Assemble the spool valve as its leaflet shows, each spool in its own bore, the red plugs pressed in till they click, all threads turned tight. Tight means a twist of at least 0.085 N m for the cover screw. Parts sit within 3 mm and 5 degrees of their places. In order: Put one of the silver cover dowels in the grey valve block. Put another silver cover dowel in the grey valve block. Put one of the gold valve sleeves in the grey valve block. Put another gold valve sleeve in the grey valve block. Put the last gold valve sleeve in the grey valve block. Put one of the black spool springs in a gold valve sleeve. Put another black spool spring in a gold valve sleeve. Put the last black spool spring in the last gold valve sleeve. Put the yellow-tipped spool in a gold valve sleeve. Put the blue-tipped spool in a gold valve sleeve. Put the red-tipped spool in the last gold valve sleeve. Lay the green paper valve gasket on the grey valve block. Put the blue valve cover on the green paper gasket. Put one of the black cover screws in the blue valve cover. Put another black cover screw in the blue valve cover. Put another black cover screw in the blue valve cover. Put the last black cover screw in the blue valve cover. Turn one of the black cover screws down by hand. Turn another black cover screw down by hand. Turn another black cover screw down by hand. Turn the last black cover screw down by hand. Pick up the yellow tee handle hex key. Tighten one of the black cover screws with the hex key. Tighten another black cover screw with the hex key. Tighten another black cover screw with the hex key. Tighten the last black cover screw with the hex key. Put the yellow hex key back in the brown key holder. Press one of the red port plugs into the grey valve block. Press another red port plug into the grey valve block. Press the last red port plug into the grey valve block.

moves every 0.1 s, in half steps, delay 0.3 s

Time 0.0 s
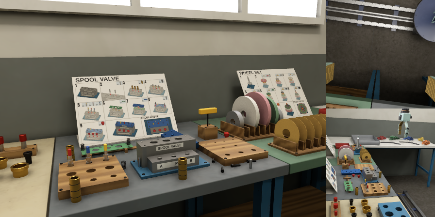C511 R616494366500600500407500463176e565331294

hold
B500496500
B500484500
B500469500
B500456500
B500448500
B500446500
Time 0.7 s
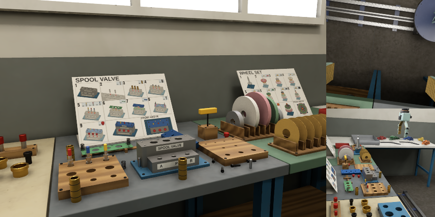C511 R621494368501600500407501463176e570331296

B500449500
B500458500
B500471500
B500487500
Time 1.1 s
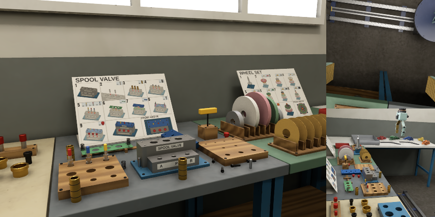C511 R642494376500600500407500464176e591331304

hold
hold
hold
hold
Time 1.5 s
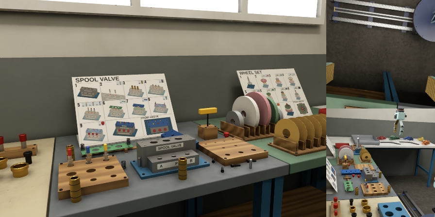C511 R649494379499600500407499464176e598332307

hold
R474502511
R443506522
R409508536
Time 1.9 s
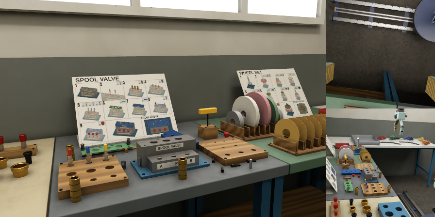C511 R649494379500600500407500463176e598331307

R394508543
R385508548
R381510549
R379510548
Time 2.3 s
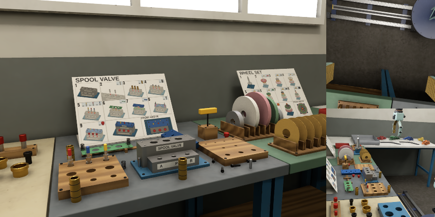C511 R633496386501600500407500464176e590331310

R379510548
R380510550
R383510549
R381510549
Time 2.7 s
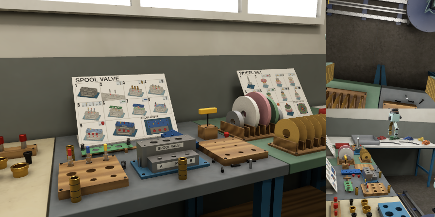C511 R608498395502600499407502464176e578331316

R379510548
R380512550
R380512550
R383510549
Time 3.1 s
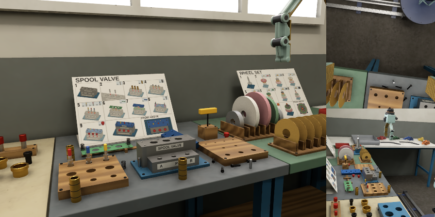C511 R583500405502600499407502464176e567333322

R387510544
R412510535
R440506525
R468502515
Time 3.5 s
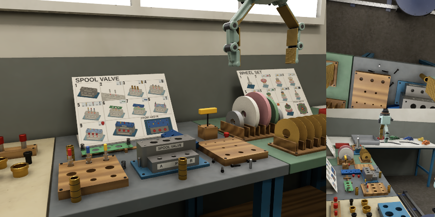C511 R559502414502600499407502464176e556336329

R484502508
R494502504
hold
hold
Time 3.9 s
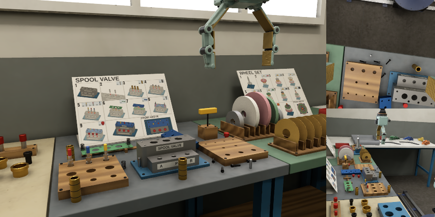C511 R550503418501600499407501464176e551338332

hold
R506524500500500500460
R514550503500500500460
R519582506500500500460
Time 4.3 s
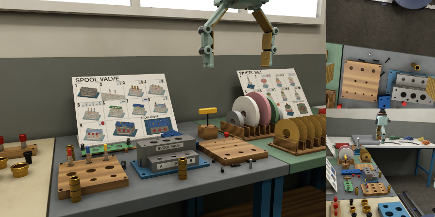C511 R550503418500600500407500464176e552338332

R523596507502500501460
R526608506502500501460
R526614506502500501460
R526614506503500499460
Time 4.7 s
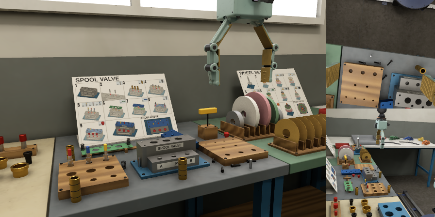C511 R553517419500600499407500463146e554344342

R523612507503500499460
R523610507503500499460
R522604505503500499460
R516580504503500499460
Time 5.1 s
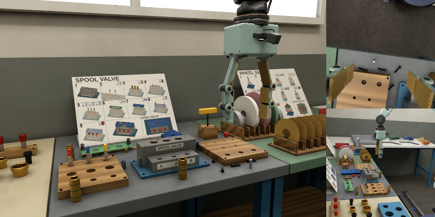C511 R558541421499600499407499463097e557357357

R510554502503500499460
R504528502503500499466
R502514501
R500504500
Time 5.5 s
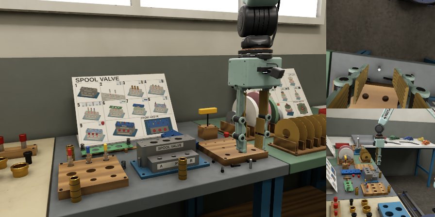C511 R562558422499600499407499463039e560369368

hold
hold
R500500500
R500502500
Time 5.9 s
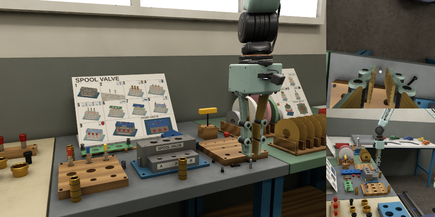C511 R562560422500600500407500463020e560370369

R500514500
R502526501
R501534503
R499530502
R500516500
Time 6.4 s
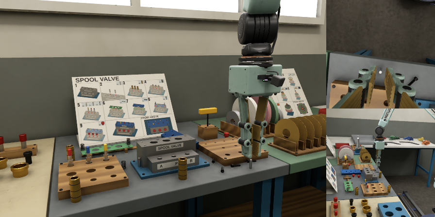C511 R562563422500600499407500463020e560372371

R500506500
hold
R500500500500500500480
hold
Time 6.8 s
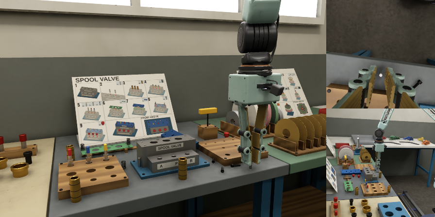C511 R562567422500600499407500463020e560375373

hold
hold
hold
hold
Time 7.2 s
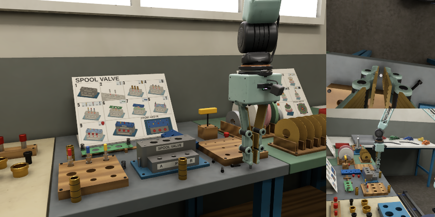C511 R562567422500600499407500463007e560375373

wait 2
R490478503
R475456507
R448438517
R425440530
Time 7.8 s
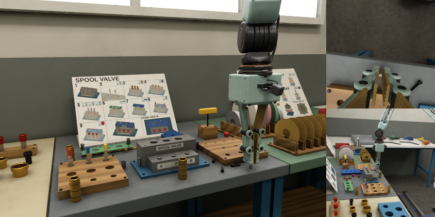C511 R562566422500600500407500464006e560374373

R408446536
R401450537
R395458539
R393464540
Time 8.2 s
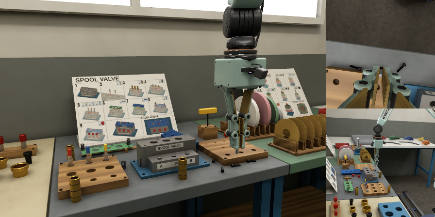C511 R547553427501600499407500464006e549367367

R393470540
R393474540
R394484539
R401496537
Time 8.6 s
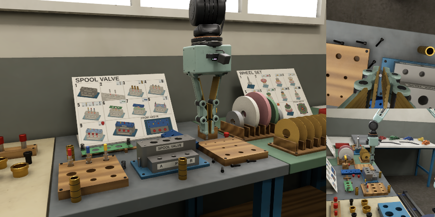C511 R526545435501600499407501464006e536367365

R426512528
R456522517
R480520507
R492512503
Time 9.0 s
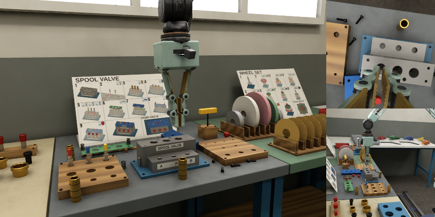C511 R506544442502600498407501463006e524371367

hold
hold
hold
hold
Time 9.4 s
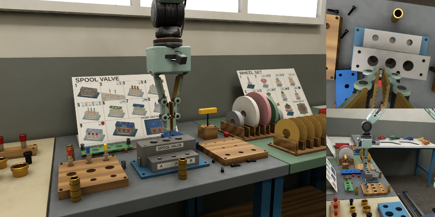C511 R503547443500600499407500463006e522373368

R500504500502500496500
R500506500502500494500
R498512499502500494500
R500516500
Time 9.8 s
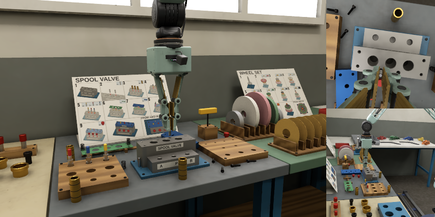C511 R503547443500600500407500463006e522373368

R500522500
R500522500
R500518500
hold
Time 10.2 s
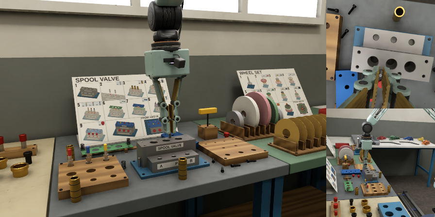C511 R503550443503600501407503464006e520375369

hold
R501500498500500500510
R501500498500500500509
hold
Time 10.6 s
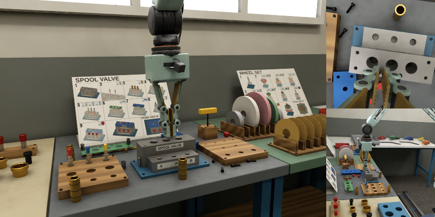C511 R503552443503600501407503463006e520376370

R502500501
hold
hold
hold
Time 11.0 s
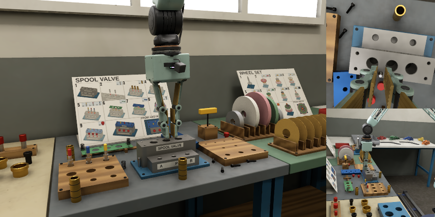C511 R503552443502600501407503463016e520376370

hold
R495474496500508500500
R489448491501520498500
R476436484503538499500
R468446478503552499504
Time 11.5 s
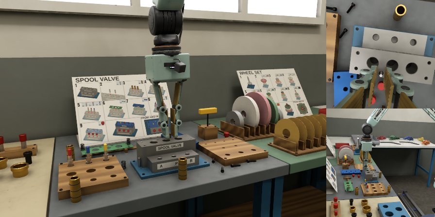C511 R503551443503600501406503465016e521375369

R463458474501558498500
R462466472501558498500
R460480471500558500500
R460490471502560501500
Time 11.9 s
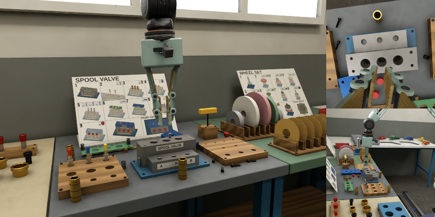C511 R497539438504600502400504498019e518367361

R460494471502560501500
R458500470503558499500
R460512471503556499500
R460520471504556502500
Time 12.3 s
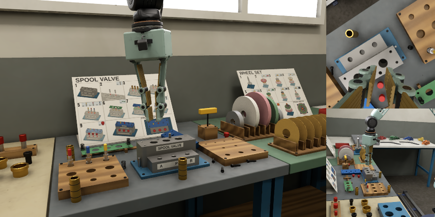C511 R489535432505600502409504541020e513364356

R462530472504558502500
R464542472504556502500
R467562476504554502500
R472578480504550502500
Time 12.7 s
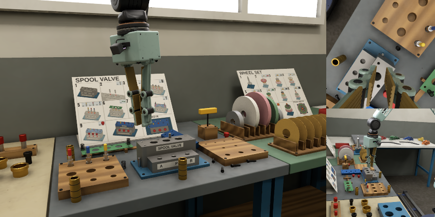C511 R481539426507600503433502574020e506364354

R481574488502532501500
R491556494502514501500
R499532497
R499516497
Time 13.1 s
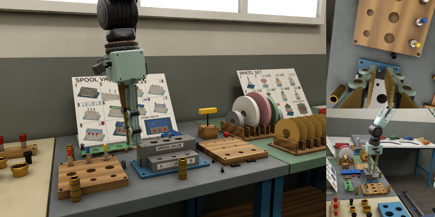C511 R475554422508600503462501592020e498373359

hold
hold
hold
R502514501
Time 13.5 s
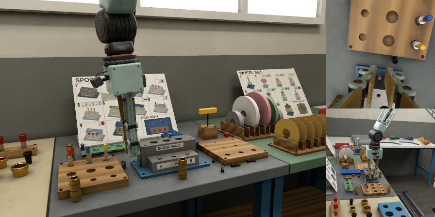C511 R474558421508600503463500593020e497375360

R504526502
R506532502
R506524502
R506516502
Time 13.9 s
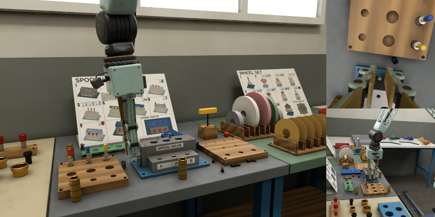C511 R475561422508600503463500593020e497377362

R506512502
R504504502
hold
R500500500500500500480
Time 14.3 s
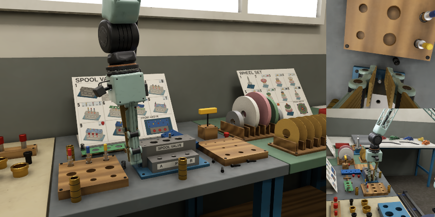C511 R476565422507600503463500593020e497380364

hold
R500500500
hold
hold
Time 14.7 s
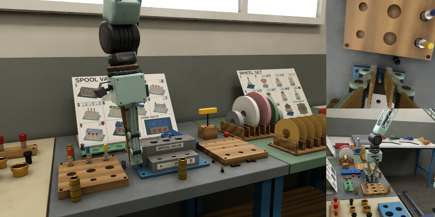C511 R476565422507600503463500593007e497380364

hold
R494480498
R489458495
R491432496
R499422502
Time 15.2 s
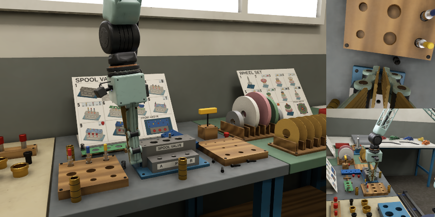C511 R476565422507600503463500593006e497379363

R518418518
R538426539
R559458561
R570490572
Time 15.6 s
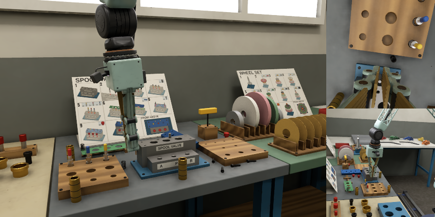C511 R475551422507600504463499593006e500369356

R558516560
R534526538
R517522518
R508514507
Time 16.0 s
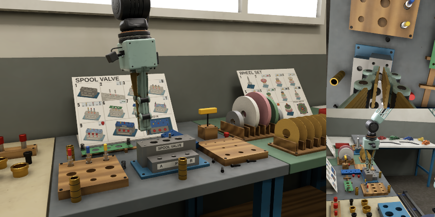C511 R487543434507600502463501593006e510370362

R504504502
hold
hold
hold
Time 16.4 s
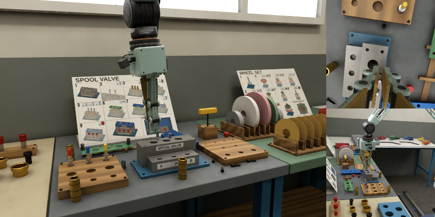C511 R490547438507600502463500593006e511373364

R499504502496500498500
R499510502492500499500
R499514502
R500518500
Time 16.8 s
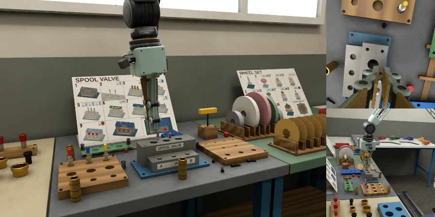C511 R490547438508600502463501593006e510373364

R501520498
R500522500
R501514498
R500504500
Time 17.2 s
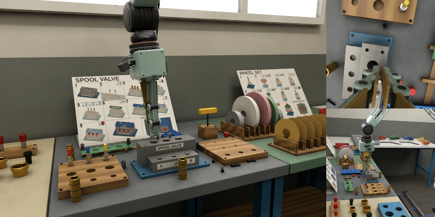C511 R490550438508600499463504593006e510376367

hold
hold
R500500500500500500510
R500500500501500498509
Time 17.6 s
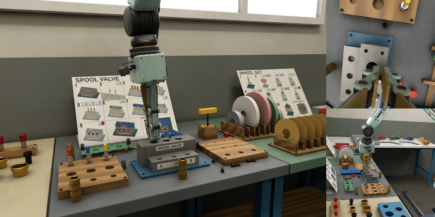C511 R490552438508600500463503593006e509377367

hold
hold
hold
hold
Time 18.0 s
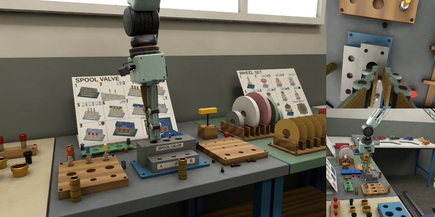C511 R490552438509600500463503593015e509377367

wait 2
R506474491499498502500
R514452476498494504520
R536456437500486506500
R555488402499478508500
R567514385497474507500
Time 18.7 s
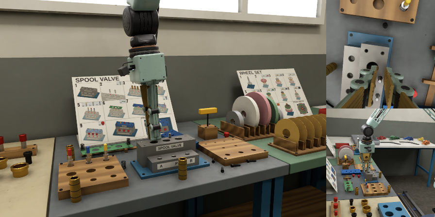C511 R490551438508600499463504593016e510376366

R563522388497476507500
R550530415496480505500
R532532444494486504500
R516524472
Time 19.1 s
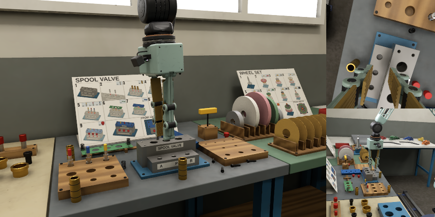C511 R502547418503600502448500585036e520361356

R507514488496498500500
hold
hold
hold
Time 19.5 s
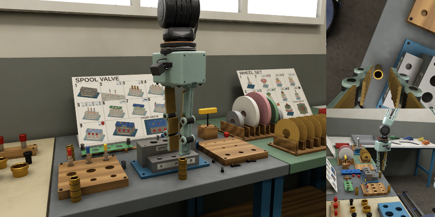C511 R508553407499600500441499581036e523362357

hold
hold
hold
hold
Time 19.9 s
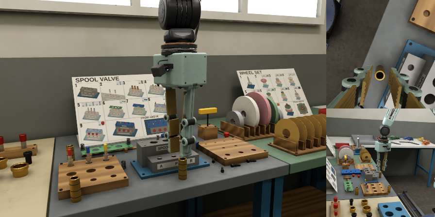C511 R508553407500600500441500581036e523362357

R498502499
hold
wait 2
R500512500
R500526500
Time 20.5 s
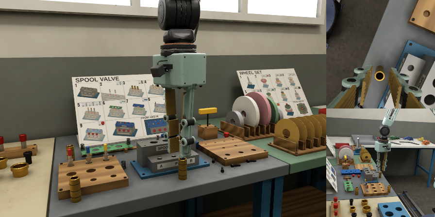C511 R508553407500600500441500581036e522362358

R502530501
R501524498
R500512500
hold
hold
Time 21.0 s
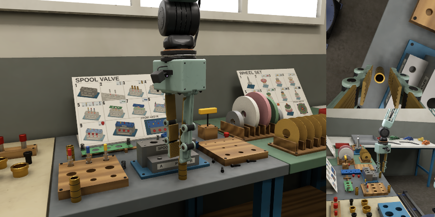C511 R508558407500600499441500581036e522366361

R501500498500500500482
hold
hold
hold
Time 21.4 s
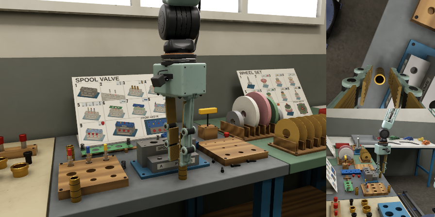C511 R508559407500600500441500581036e521366361

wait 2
R499500502500500500492
hold
R500500500
hold
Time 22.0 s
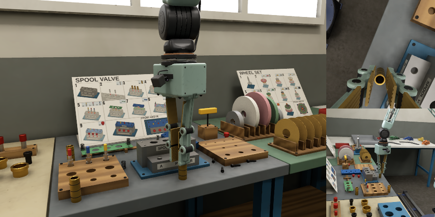C511 R508559407500600499441500581023e521366361

hold
R499474502500496500500
R496446509500488500500
R492422525500470500500
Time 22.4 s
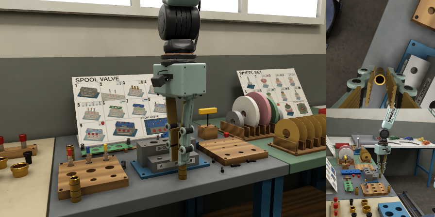C511 R508559407500600500441500581023e521366361

R490422541498452499500
R486434555498440499500
R484448560500438500500
R481466563500436500500
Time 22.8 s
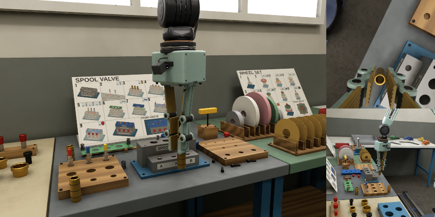C511 R507547410500600500429499571023e523359354

R481476562503436499500
R481486562503438499500
R484496556502440501500
R489508543502454501500
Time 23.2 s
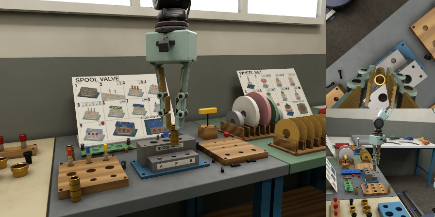C511 R503537422500600498405501532023e523359355

R493516527504470502500
R497512512504484502500
R498506506504492502500
hold
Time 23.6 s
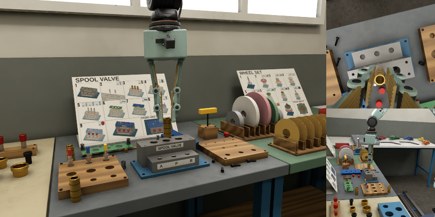C511 R500537433501600498400501494023e521364360

hold
hold
R500504500
R500508500501500498500
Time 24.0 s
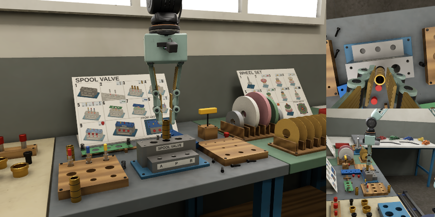C511 R500538434500600500401500489023e521364360

R500514500
R500518500
R500532500
R500546500
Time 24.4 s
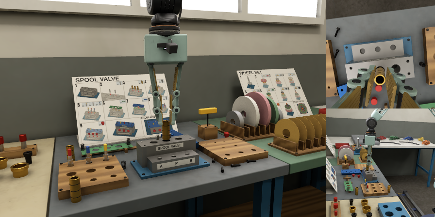C511 R500540434501600500401501489023e521365360

R500546500
R500536500
R501522498
R500518500
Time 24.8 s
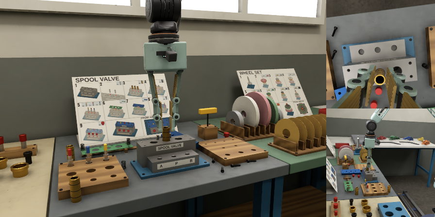C511 R500547434501600500401501489023e519370364

R500510500
hold
hold
R500500500500500500510
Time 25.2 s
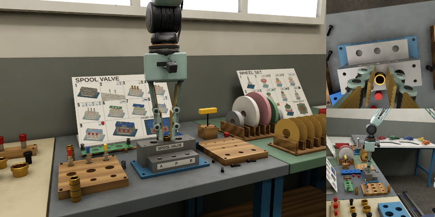C511 R500552434501600500401501489023e519372366

R500500500500500500508
hold
hold
hold
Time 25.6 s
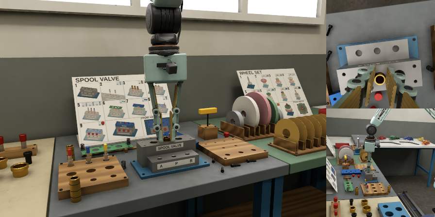C511 R500552434501600500401501489026e519372366

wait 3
R491476490500502500500
R475454477500504500500
R446446452500508500500
R422462431500510500505
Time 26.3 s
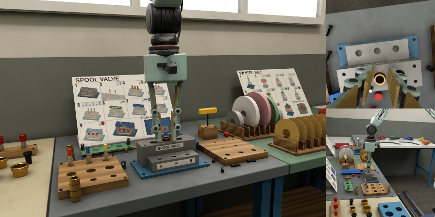C511 R500552434501600500401501489031e519371365

R407480417498512499500
R404490413497512501500
R404504413497512501500
R404512413497512501500
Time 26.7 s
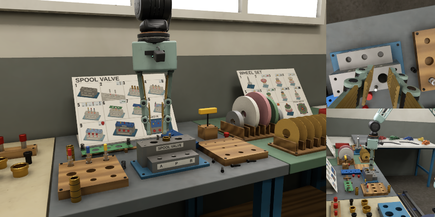C511 R488543423501600501400501495031e511362354

R402516412497512503500
R406522414497512503500
R408528417497512503500
R411534421497512503500
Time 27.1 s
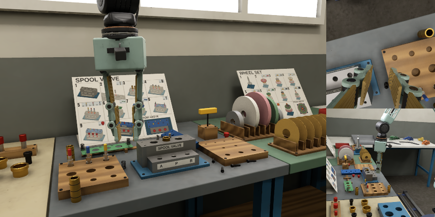C511 R468543404502600502400501504036e497360345

R432534440497508503500
R456530458497506503500
R479520478
R490512492
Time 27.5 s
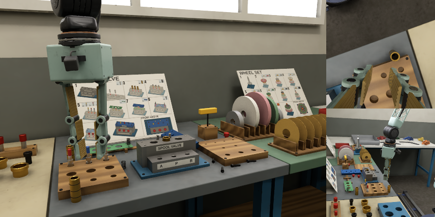C511 R449549387502600501401501513036e483363339

hold
R500500500
hold
hold
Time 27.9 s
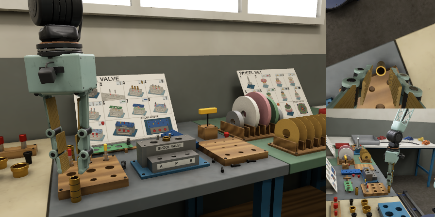C511 R445553383501600500401501515036e480365338

R500514500
R500526500
R500532500
R500524500
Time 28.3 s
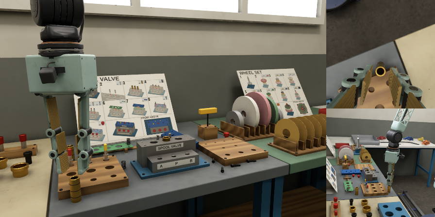C511 R445553383500600500401500514036e480365339

R500514500
hold
hold
R500498500500500500482
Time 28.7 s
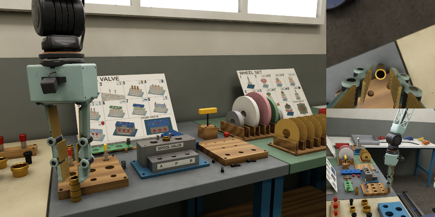C511 R445559383500600500401500514036e478369342

hold
R500500500
hold
hold
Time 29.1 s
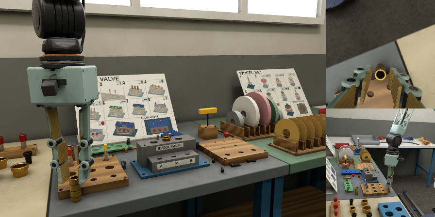C511 R445559383500600500401500514031e478369342

hold
R502474501500500500492
R506446507500502500500
R527428528500506500500
R551434555500510500500
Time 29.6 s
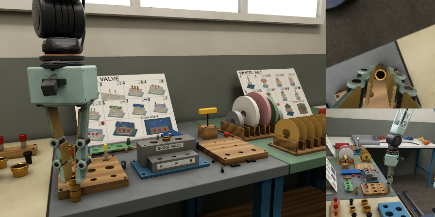C511 R445559383500600500401500514023e479368341

R570448576497512501500
R579456586498512499500
R583468592501512498500
R584476590503514497500
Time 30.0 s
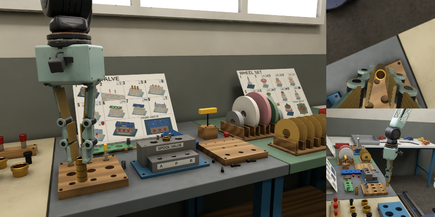C511 R452545391500600500402500519023e491360340

R584480590503514497500
R584484590503514497500
R584490590503514497500
R579496586503512497500
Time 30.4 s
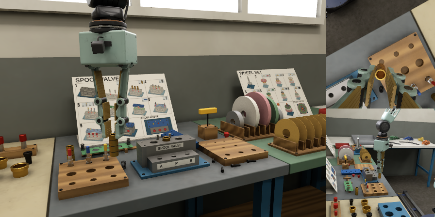C511 R469538409499600499404499528023e504360348

R561504568503510497500
R540512544503508497500
R521512524
R509506510
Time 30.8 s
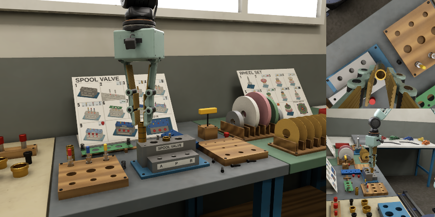C511 R486536428499600498407500537023e514364357

hold
R500500500
hold
hold
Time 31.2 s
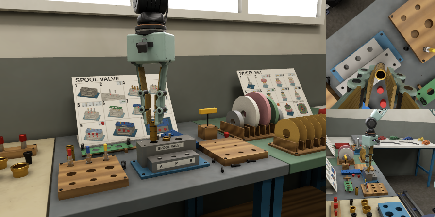C511 R490538432500600500408500540023e516365358

R498504499
R498508499
R498514499
R500518500
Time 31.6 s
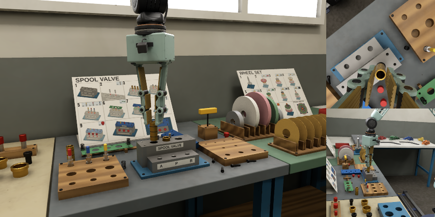C511 R490538432500600500408500540023e515365359

R500532500
R500546500
R500548500503500499500
R500536500
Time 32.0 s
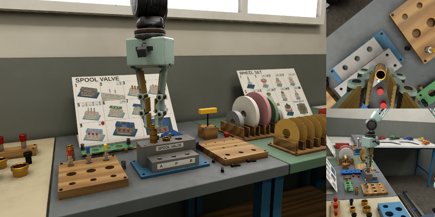C511 R490543432500600500408500539023e514368361

R501524498
R500518500
hold
R500500500
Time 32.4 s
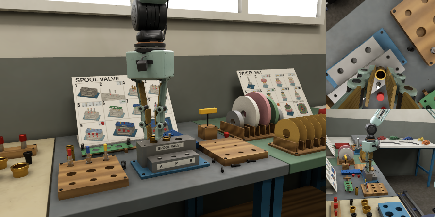C511 R490551432501600501408500540023e513372364

hold
hold
R500502500500500500510
R500502500500500500509
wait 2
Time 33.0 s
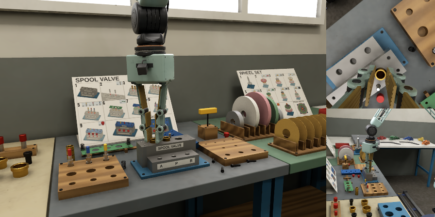C511 R490552432501600501408500540023e513373365

hold
hold
R488476502500502500500
R472454504499504502500
R437446507500508500500
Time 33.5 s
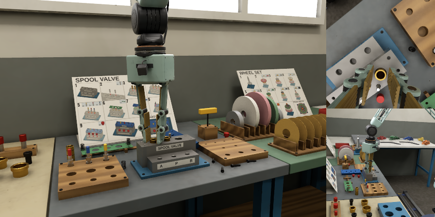C511 R490552432501600501408500540032e513373365

R407462512498510499504
R384480515498512499500
R379492515497512501500
R377506515499512502500
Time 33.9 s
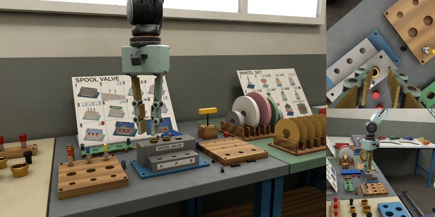C511 R481544433500600501410500543032e508370360

R377514515499512502500
R380520514501514503500
R381524516503514503500
R384530515503512503500
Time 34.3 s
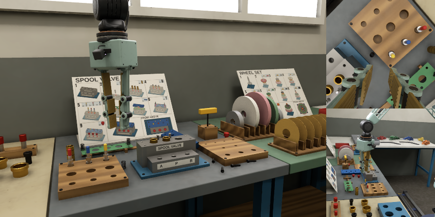C511 R456543436501600499414502551036e493378361

R391534512500510504500
R417534512500510504500
R447532509
R473520502502504505500
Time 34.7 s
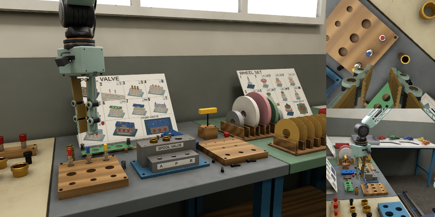C511 R432547439502600499419502559036e479391362

R487512501
R497506501503500503500
R500502500
hold
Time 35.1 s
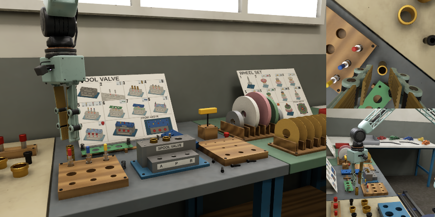C511 R422552440501600499422502562036e474397363

hold
R500514500
R502528501
R502534501
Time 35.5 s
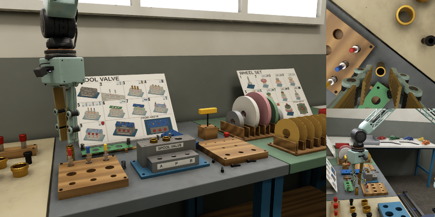C511 R422553440500600500422500562036e474396363

R500526500
hold
R500504500
hold
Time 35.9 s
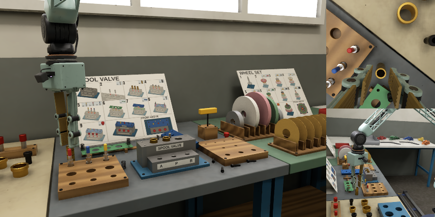C511 R422558440500600499422501562036e473400365

R500500500500500500482
hold
hold
hold
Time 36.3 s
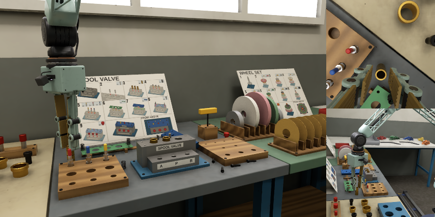C511 R422559440500600500422500562036e473400365

hold
hold
hold
R500500500500500500492
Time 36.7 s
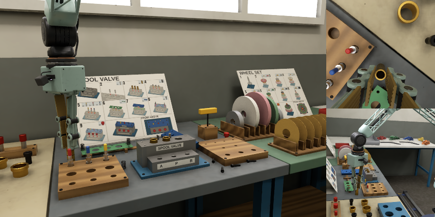C511 R422559440500600499422500562023e473400365

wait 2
R520480499500506500500
R545460501500514500500
R580442500501522503500
R607442498499528502500
R622446498498532499500
R624446499496532498500
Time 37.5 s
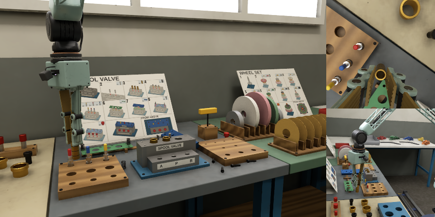C511 R430552440499600501427499569023e479392363

R624452499495530496500
R627456500495530496500
R627460500497530497500
R630464499497530497500
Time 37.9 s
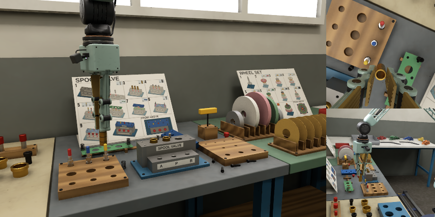C511 R456542440498600501445498583023e496377361

R630468499498530495500
R632476500498532495500
R630490499497534497500
R624504499497532497500
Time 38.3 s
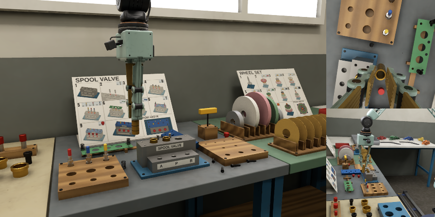C511 R482534440498600501464498593023e513367360

R591524500497524497500
R551536501500514496500
R520532499500508496500
R507514499
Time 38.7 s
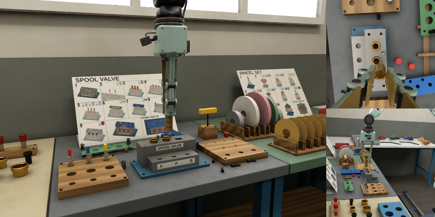C511 R507534440498600500485500599023e527364361

R502502501
hold
hold
hold
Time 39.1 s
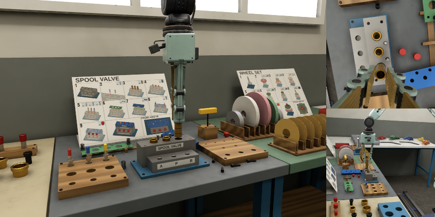C511 R509538440499600500489500599023e528366363

R500504500
R500508500499500497500
R500512500
R499518502
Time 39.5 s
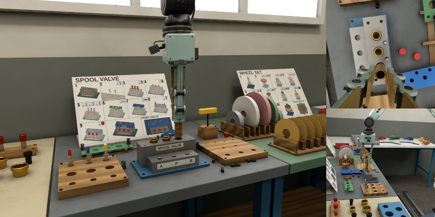C511 R509539440500600500489500599023e527366363

R500532500
R500546500
R500546500502500501500
R500536500
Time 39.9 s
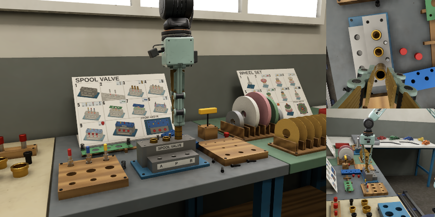C511 R509543440501600499489501599023e526369366

R500524500
R500516500
R500508500
hold
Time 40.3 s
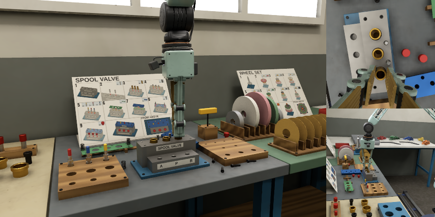C511 R509551440501600500489500599023e526374369

hold
R500500500500500500510
R500500500500500500509
hold
hold
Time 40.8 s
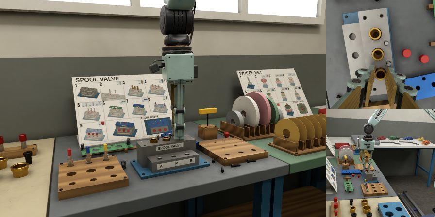C511 R509552440501600500489500599023e525374370

hold
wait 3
R491476507500498500500
R478456517500496500500
R448450537500490500500
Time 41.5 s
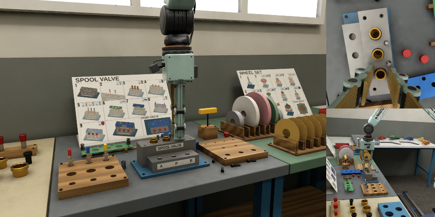C511 R509552440501600500489500599032e525374370

R423470555498486499494
R405494569498484499500
R401510572500484500500
R400524571501484503500
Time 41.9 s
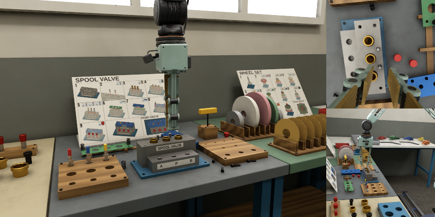C511 R500544447500600500483500598032e521374368

R400536569503486503500
R406544567503486503500
R414548562505486504500
R435546547505488504500
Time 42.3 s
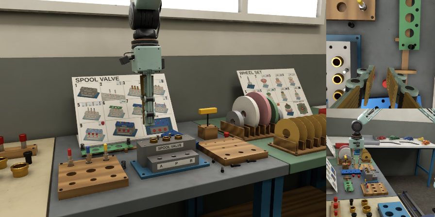C511 R480547462501600498472502596026e509389376

R458538528506492502500
R477524514
R489514506505498504500
hold
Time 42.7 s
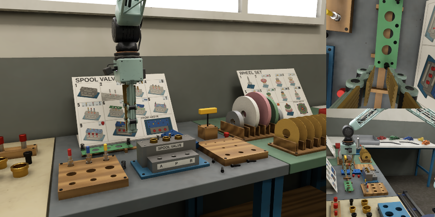C511 R466556471501600498464502593026e501405382

hold
hold
R498514499
R497526501
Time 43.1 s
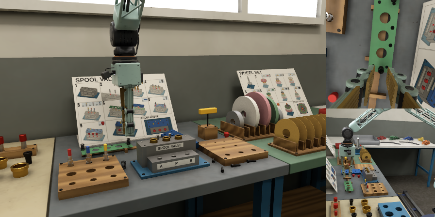C511 R465558472500600499463500593026e500406382

R499532502
R500524500
R500512500
R500506500
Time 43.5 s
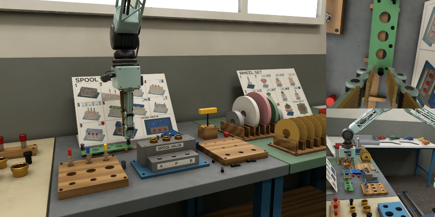C511 R464562472500600499463500593026e500408383

hold
R500500500500500500483
R500500500
hold
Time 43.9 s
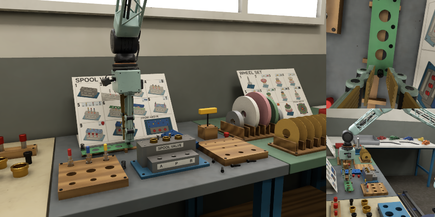C511 R465564472499600500463500593026e500409384

hold
R500500500500500500495
hold
R500500500500500500495
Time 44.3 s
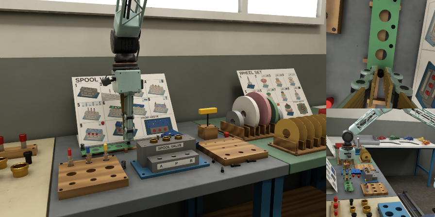C511 R465564472499600500463500593012e500409384

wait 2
R509480484500496500500
R520458467500492500500
R538440438500488500500
R554440416498486499500
R562446402496484498500
R563448398494482498500
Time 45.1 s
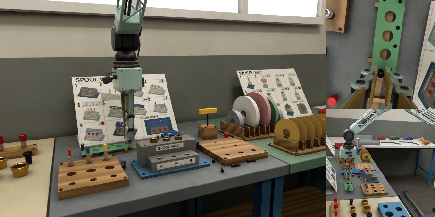C511 R467558468499600501460499592012e503398379

R563458398493482497500
R562466402493482497500
R551482423493486497500
R534498449493490497500
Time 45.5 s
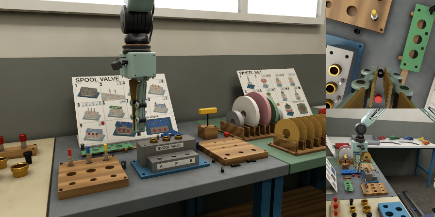C511 R480547448498600503449497586012e511376367

R518508473493494497500
R507504488
R503502497498498499500
hold
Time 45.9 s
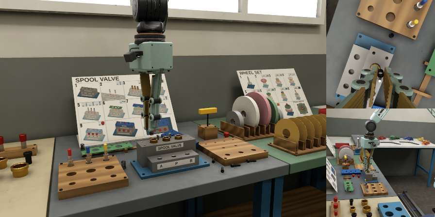C511 R489544434499600501441499581012e515369362

R500500500
hold
hold
R500504500
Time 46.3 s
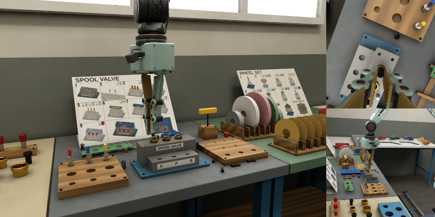C511 R490545433499600499440500580012e515369362

R500508500
R500512500
R500516500
R500520500
R500522500
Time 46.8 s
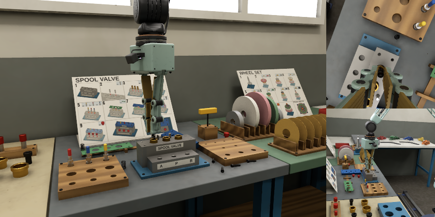C511 R490546433499600499440500580012e515370363

R501514498
R500506500500500500500
hold
R500500500
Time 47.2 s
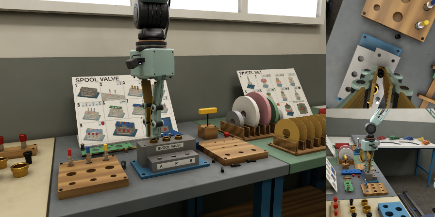C511 R490550433499600499440500580012e514372364

R500500500500500500510
R500498500500500500509
hold
hold
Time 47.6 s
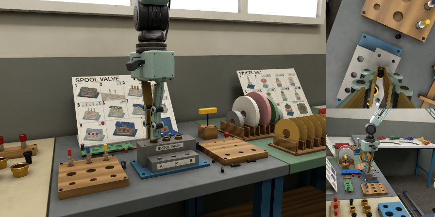C511 R490550433499600499440500580012e514372365

hold
hold
hold
hold
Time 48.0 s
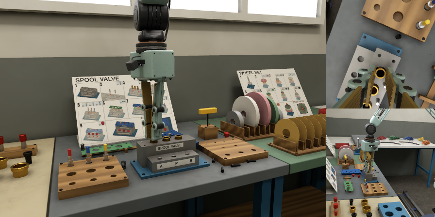C511 R490550433499600499440500580022e514372364

R484486496500506500500
R463476491500514500504
R433482485501524498500
R414508482501530498500
R419544482500528500500
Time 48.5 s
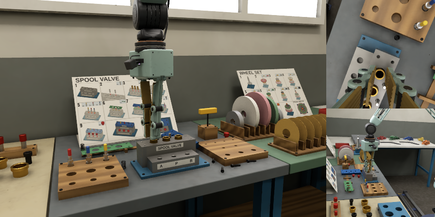C511 R487547432499600499444500583023e512371363

R439566486500522500500
R466566493
R486550497501504503500
R498526499
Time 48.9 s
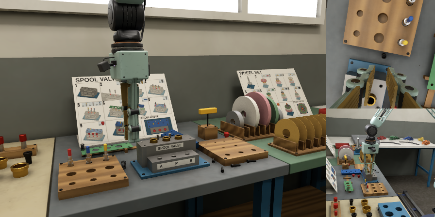C511 R471554428501600499461501592026e501376363

R500514500
R500506500
hold
hold
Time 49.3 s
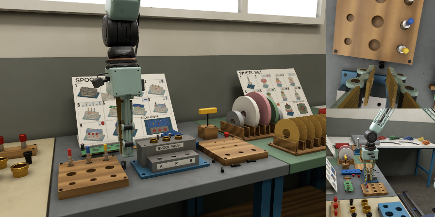C511 R469561428500600500463500593026e498381365

hold
R500512500
R500526500
R497532501
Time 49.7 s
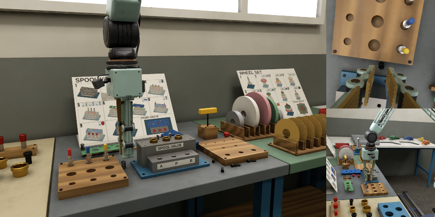C511 R469562428500600500463500593026e499381366

R497526501
R500514500
hold
hold
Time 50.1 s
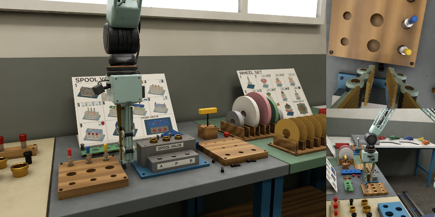C511 R469567428500600499463500593026e497385368

R500500500500502500483
hold
R500500500500500500500
hold
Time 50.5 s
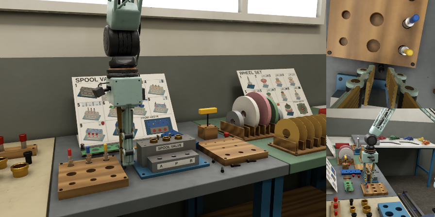C511 R469567428500600500463500593026e497385368

hold
hold
hold
R500500500500500500495
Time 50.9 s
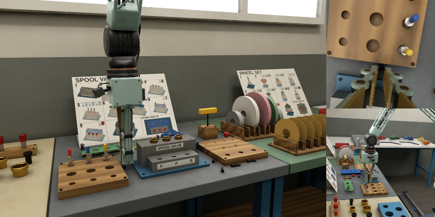C511 R469567428500600500463500593012e497385368

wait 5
R500472500
R502442501
R514408502
R531400508
R560404518
R586422528
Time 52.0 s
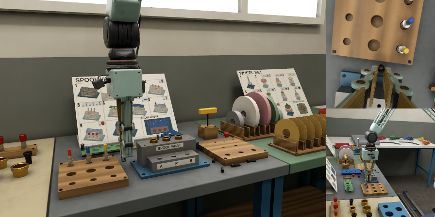C511 R470557428499600501463499593012e500377363

R607452535
R619474538
R621496537
R614512534
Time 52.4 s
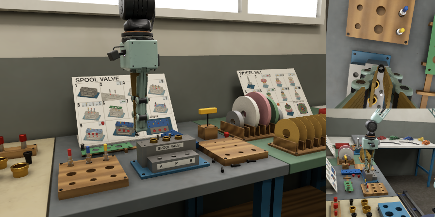C511 R486540433499600500463499593012e513367360

R584524526
R553528517
R527522509
R512512503
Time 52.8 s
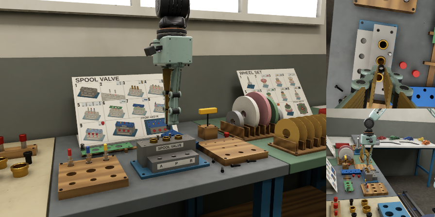C511 R508541440498600499463500593012e527368365

hold
hold
hold
hold
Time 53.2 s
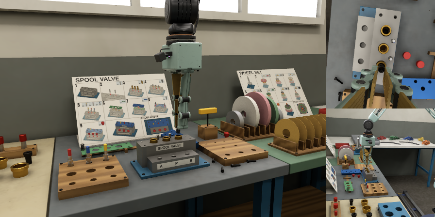C511 R512545441499600500463500593012e528370367

R500504500498500499500
R500508500496500498500
R499514502496500498500
R500516500
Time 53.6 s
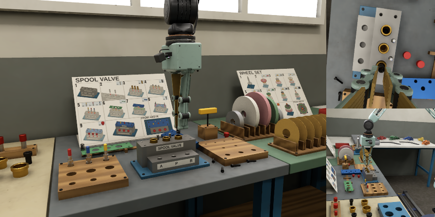C511 R512545441500600499463500593012e528370367

R500520500
R500520500
R500514500
hold
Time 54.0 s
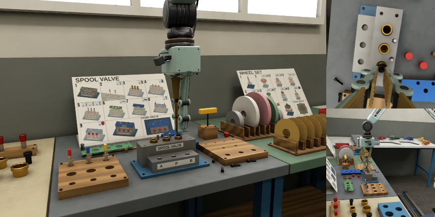C511 R512548441501600497463503593012e527373369

hold
hold
R500500500500500500510
R500500500500500500509
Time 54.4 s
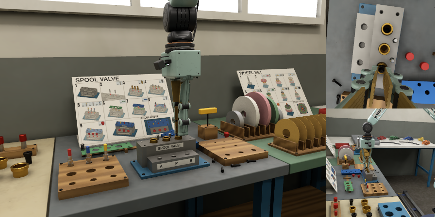C511 R512550441501600498463502593012e527374370

hold
hold
hold
hold
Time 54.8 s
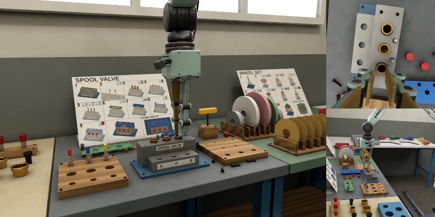C511 R512550441501600498463502593022e527374370

R478486506500496500500
R452474511500490500500
R416474515500484500500
R392488521500480500504
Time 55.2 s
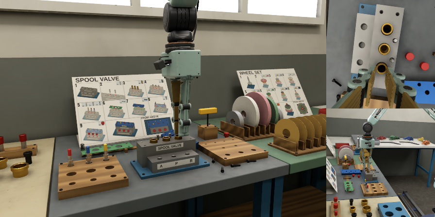C511 R511549442500600498462502593022e527374369

R378498524500480500500
R375504525502480501500
R375508525503480503500
R375514525503480503500
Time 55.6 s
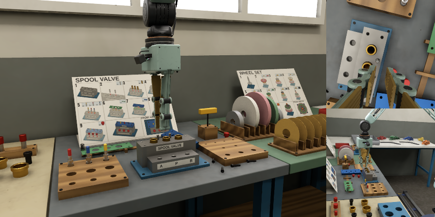C511 R490546445501600497451503587025e515377368

R378516524503480503500
R378518524503480503500
R377520525503480503500
R377524525503480503500
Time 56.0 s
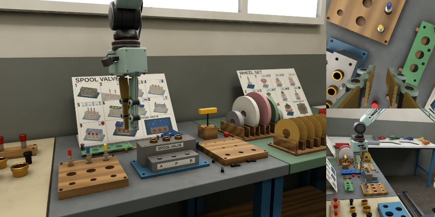C511 R464548450502600498439503579026e499386370

R380528524503480503500
R387530523504480506500
R413532518504484506500
R443526511503488503500
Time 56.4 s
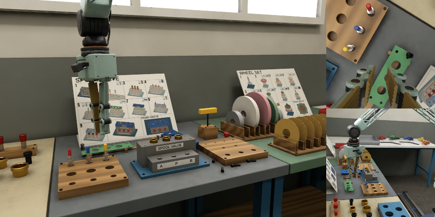C511 R439552455502600498428503569026e484400371

R471518508
R488510504
R499504502502500505500
R500500500
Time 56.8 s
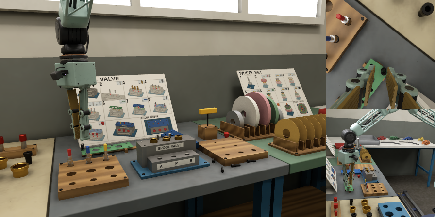C511 R425557457502600499422502563026e476410373

hold
R500500500
R500502500
R500514500
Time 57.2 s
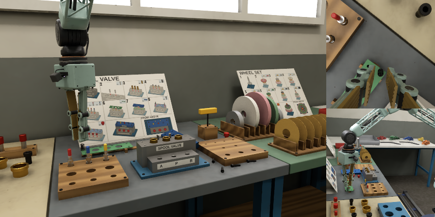C511 R425558457500600499422500562026e477410373

R500526500
R499530502
R499524502
R500512500
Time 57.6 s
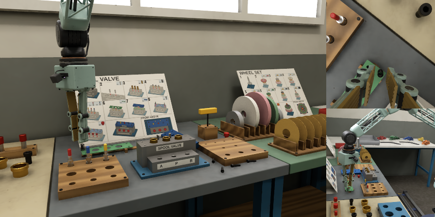C511 R425560457500600499422500563026e476411373

hold
hold
hold
hold
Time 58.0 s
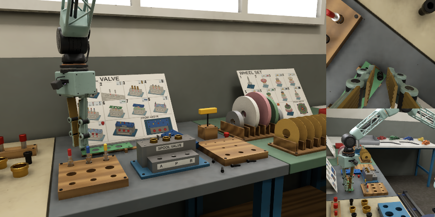C511 R425564457500600499422500563026e476413374

R500500500500500500483
hold
hold
hold
hold
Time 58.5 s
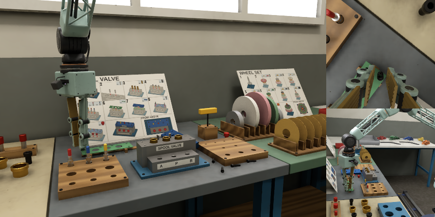C511 R425564457500600500422500563024e476413374

hold
R500500500500500500495
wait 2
R520480493500490500500
R547460487500478500500
R582446475500466500500
R606450468498458499500
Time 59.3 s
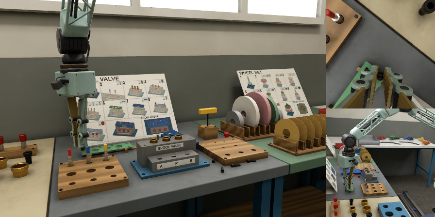C511 R425564457500600499422500562013e477412373

R619454462496454498500
R625454463497454497500
R625460463495454496500
R626464461495454496500
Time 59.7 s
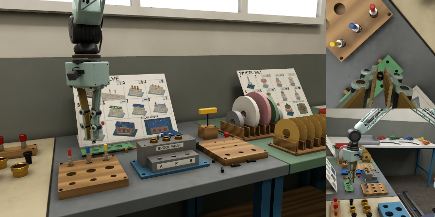C511 R443554452499600502408498539013e489392369

R626466461495452496500
R628470462496452494500
R627480463496452494500
R622490461496452494500
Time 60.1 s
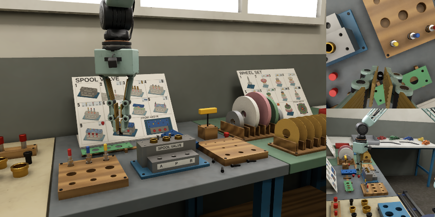C511 R469545444498600502400498507013e505376365

R594506471497462497500
R561518482497474497500
R532520491496484494500
R514514497
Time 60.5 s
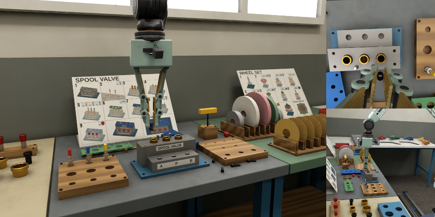C511 R494542437499600501404499473013e519367362

R503504499499498497500
hold
hold
hold
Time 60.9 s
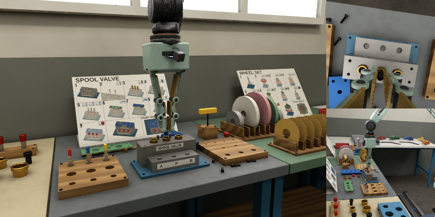C511 R500545435500600499407500463013e521369363

R500504500
R500508500502500501500
R502512501
R500514500
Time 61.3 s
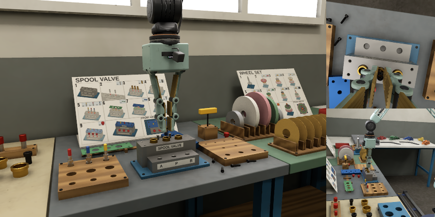C511 R500545435500600499407500463013e521369364

R500520500
R500522500
R500516500
hold
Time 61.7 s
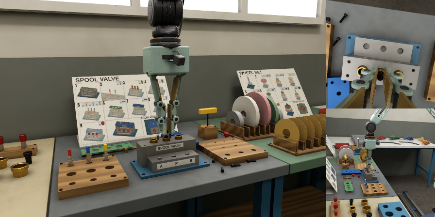C511 R500548435500600500407500463013e520370365

hold
hold
R500500500500500500510
R500500500500500500509
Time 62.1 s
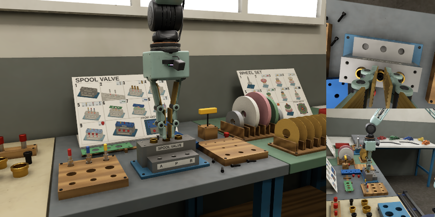C511 R500550435500600500407500463013e520371366

hold
hold
hold
hold
hold
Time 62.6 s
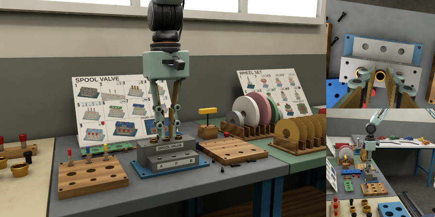C511 R500550435500600500407500463022e520371366

R481480499
R458464498
R422460494
R396476494
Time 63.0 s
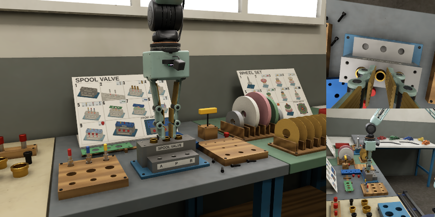C511 R500550435500600500407500463022e520371365

R377492493
R374500492
R376512491
R385520492
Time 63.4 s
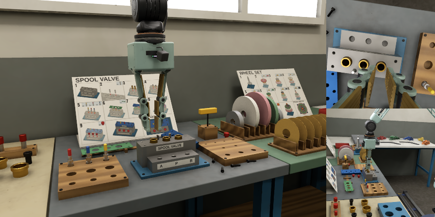C511 R483543434500600500407500463022e508370360

R412526494
R445526497
R475520498
R487510499500500504500
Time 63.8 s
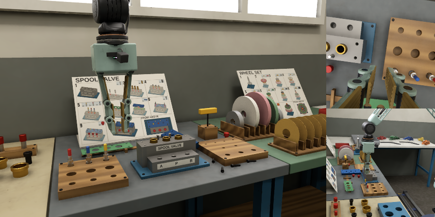C511 R458546432502600500407502463022e494376359

R496504500
hold
hold
hold
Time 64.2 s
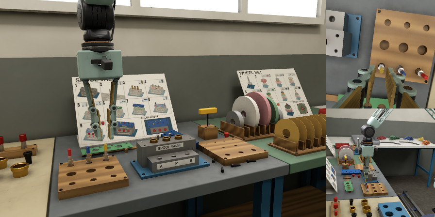C511 R453549431501600500407501463022e491379360

R500514500
R500528500
R500538500
R500534500
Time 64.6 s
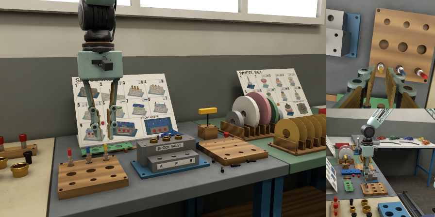C511 R453549431500600500407500463022e491379360

R500520500
hold
hold
R500498500500500500485
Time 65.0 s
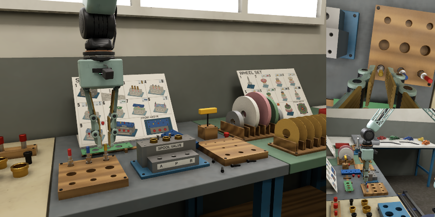C511 R453556431500600500407500463022e490383363

hold
hold
hold
hold
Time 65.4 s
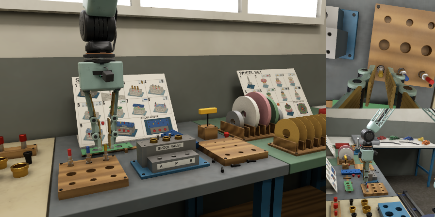C511 R453557431500600500407500463022e490383363

hold
hold
R500502500500500500497
R500502500500500500497
R500502500500500500497
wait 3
R501478498
R507452499
R532430500
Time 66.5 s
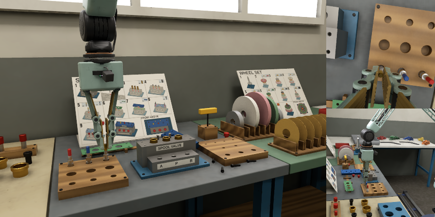C511 R453556431500600500407500463009e490383363

R561424503
R589432504
R607440503
R615456504
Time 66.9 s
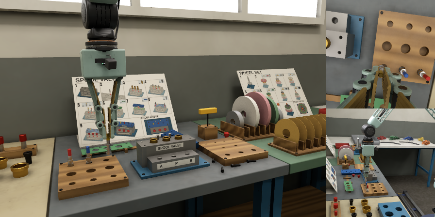C511 R459545431500600501407500463009e496374359

R611470504
R588488501
R558504502
R530510501
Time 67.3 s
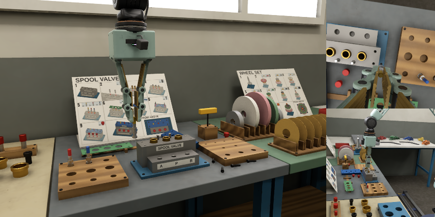C511 R481534432499600501407499463009e512364356

R514508502
hold
hold
hold
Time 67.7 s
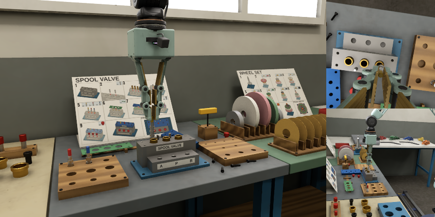C511 R490535433499600500407499463009e516364357

hold
R500504500501500498500
R500508500
R498512499501500498500
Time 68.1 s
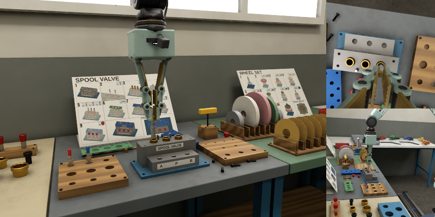C511 R490535433500600500407500463009e516364357

R500516500
R500532500
R500544500
R500540500
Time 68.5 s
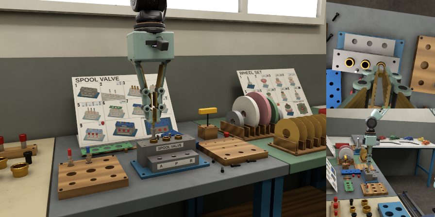C511 R490538433501600500407501463009e515365358

R500524500
R501508498
hold
hold
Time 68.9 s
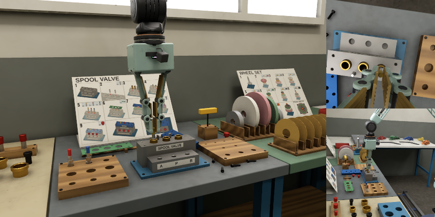C511 R490545433501600500407501463009e514370362

R500500500
R500500500500500500509
hold
hold
hold
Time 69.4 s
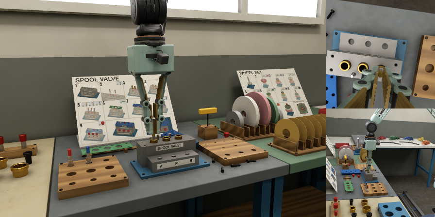C511 R490546433501600500407501463009e514369362

hold
hold
R489476500
R473456498
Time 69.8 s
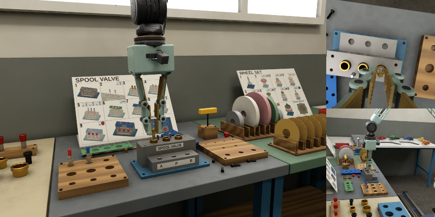C511 R490546433501600500407501463018e514369362

R430460491
R391490488498500499504
R365514486498500499500
R363520485
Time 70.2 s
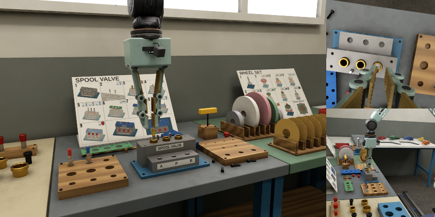C511 R484539432500600501407501463018e511366358

R368524485
R373532487500500504500
R403536489
R438532492
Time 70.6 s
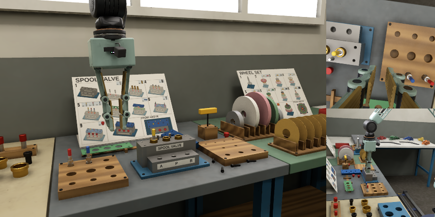C511 R456542428502600500407502463022e494373356

R469522496
R484512498
R494504500
hold
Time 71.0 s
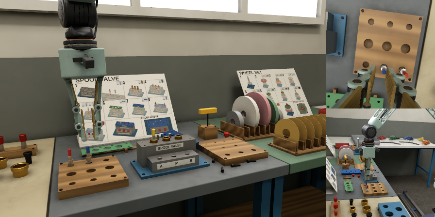C511 R441549426502600500407502463022e484380357

hold
hold
R500514500
R500528500
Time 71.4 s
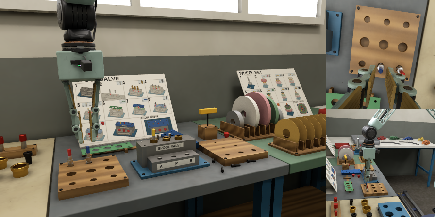C511 R441549426500600500407500463022e484380357

R500538500
R500534500
R500522500
hold
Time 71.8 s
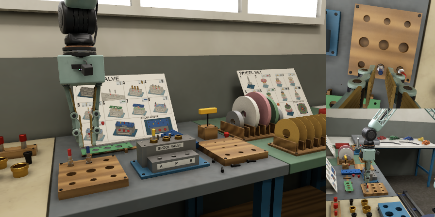C511 R441554426500600500407500463022e483383359

hold
R500498500500500500485
hold
hold
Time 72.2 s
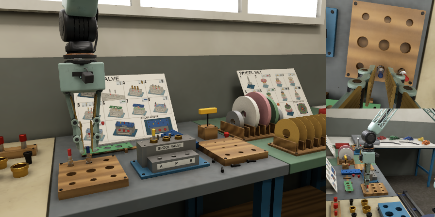C511 R441557426500600500407500463022e483384360

hold
hold
hold
R500500500500500500497
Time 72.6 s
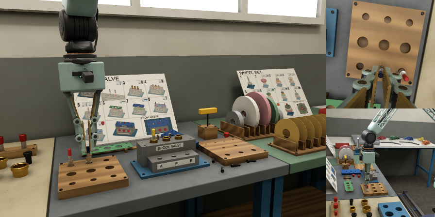C511 R441557426500600500407500463009e483384360

R500500500500500500497
R500500500500500500497
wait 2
R500476500
R506450500
R526424504
R552418510
R580422515
R598430519
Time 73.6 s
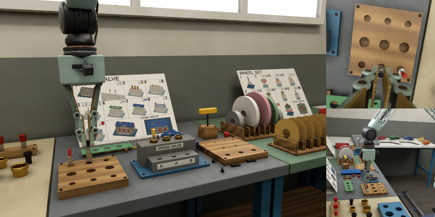C511 R442550426500600500407500463009e484381358

R610444521
R615452521
R620462523
R622470524
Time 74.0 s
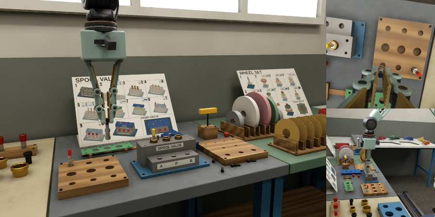C511 R461533431499600500407499463009e500367354

R624482525
R624492525
R618512522
R608530520
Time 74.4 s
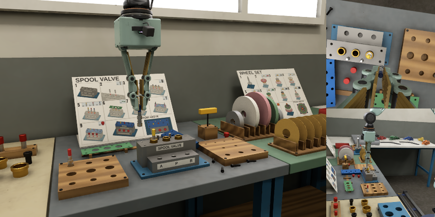C511 R486527436499600500407499463009e516361355

R575542513
R540542508
R514530502
R504518502
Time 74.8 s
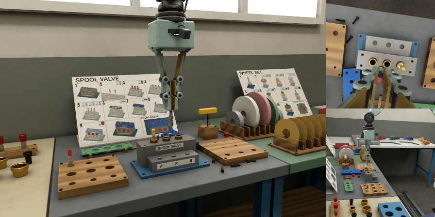C511 R508531440498600499407498463009e528363360

hold
R500500500
hold
hold
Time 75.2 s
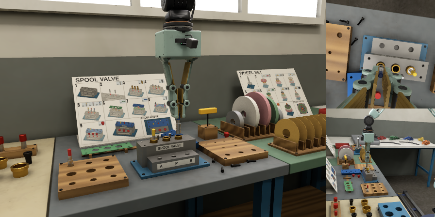C511 R509536440500600499407500463009e528365362

R500504500
R500508500
R500514500
R500518500
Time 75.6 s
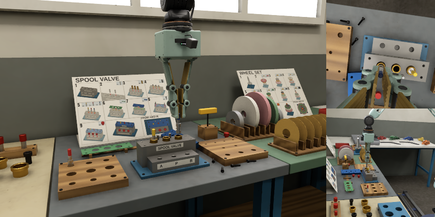C511 R510536440500600500407500463009e528365362

R501532498
R500544500
R500542500
R500524500
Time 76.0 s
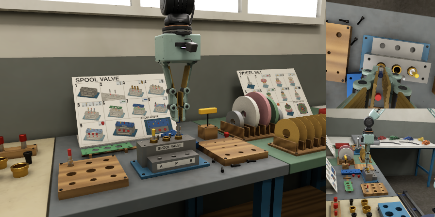C511 R510540440500600499407500463009e527367364

R501508498
hold
hold
hold
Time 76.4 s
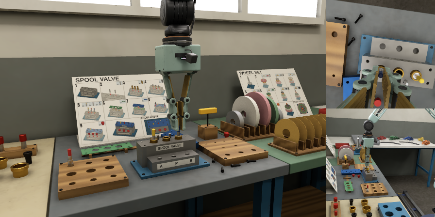C511 R510546440500600499407500463009e526371367

R499500502500500500509
hold
hold
hold
hold
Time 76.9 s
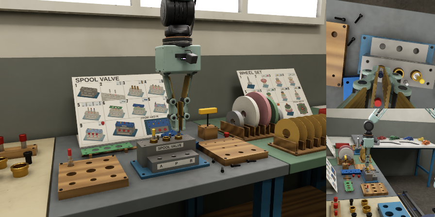C511 R510546440500600500407500463009e526371367

hold
R493476497
R479456494
R441456487
R402476480500500500504
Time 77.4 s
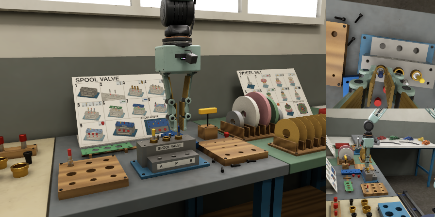C511 R510546440500600499407500463018e526370366

R379494474
R375496473
R375500473
R375504473
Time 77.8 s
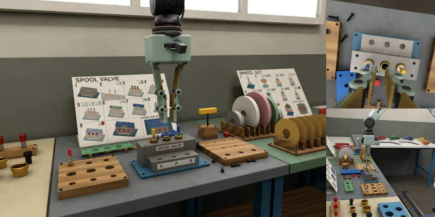C511 R495539437500600500407500463019e517367360

R377506473
R377510473
R377514473
R378516472
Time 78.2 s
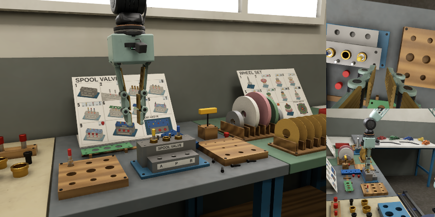C511 R470538431501600500407501464022e501369356

R381524475
R388530478
R419536482
R452534491
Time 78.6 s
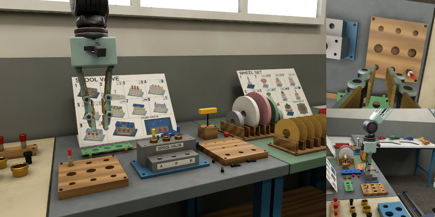C511 R444541425502600500407501464022e485375353

R480524496
R490512498
R496504498
hold
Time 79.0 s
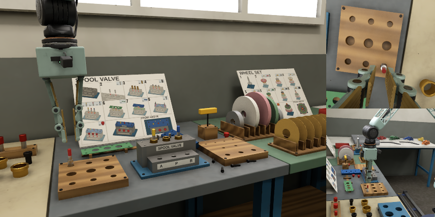C511 R429548422502600500407502463022e477382353

hold
hold
R500512500
R502528501
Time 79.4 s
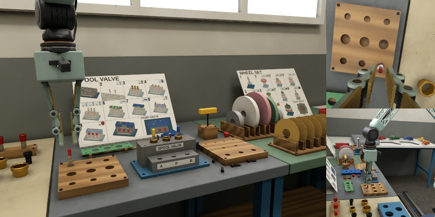C511 R428549422500600500407500463022e477382354

R502538501
R501536498
R500522500
hold
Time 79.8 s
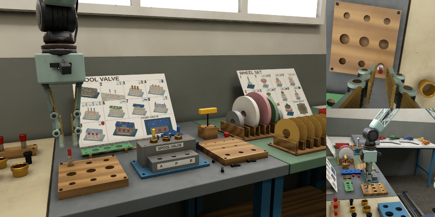C511 R429553422500600500407500463022e476384355

R500498500
R499498497500500500485
hold
R500500500
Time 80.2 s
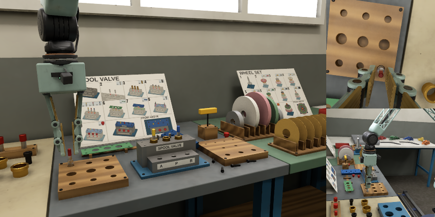C511 R429557422500600500407500463022e476386356

hold
hold
hold
hold
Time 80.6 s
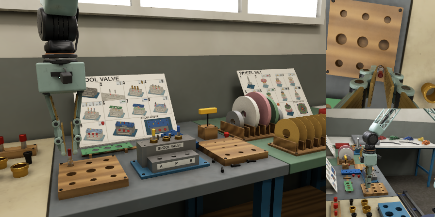C511 R428557422500600500407500463009e475386356

R500500500500500500497
R500500500500500500497
R500500500500500500497
R500500500500500500497
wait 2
R504478502
R514454503
R542432508
R575432513
R600432519
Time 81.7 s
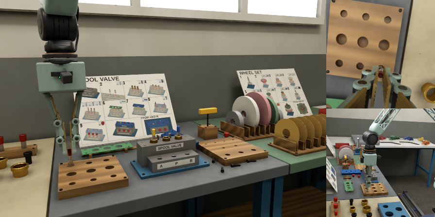C511 R429554422500600500407500463009e477383355

R608434520
R612438522
R616442523
R618446524
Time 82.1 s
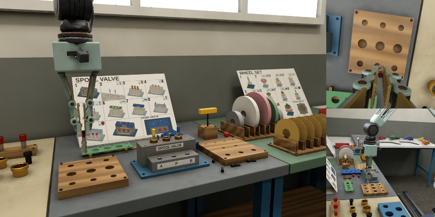C511 R445540425499600501407500463009e491371353

R620454523
R624466525
R626480525
R618508522
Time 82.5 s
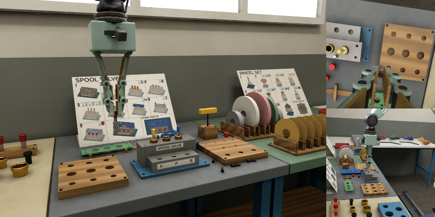C511 R468528430499600500407499463009e507361352

R604536521
R568554513
R532554507
R508536501
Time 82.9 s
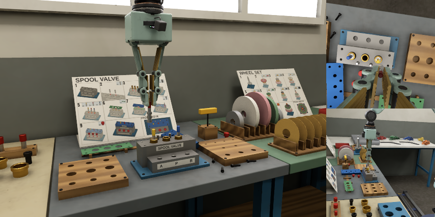C511 R493526435498600500407498463009e521360355

R502518501
hold
R500502500
hold
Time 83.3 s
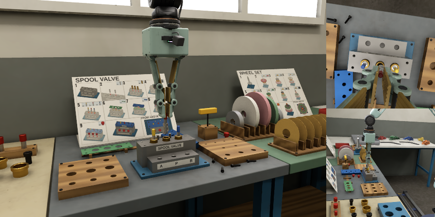C511 R500535437499600499407499463009e522364360

hold
R498504499501500498500
R499508497503500497500
R499514497
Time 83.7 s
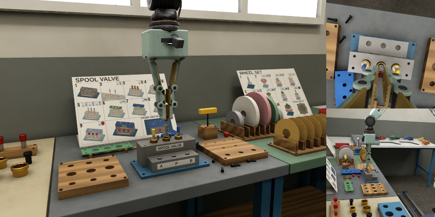C511 R500535437500600500407500463009e522364360

R500516500
R500532500
R500544500
R500540500
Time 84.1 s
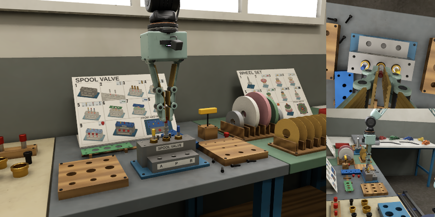C511 R500537436501600501407502463009e521365360

R500526500
hold
hold
hold
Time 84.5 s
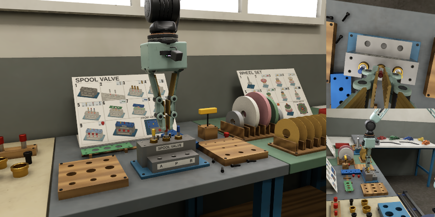C511 R500545436501600501407502463009e519370364

hold
R500502500500500500509
hold
hold
hold
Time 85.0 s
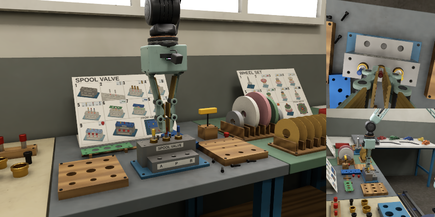C511 R500546436501600501407502463009e519369364

hold
hold
R494472504500506500500
R485446509500514500500
R465440518500534500500
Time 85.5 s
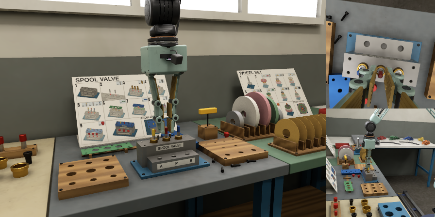C511 R500546436501600501407502463018e519370364

R442460530499552502540
R426488539497562501540
R421504541499564502540
R420524543500562500540
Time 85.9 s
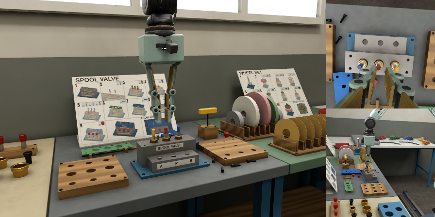C511 R495536439501600501402501480018e517367361

R418534542501562503533
R417542544501562503500
R417548544503564503500
R417554544503564503500
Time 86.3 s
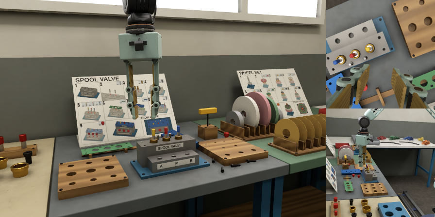C511 R478538447502600499403502525062e507377366

R419560540503562503500
R421564541503562503500
R426566539503560503500
R445558529505548504500
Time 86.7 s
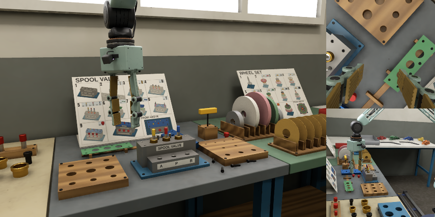C511 R461548456501600498425502566074e497393373

R465544518505532504500
R484526508505516504500
R493512506503506503500
R497504501504502502500
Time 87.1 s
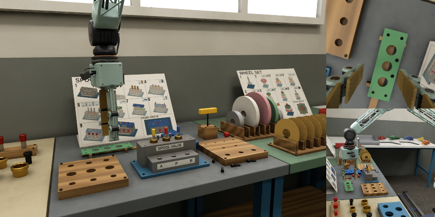C511 R448560463501600497455503589074e489408378

hold
hold
hold
R500514500
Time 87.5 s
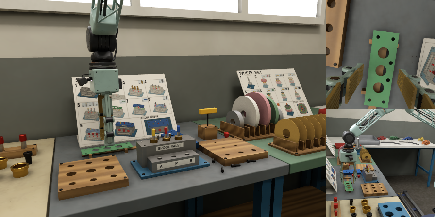C511 R446562463500600499460501592074e489408378

R500528500502500501500
R500534500
R501526498
R500514500
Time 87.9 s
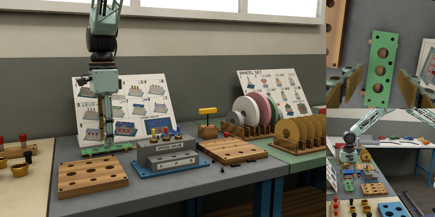C511 R446564463499600500460500592074e489409379

R500506500
R500500500
R500500500503500499480
hold
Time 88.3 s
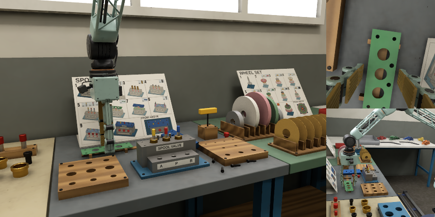C511 R446569463499600500460500592074e488411380

R500498500500500500500
R500498500
hold
hold
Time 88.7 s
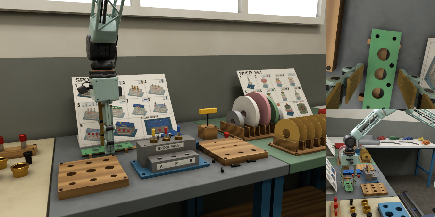C511 R446569463500600501460499592062e488411379

R500500500500500500495
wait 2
R511478494
R527456487
R552434474
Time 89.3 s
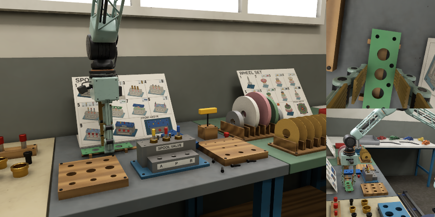C511 R446569463499600501460499592057e488411379

R572430462498502499500
R585428457
R590428455
R592436453494502498500
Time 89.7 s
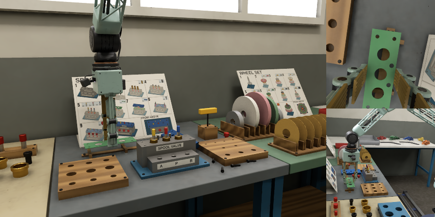C511 R454560460499600502460497592057e495396375

R593438452
R597442449493502497500
R598452449
R601470448495502496500
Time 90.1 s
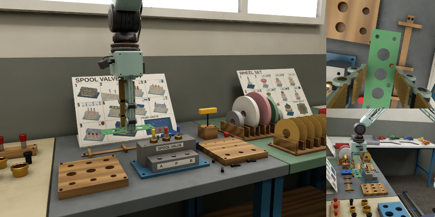C511 R472545450498600503462497592057e507378367

R596492451495502496500
R568522465
R537548483
R512554496
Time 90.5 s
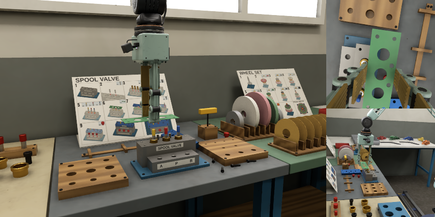C511 R493537440498600502463497593057e520365360

R503544499
R500526500
R498514499
hold
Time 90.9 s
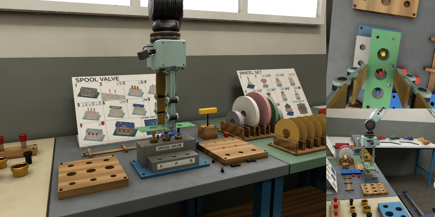C511 R500545436500600499463501593057e521370365

R500502500
hold
hold
R500504500
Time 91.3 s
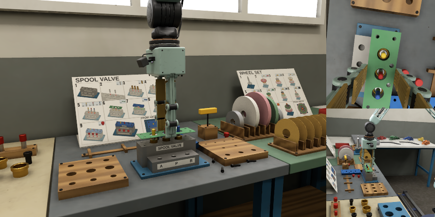C511 R500548436500600500463500593057e520371365

R500508500
R500512500
R500514500
R500516500
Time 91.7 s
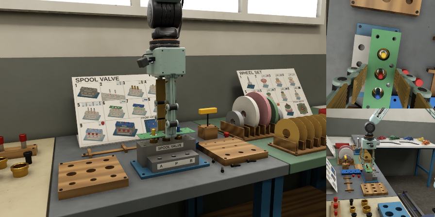C511 R500548436500600500463500593057e520372366

R500516500
hold
hold
hold
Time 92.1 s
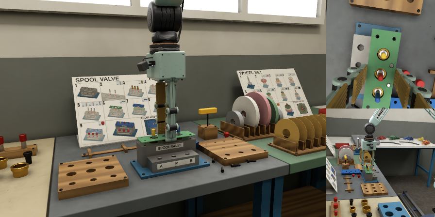C511 R500552437500600500463500593057e520374367

hold
R498500499500502500510
R498500499500502500508
R500500500
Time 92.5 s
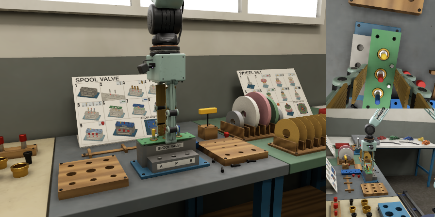C511 R500552437500600500463500593057e520374367

hold
hold
hold
R500470504501492498500
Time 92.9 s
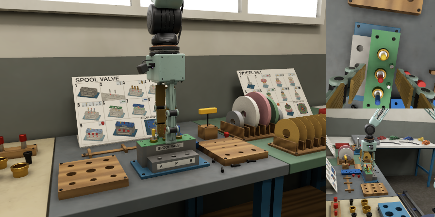C511 R500552436500600500464500593065e520374367

R504442512502482496500
R508428529502462494500
R514444545503442493500
R515468558502432490500
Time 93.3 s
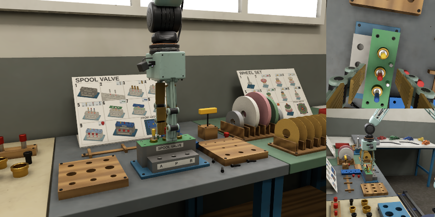C511 R500546437501600501458500591065e520370365

R519484560503430488500
R517504563503430486500
R518514561502430486500
R518522561502430484500
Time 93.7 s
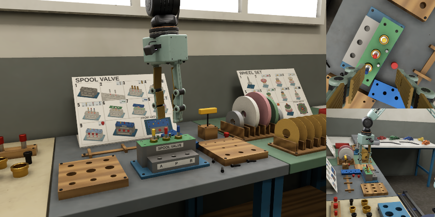C511 R503538448505600504423502563065e521370365

R519532564502432484500
R517538563500432483500
R517544563499432482500
R517552559499432482500
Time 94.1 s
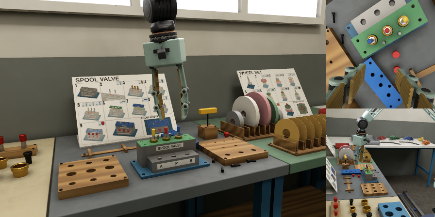C511 R507542461512599508402511518065e520378371

R517558554499434482500
R514556540499450487500
R506550526502468490500
R504532512504484495500
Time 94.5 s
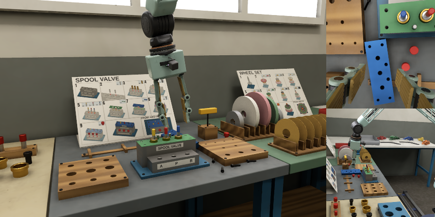C511 R510552473518598511407521469065e518390379

R500516504505492498500
R502506501
hold
R500500500500500500500
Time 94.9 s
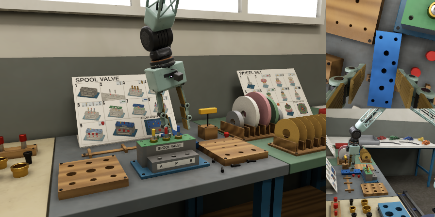C511 R511559477521597514414525455065e516396382

hold
hold
R497514497
R493528495
R496536498
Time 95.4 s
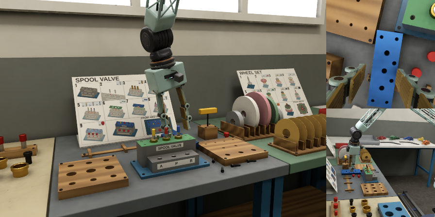C511 R511559477521597515414525455065e516395382

R501530503
R505520504
R503514503
R502508501
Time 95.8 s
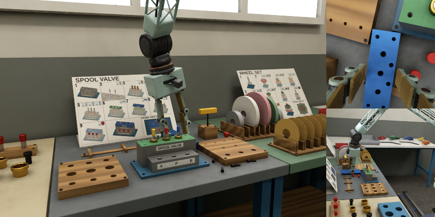C511 R511565476521597515414525455065e515399384

hold
hold
hold
R500500500500500500480
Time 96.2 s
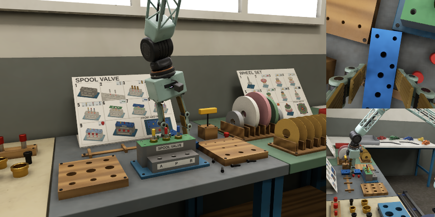C511 R511567477521597515414525455065e516401385

hold
hold
hold
hold
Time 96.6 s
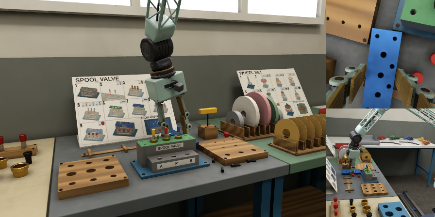C511 R511567477521597515414525455057e516400385

hold
R501472498
R500440496499502502500
R496402488502516505500
R491386479503532510500
R488386465504548512500
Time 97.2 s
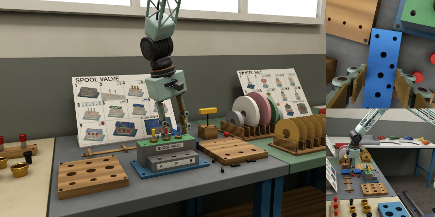C511 R511562476521597515414525455057e516397383

R485398453503558514500
R484422444502564516500
R483440441500566515500
R482458443500566515500
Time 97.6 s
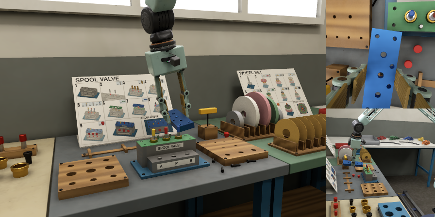C511 R509540469517598513403518485057e519380372

R481470440498566514500
R481480440498566514500
R483488441498566514500
R482498443497566514500
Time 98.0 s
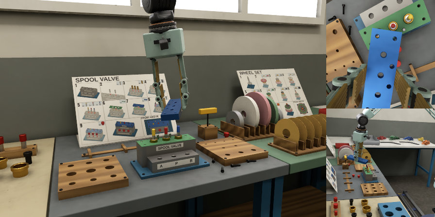C511 R506531457511599509406508532057e521370364

R483506441495566513500
R483516446494566510500
R484522448494562510500
R489532463494548509500
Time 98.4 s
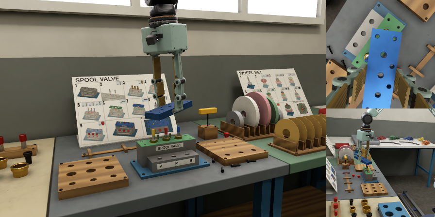C511 R502531445505600504431500572057e522364360

R494532478496530505500
R496522490497516503500
R497508497
R501498498499502502500
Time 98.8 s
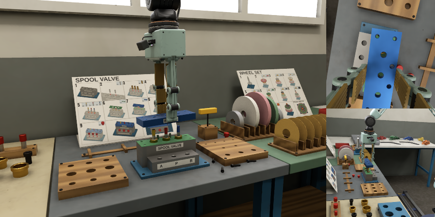C511 R500537437501600501460500592057e521365360

hold
hold
hold
R498500499
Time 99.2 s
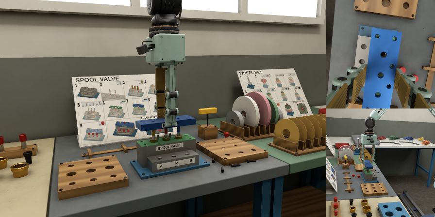C511 R500539437499600500463500593057e522366361

R498502499
R500508500
R500512500
R500514500
R500514500
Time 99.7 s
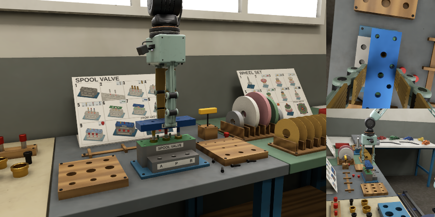C511 R500540436500600500463500593057e521367362

R500518500
R500522500
R500522500
R500518500
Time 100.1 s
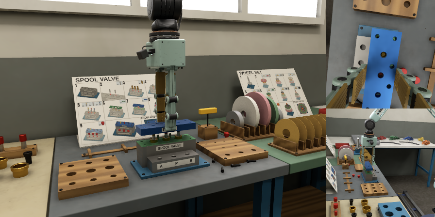C511 R500543437500600499463500593057e521369364

R501520498
R501520498
R500510500
R500500500
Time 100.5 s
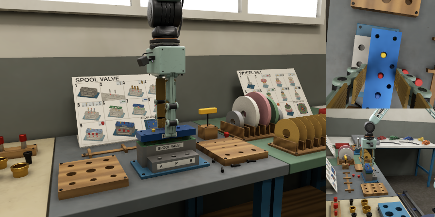C511 R500548437500600500463500593057e520372366

hold
hold
R500502500500500500510
R500502500500500500508
hold
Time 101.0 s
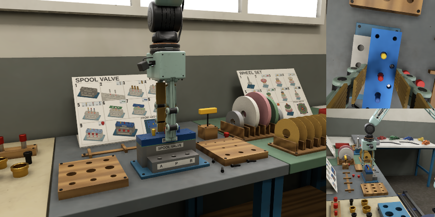C511 R500550436500600500463500593057e520373367

hold
hold
hold
hold
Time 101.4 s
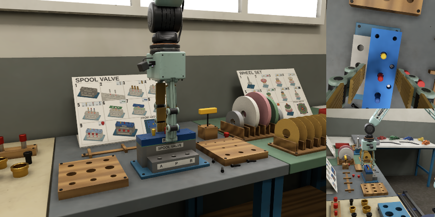C511 R500551436500600499463500593066e520373367

hold
R503474499500498500500
R509448493500492500500
R532428481500476500500
R554436468500460500460
R571462458500448500460
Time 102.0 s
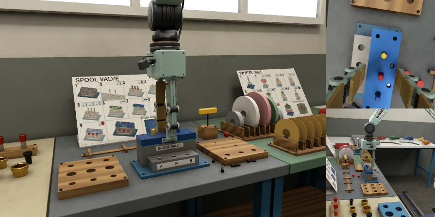C511 R501546436499600500461500592066e521369364

R581492451498444499460
R581522451497444497500
R582538452497446497465
R581554451497446497500
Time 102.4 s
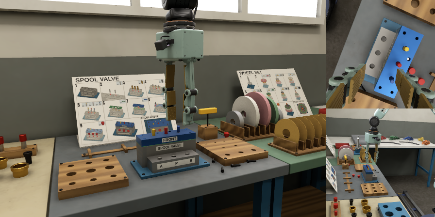C511 R514537428499600501432498573057e530359356

R578570452499448497500
R567584458499452497500
R555588466499460497500
R534574479499474497500
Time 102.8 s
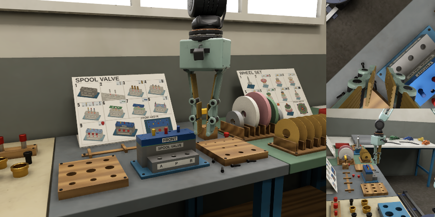C511 R531548418499600501409499541022e539360360

R515554489499488497500
R504530495499496497500
R500516500501498498500
hold
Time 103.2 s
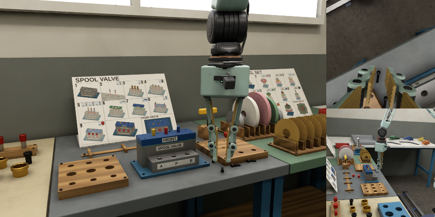C511 R539563413499600500402499522022e544369368

R501500498
hold
hold
R500512500
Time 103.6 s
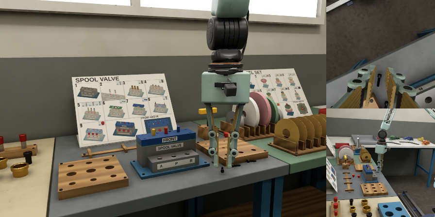C511 R539565413500600500402500521022e543371369

R500526500498502499500
R500534500
R500528500
R501516498
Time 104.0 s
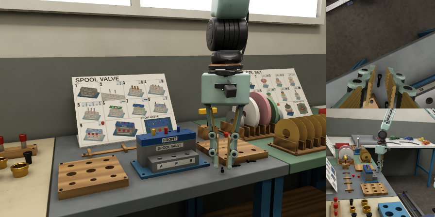C511 R539568413500600500402500521022e543373371

R500506500
hold
hold
R500500500500500500490
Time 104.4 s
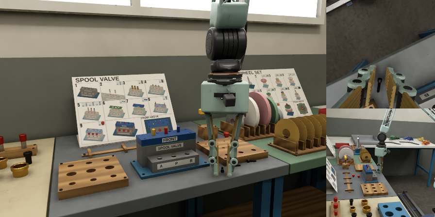C511 R539571413500600499402500521022e543376373

R500500500500500500478
hold
hold
hold
hold
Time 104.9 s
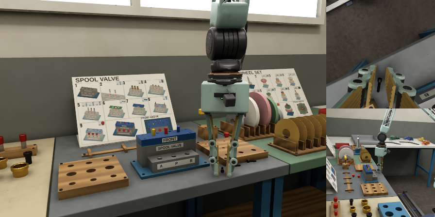C511 R539571413500600499402500521009e543376373

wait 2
R499490502503504503500
R498478504503508508500
R496474505504514512500
R494480509505516515500
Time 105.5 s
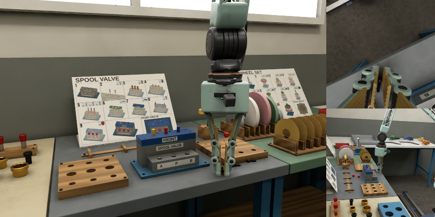C511 R539571413500600500403500523009e543375373

R496484509504518517500
R496482509504518517500
R494482509503520519500
R494482510502520520500
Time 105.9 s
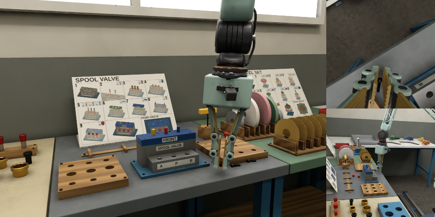C511 R538566414491600504406491533009e547371370

R495480513504524523500
R491476516504526528500
R490470520503532536500
R486464523500538543500
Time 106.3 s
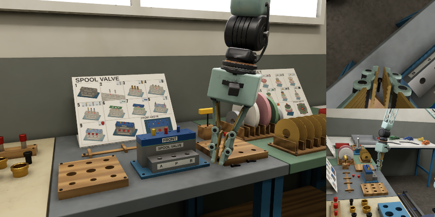C511 R537563416480598508414478547009e554369369

R484462528497544549500
R483460530495546554500
R483458530494544558500
R483458530490542561500
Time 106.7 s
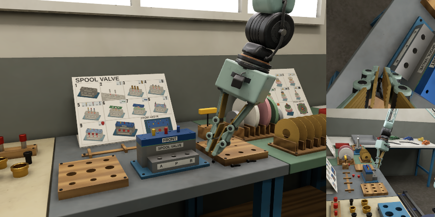C511 R534556421459590516438460567009e565369368

R482462529488538562500
R482466527485536563500
R482466527482532564500
R482468527480530565500
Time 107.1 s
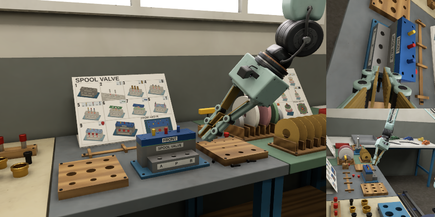C511 R530548427435572526479451584009e578374371

R483474526475526566500
R486478524475522567500
R484484524475518567500
R485490522475514566500
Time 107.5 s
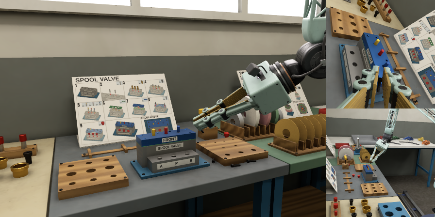C511 R526541433417546533517465592009e589388378

R489504515481510553500
R495514507487506536500
R495514502494504521500
R496508498495502511500
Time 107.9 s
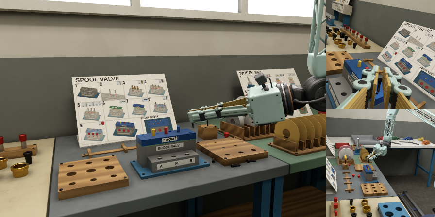C511 R523539438408517536535493593009e595408388

R498504499
hold
hold
hold
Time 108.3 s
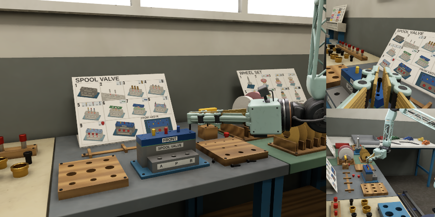C511 R523541438408509537538500593009e597416391

R500502500498500499500
R499506502
R499510502
R500516500
R500520500
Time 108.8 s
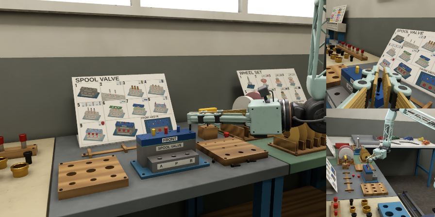C511 R523541438408509537537501593009e596416391

R500524500
R498522499
R501518498
R500510500
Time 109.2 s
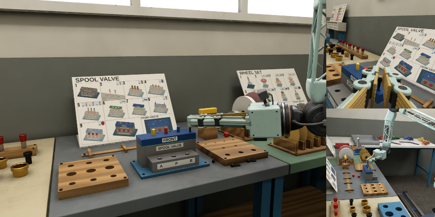C511 R523545438408509537537501593009e597420393

hold
hold
R500500500498500499510
R500500500500500500509
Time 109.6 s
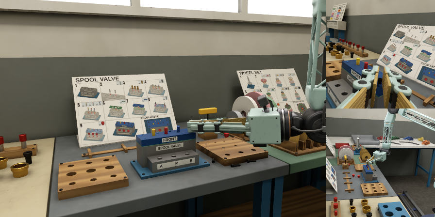C511 R523548438407509537537501593009e597423393

R498500499500500500500
hold
R500500500
hold
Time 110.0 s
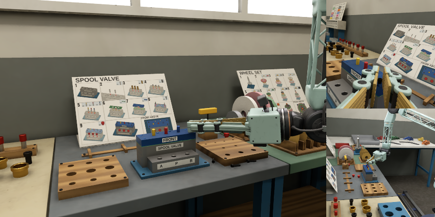C511 R523548438408510537537501593018e597422393

hold
hold
R508486497489500491500
R516476493477502482500
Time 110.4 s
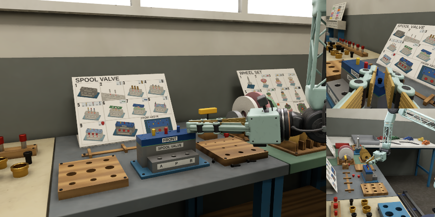C511 R523548438408510537537501593018e597422393

R525476486466504471500
R530492484459506464526
R535500482453510457500
R541506478451514452500
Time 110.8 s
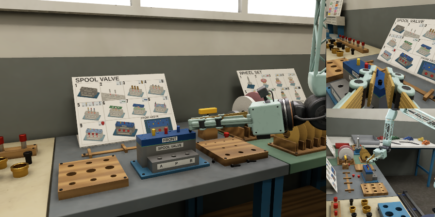C511 R526545437410524537540510591018e596408388

R543514479449516449500
R543518479451518450500
R542518482455520451500
R537520483462520454500
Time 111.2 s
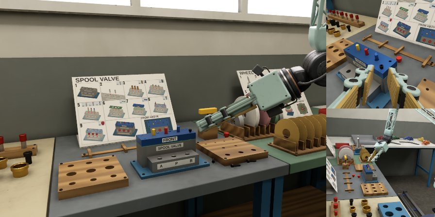C511 R534546432425559531553525581043e589383375

R534520486468518457500
R529520488473516461500
R525518491478516465500
R522518489481514468500
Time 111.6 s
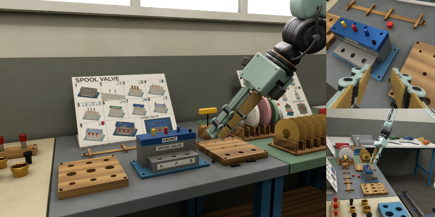C511 R542550429449583520571528565044e577370367

R519516490483514472500
R516518493485512472500
R516518493488512476500
R514518493490510477500
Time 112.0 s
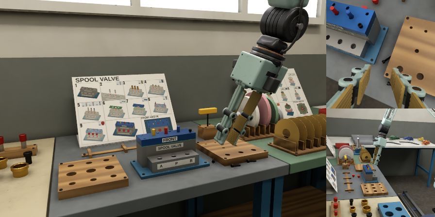C511 R547554427468594512582521554044e568367366

R514518493489510478500
R511518494489510478500
R511522494489510478500
R511524494491510479500
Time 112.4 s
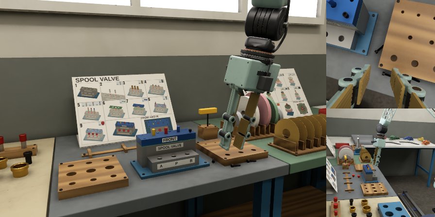C511 R550557425483598507588513546044e561368367

R510524497492510482500
R507524499495506485500
R505520498497504490500
R501514498
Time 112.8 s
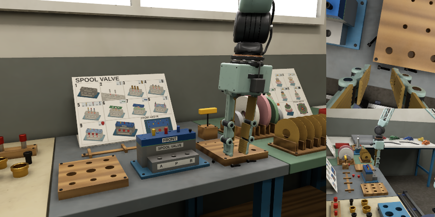C511 R552561424495600501592504538044e556371370

hold
R500502500
R502500501501500498500
hold
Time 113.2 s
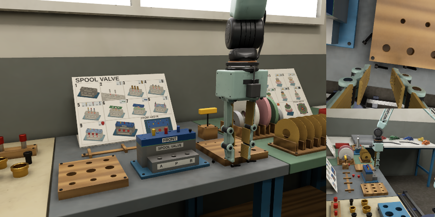C511 R553564424499600500593501537044e554373372

R500500500
hold
R500508500
R500522500498498499500
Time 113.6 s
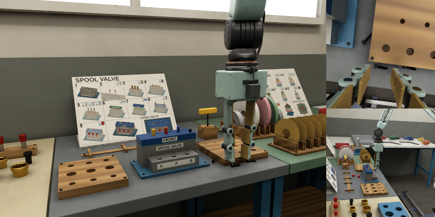C511 R553564424500600500593500537044e553373372

R500532500
R498532499
R499520497
hold
hold
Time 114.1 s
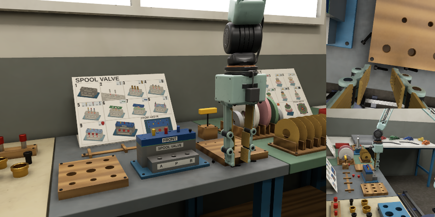C511 R553569424500600499593500537044e553378376

hold
R500502500502500501460
R500500500502500501460
R502500501500500500460
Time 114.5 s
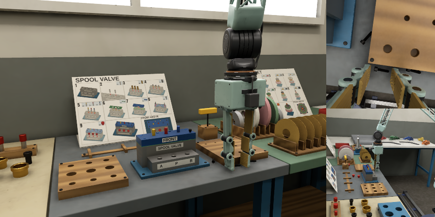C511 R553571424500600500593500537044e553378376

R500500500500500500466
hold
R500500500
hold
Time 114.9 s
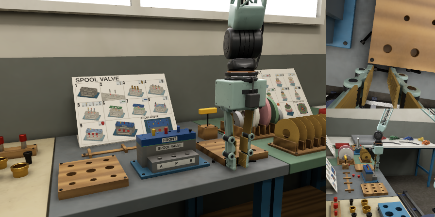C511 R553571424500600500593500537031e553378376

hold
R500496500
R501478503
R504458510
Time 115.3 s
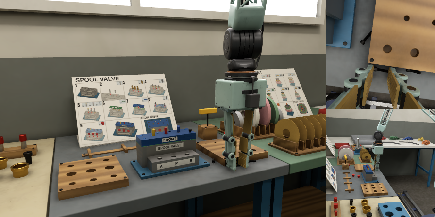C511 R553571424500600500593500537031e553378376

R515452532
R524466553
R522494548
R514514529500502500500
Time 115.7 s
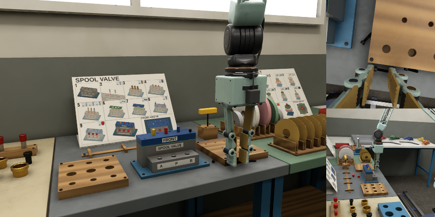C511 R553565425500600501593500537031e554374373

R505520513
R504514506
hold
hold
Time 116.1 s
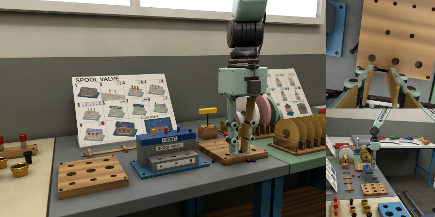C511 R557564434499600499593501537031e557378375

hold
R499500502500500500513
hold
R500500500
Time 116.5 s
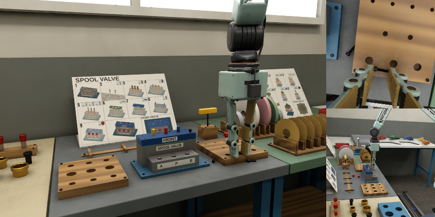C511 R557565434500600500593500537031e557378376

hold
hold
hold
hold
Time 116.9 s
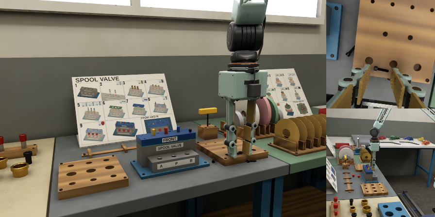C511 R557565434500600500593500537044e556378376

hold
R503482499
R512466496
R535470488
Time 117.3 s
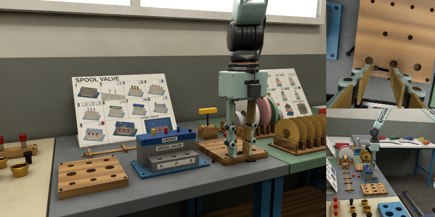C511 R557565434500600500593500537044e557378376

R554494483
R547516485
R528522490498500499500
R513518495
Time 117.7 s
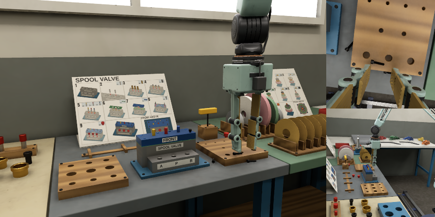C511 R564561432500600501593500537044e561374372

R507512499
R503504499
hold
hold
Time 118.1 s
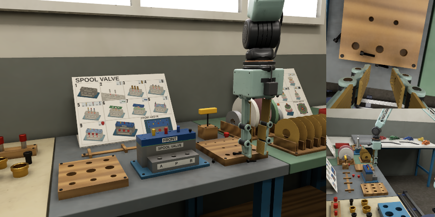C511 R568564431500600500593500537044e564376374

hold
hold
R500514500
R501526498
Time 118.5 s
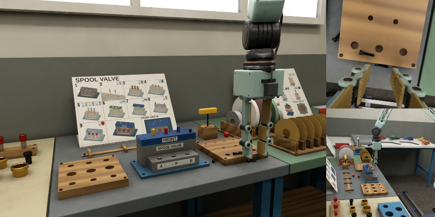C511 R568565431500600500593500537044e564376374

R500534500
R500528500
R500516500
hold
hold
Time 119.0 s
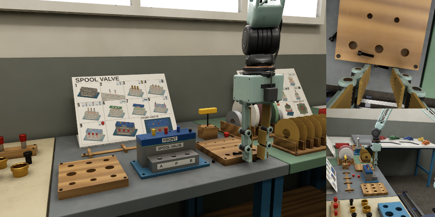C511 R568570431500600500593500537044e564380377

R500500500500498500460
R500500500500498500460
R500500500500500500460
R500500500500500500468
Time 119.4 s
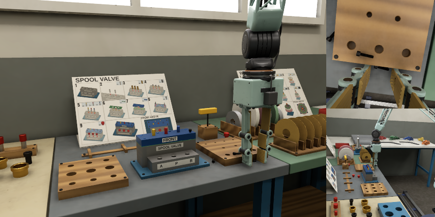C511 R568571431500600500593500537044e564381378

hold
hold
R501472503
R500448511
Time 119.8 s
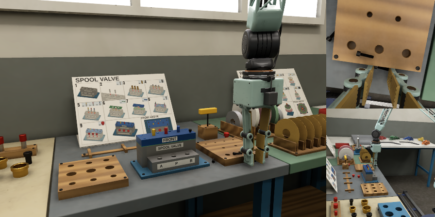C511 R568571431500600500593500538030e564381377

R499444549
R502470585
R502502581
R501520550500502500500
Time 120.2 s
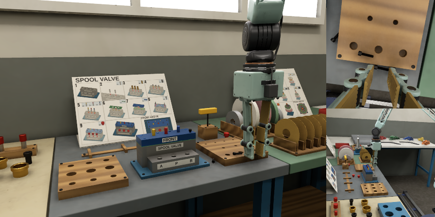C511 R568563434500600501593499538030e564376374

R500522526
R499514513
hold
hold
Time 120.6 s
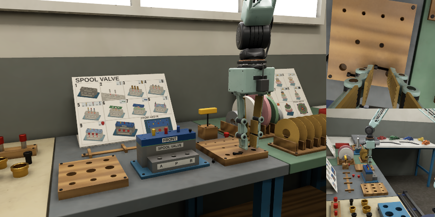C511 R568565446500600498593501537030e563384379

R500502500500500500513
hold
hold
hold
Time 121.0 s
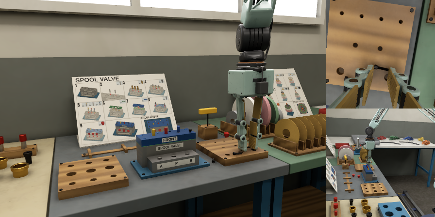C511 R568565447500600500593500537031e563384379

hold
hold
R497484501500486500500
R496468500500470500500
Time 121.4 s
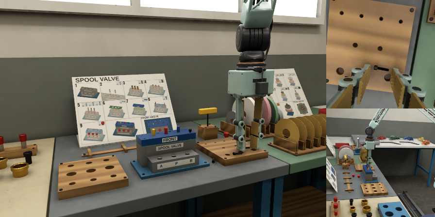C511 R568565447500600500593500537044e563384380

R493462501500452500500
R491472501500440500478
R488484502500434500500
R489488500500432500500
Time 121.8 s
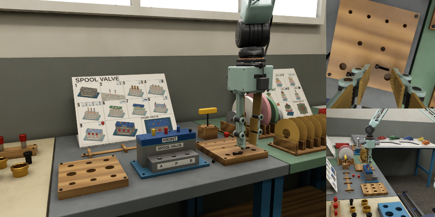C511 R567560447500600500584500554044e563380377

R488494502498432499500
R488498502498432499500
R488500502500432500500
R489502500500432500500
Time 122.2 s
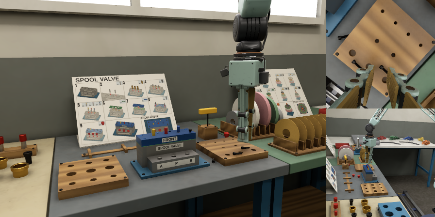C511 R565557447500600500548500588022e561378376

R489504500500434500500
R488508502500436500500
R493508501500448500500
R496508500500464500500
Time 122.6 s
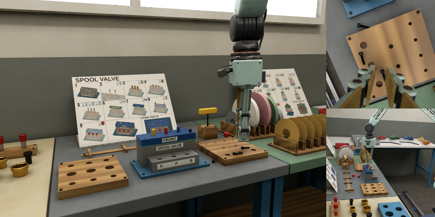C511 R563558447500600500501500600022e559379376

R497506501499480502500
R498504499499490502500
hold
hold
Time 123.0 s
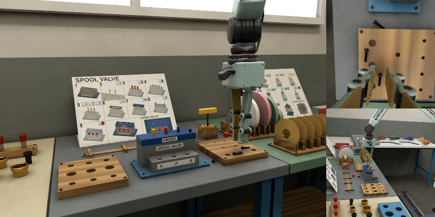C511 R561559447500600500472500596022e559380377

hold
R499514502
R499526502500502500500
R500534500
R500526500
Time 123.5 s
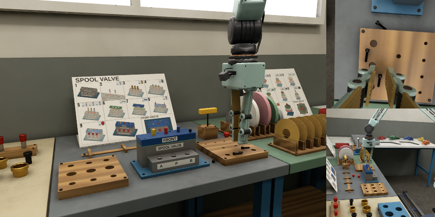C511 R561560447500600500470500596022e559380378

R500516500
hold
hold
R500500500500500500478
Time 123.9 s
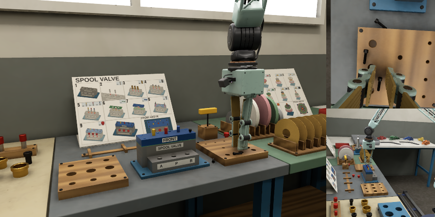C511 R561565447500600500471500596022e559384380

hold
hold
hold
hold
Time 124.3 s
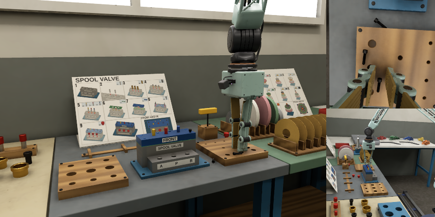C511 R561566447500600500471500596020e559384380

hold
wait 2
R493482497503502503500
R483462495505504509500
R470452490508508518500
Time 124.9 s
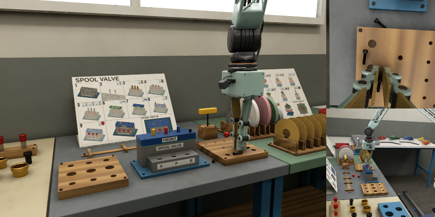C511 R561566447500600500471500596008e559384380

R460458488508512527500
R457464484507514531500
R454464486509514532500
R454470486508512533500
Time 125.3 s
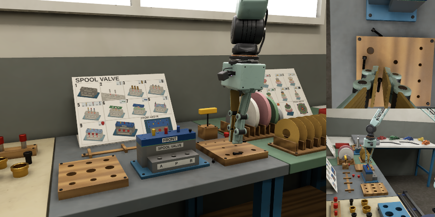C511 R555558446490599505477493597008e560376374

R452472485508512533500
R448470483505512535500
R446470484507512535500
R440470484506512537500
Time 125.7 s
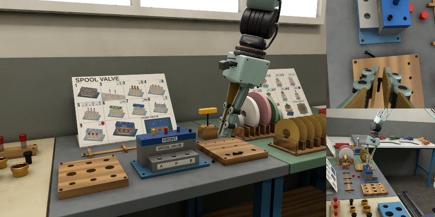C511 R546551442472595513489483598008e564370369

R433468479507514542500
R419464476506516550500
R409462474507516557500
R399462472507516563500
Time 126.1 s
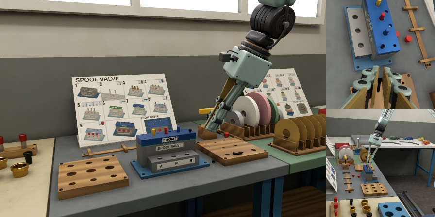C511 R533545438453586520503478598008e567368367

R392466469506516569500
R392470469505514573500
R396480468505512573500
R410494472502508568500
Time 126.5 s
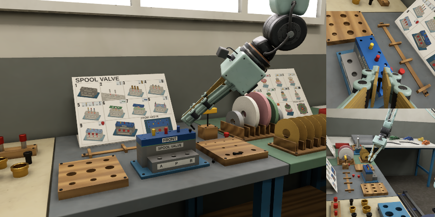C511 R512537432428562531524481595008e569372370

R423506477502506564500
R442518483502502553500
R461532489504502538500
R480532492503500525500
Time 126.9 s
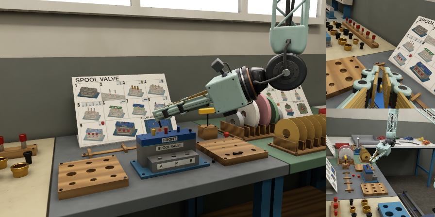C511 R493535426411527538538494592008e567394386

R491524496
R497512497500500504500
hold
hold
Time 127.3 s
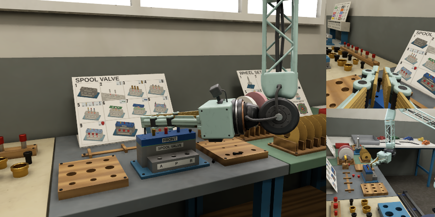C511 R488540424408509538539500592008e566414396

hold
R499502502498500499500
R499508502
R500512500
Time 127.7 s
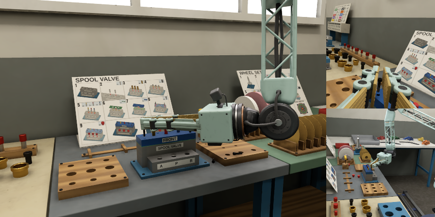C511 R488541424408509539539500592008e566415396

R500516500
R500520500
R500524500
R500522500
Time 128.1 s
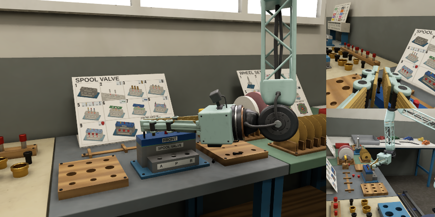C511 R488543424408510539539501592008e566417397

R500518500
R500510500
hold
hold
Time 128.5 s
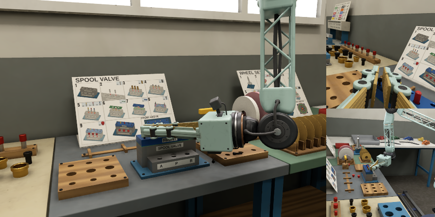C511 R488548424408509539539501592009e566422399

R500500500500500500510
R500500500500500500509
hold
hold
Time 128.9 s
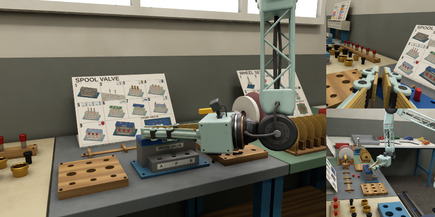C511 R488548424408510539539501592008e566422399

hold
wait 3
R506472500500500494500
R514448502499500487500
R532444502500498474500
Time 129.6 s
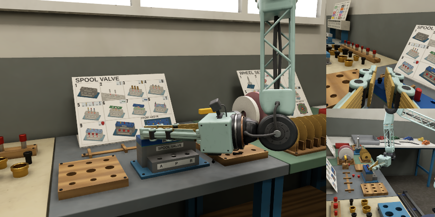C511 R488548424408510539539501592018e566422399

R544462509500496463500
R554472511498494456504
R565484509498490447500
R577498512497488438500
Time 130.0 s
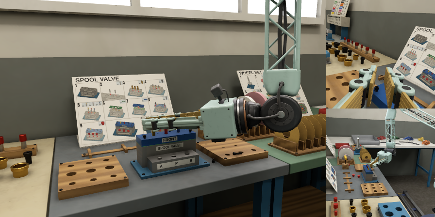C511 R492540425410521539539495592018e569401389

R589510515497486434500
R595520515494484431500
R596528518494482431500
R590530517492482434500
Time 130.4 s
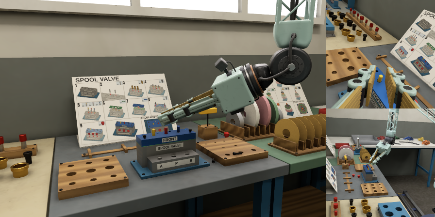C511 R506537427420551533528483594022e570376373

R578532517492484441500
R567532515493486449500
R556528512492488456500
R550526510492488460500
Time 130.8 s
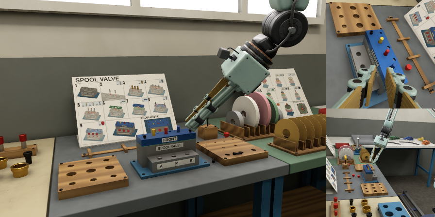C511 R525543430445580522507478597022e566366365

R542524508493488465500
R540526508494490467500
R536526506493490469500
R535526505492490471500
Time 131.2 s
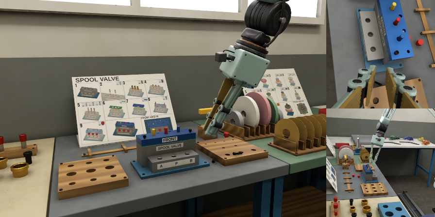C511 R537548432466593513492483598022e561366365

R535528505491488470500
R535530505491488470500
R529530503491490475500
R521526502493494480500
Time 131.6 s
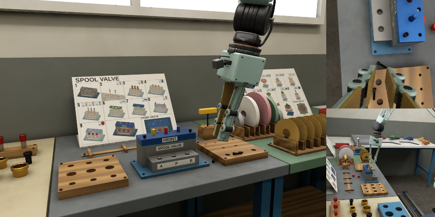C511 R545553434483598507481490598022e557369368

R513520501495496485500
R506512500
R503506499
hold
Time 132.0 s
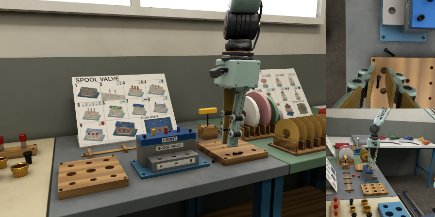C511 R550558435497600501474499597022e553374372

R498502499499500497500
hold
R500502500
hold
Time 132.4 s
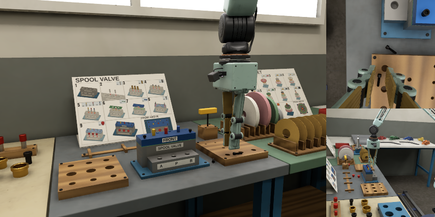C511 R551559435499600500474500597022e552374373

hold
R501514498
R501526498500498500500
R500534500
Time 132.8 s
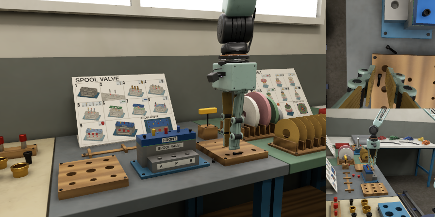C511 R551560435500600500474500597022e552374373

R500528500
R500516500
hold
hold
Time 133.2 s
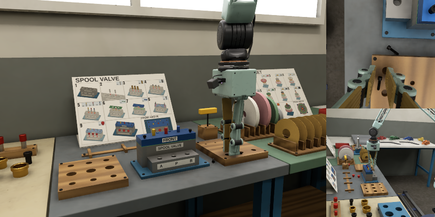C511 R551565435500600499473501596022e552378376

R500500500500500500478
hold
hold
hold
hold
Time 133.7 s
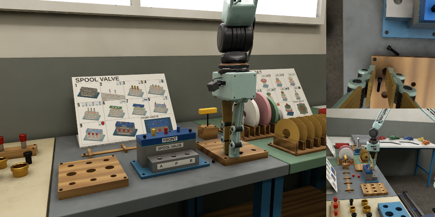C511 R551566435500600500473500596022e552379376

hold
hold
hold
hold
hold
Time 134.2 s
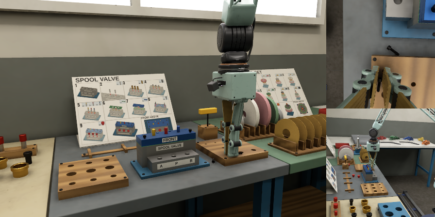C511 R551566435500600500473500596009e552379376

R496478498503494499500
R490456498507482499500
R479448498513462495500
R472456499517446490500
R468466500519438486500
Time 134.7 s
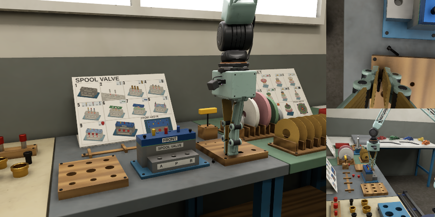C511 R550562434500600502468498595008e551375373

R467468497519438486500
R470478499516448487500
R477484499511460489500
R481486499508470490500
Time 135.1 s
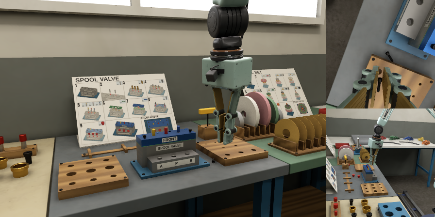C511 R544554434505598517431491572008e544366365

R484490498506474491500
R486494498506478491500
R487494499506480491500
R487492499505482493500
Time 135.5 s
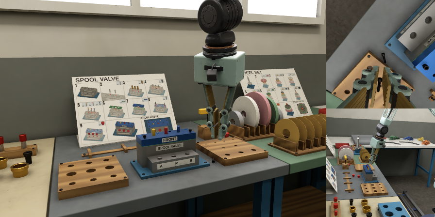C511 R540551434506597525415492552008e540363362

R489492500505482493500
R489494500505482493500
R487494499506482491500
R487494499506482491500
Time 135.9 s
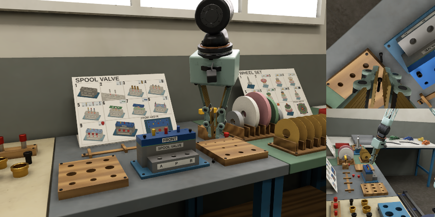C511 R537549434508595529408495539008e538361360

R487492501506480490500
R486494498507476488500
R481490499508472486500
R475488498510464480500
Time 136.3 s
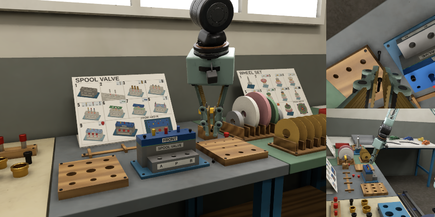C511 R534548433509594534403500526008e535360359

R467486497511454472500
R461486499514448467500
R458486498513444462500
R458486498514444460500
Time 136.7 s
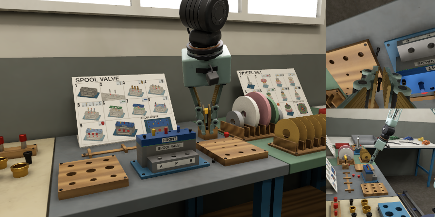C511 R529546433511589543401512500008e529359356

R458486498515446459500
R458486498514448456500
R458488498513450453500
R458488498511452451500
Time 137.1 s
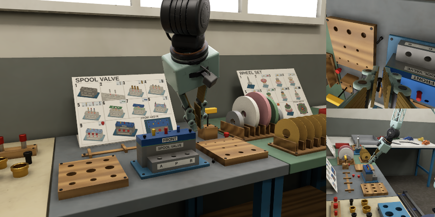C511 R521542432515581557415540465008e518360354

R458488498512454449500
R458490498511456446500
R458492496511456446500
R458494498512460444500
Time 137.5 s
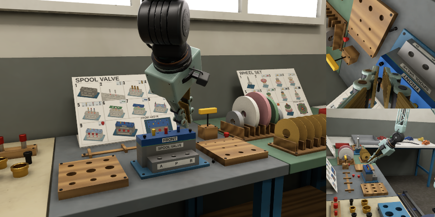C511 R512540432518570569451567444008e506364354

R458494498511462442500
R460494499512464440500
R460494497510466439500
R460496497510468437500
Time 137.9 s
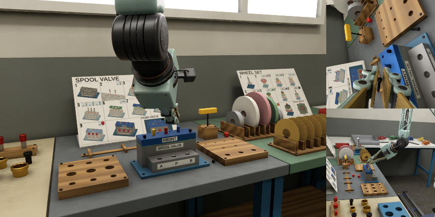C511 R504538431520559578493580441008e495369354

R460498497509472435500
R462498497511474435500
R462500497509476435500
R462502497510478433500
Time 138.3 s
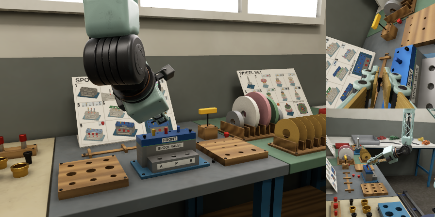C511 R494537430522544587548573451008e477382354

R464504498510482433500
R466508499508484432500
R468510498508486432500
R473514498508490438500
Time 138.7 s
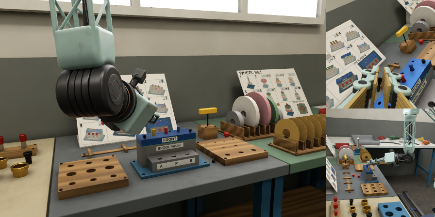C511 R486537430524528593583543466008e464395354

R479520498507494455500
R489520500504496474500
R496514500503498486500
hold
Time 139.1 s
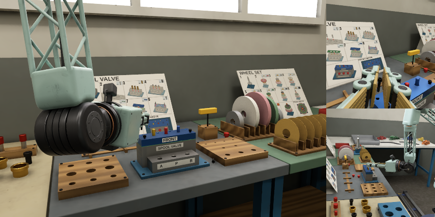C511 R480539429526513596596506474008e453410355

R500502500
hold
R500500500498498499500
hold
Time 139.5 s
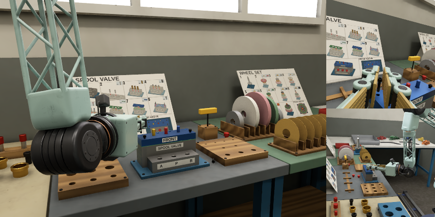C511 R479541429525510596597500474008e451415356

hold
R500502500501500503500
R501506498
R501512498
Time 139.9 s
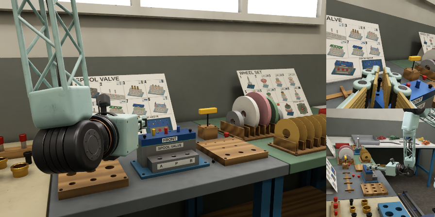C511 R480541429525511596597500475008e451414356

R500516500
R499520502
R500522500
hold
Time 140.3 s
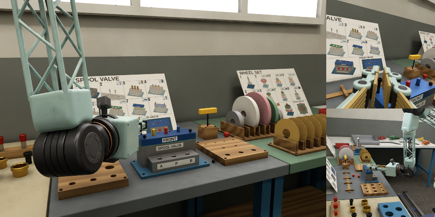C511 R480543429525510596597501475008e451417356

R500506500
hold
hold
R500500500500500500510
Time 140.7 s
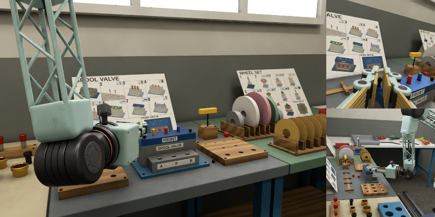C511 R480546429525510596597501475008e450420357

R501500498500500500509
hold
R500500500
hold
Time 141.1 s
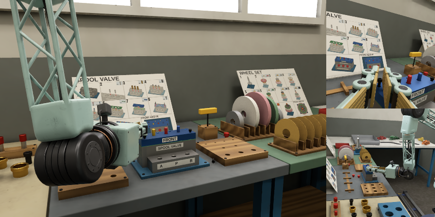C511 R480546429525510596597501475018e450420357

hold
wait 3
R509472499493502508500
R521448502484502517500
R535440504477504525500
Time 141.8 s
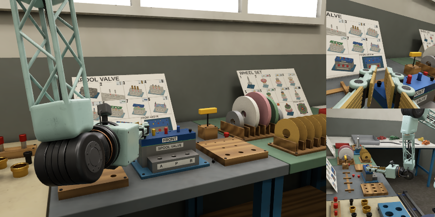C511 R480546429525510596597501475018e450420357

R541458506472506527500
R543466507470506531524
R548470504467508532500
R553476507465510533500
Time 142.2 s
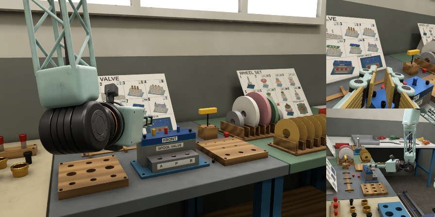C511 R484537430524524594596510473018e463396354

R558480506462512534500
R565484505457514536500
R569490506454518538500
R571498507453520537500
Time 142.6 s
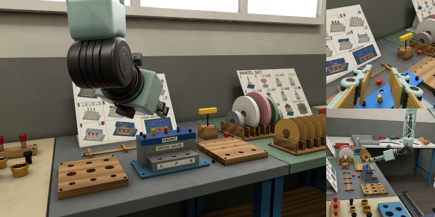C511 R495532431522548585590524463042e485371349

R565502505456520534500
R556506506463518528500
R545508506468516521500
R535510505474512515500
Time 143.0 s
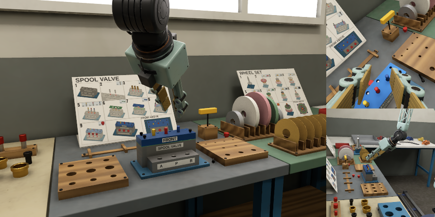C511 R509531433518574564576531443042e511354345

R526510504479510513500
R523510501485508509500
R518510503488508508500
R517510500489508506500
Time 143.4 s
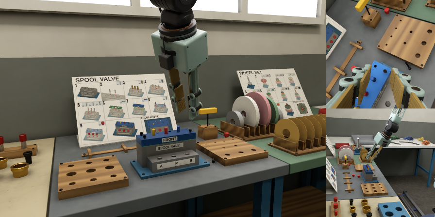C511 R517533433512588546565528430042e523352346

R514508502489506506500
R514510502490506504500
R516512502491506505500
R515514500491506505500
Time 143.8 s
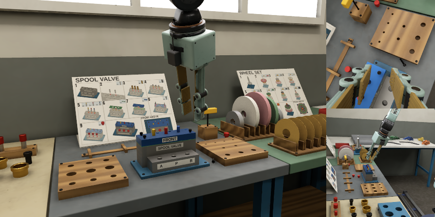C511 R521534434510592537560525424042e528352348

R517512500490506504500
R516514502487508505500
R518518503486508507500
R523530501484510508500
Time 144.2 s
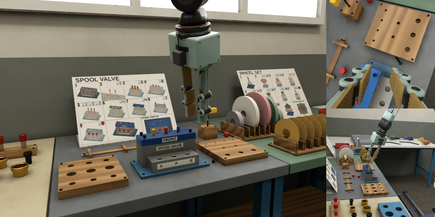C511 R524537434508595531555521420042e531354351

R530540501479514509500
R531560504475516509500
R533586503469520511500
R529598503474518511500
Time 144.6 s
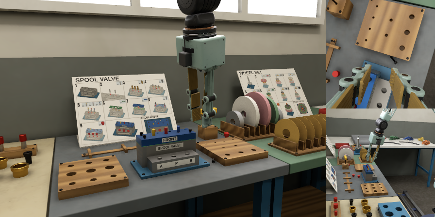C511 R529541435505598520549515414042e536359358

R518586503
R505554498497502501500
R501526498
R502512501
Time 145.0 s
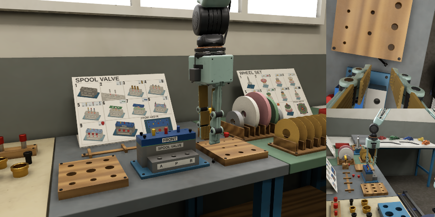C511 R535559436500600500537500407042e542376373

hold
hold
hold
R500500500
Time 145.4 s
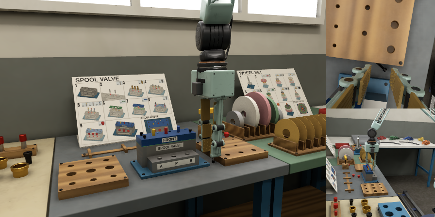C511 R535564435500600500537500407042e541378375

R500508500
R500520500
R497530501
R497532501
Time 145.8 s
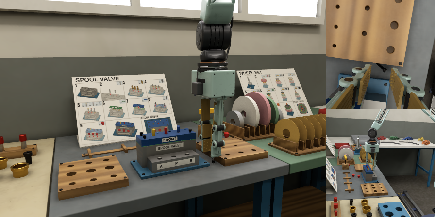C511 R535564435500600500537500407042e541378375

R500524500
hold
hold
hold
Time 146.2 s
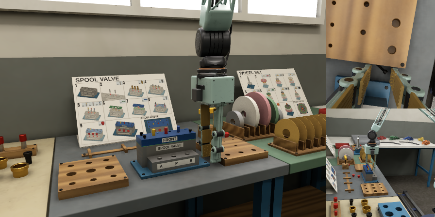C511 R535570436500600500537500407042e541383379

R500500500500500500460
R500500500500500500460
R500500500500500500460
R500500500500500500460
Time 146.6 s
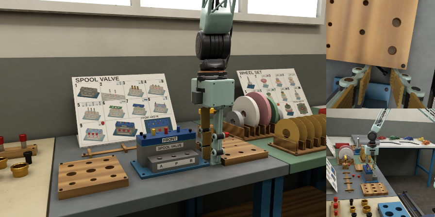C511 R535571435500600500537500407042e541383379

hold
R502502501500500500500
hold
R503504499
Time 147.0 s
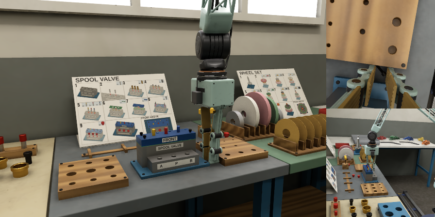C511 R535571435500600500537500407009e541383378

hold
hold
hold
hold
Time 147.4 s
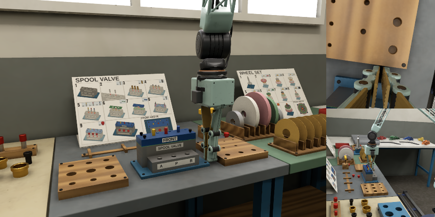C511 R535570436499600500537500407006e541382378

R503506499498500499513
hold
hold
R503506499501500498500
hold
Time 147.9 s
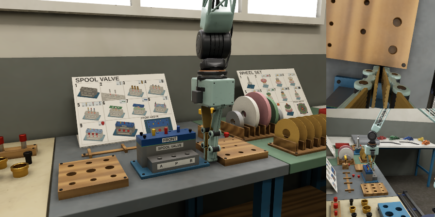C511 R535570436499600500537500407006e541383378

hold
hold
R500502500
hold
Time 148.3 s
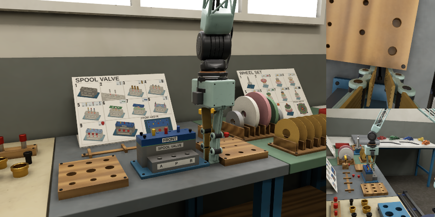C511 R535571435500600500537500407019e541383379

hold
R500500500500500500481
hold
hold
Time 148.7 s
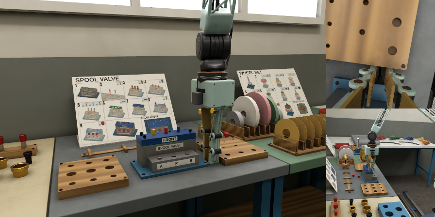C511 R535571435500600500537500407019e541383379

hold
hold
hold
hold
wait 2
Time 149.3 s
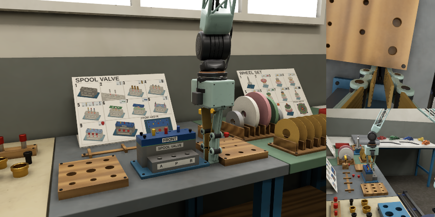C511 R535571435500600500537500407009e541383379

hold
R500472500
R500446506500506500500
R513438538500528500500
R527460576500552500500
R537486599497566501500
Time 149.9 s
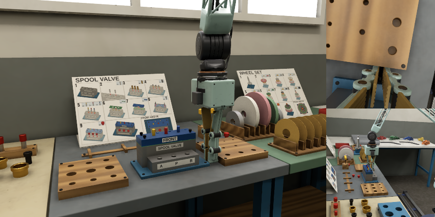C511 R535568436500600500537500407009e541379376

R537504599499568502500
R527522576503552499500
R518534546504532500500
R506526522505516498500
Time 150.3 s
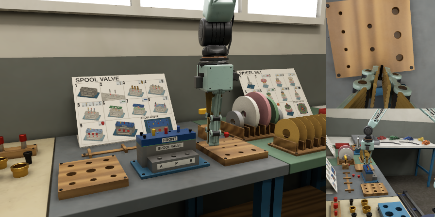C511 R540560451500600499500499400009e546384380

R503514510505508498500
hold
hold
hold
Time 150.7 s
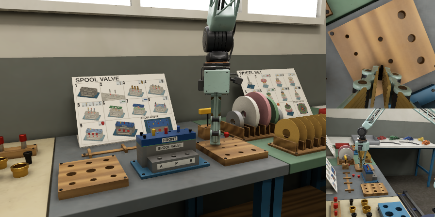C511 R543565460500600499479499402009e547391384

R500500500500500500513
hold
hold
hold
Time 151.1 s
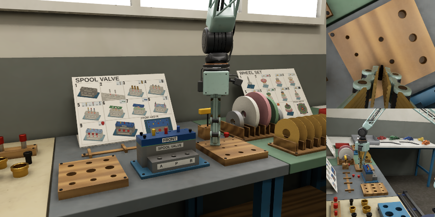C511 R543566460500600500478500402009e547390384

hold
hold
hold
hold
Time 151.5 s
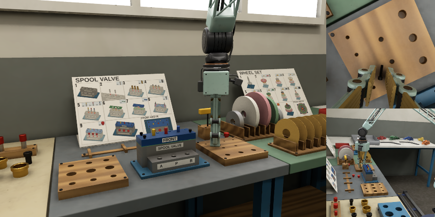C511 R543566460500600500478500402022e547390384

R500496500497500490500
R497492501494500478500
R490486503489500463500
R491484501488500450500
R490484503486500438500
R490482504486500429500
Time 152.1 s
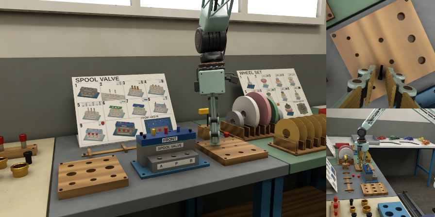C511 R543564460512599496478499402022e540392384

R489482506485500427500
R487484505485500427500
R490488504487500436500
R490496503491498449500
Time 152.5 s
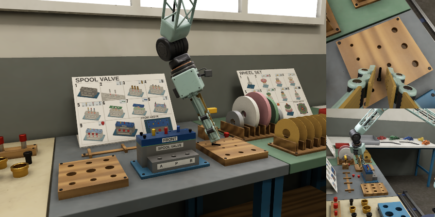C511 R541560460551585487477499403022e518407388

R496498498495498465500
R498502499496498477500
hold
hold
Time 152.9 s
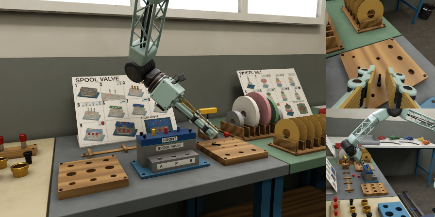C511 R539558461576563482477500403022e504427392

R501500498
hold
hold
R500508500
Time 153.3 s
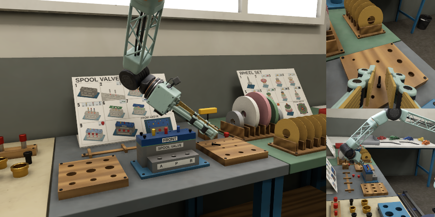C511 R539559461579559482477500403022e502430393

R500522500
R500532500
R500530500
R500520500
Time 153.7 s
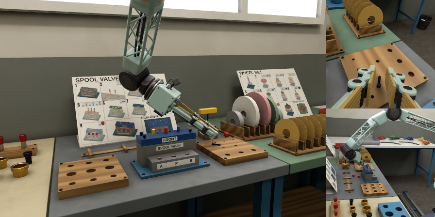C511 R539561461579559482477500403022e502432393

R500510500
hold
R500500500500500500478
hold
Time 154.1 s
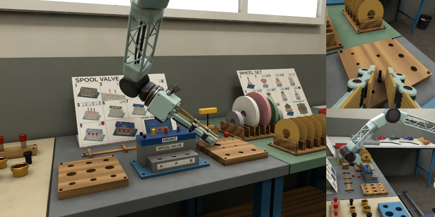C511 R539565461579558481477500403022e501436394

hold
hold
hold
hold
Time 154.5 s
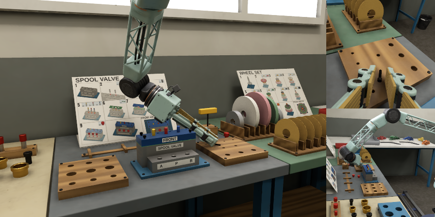C511 R539565461579558481477500403011e501436394

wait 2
R494480498499498513500
R490460494495496528500
R483448489493494545500
R481454488492492557500
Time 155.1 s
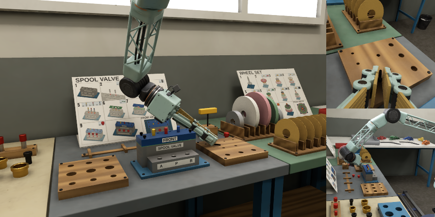C511 R539564461579559482478499402008e502434394

R476456484490492563500
R475452481491490570500
R471452482492490572500
R471452482494488573500
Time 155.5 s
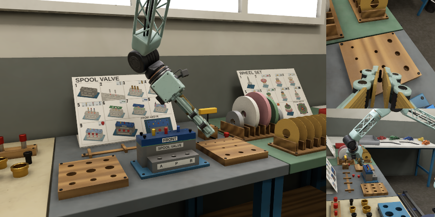C511 R535555458557580483488488402008e512408387

R472456484497488572500
R476462484498488568500
R477468486500488565500
R477474486501488561500
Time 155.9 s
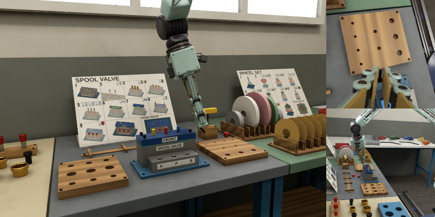C511 R528545454517597483506482402008e530386380

R479480487504488560500
R481486488506488559500
R484498491507490552500
R490512494503494540500
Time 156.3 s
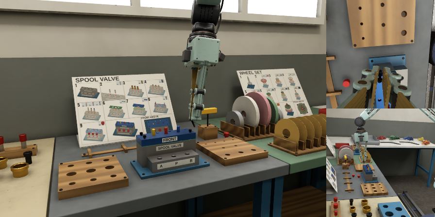C511 R524540450480597484522488403008e546379376

R494518498502496527500
R496514498
R498506499501500507500
hold
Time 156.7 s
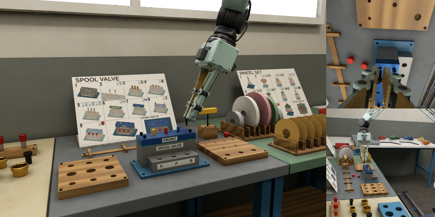C511 R521541449455588485529499404008e557382379

hold
hold
R500504500
R500508500501500498500
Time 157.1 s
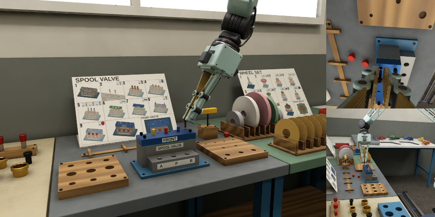C511 R521542449452587486529500404008e558383379

R500514500
R501516498
R500518500
R500518500502500501500
R500512500
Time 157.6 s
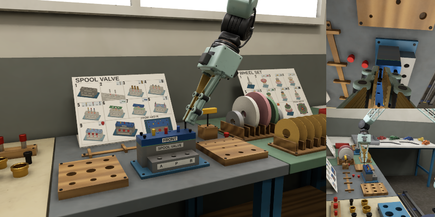C511 R521544449453587486529500404008e558384380

hold
hold
hold
R500500500500500500510
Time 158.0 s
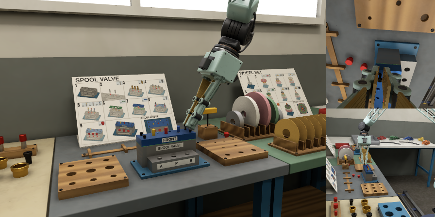C511 R521547449453587486529501404008e558385381

R500500500500500500509
hold
hold
hold
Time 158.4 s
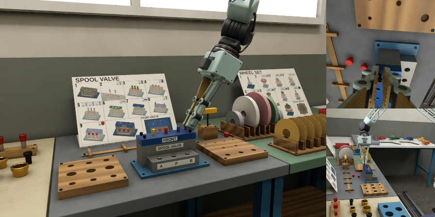C511 R521547449453587487529501404016e558385381

hold
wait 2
R483478495502500494500
R462456487503498486496
R427446472508496475500
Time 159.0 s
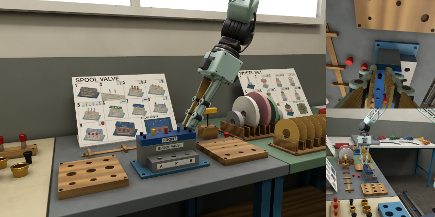C511 R521547449453587487529501404018e558385381

R403458463511494468500
R387470458511494463500
R387480458511494463500
R388498461511494463500
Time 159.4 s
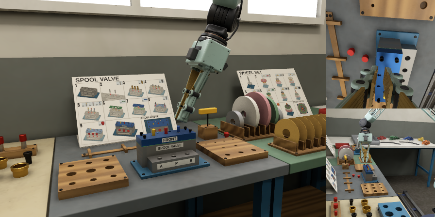C511 R508538444465593490531502405014e544373371

R391510460510494465500
R411524468508496471500
R444534479505496478500
R474532489503498488500
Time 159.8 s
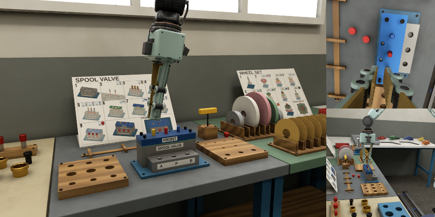C511 R485536435489599497535501406014e518366361

R489518495
R496504498
hold
hold
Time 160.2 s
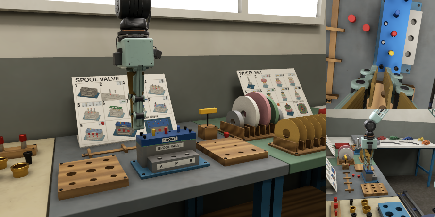C511 R478542432500600500536500407014e507369360

hold
R500510500
R500520500
R500526500
R501522498
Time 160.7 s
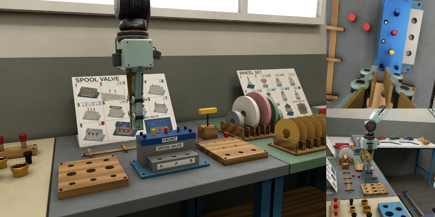C511 R477542432500600500536500407014e507370360

R503512493
R507504492
R526498500
R541500510
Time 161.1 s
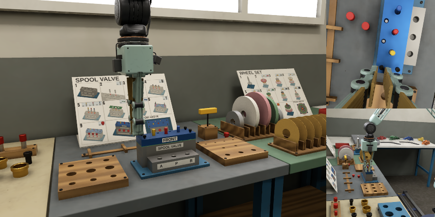C511 R477547432500600500536500407014e507372362

R533500520
R507498520
R474498506
R459500490
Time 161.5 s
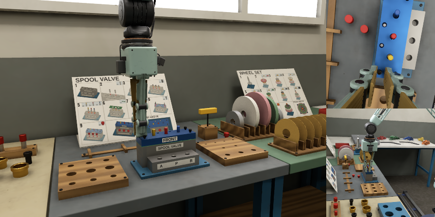C511 R482547433499600500537501407015e510372363

R467500480
R493498480
R526498494
R542500508
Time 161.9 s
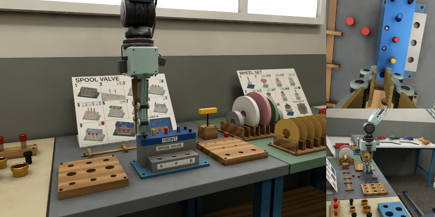C511 R478547433500600499536499407014e507373362

R534502518
R507500520498500499500
R474500506
R458502492
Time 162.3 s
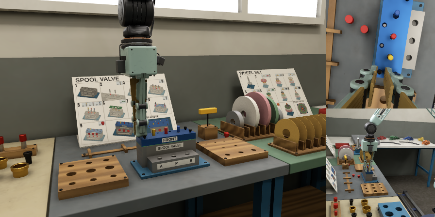C511 R482547433499600500537501407015e510372363

R469500481
R493500480
R525498491
R541498510
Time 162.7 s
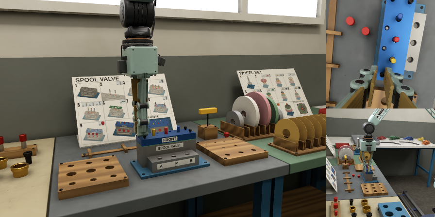C511 R478547433501600499537499407015e506373362

R534500518
R507500520
R474502506
R458500492
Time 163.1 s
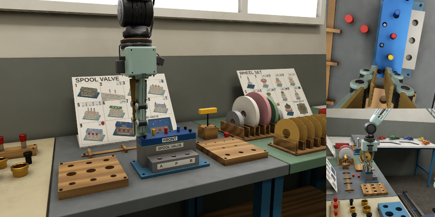C511 R482547433500600500537500407015e510372363

R467500480
R493502480
R527500492
R544498509
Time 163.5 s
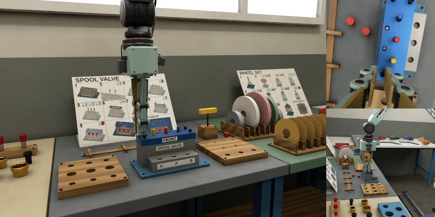C511 R478547433500600499537499407015e507373362

R533502520
R507502520
R474500506
R459500490
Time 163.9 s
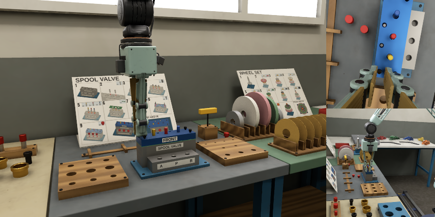C511 R482547433500600500537500407015e510372363

R467502480
R491500479
R526500494
R542498508
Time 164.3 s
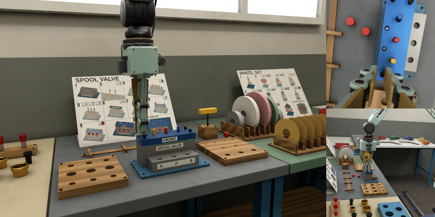C511 R478547433500600500537500407015e507372362

R533500520
R507502520
R475502507
R458502492
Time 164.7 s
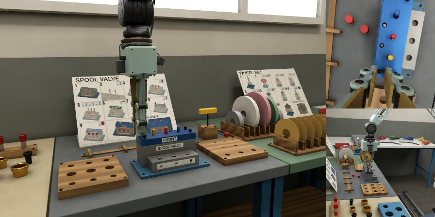C511 R482547433499600500537501407015e510372363

R467500480
R493500480
R526498494
R542500508
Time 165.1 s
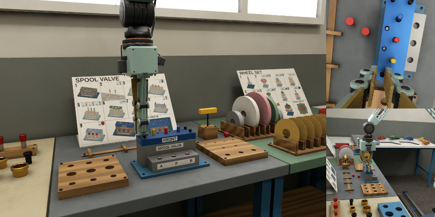C511 R478547433500600499537499407016e507372362

R534502518
R509500521
R475502509
R456500491
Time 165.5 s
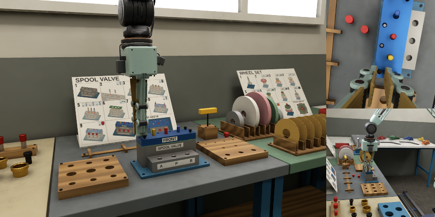C511 R482547433499600501537502407015e510371362

R465496486
R485492489
R498494495
hold
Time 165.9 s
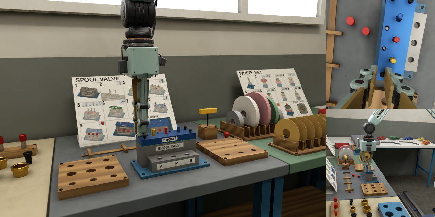C511 R478547433500600499537500407015e507372362

hold
hold
R505482487
R510468476
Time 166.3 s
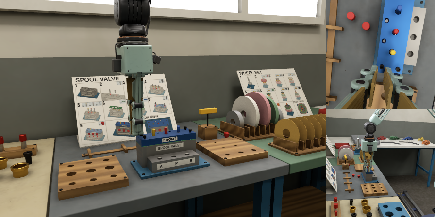C511 R477546432500600500537500407014e506372361

R514472465
R514494467
R511506474
R506502485
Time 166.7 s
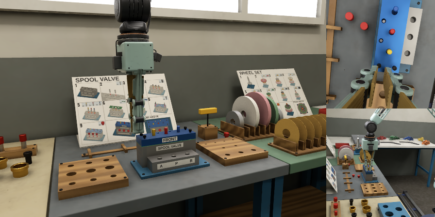C511 R479542429500600500537500407014e508367357

R502500494
hold
hold
R500510500
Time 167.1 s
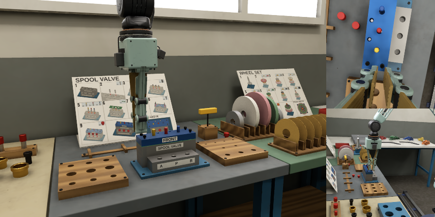C511 R480542424500600500537500407014e509365356

R500520500
R498524499
R499520497
R502512494
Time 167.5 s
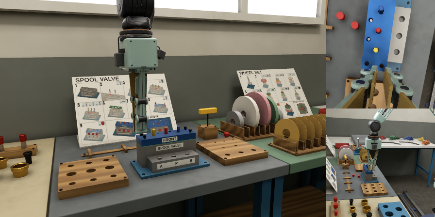C511 R481544424500600500537500407014e508367357

R507506492
R526500500
R541500510
R536500519
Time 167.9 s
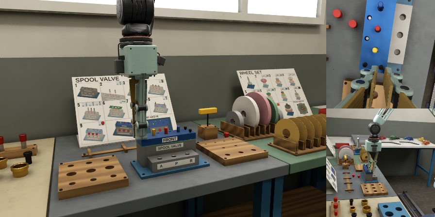C511 R481547424500600500537500407014e508368358

R507498520
R475498509
R458500492
R467500480
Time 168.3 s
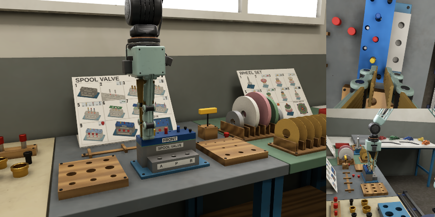C511 R486547426499600500537500407014e511368360

R491498479
R527498492
R543500511
R534502518
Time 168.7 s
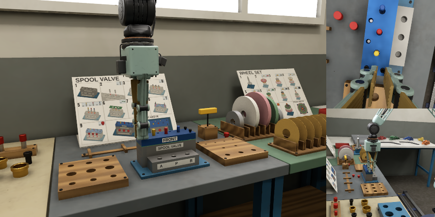C511 R480547424500600500537500407014e508368358

R507500520
R473500508
R458500492
R467500480
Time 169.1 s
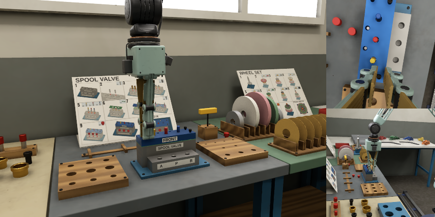C511 R486547426499600500537500407014e511368360

R493500480
R527500492
R541500510
R534500518
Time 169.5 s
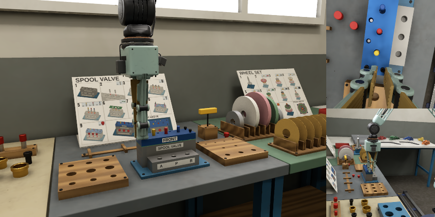C511 R480547424500600500537500407014e508368358

R507500520
R474500506
R458500492
R469502481
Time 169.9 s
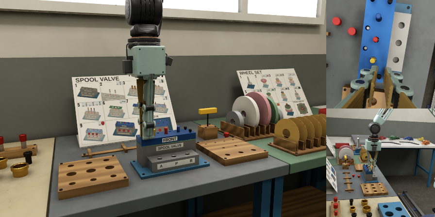C511 R486547426499600500537500407014e512368360

R491502479
R525500491
R541498510
R533502520
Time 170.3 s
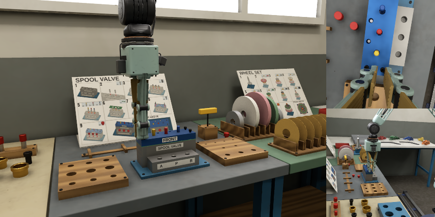C511 R480547424500600500537500407014e508368358

R509502521
R475502507
R459500490
R467502480
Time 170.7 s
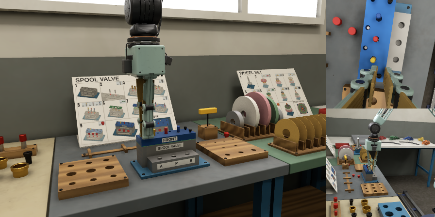C511 R486547426499600500537500407014e512368360

R491502479
R525498491
R541498510
R533502520
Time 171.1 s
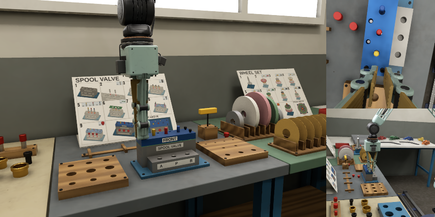C511 R480547424501600499537499407014e507368358

R507502520
R475502507
R458500492
R469500481
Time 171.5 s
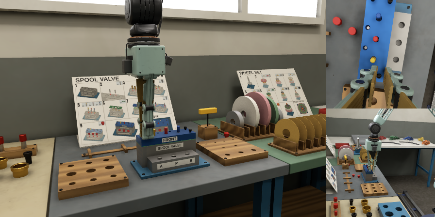C511 R486547426499600500537501407014e511368360

R491502479
R523500490
R541500510
R533500520
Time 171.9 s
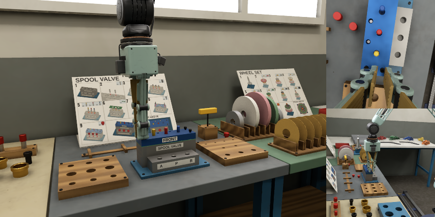C511 R480547424502600499537498407014e507369359

R509500521
R473502508
R459500490
R467496486
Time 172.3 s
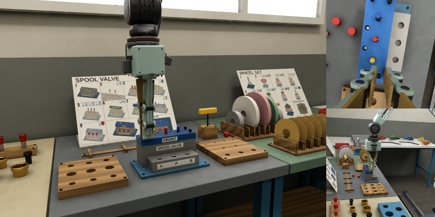C511 R486547427500600500537500407014e511369360

R484494487
hold
hold
hold
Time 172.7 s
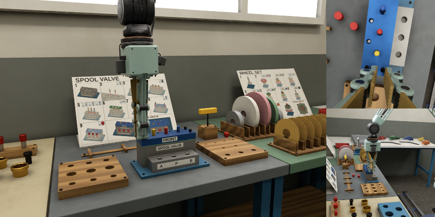C511 R480547425501600499537499407014e507368358

R509478504
R523454507
R556450521
R590464534
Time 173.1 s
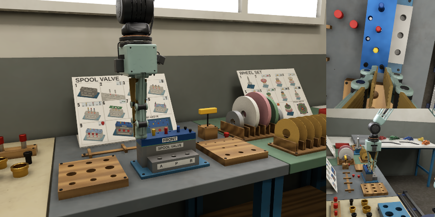C511 R480546424500600500537500407014e508367357

R612484544
R618494544
R616508545
R610518543
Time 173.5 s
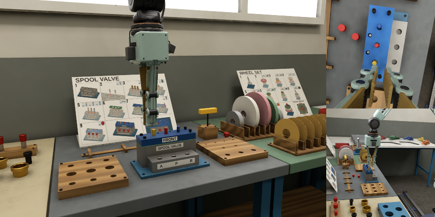C511 R494537430500600500537500407014e520362357

R582524531
R553526519
R525520508
R511510505
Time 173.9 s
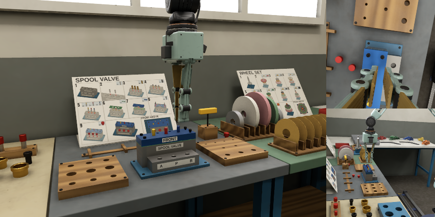C511 R517539439498600499537500407014e534366364

R504504502
hold
hold
hold
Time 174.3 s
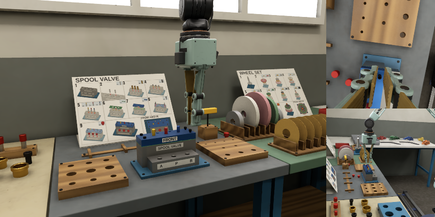C511 R522542441499600499537500407014e535368366

R498510499
R500520500
R500524500
R499520502
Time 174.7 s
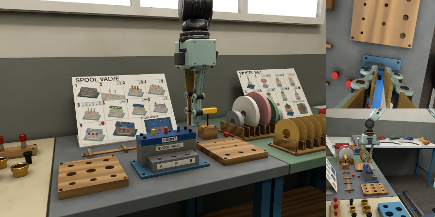C511 R522542441500600500537500407014e535368366

R498512506
R492506510
R475500498
R459500490
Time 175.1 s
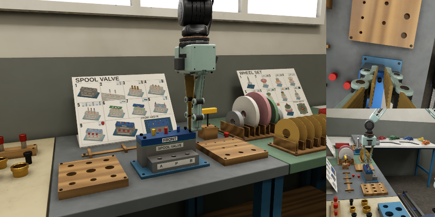C511 R522547441500600500537500407014e534371368

R467498480
R493498480
R525498491
R541500510
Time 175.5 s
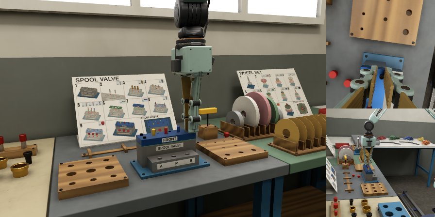C511 R517547440500600499537499407015e531370367

R533500520
R507500520
R475500509
R459502490
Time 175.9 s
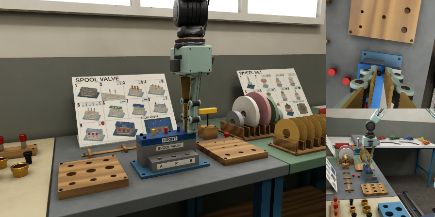C511 R521547440500600500537500407015e534370368

R467500480
R491500479
R525500493
R543500511
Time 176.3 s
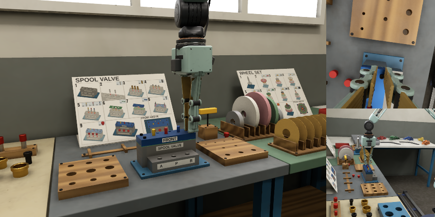C511 R517547440500600499537499407015e531370367

R533500520
R507500520
R475500509
R459502490
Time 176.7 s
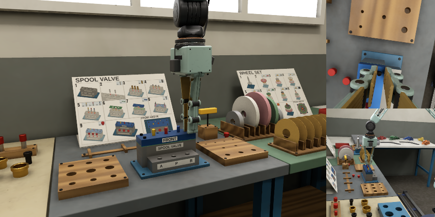C511 R521547440500600500537500407015e534370368

R467504480
R491502479
R523502492
R541498510
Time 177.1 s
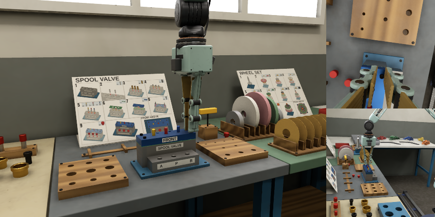C511 R518547440500600499537499407015e531370367

R533500520
R507502520
R475502509
R459500490
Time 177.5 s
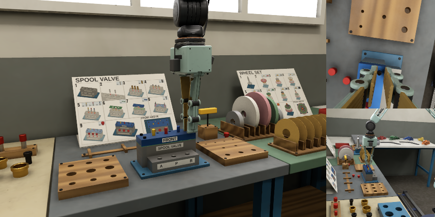C511 R521547440500600500537500407015e534370367

R467500480
R489502478
R525500491
R543500511
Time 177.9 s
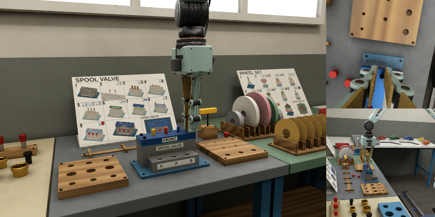C511 R518547440500600499537499407015e531370367

R533500520
R507502520
R475500509
R459500490
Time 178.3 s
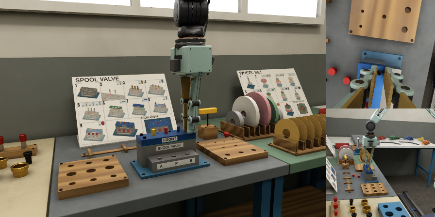C511 R521547440499600500537501407015e534370368

R467500480
R491500479
R525500491
R543500511
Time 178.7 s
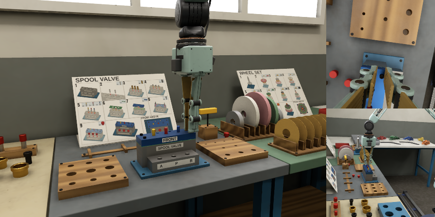C511 R518547440500600499537499407015e531370367

R533500520
R507500520
R475500509
R459502490
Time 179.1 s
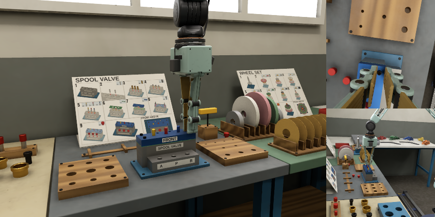C511 R521547440499600500537501407015e534370367

R469500481
R494500478
R525502491
R542500508
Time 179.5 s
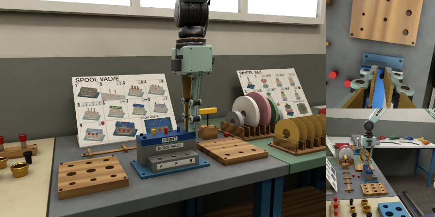C511 R517547440500600499537499407015e531370367

R533498514
R516492513
hold
hold
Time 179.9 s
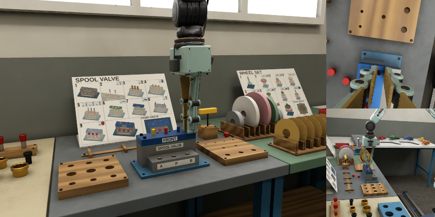C511 R521547439500600500537500407015e534369367

hold
R495484513
R490468524
R486474533
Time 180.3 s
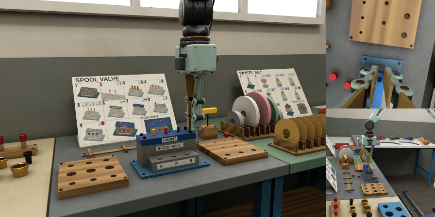C511 R522546441500600500537500407014e535370367

R486494535
R491506529
R495504513
R498500506
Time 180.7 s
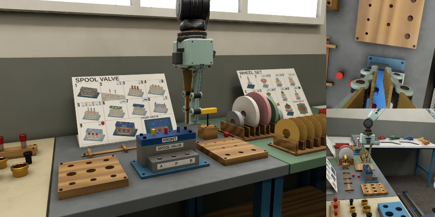C511 R520541446500600500537500407014e533370368

hold
hold
hold
R500510500
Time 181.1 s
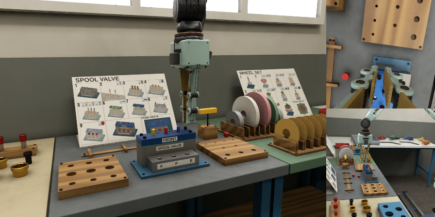C511 R519542449500600499537499407014e533372369

R501520498
R501526498
R500520500
R497512507
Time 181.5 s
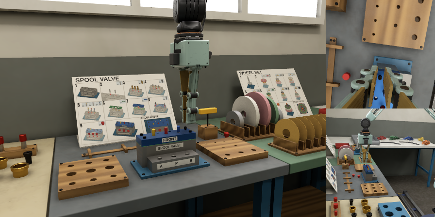C511 R519543449500600500537500407014e533372369

R492504510
R474500500
R459500490
R467500480
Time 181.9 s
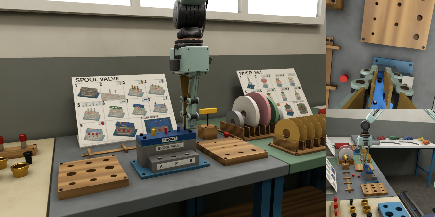C511 R519547449500600499537499407015e532375372

R494500478
R527500492
R541500510
R533500520
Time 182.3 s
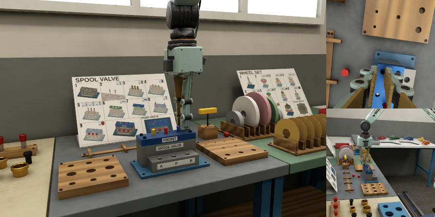C511 R513547446501600500537499407014e529374370

R507500520
R474500506
R457500489
R467500480
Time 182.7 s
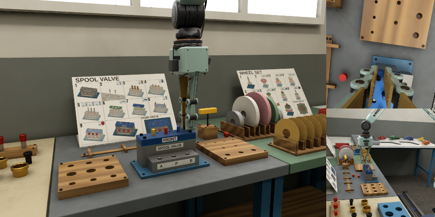C511 R519547449500600500537500407014e533375371

R493500480
R527500492
R544498509
R533500520
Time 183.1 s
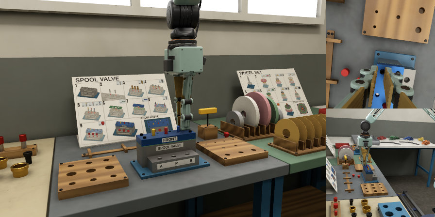C511 R513547446501600499537499407014e529374370

R505500519
R474500506
R459500490
R467500480
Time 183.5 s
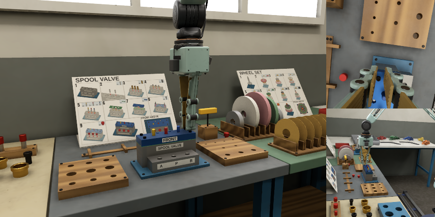C511 R519547449499600500537500407014e533375371

R491498479
R525498493
R542500508
R533500520
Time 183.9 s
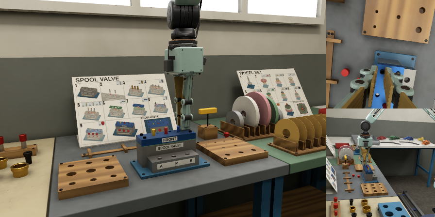C511 R513547446500600500537500407014e529373370

R507502520
R473502508
R459502490
R469502481
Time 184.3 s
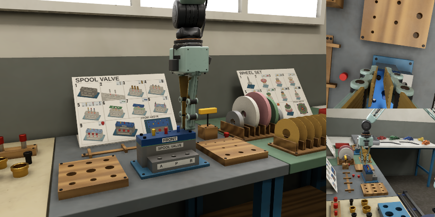C511 R519547449499600500537500407014e533375371

R494500478
R525500493
R542498508
R531502519
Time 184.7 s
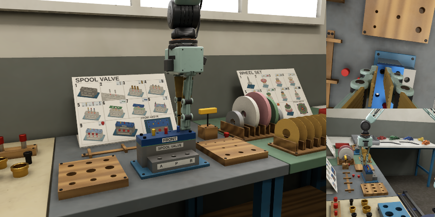C511 R513547446500600499537499407014e529374370

R507500520
R475500509
R459500490
R467500480
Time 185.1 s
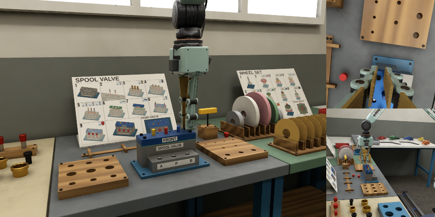C511 R519547449499600500537500407014e533375371

R491500479
R525500491
R542500508
R533500520
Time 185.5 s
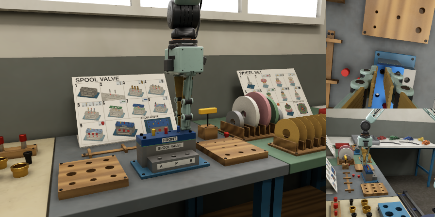C511 R513547446500600500537500407014e529374370

R509502521
R475500509
R459500490
R467500480
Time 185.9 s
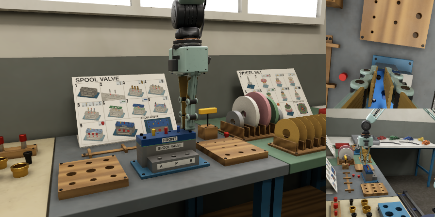C511 R519547449500600499537499407014e532375371

R492500477
R525500491
R542500508
R533496514
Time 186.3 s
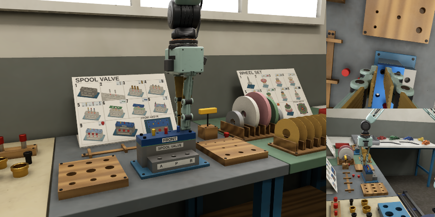C511 R514547446500600500537500407014e529373370

R516494513
R501494507
hold
hold
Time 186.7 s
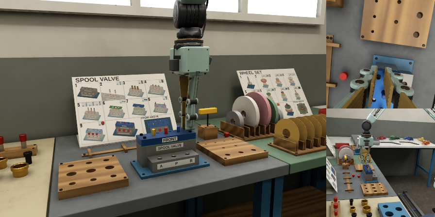C511 R519546448499600500537501407014e533374371

hold
R503486508500508500500
R510472519500518500500
R521466539500536500500
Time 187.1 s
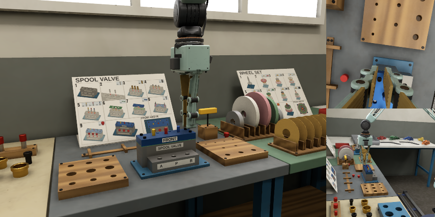C511 R519546449500600500537500407014e533374371

R529474557500552500540
R533480572500562500540
R536482575500564500540
R539484579500564500540
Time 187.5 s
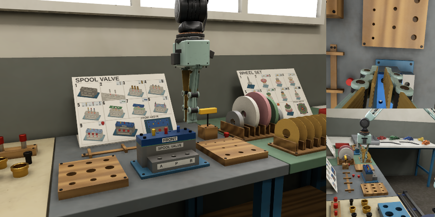C511 R521541453500600500524500403014e534373370

R540486581503564499540
R538488580503564499540
R538490580503564499528
R540494581503564499500
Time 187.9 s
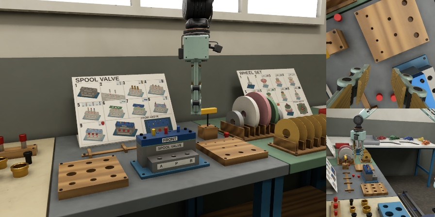C511 R529537470500600499473498404061e541382378

R539496579504564500500
R536500575504562500500
R535504568503560499500
R524512553503546499500
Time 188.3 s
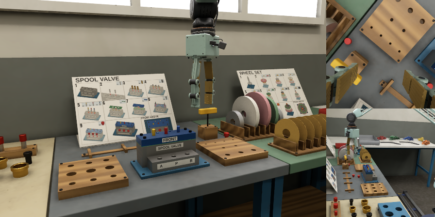C511 R537534487500600498432498427096e545394386

R516516535504530500500
R508510516504516500500
R503508508503508499500
hold
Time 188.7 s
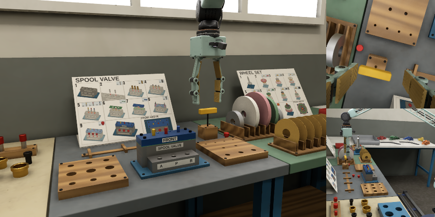C511 R543535499499600498409498458096e549405392

R500500500503500499500
hold
hold
R500512500502500501500
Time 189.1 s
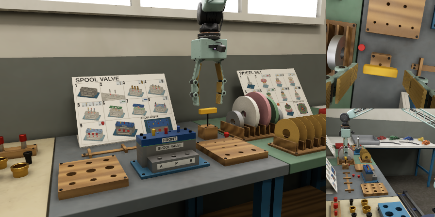C511 R544537501499600499407499463096e549406393

R500524500
R502532501501500503500
R501532503
R502524501
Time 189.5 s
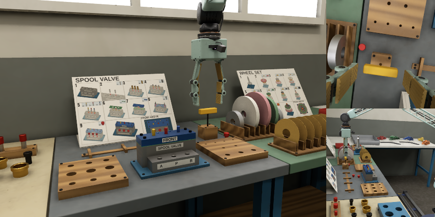C511 R544538501499600500407500463096e549406393

R498516499
R498508499
hold
hold
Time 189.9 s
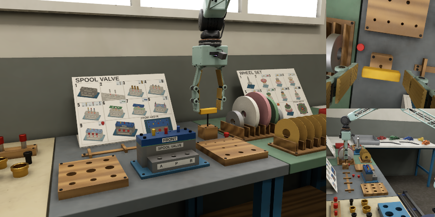C511 R544544501498600500407499463096e549409394

R500500500500500500472
hold
hold
hold
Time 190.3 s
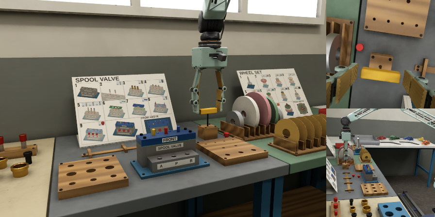C511 R544544501498600501407499463096e549409394

hold
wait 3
R500478500
R500454500
R501436498
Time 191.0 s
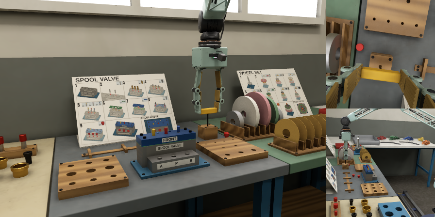C511 R544544501498600500407499463079e549409394

R498436495500498500500
R484444470498486499500
R467446439498470499500
R451450413499460497500
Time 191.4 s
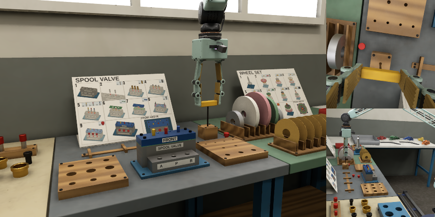C511 R544534501498600501407499462079e549402391

R446450400499458497500
R444456395496458498500
R444458395494456500500
R442464394492456499500
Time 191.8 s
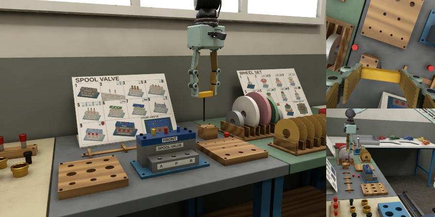C511 R535523485499600503420501440079e544382379

R442468394492456499500
R443474397494456500500
R448482405494458500500
R463502433494468500500
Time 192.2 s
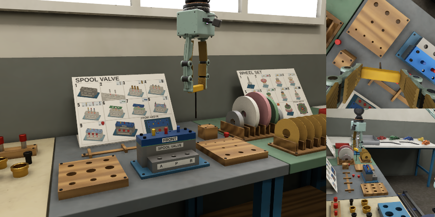C511 R524516463500600502443502418079e538365364

R479520466496482500500
R492522488495492502500
R498514495
hold
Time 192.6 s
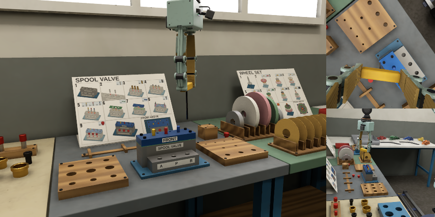C511 R516515448501600502463502407079e533357355

hold
hold
hold
R498508499
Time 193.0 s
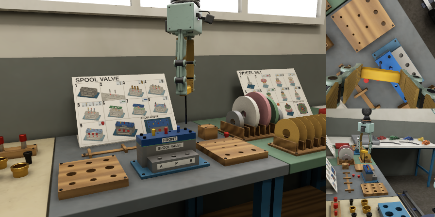C511 R516517447500600500464500407079e533359357

R498516499499500502500
R499522502
R502518501501504503500
R500510500501530503500
R500504500502558501500
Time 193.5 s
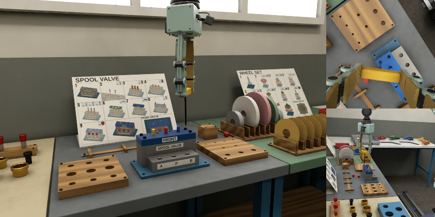C511 R516519447499600500464499407079e533360358

R499504502500574500500
R497504501500576500500
R500500500500574500500
R500500500500574500500
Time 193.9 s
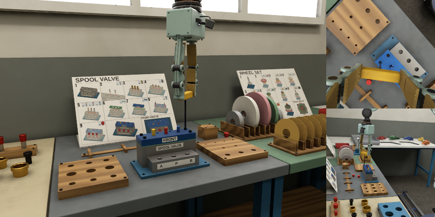C511 R516521447498600500440499420079e534360358

R502500501500576500500
R502500501500578500500
R500500500500578500500
R500500500501578498500
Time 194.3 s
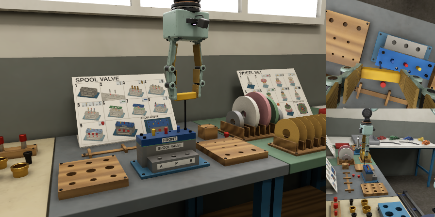C511 R516521447499600501407499463079e533360358

R500500500501578498500
R500500500501574498500
R500496500501550498500
R500494500501524498500
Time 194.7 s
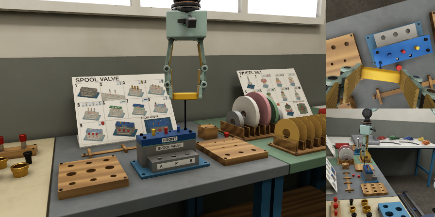C511 R516521447499600502401499516079e533360358

R500492500
hold
hold
R502492501501496498500
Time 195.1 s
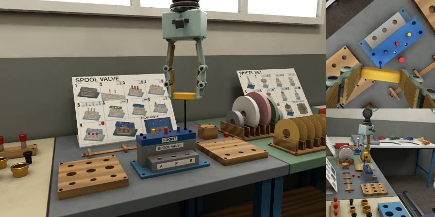C511 R516521447500600502409499541079e533359357

R502492501501490498500
R500486500501488498500
R498478499501488498500
R491470494501482498500
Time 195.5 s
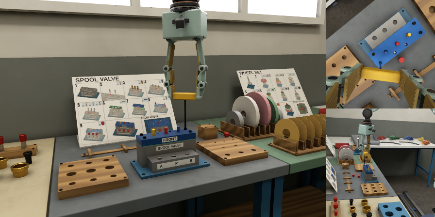C511 R516521447500600502408499538079e533360358

R484462487500470500500
R470472479498454499500
R459478473498442499500
R453480468498438499500
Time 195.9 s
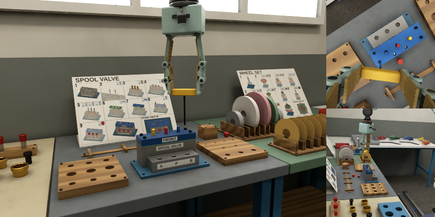C511 R514516446500600502403499525079e532357354

R451480467498436499500
R451482467497436501500
R449486466497436501500
R449490466497436501500
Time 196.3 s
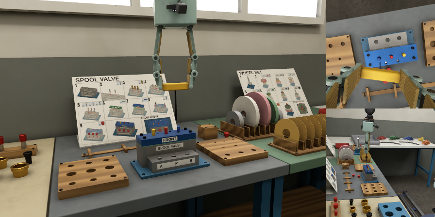C511 R505511440500600502402501481079e528353349

R449492466497436501500
R451496467497438501500
R453502468497438501500
R456512471499438502500
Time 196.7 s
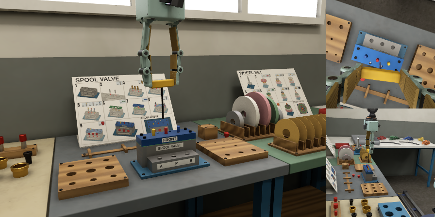C511 R495509433500600501422501438079e523350344

R460524475499442502500
R474532483499462502500
R489534491499484502500
R497526497499496502500
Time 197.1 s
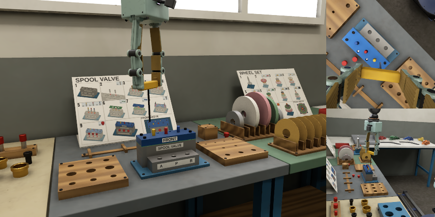C511 R485511427499600501456500410079e518350342

R500514500
hold
R500500500
R500500500500498500500
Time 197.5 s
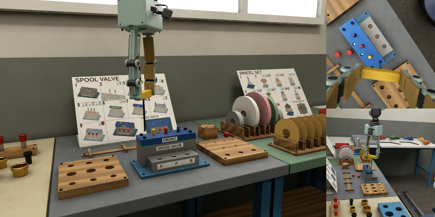C511 R484517425499600500463499407079e516352344

hold
hold
R500508500
R498516499499500502500
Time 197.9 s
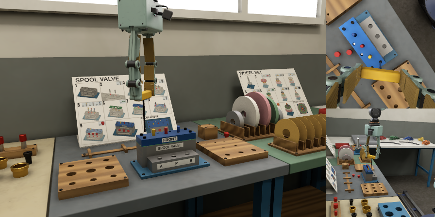C511 R484517425499600500464499407079e516352344

R498520499
R500518500499506502500
R500510500500530500500
R499504502500558500500
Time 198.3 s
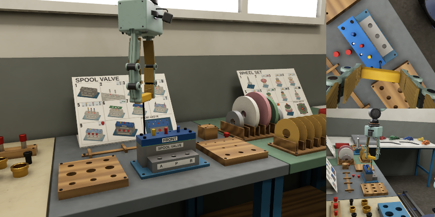C511 R484520425498600499464499407079e516354346

R498504499500572500500
R498502499499576502500
R498500499499576502500
R500498500499576502500
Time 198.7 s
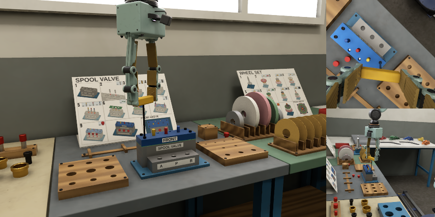C511 R484521425498600500434499425079e516354346

R500498500499576502500
R501498498499576502500
R500498500500576500500
R499498502500578500500
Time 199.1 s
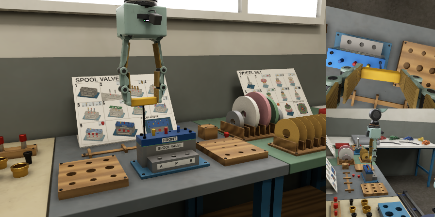C511 R484521425499600501405499469079e515354346

R499498502499578502500
R500498500499574502500
R498494499500550500500
R500492500
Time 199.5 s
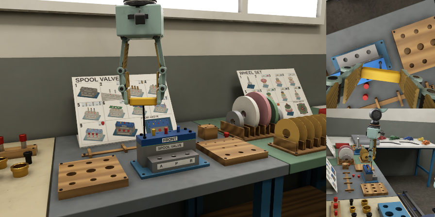C511 R484521425499600502403499522079e515354346

hold
R500490500
hold
hold
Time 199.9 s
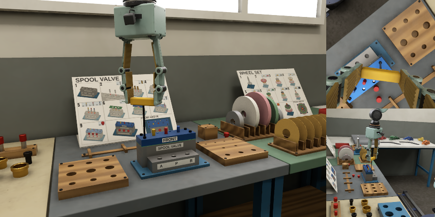C511 R484521425500600502409499541079e515354346

R500490500500496500500
R500490500500488500500
R500484500500488500500
R500478500500488500500
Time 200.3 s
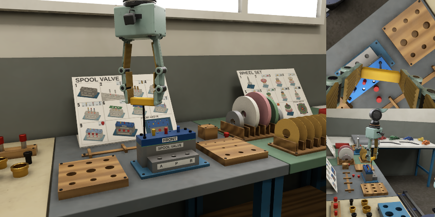C511 R484521425500600502408499540079e515353345

R499474502500478500500
R498472506500462500500
R496486509500446500500
R495494513498434499500
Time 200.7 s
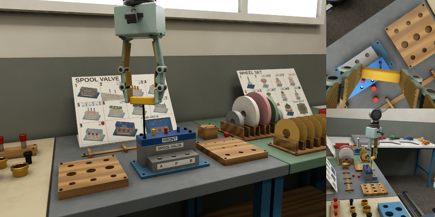C511 R484518426500600502404499529079e515352344

R495490511498430499500
R495492513500430500500
R495492513500430500500
R495494513500428500500
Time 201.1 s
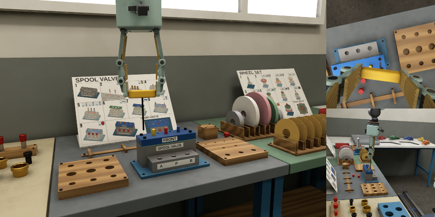C511 R483515428499600501401499484079e516353345

R497494514502428501500
R496496516502430501500
R495496513502430501500
R495502511500434500500
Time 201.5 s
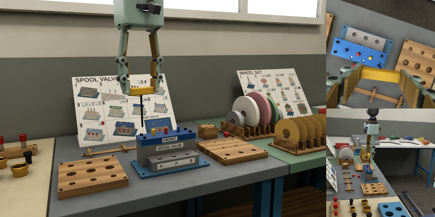C511 R481514431499600500422499437079e515354346

R497510507500452500500
R498518504502472501500
R499516502502488501500
R500510500502494501500
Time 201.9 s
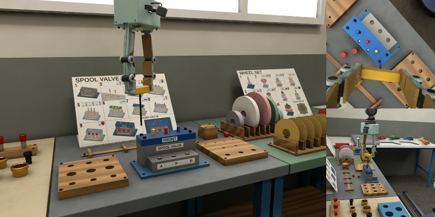C511 R481514433498600499458499409079e515355348

hold
hold
hold
R500508500498500499500
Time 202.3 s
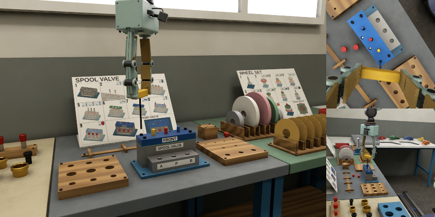C511 R481517433498600500464500407079e515356349

R500516500496500500500
R499522502
R499518502500504500500
R500510500502530501500
R500506500502558501500
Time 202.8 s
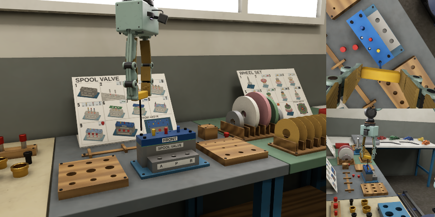C511 R481519433498600498464498407079e514358351

R499506502500574500500
R497506501500576500500
R498506499500576500500
R500502496502576501500
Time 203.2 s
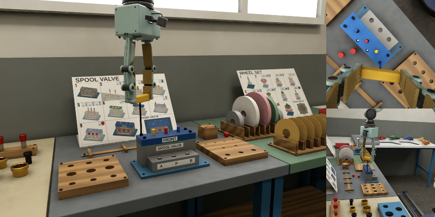C511 R481520433498600499440498420079e514358351

R501502498499576502500
R501502498499574502500
R500502500497574501500
R500502500500576500500
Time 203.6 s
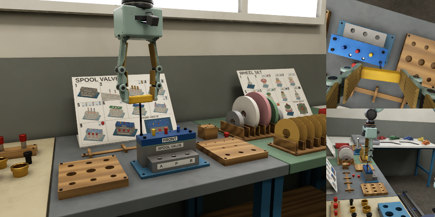C511 R481521433498600501407499464079e514358350

R500502500497576501500
R500500500499570502500
R500498500499546502500
R498494499500520500500
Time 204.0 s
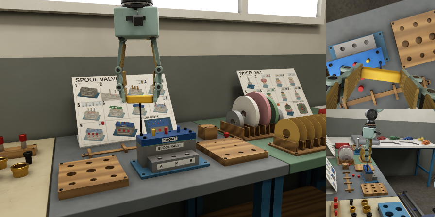C511 R480521433500600502401499517079e513358350

hold
R500494500499504502500
hold
hold
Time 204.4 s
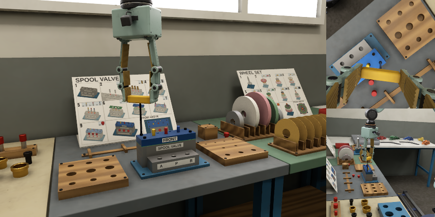C511 R481521433500600502409499542079e513358349

R498494499500494500500
R498492499500488500500
R500486500500486500500
R503480499499488502500
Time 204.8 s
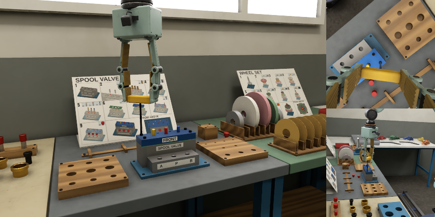C511 R481521433499600502409499542079e513358350

R513474501499482502500
R523478503500468500500
R537476504498454499500
R549476507498444499500
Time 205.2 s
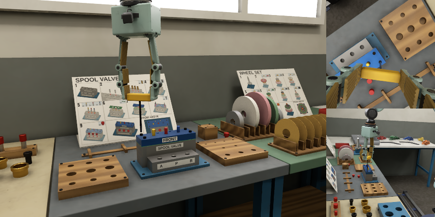C511 R481518433499600502405499533079e515356348

R557478508498438499500
R557480508498438499500
R559484509501438498500
R559486509501438498500
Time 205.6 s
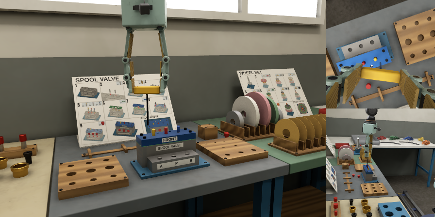C511 R489513435498600501400499498079e521353347

R559490509501438498500
R559492509498438499500
R559496509499438497500
R556502510501438498500
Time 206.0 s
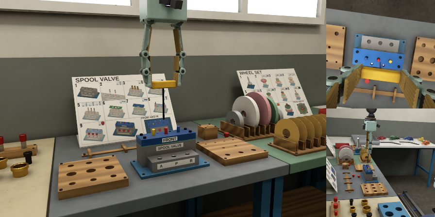C511 R501510437498600501412498453079e528351347

R553510509501438498500
R547520506500442500500
R531532504500460500500
R514538502500480500500
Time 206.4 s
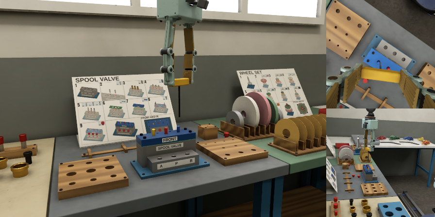C511 R513509439498600500441498419079e534351349

R504530502
R502514501503498499500
R503500499503498499500
hold
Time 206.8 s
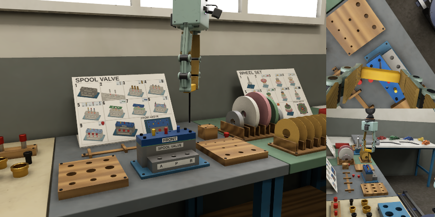C511 R519516439497600498463497407079e536355353

R500500500
hold
R500502500
R500508500
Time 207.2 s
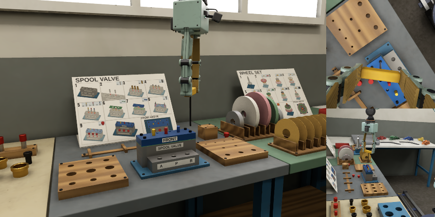C511 R519517440498600499464499407079e536354352

R500516500
R500520500
R500518500500504500500
R500512500500530500500
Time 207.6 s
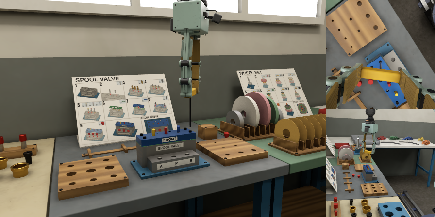C511 R519518440498600499464498407079e536355353

R500504500500558500500
R498504499500574500500
R498502499500576500500
R499502497500576500500
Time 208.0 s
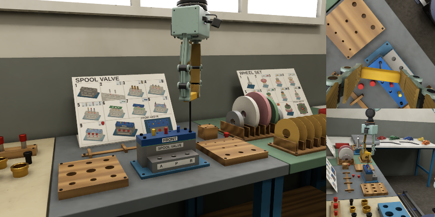C511 R519521440498600500446498416079e536356354

R501498498500574500500
R503498499499574502500
R502498501497574501500
R500498500497576501500
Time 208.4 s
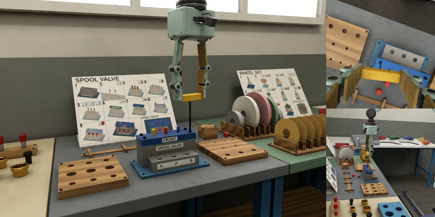C511 R519521439498600502410499457079e535355353

R498498499500576500500
R498498499500576500500
R500498500499572502500
R500496500499548502500
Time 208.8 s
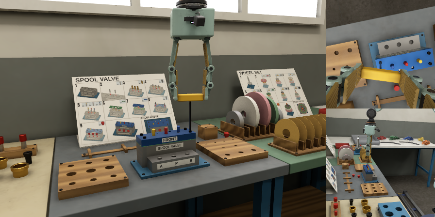C511 R519521439499600502400499509079e535355353

R500492500
hold
hold
R500492500499496502500
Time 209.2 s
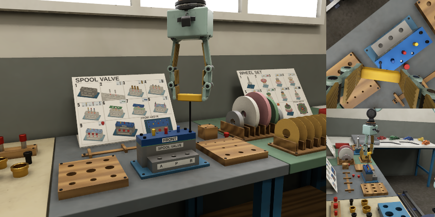C511 R519521439500600502409499541079e535355353

R500490500500488500500
R500484500500488500500
R501478503500490500500
R509474521500488500500
R518476546500482500500
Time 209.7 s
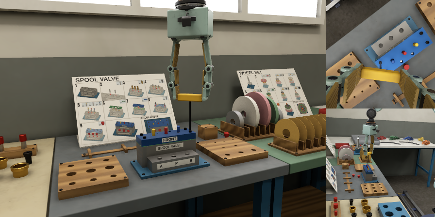C511 R519521439500600502407499536079e535355353

R531496577498474499500
R542508599498468499500
R546512610500466500500
R546516610504466502500
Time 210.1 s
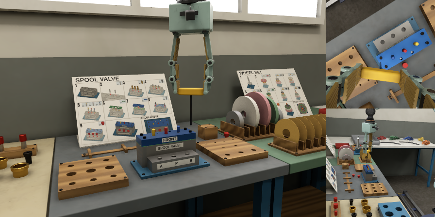C511 R521516446499600502403499525079e537358356

R545520611506466500500
R545524611506466500500
R545526611504466500500
R546528610504466500500
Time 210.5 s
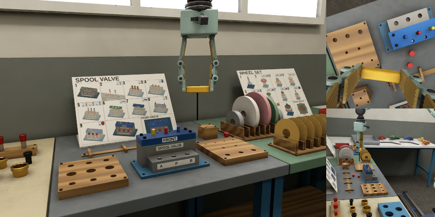C511 R530518468498600499400498501079e542373371

R544534604506466500500
R539538594506468500500
R526540564507478499500
R512538533507490499500
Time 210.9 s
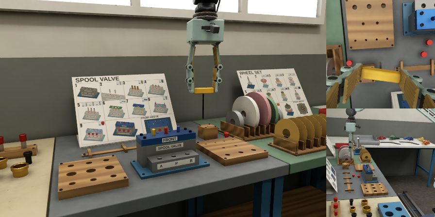C511 R539523491498600498403498476079e547393386

R504528510
R503516503504498500500
hold
hold
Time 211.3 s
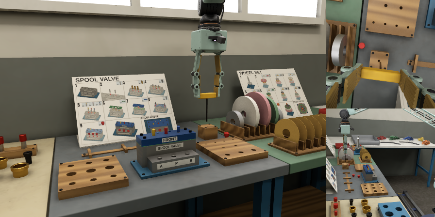C511 R543530502498600500407498463079e549404392

hold
R502504494
R505508489499502497500
R504508491
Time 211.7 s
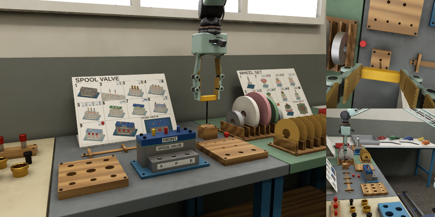C511 R544531503498600501407498462079e549404391

R502506496
R500510500
R500518500
R500530500
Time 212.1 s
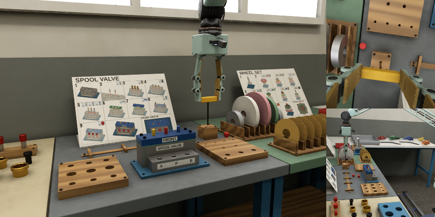C511 R544533501499600501407499463079e549403391

R500542500
R501542498
R500536500
R500522500
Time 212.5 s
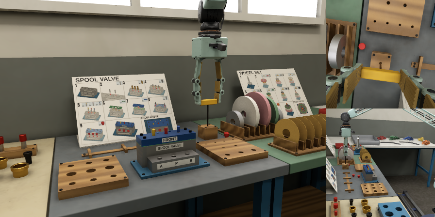C511 R544537501499600501407499463079e549406392

R500512500
R500506500
hold
hold
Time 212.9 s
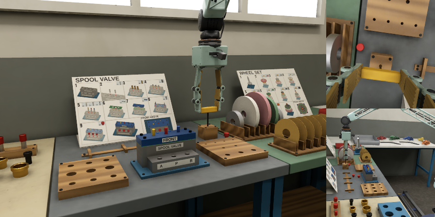C511 R544544501499600501407499463079e549409394

R500500500500500500513
hold
hold
hold
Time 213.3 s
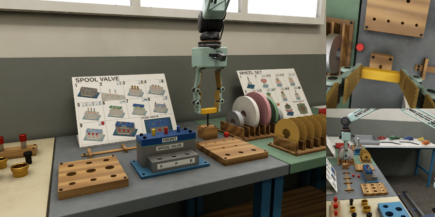C511 R544544501499600501407499463079e549409394

hold
hold
hold
hold
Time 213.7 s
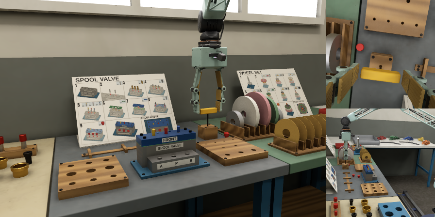C511 R544544501499600501407499463092e549409394

R503474499500492500500
R508446497500482500500
R519428495500464500500
R528434494500446500460
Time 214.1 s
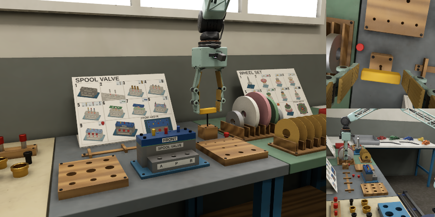C511 R544543501499600501408499461092e549408393

R532452496498438499460
R533466494499436497460
R533488494499436497500
R535504493499438497460
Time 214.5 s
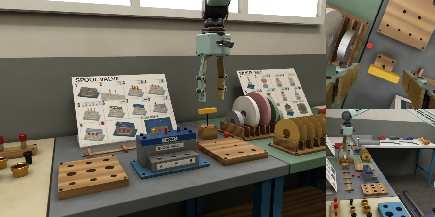C511 R549529500499600501426500433092e552400390

R535520493498438499466
R535540495498438499500
R532570496501438498500
R528592494501444498500
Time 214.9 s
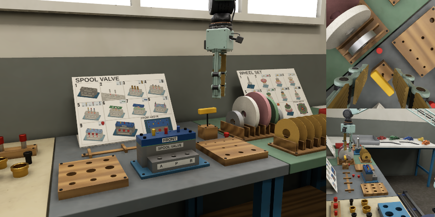C511 R557529499499600500464500407051e556399389

R521606496501456498500
R514608497500468500500
R505588498
R503560499503496499500
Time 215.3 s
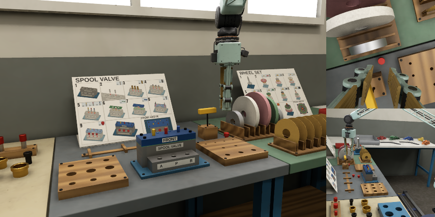C511 R562547498500600499504499400034e559408393

R500530500
R500516500
R500506500
hold
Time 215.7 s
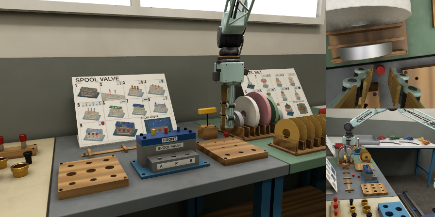C511 R563561498500600499511499401034e560415397

hold
hold
R498514499
R498528499
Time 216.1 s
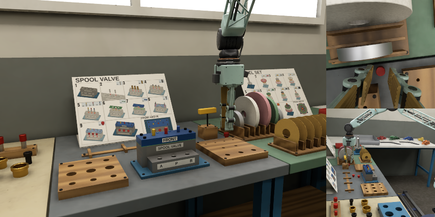C511 R563561498500600500511500401034e560415397

R497536501
R499530502
R500516500
hold
hold
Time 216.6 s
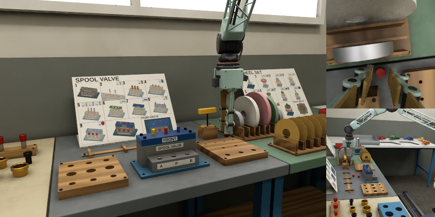C511 R563567498500600500511500401034e560419398

R500500500500498500476
hold
R500500500500500500500
hold
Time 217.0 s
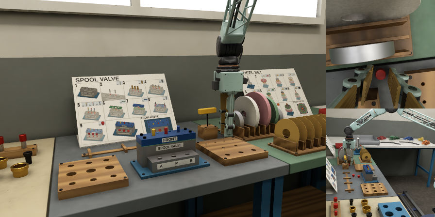C511 R563568498500600500511500401034e560420398

hold
hold
R500472500
R498440499
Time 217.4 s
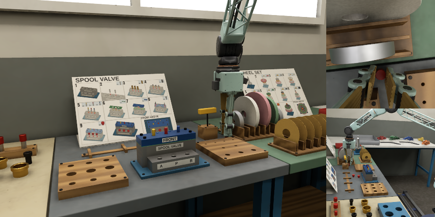C511 R563568498500600500511500401020e560419398

R495410491500504500500
R488404482498510499500
R472406458497526501500
R452410433497540501500
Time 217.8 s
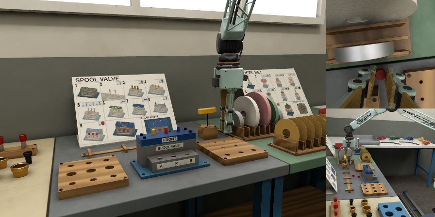C511 R563560497500600501511501401020e559412395

R439424412497548501500
R432436403496552500500
R429450398493552501500
R428460395493552501500
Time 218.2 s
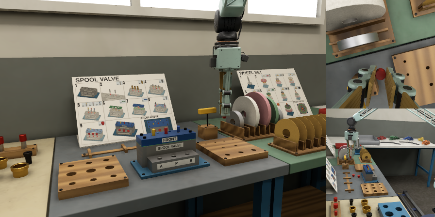C511 R556541487500600503490503401020e554390384

R426470394493552501500
R424480391493554501500
R424496391493554501500
R424510391495554502500
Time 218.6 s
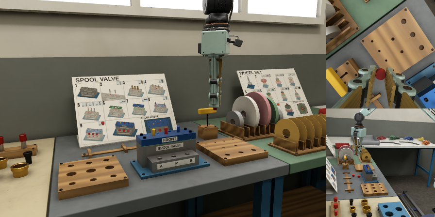C511 R542531466500600503454503411020e546371370

R428534397495554502500
R433554404495552502500
R445584423497546503500
R461600443497536503500
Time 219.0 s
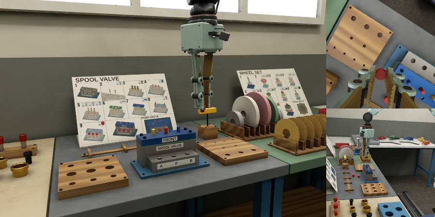C511 R526531443501600502423502436020e536361360

R478592469497522503500
R490566487
R498536495
R498518499
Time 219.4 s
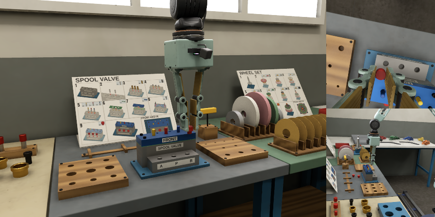C511 R516549428501600501408501462020e529367364

R499506497
hold
hold
hold
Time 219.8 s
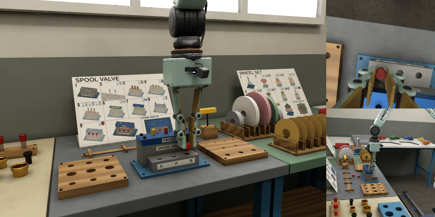C511 R515555428500600500407500463020e528370367

R499504502501500498500
R499508502
R500514500
R501516498501500498500
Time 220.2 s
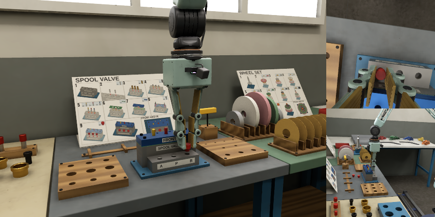C511 R515556427500600500407500463020e528370367

R500516500
R500512500
R500514500
R500518500
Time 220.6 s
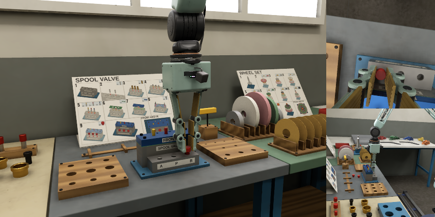C511 R515559428501600501407501463020e527372368

hold
hold
hold
hold
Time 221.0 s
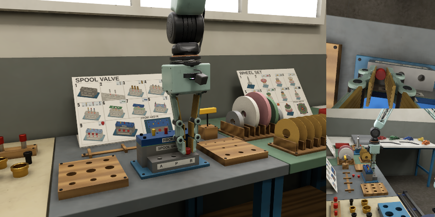C511 R515560428502600501407502463020e527373369

R500500500
R500496500
R500494500
hold
hold
R500498500500500500510
R500500500500500500509
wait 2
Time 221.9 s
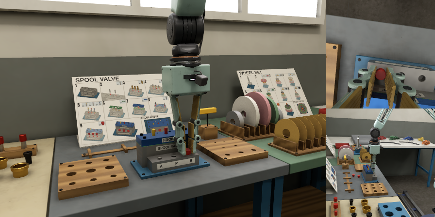C511 R515560428501600500407502463020e527373369

hold
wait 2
R500470500
R497438501
R490402513
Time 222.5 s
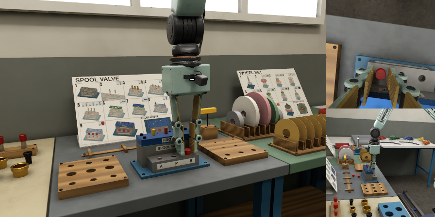C511 R515560428501600500407502463030e527373369

R479394530500500500504
R460412561
R444444583497500501500
R437504597
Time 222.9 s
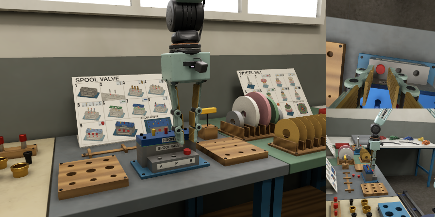C511 R514546429501600501407502463030e528364361

R440552590
R452592571501500503500
R467610549
R483596526
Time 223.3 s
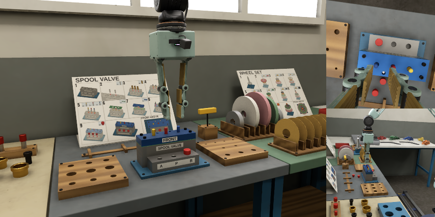C511 R503538446501600499407501463034e522373367

R491570511
R497540503
R499522502
hold
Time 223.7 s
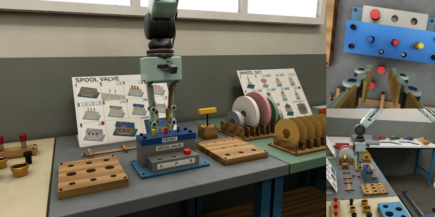C511 R497557454501600498407500463034e518388378

hold
R500500500
hold
R500504500
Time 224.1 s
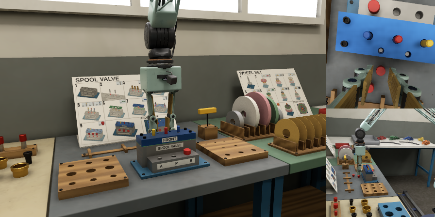C511 R496561455500600500407500463034e517389378

R500514500
R500526500
R499532502
R500530500
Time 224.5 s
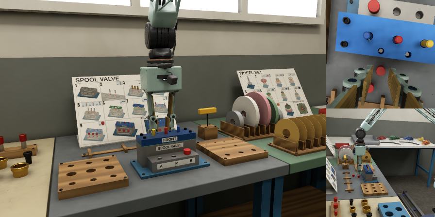C511 R496562455500600500407500463034e517390379

R500520500
hold
hold
R500498500500500500476
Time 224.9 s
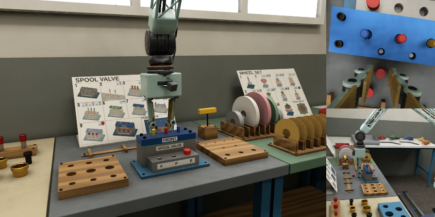C511 R496568455500600500407500463034e517394381

R500500500
hold
hold
hold
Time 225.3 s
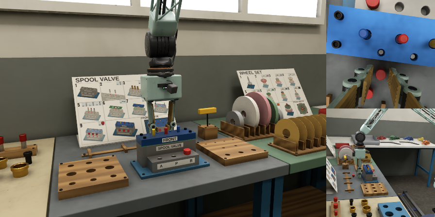C511 R496568455500600500407500463034e517394381

hold
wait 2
R500470500
R501436498
R503400488
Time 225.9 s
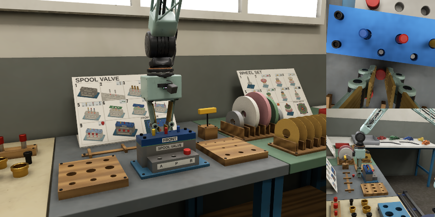C511 R496568455500600500407500463020e517394381

R507388473
R513388447
R520400424
R526442400
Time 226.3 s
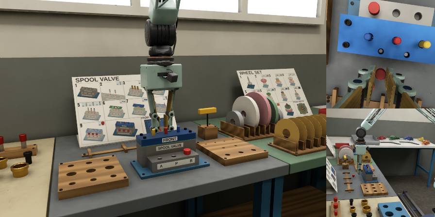C511 R497554453500600501407500463020e519380373

R529488387
R526546400
R519586428
R511592461
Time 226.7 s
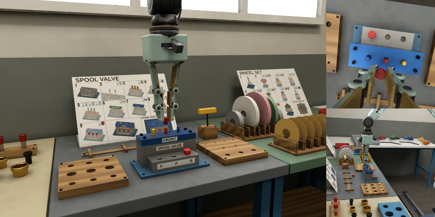C511 R501537437499600502407500463020e523363358

R505570483
R502536494
R501520498
R501506498502500501500
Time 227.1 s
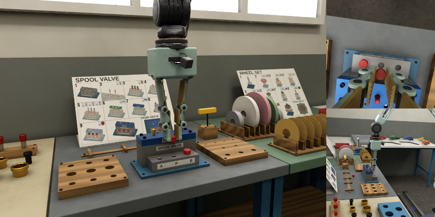C511 R505552424500600500407500463020e522369364

hold
hold
hold
R500504500
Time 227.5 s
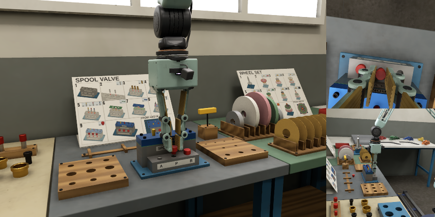C511 R505556423500600500407500463020e521370365

R500508500
R500512500
R500514500
R500516500
R500514500
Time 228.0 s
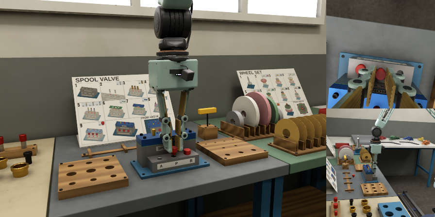C511 R505557423500600500407500463020e521370365

R500516500
R500518500
R500518500
hold
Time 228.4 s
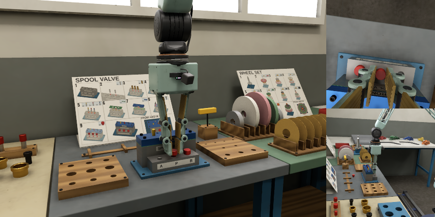C511 R505559423500600500407500463020e521372367

hold
R500502500
R500496500
R500494500
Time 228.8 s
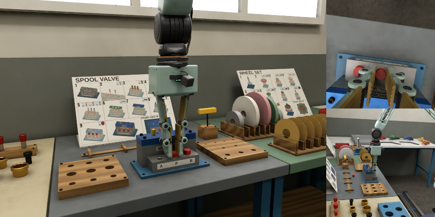C511 R505560423500600500407500463020e521373367

hold
hold
R500498500500500500510
R500500500500500500509
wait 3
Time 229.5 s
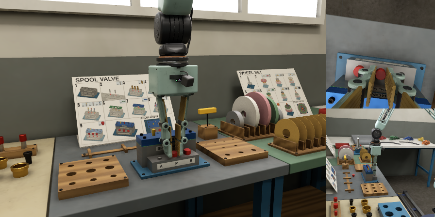C511 R505560423500600500407500463021e521373367

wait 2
R499470502
R499436508
R496402526
R492398551498500499504
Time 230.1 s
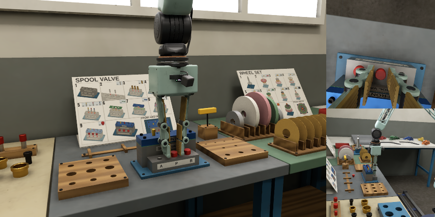C511 R505560423500600500407500463030e521371366

R485428585
R481468611
R480524624
R481556620
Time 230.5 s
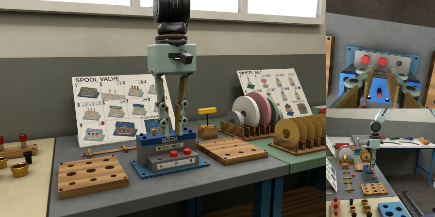C511 R504540431500600501407500463030e523364360

R484580608
R485592595
R491582563
R495564535
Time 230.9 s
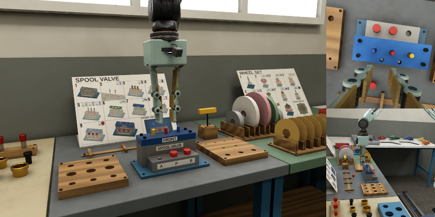C511 R499545455500600498407500463034e520383375

R498540514
R499520508
hold
R500502500
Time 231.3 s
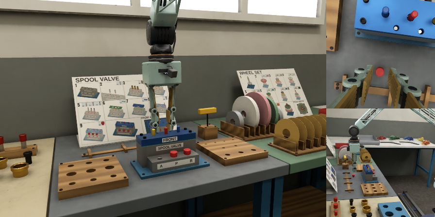C511 R497560466500600498407500463034e519397383

hold
hold
R500516500
R500530500
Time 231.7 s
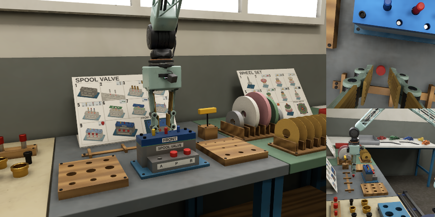C511 R497561467500600500407500463034e519396383

R500536500
R500528500
R500516500
hold
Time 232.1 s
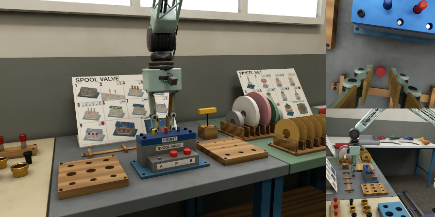C511 R497565467500600500407500463034e518400385

hold
R500498500502500501476
hold
R501500498500500500500
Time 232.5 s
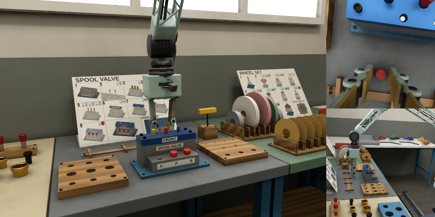C511 R497568467500600500407500463034e518401386

hold
hold
hold
hold
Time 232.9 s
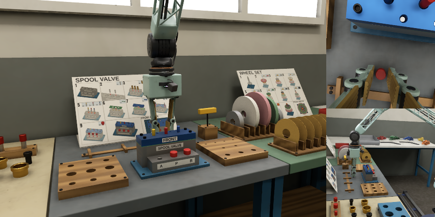C511 R497568467500600500407500463021e518400385

hold
R499474493
R499446482
R498416458
R496408436
R495408418
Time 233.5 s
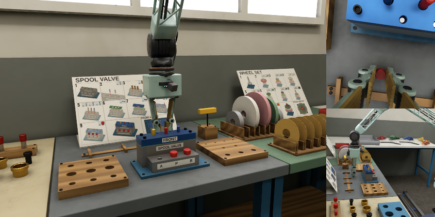C511 R497565466500600500407500463020e519396383

R494412409
R493424400
R492438393
R492470387
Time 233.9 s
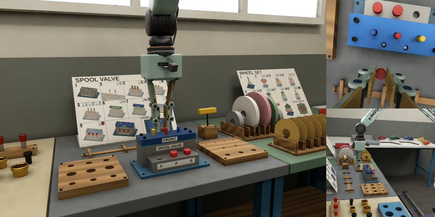C511 R496547452499600503407501463020e519375368

R493508389
R492558413
R496588442
R498590473
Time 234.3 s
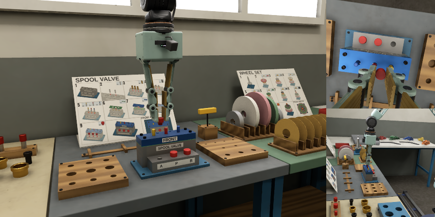C511 R495537430500600503407501463020e518361355

R500564489
R500532496
R500516500
R500504500
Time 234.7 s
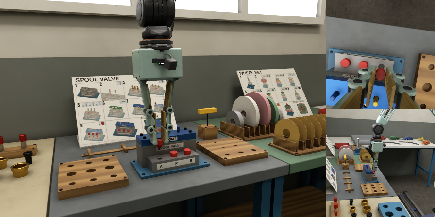C511 R494553419500600500407500463020e514368361

hold
hold
R500504500
R498508499
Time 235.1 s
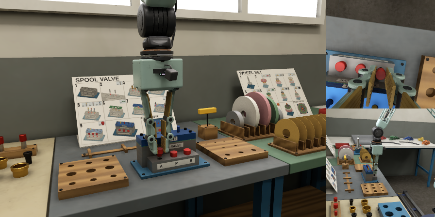C511 R494556419500600500407500463020e514369362

R498514499
R500516500
R500516500
R500516500
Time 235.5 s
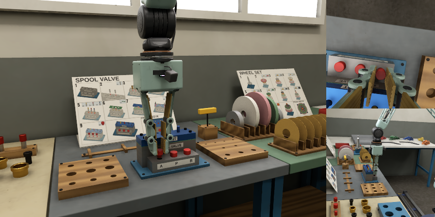C511 R494557419500600500407500463020e514371363

R500518500
R500518500
R498518499
hold
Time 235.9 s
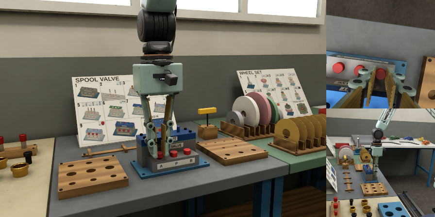C511 R494559419500600500407500463020e513372364

hold
R500502500
R500496500
hold
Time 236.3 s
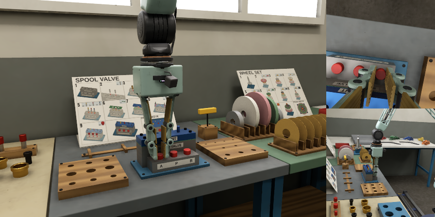C511 R494560419500600500407500463020e513372364

hold
hold
R498498499500500500510
R498500499500500500509
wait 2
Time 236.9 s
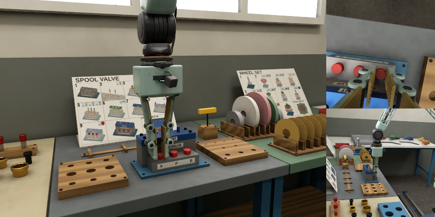C511 R494560419500600500407500463020e513372364

hold
hold
hold
hold
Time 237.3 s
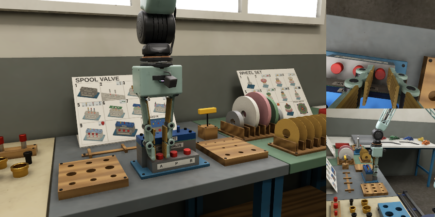C511 R494560419500600500407500463030e513372364

R500478500
R499452502
R490422504
R479408509500500500530
R469404513
R465410516
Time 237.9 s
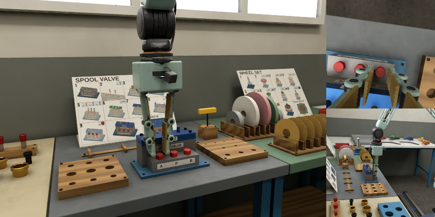C511 R494553419500600501407500463030e514366359

R467440517
R476466512
R484486507
R490492504
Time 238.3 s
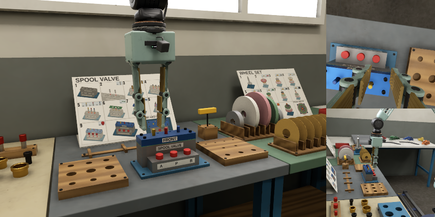C511 R488534422500600501407500463055e514358351

R495496502
hold
hold
hold
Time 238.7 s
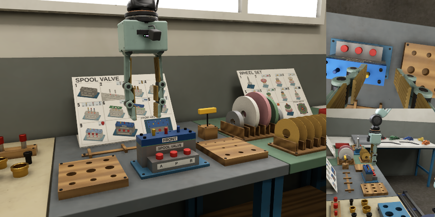C511 R485531423500600501407500463060e513358350

hold
hold
hold
hold
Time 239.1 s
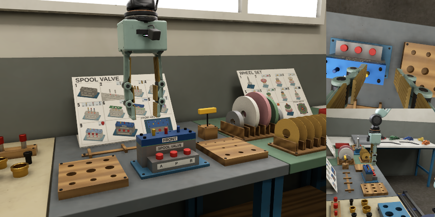C511 R484531424500600501407500463060e513358350

hold
hold
hold
hold
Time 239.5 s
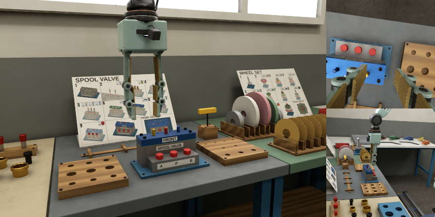C511 R485531424500600501407500463060e513358350

done
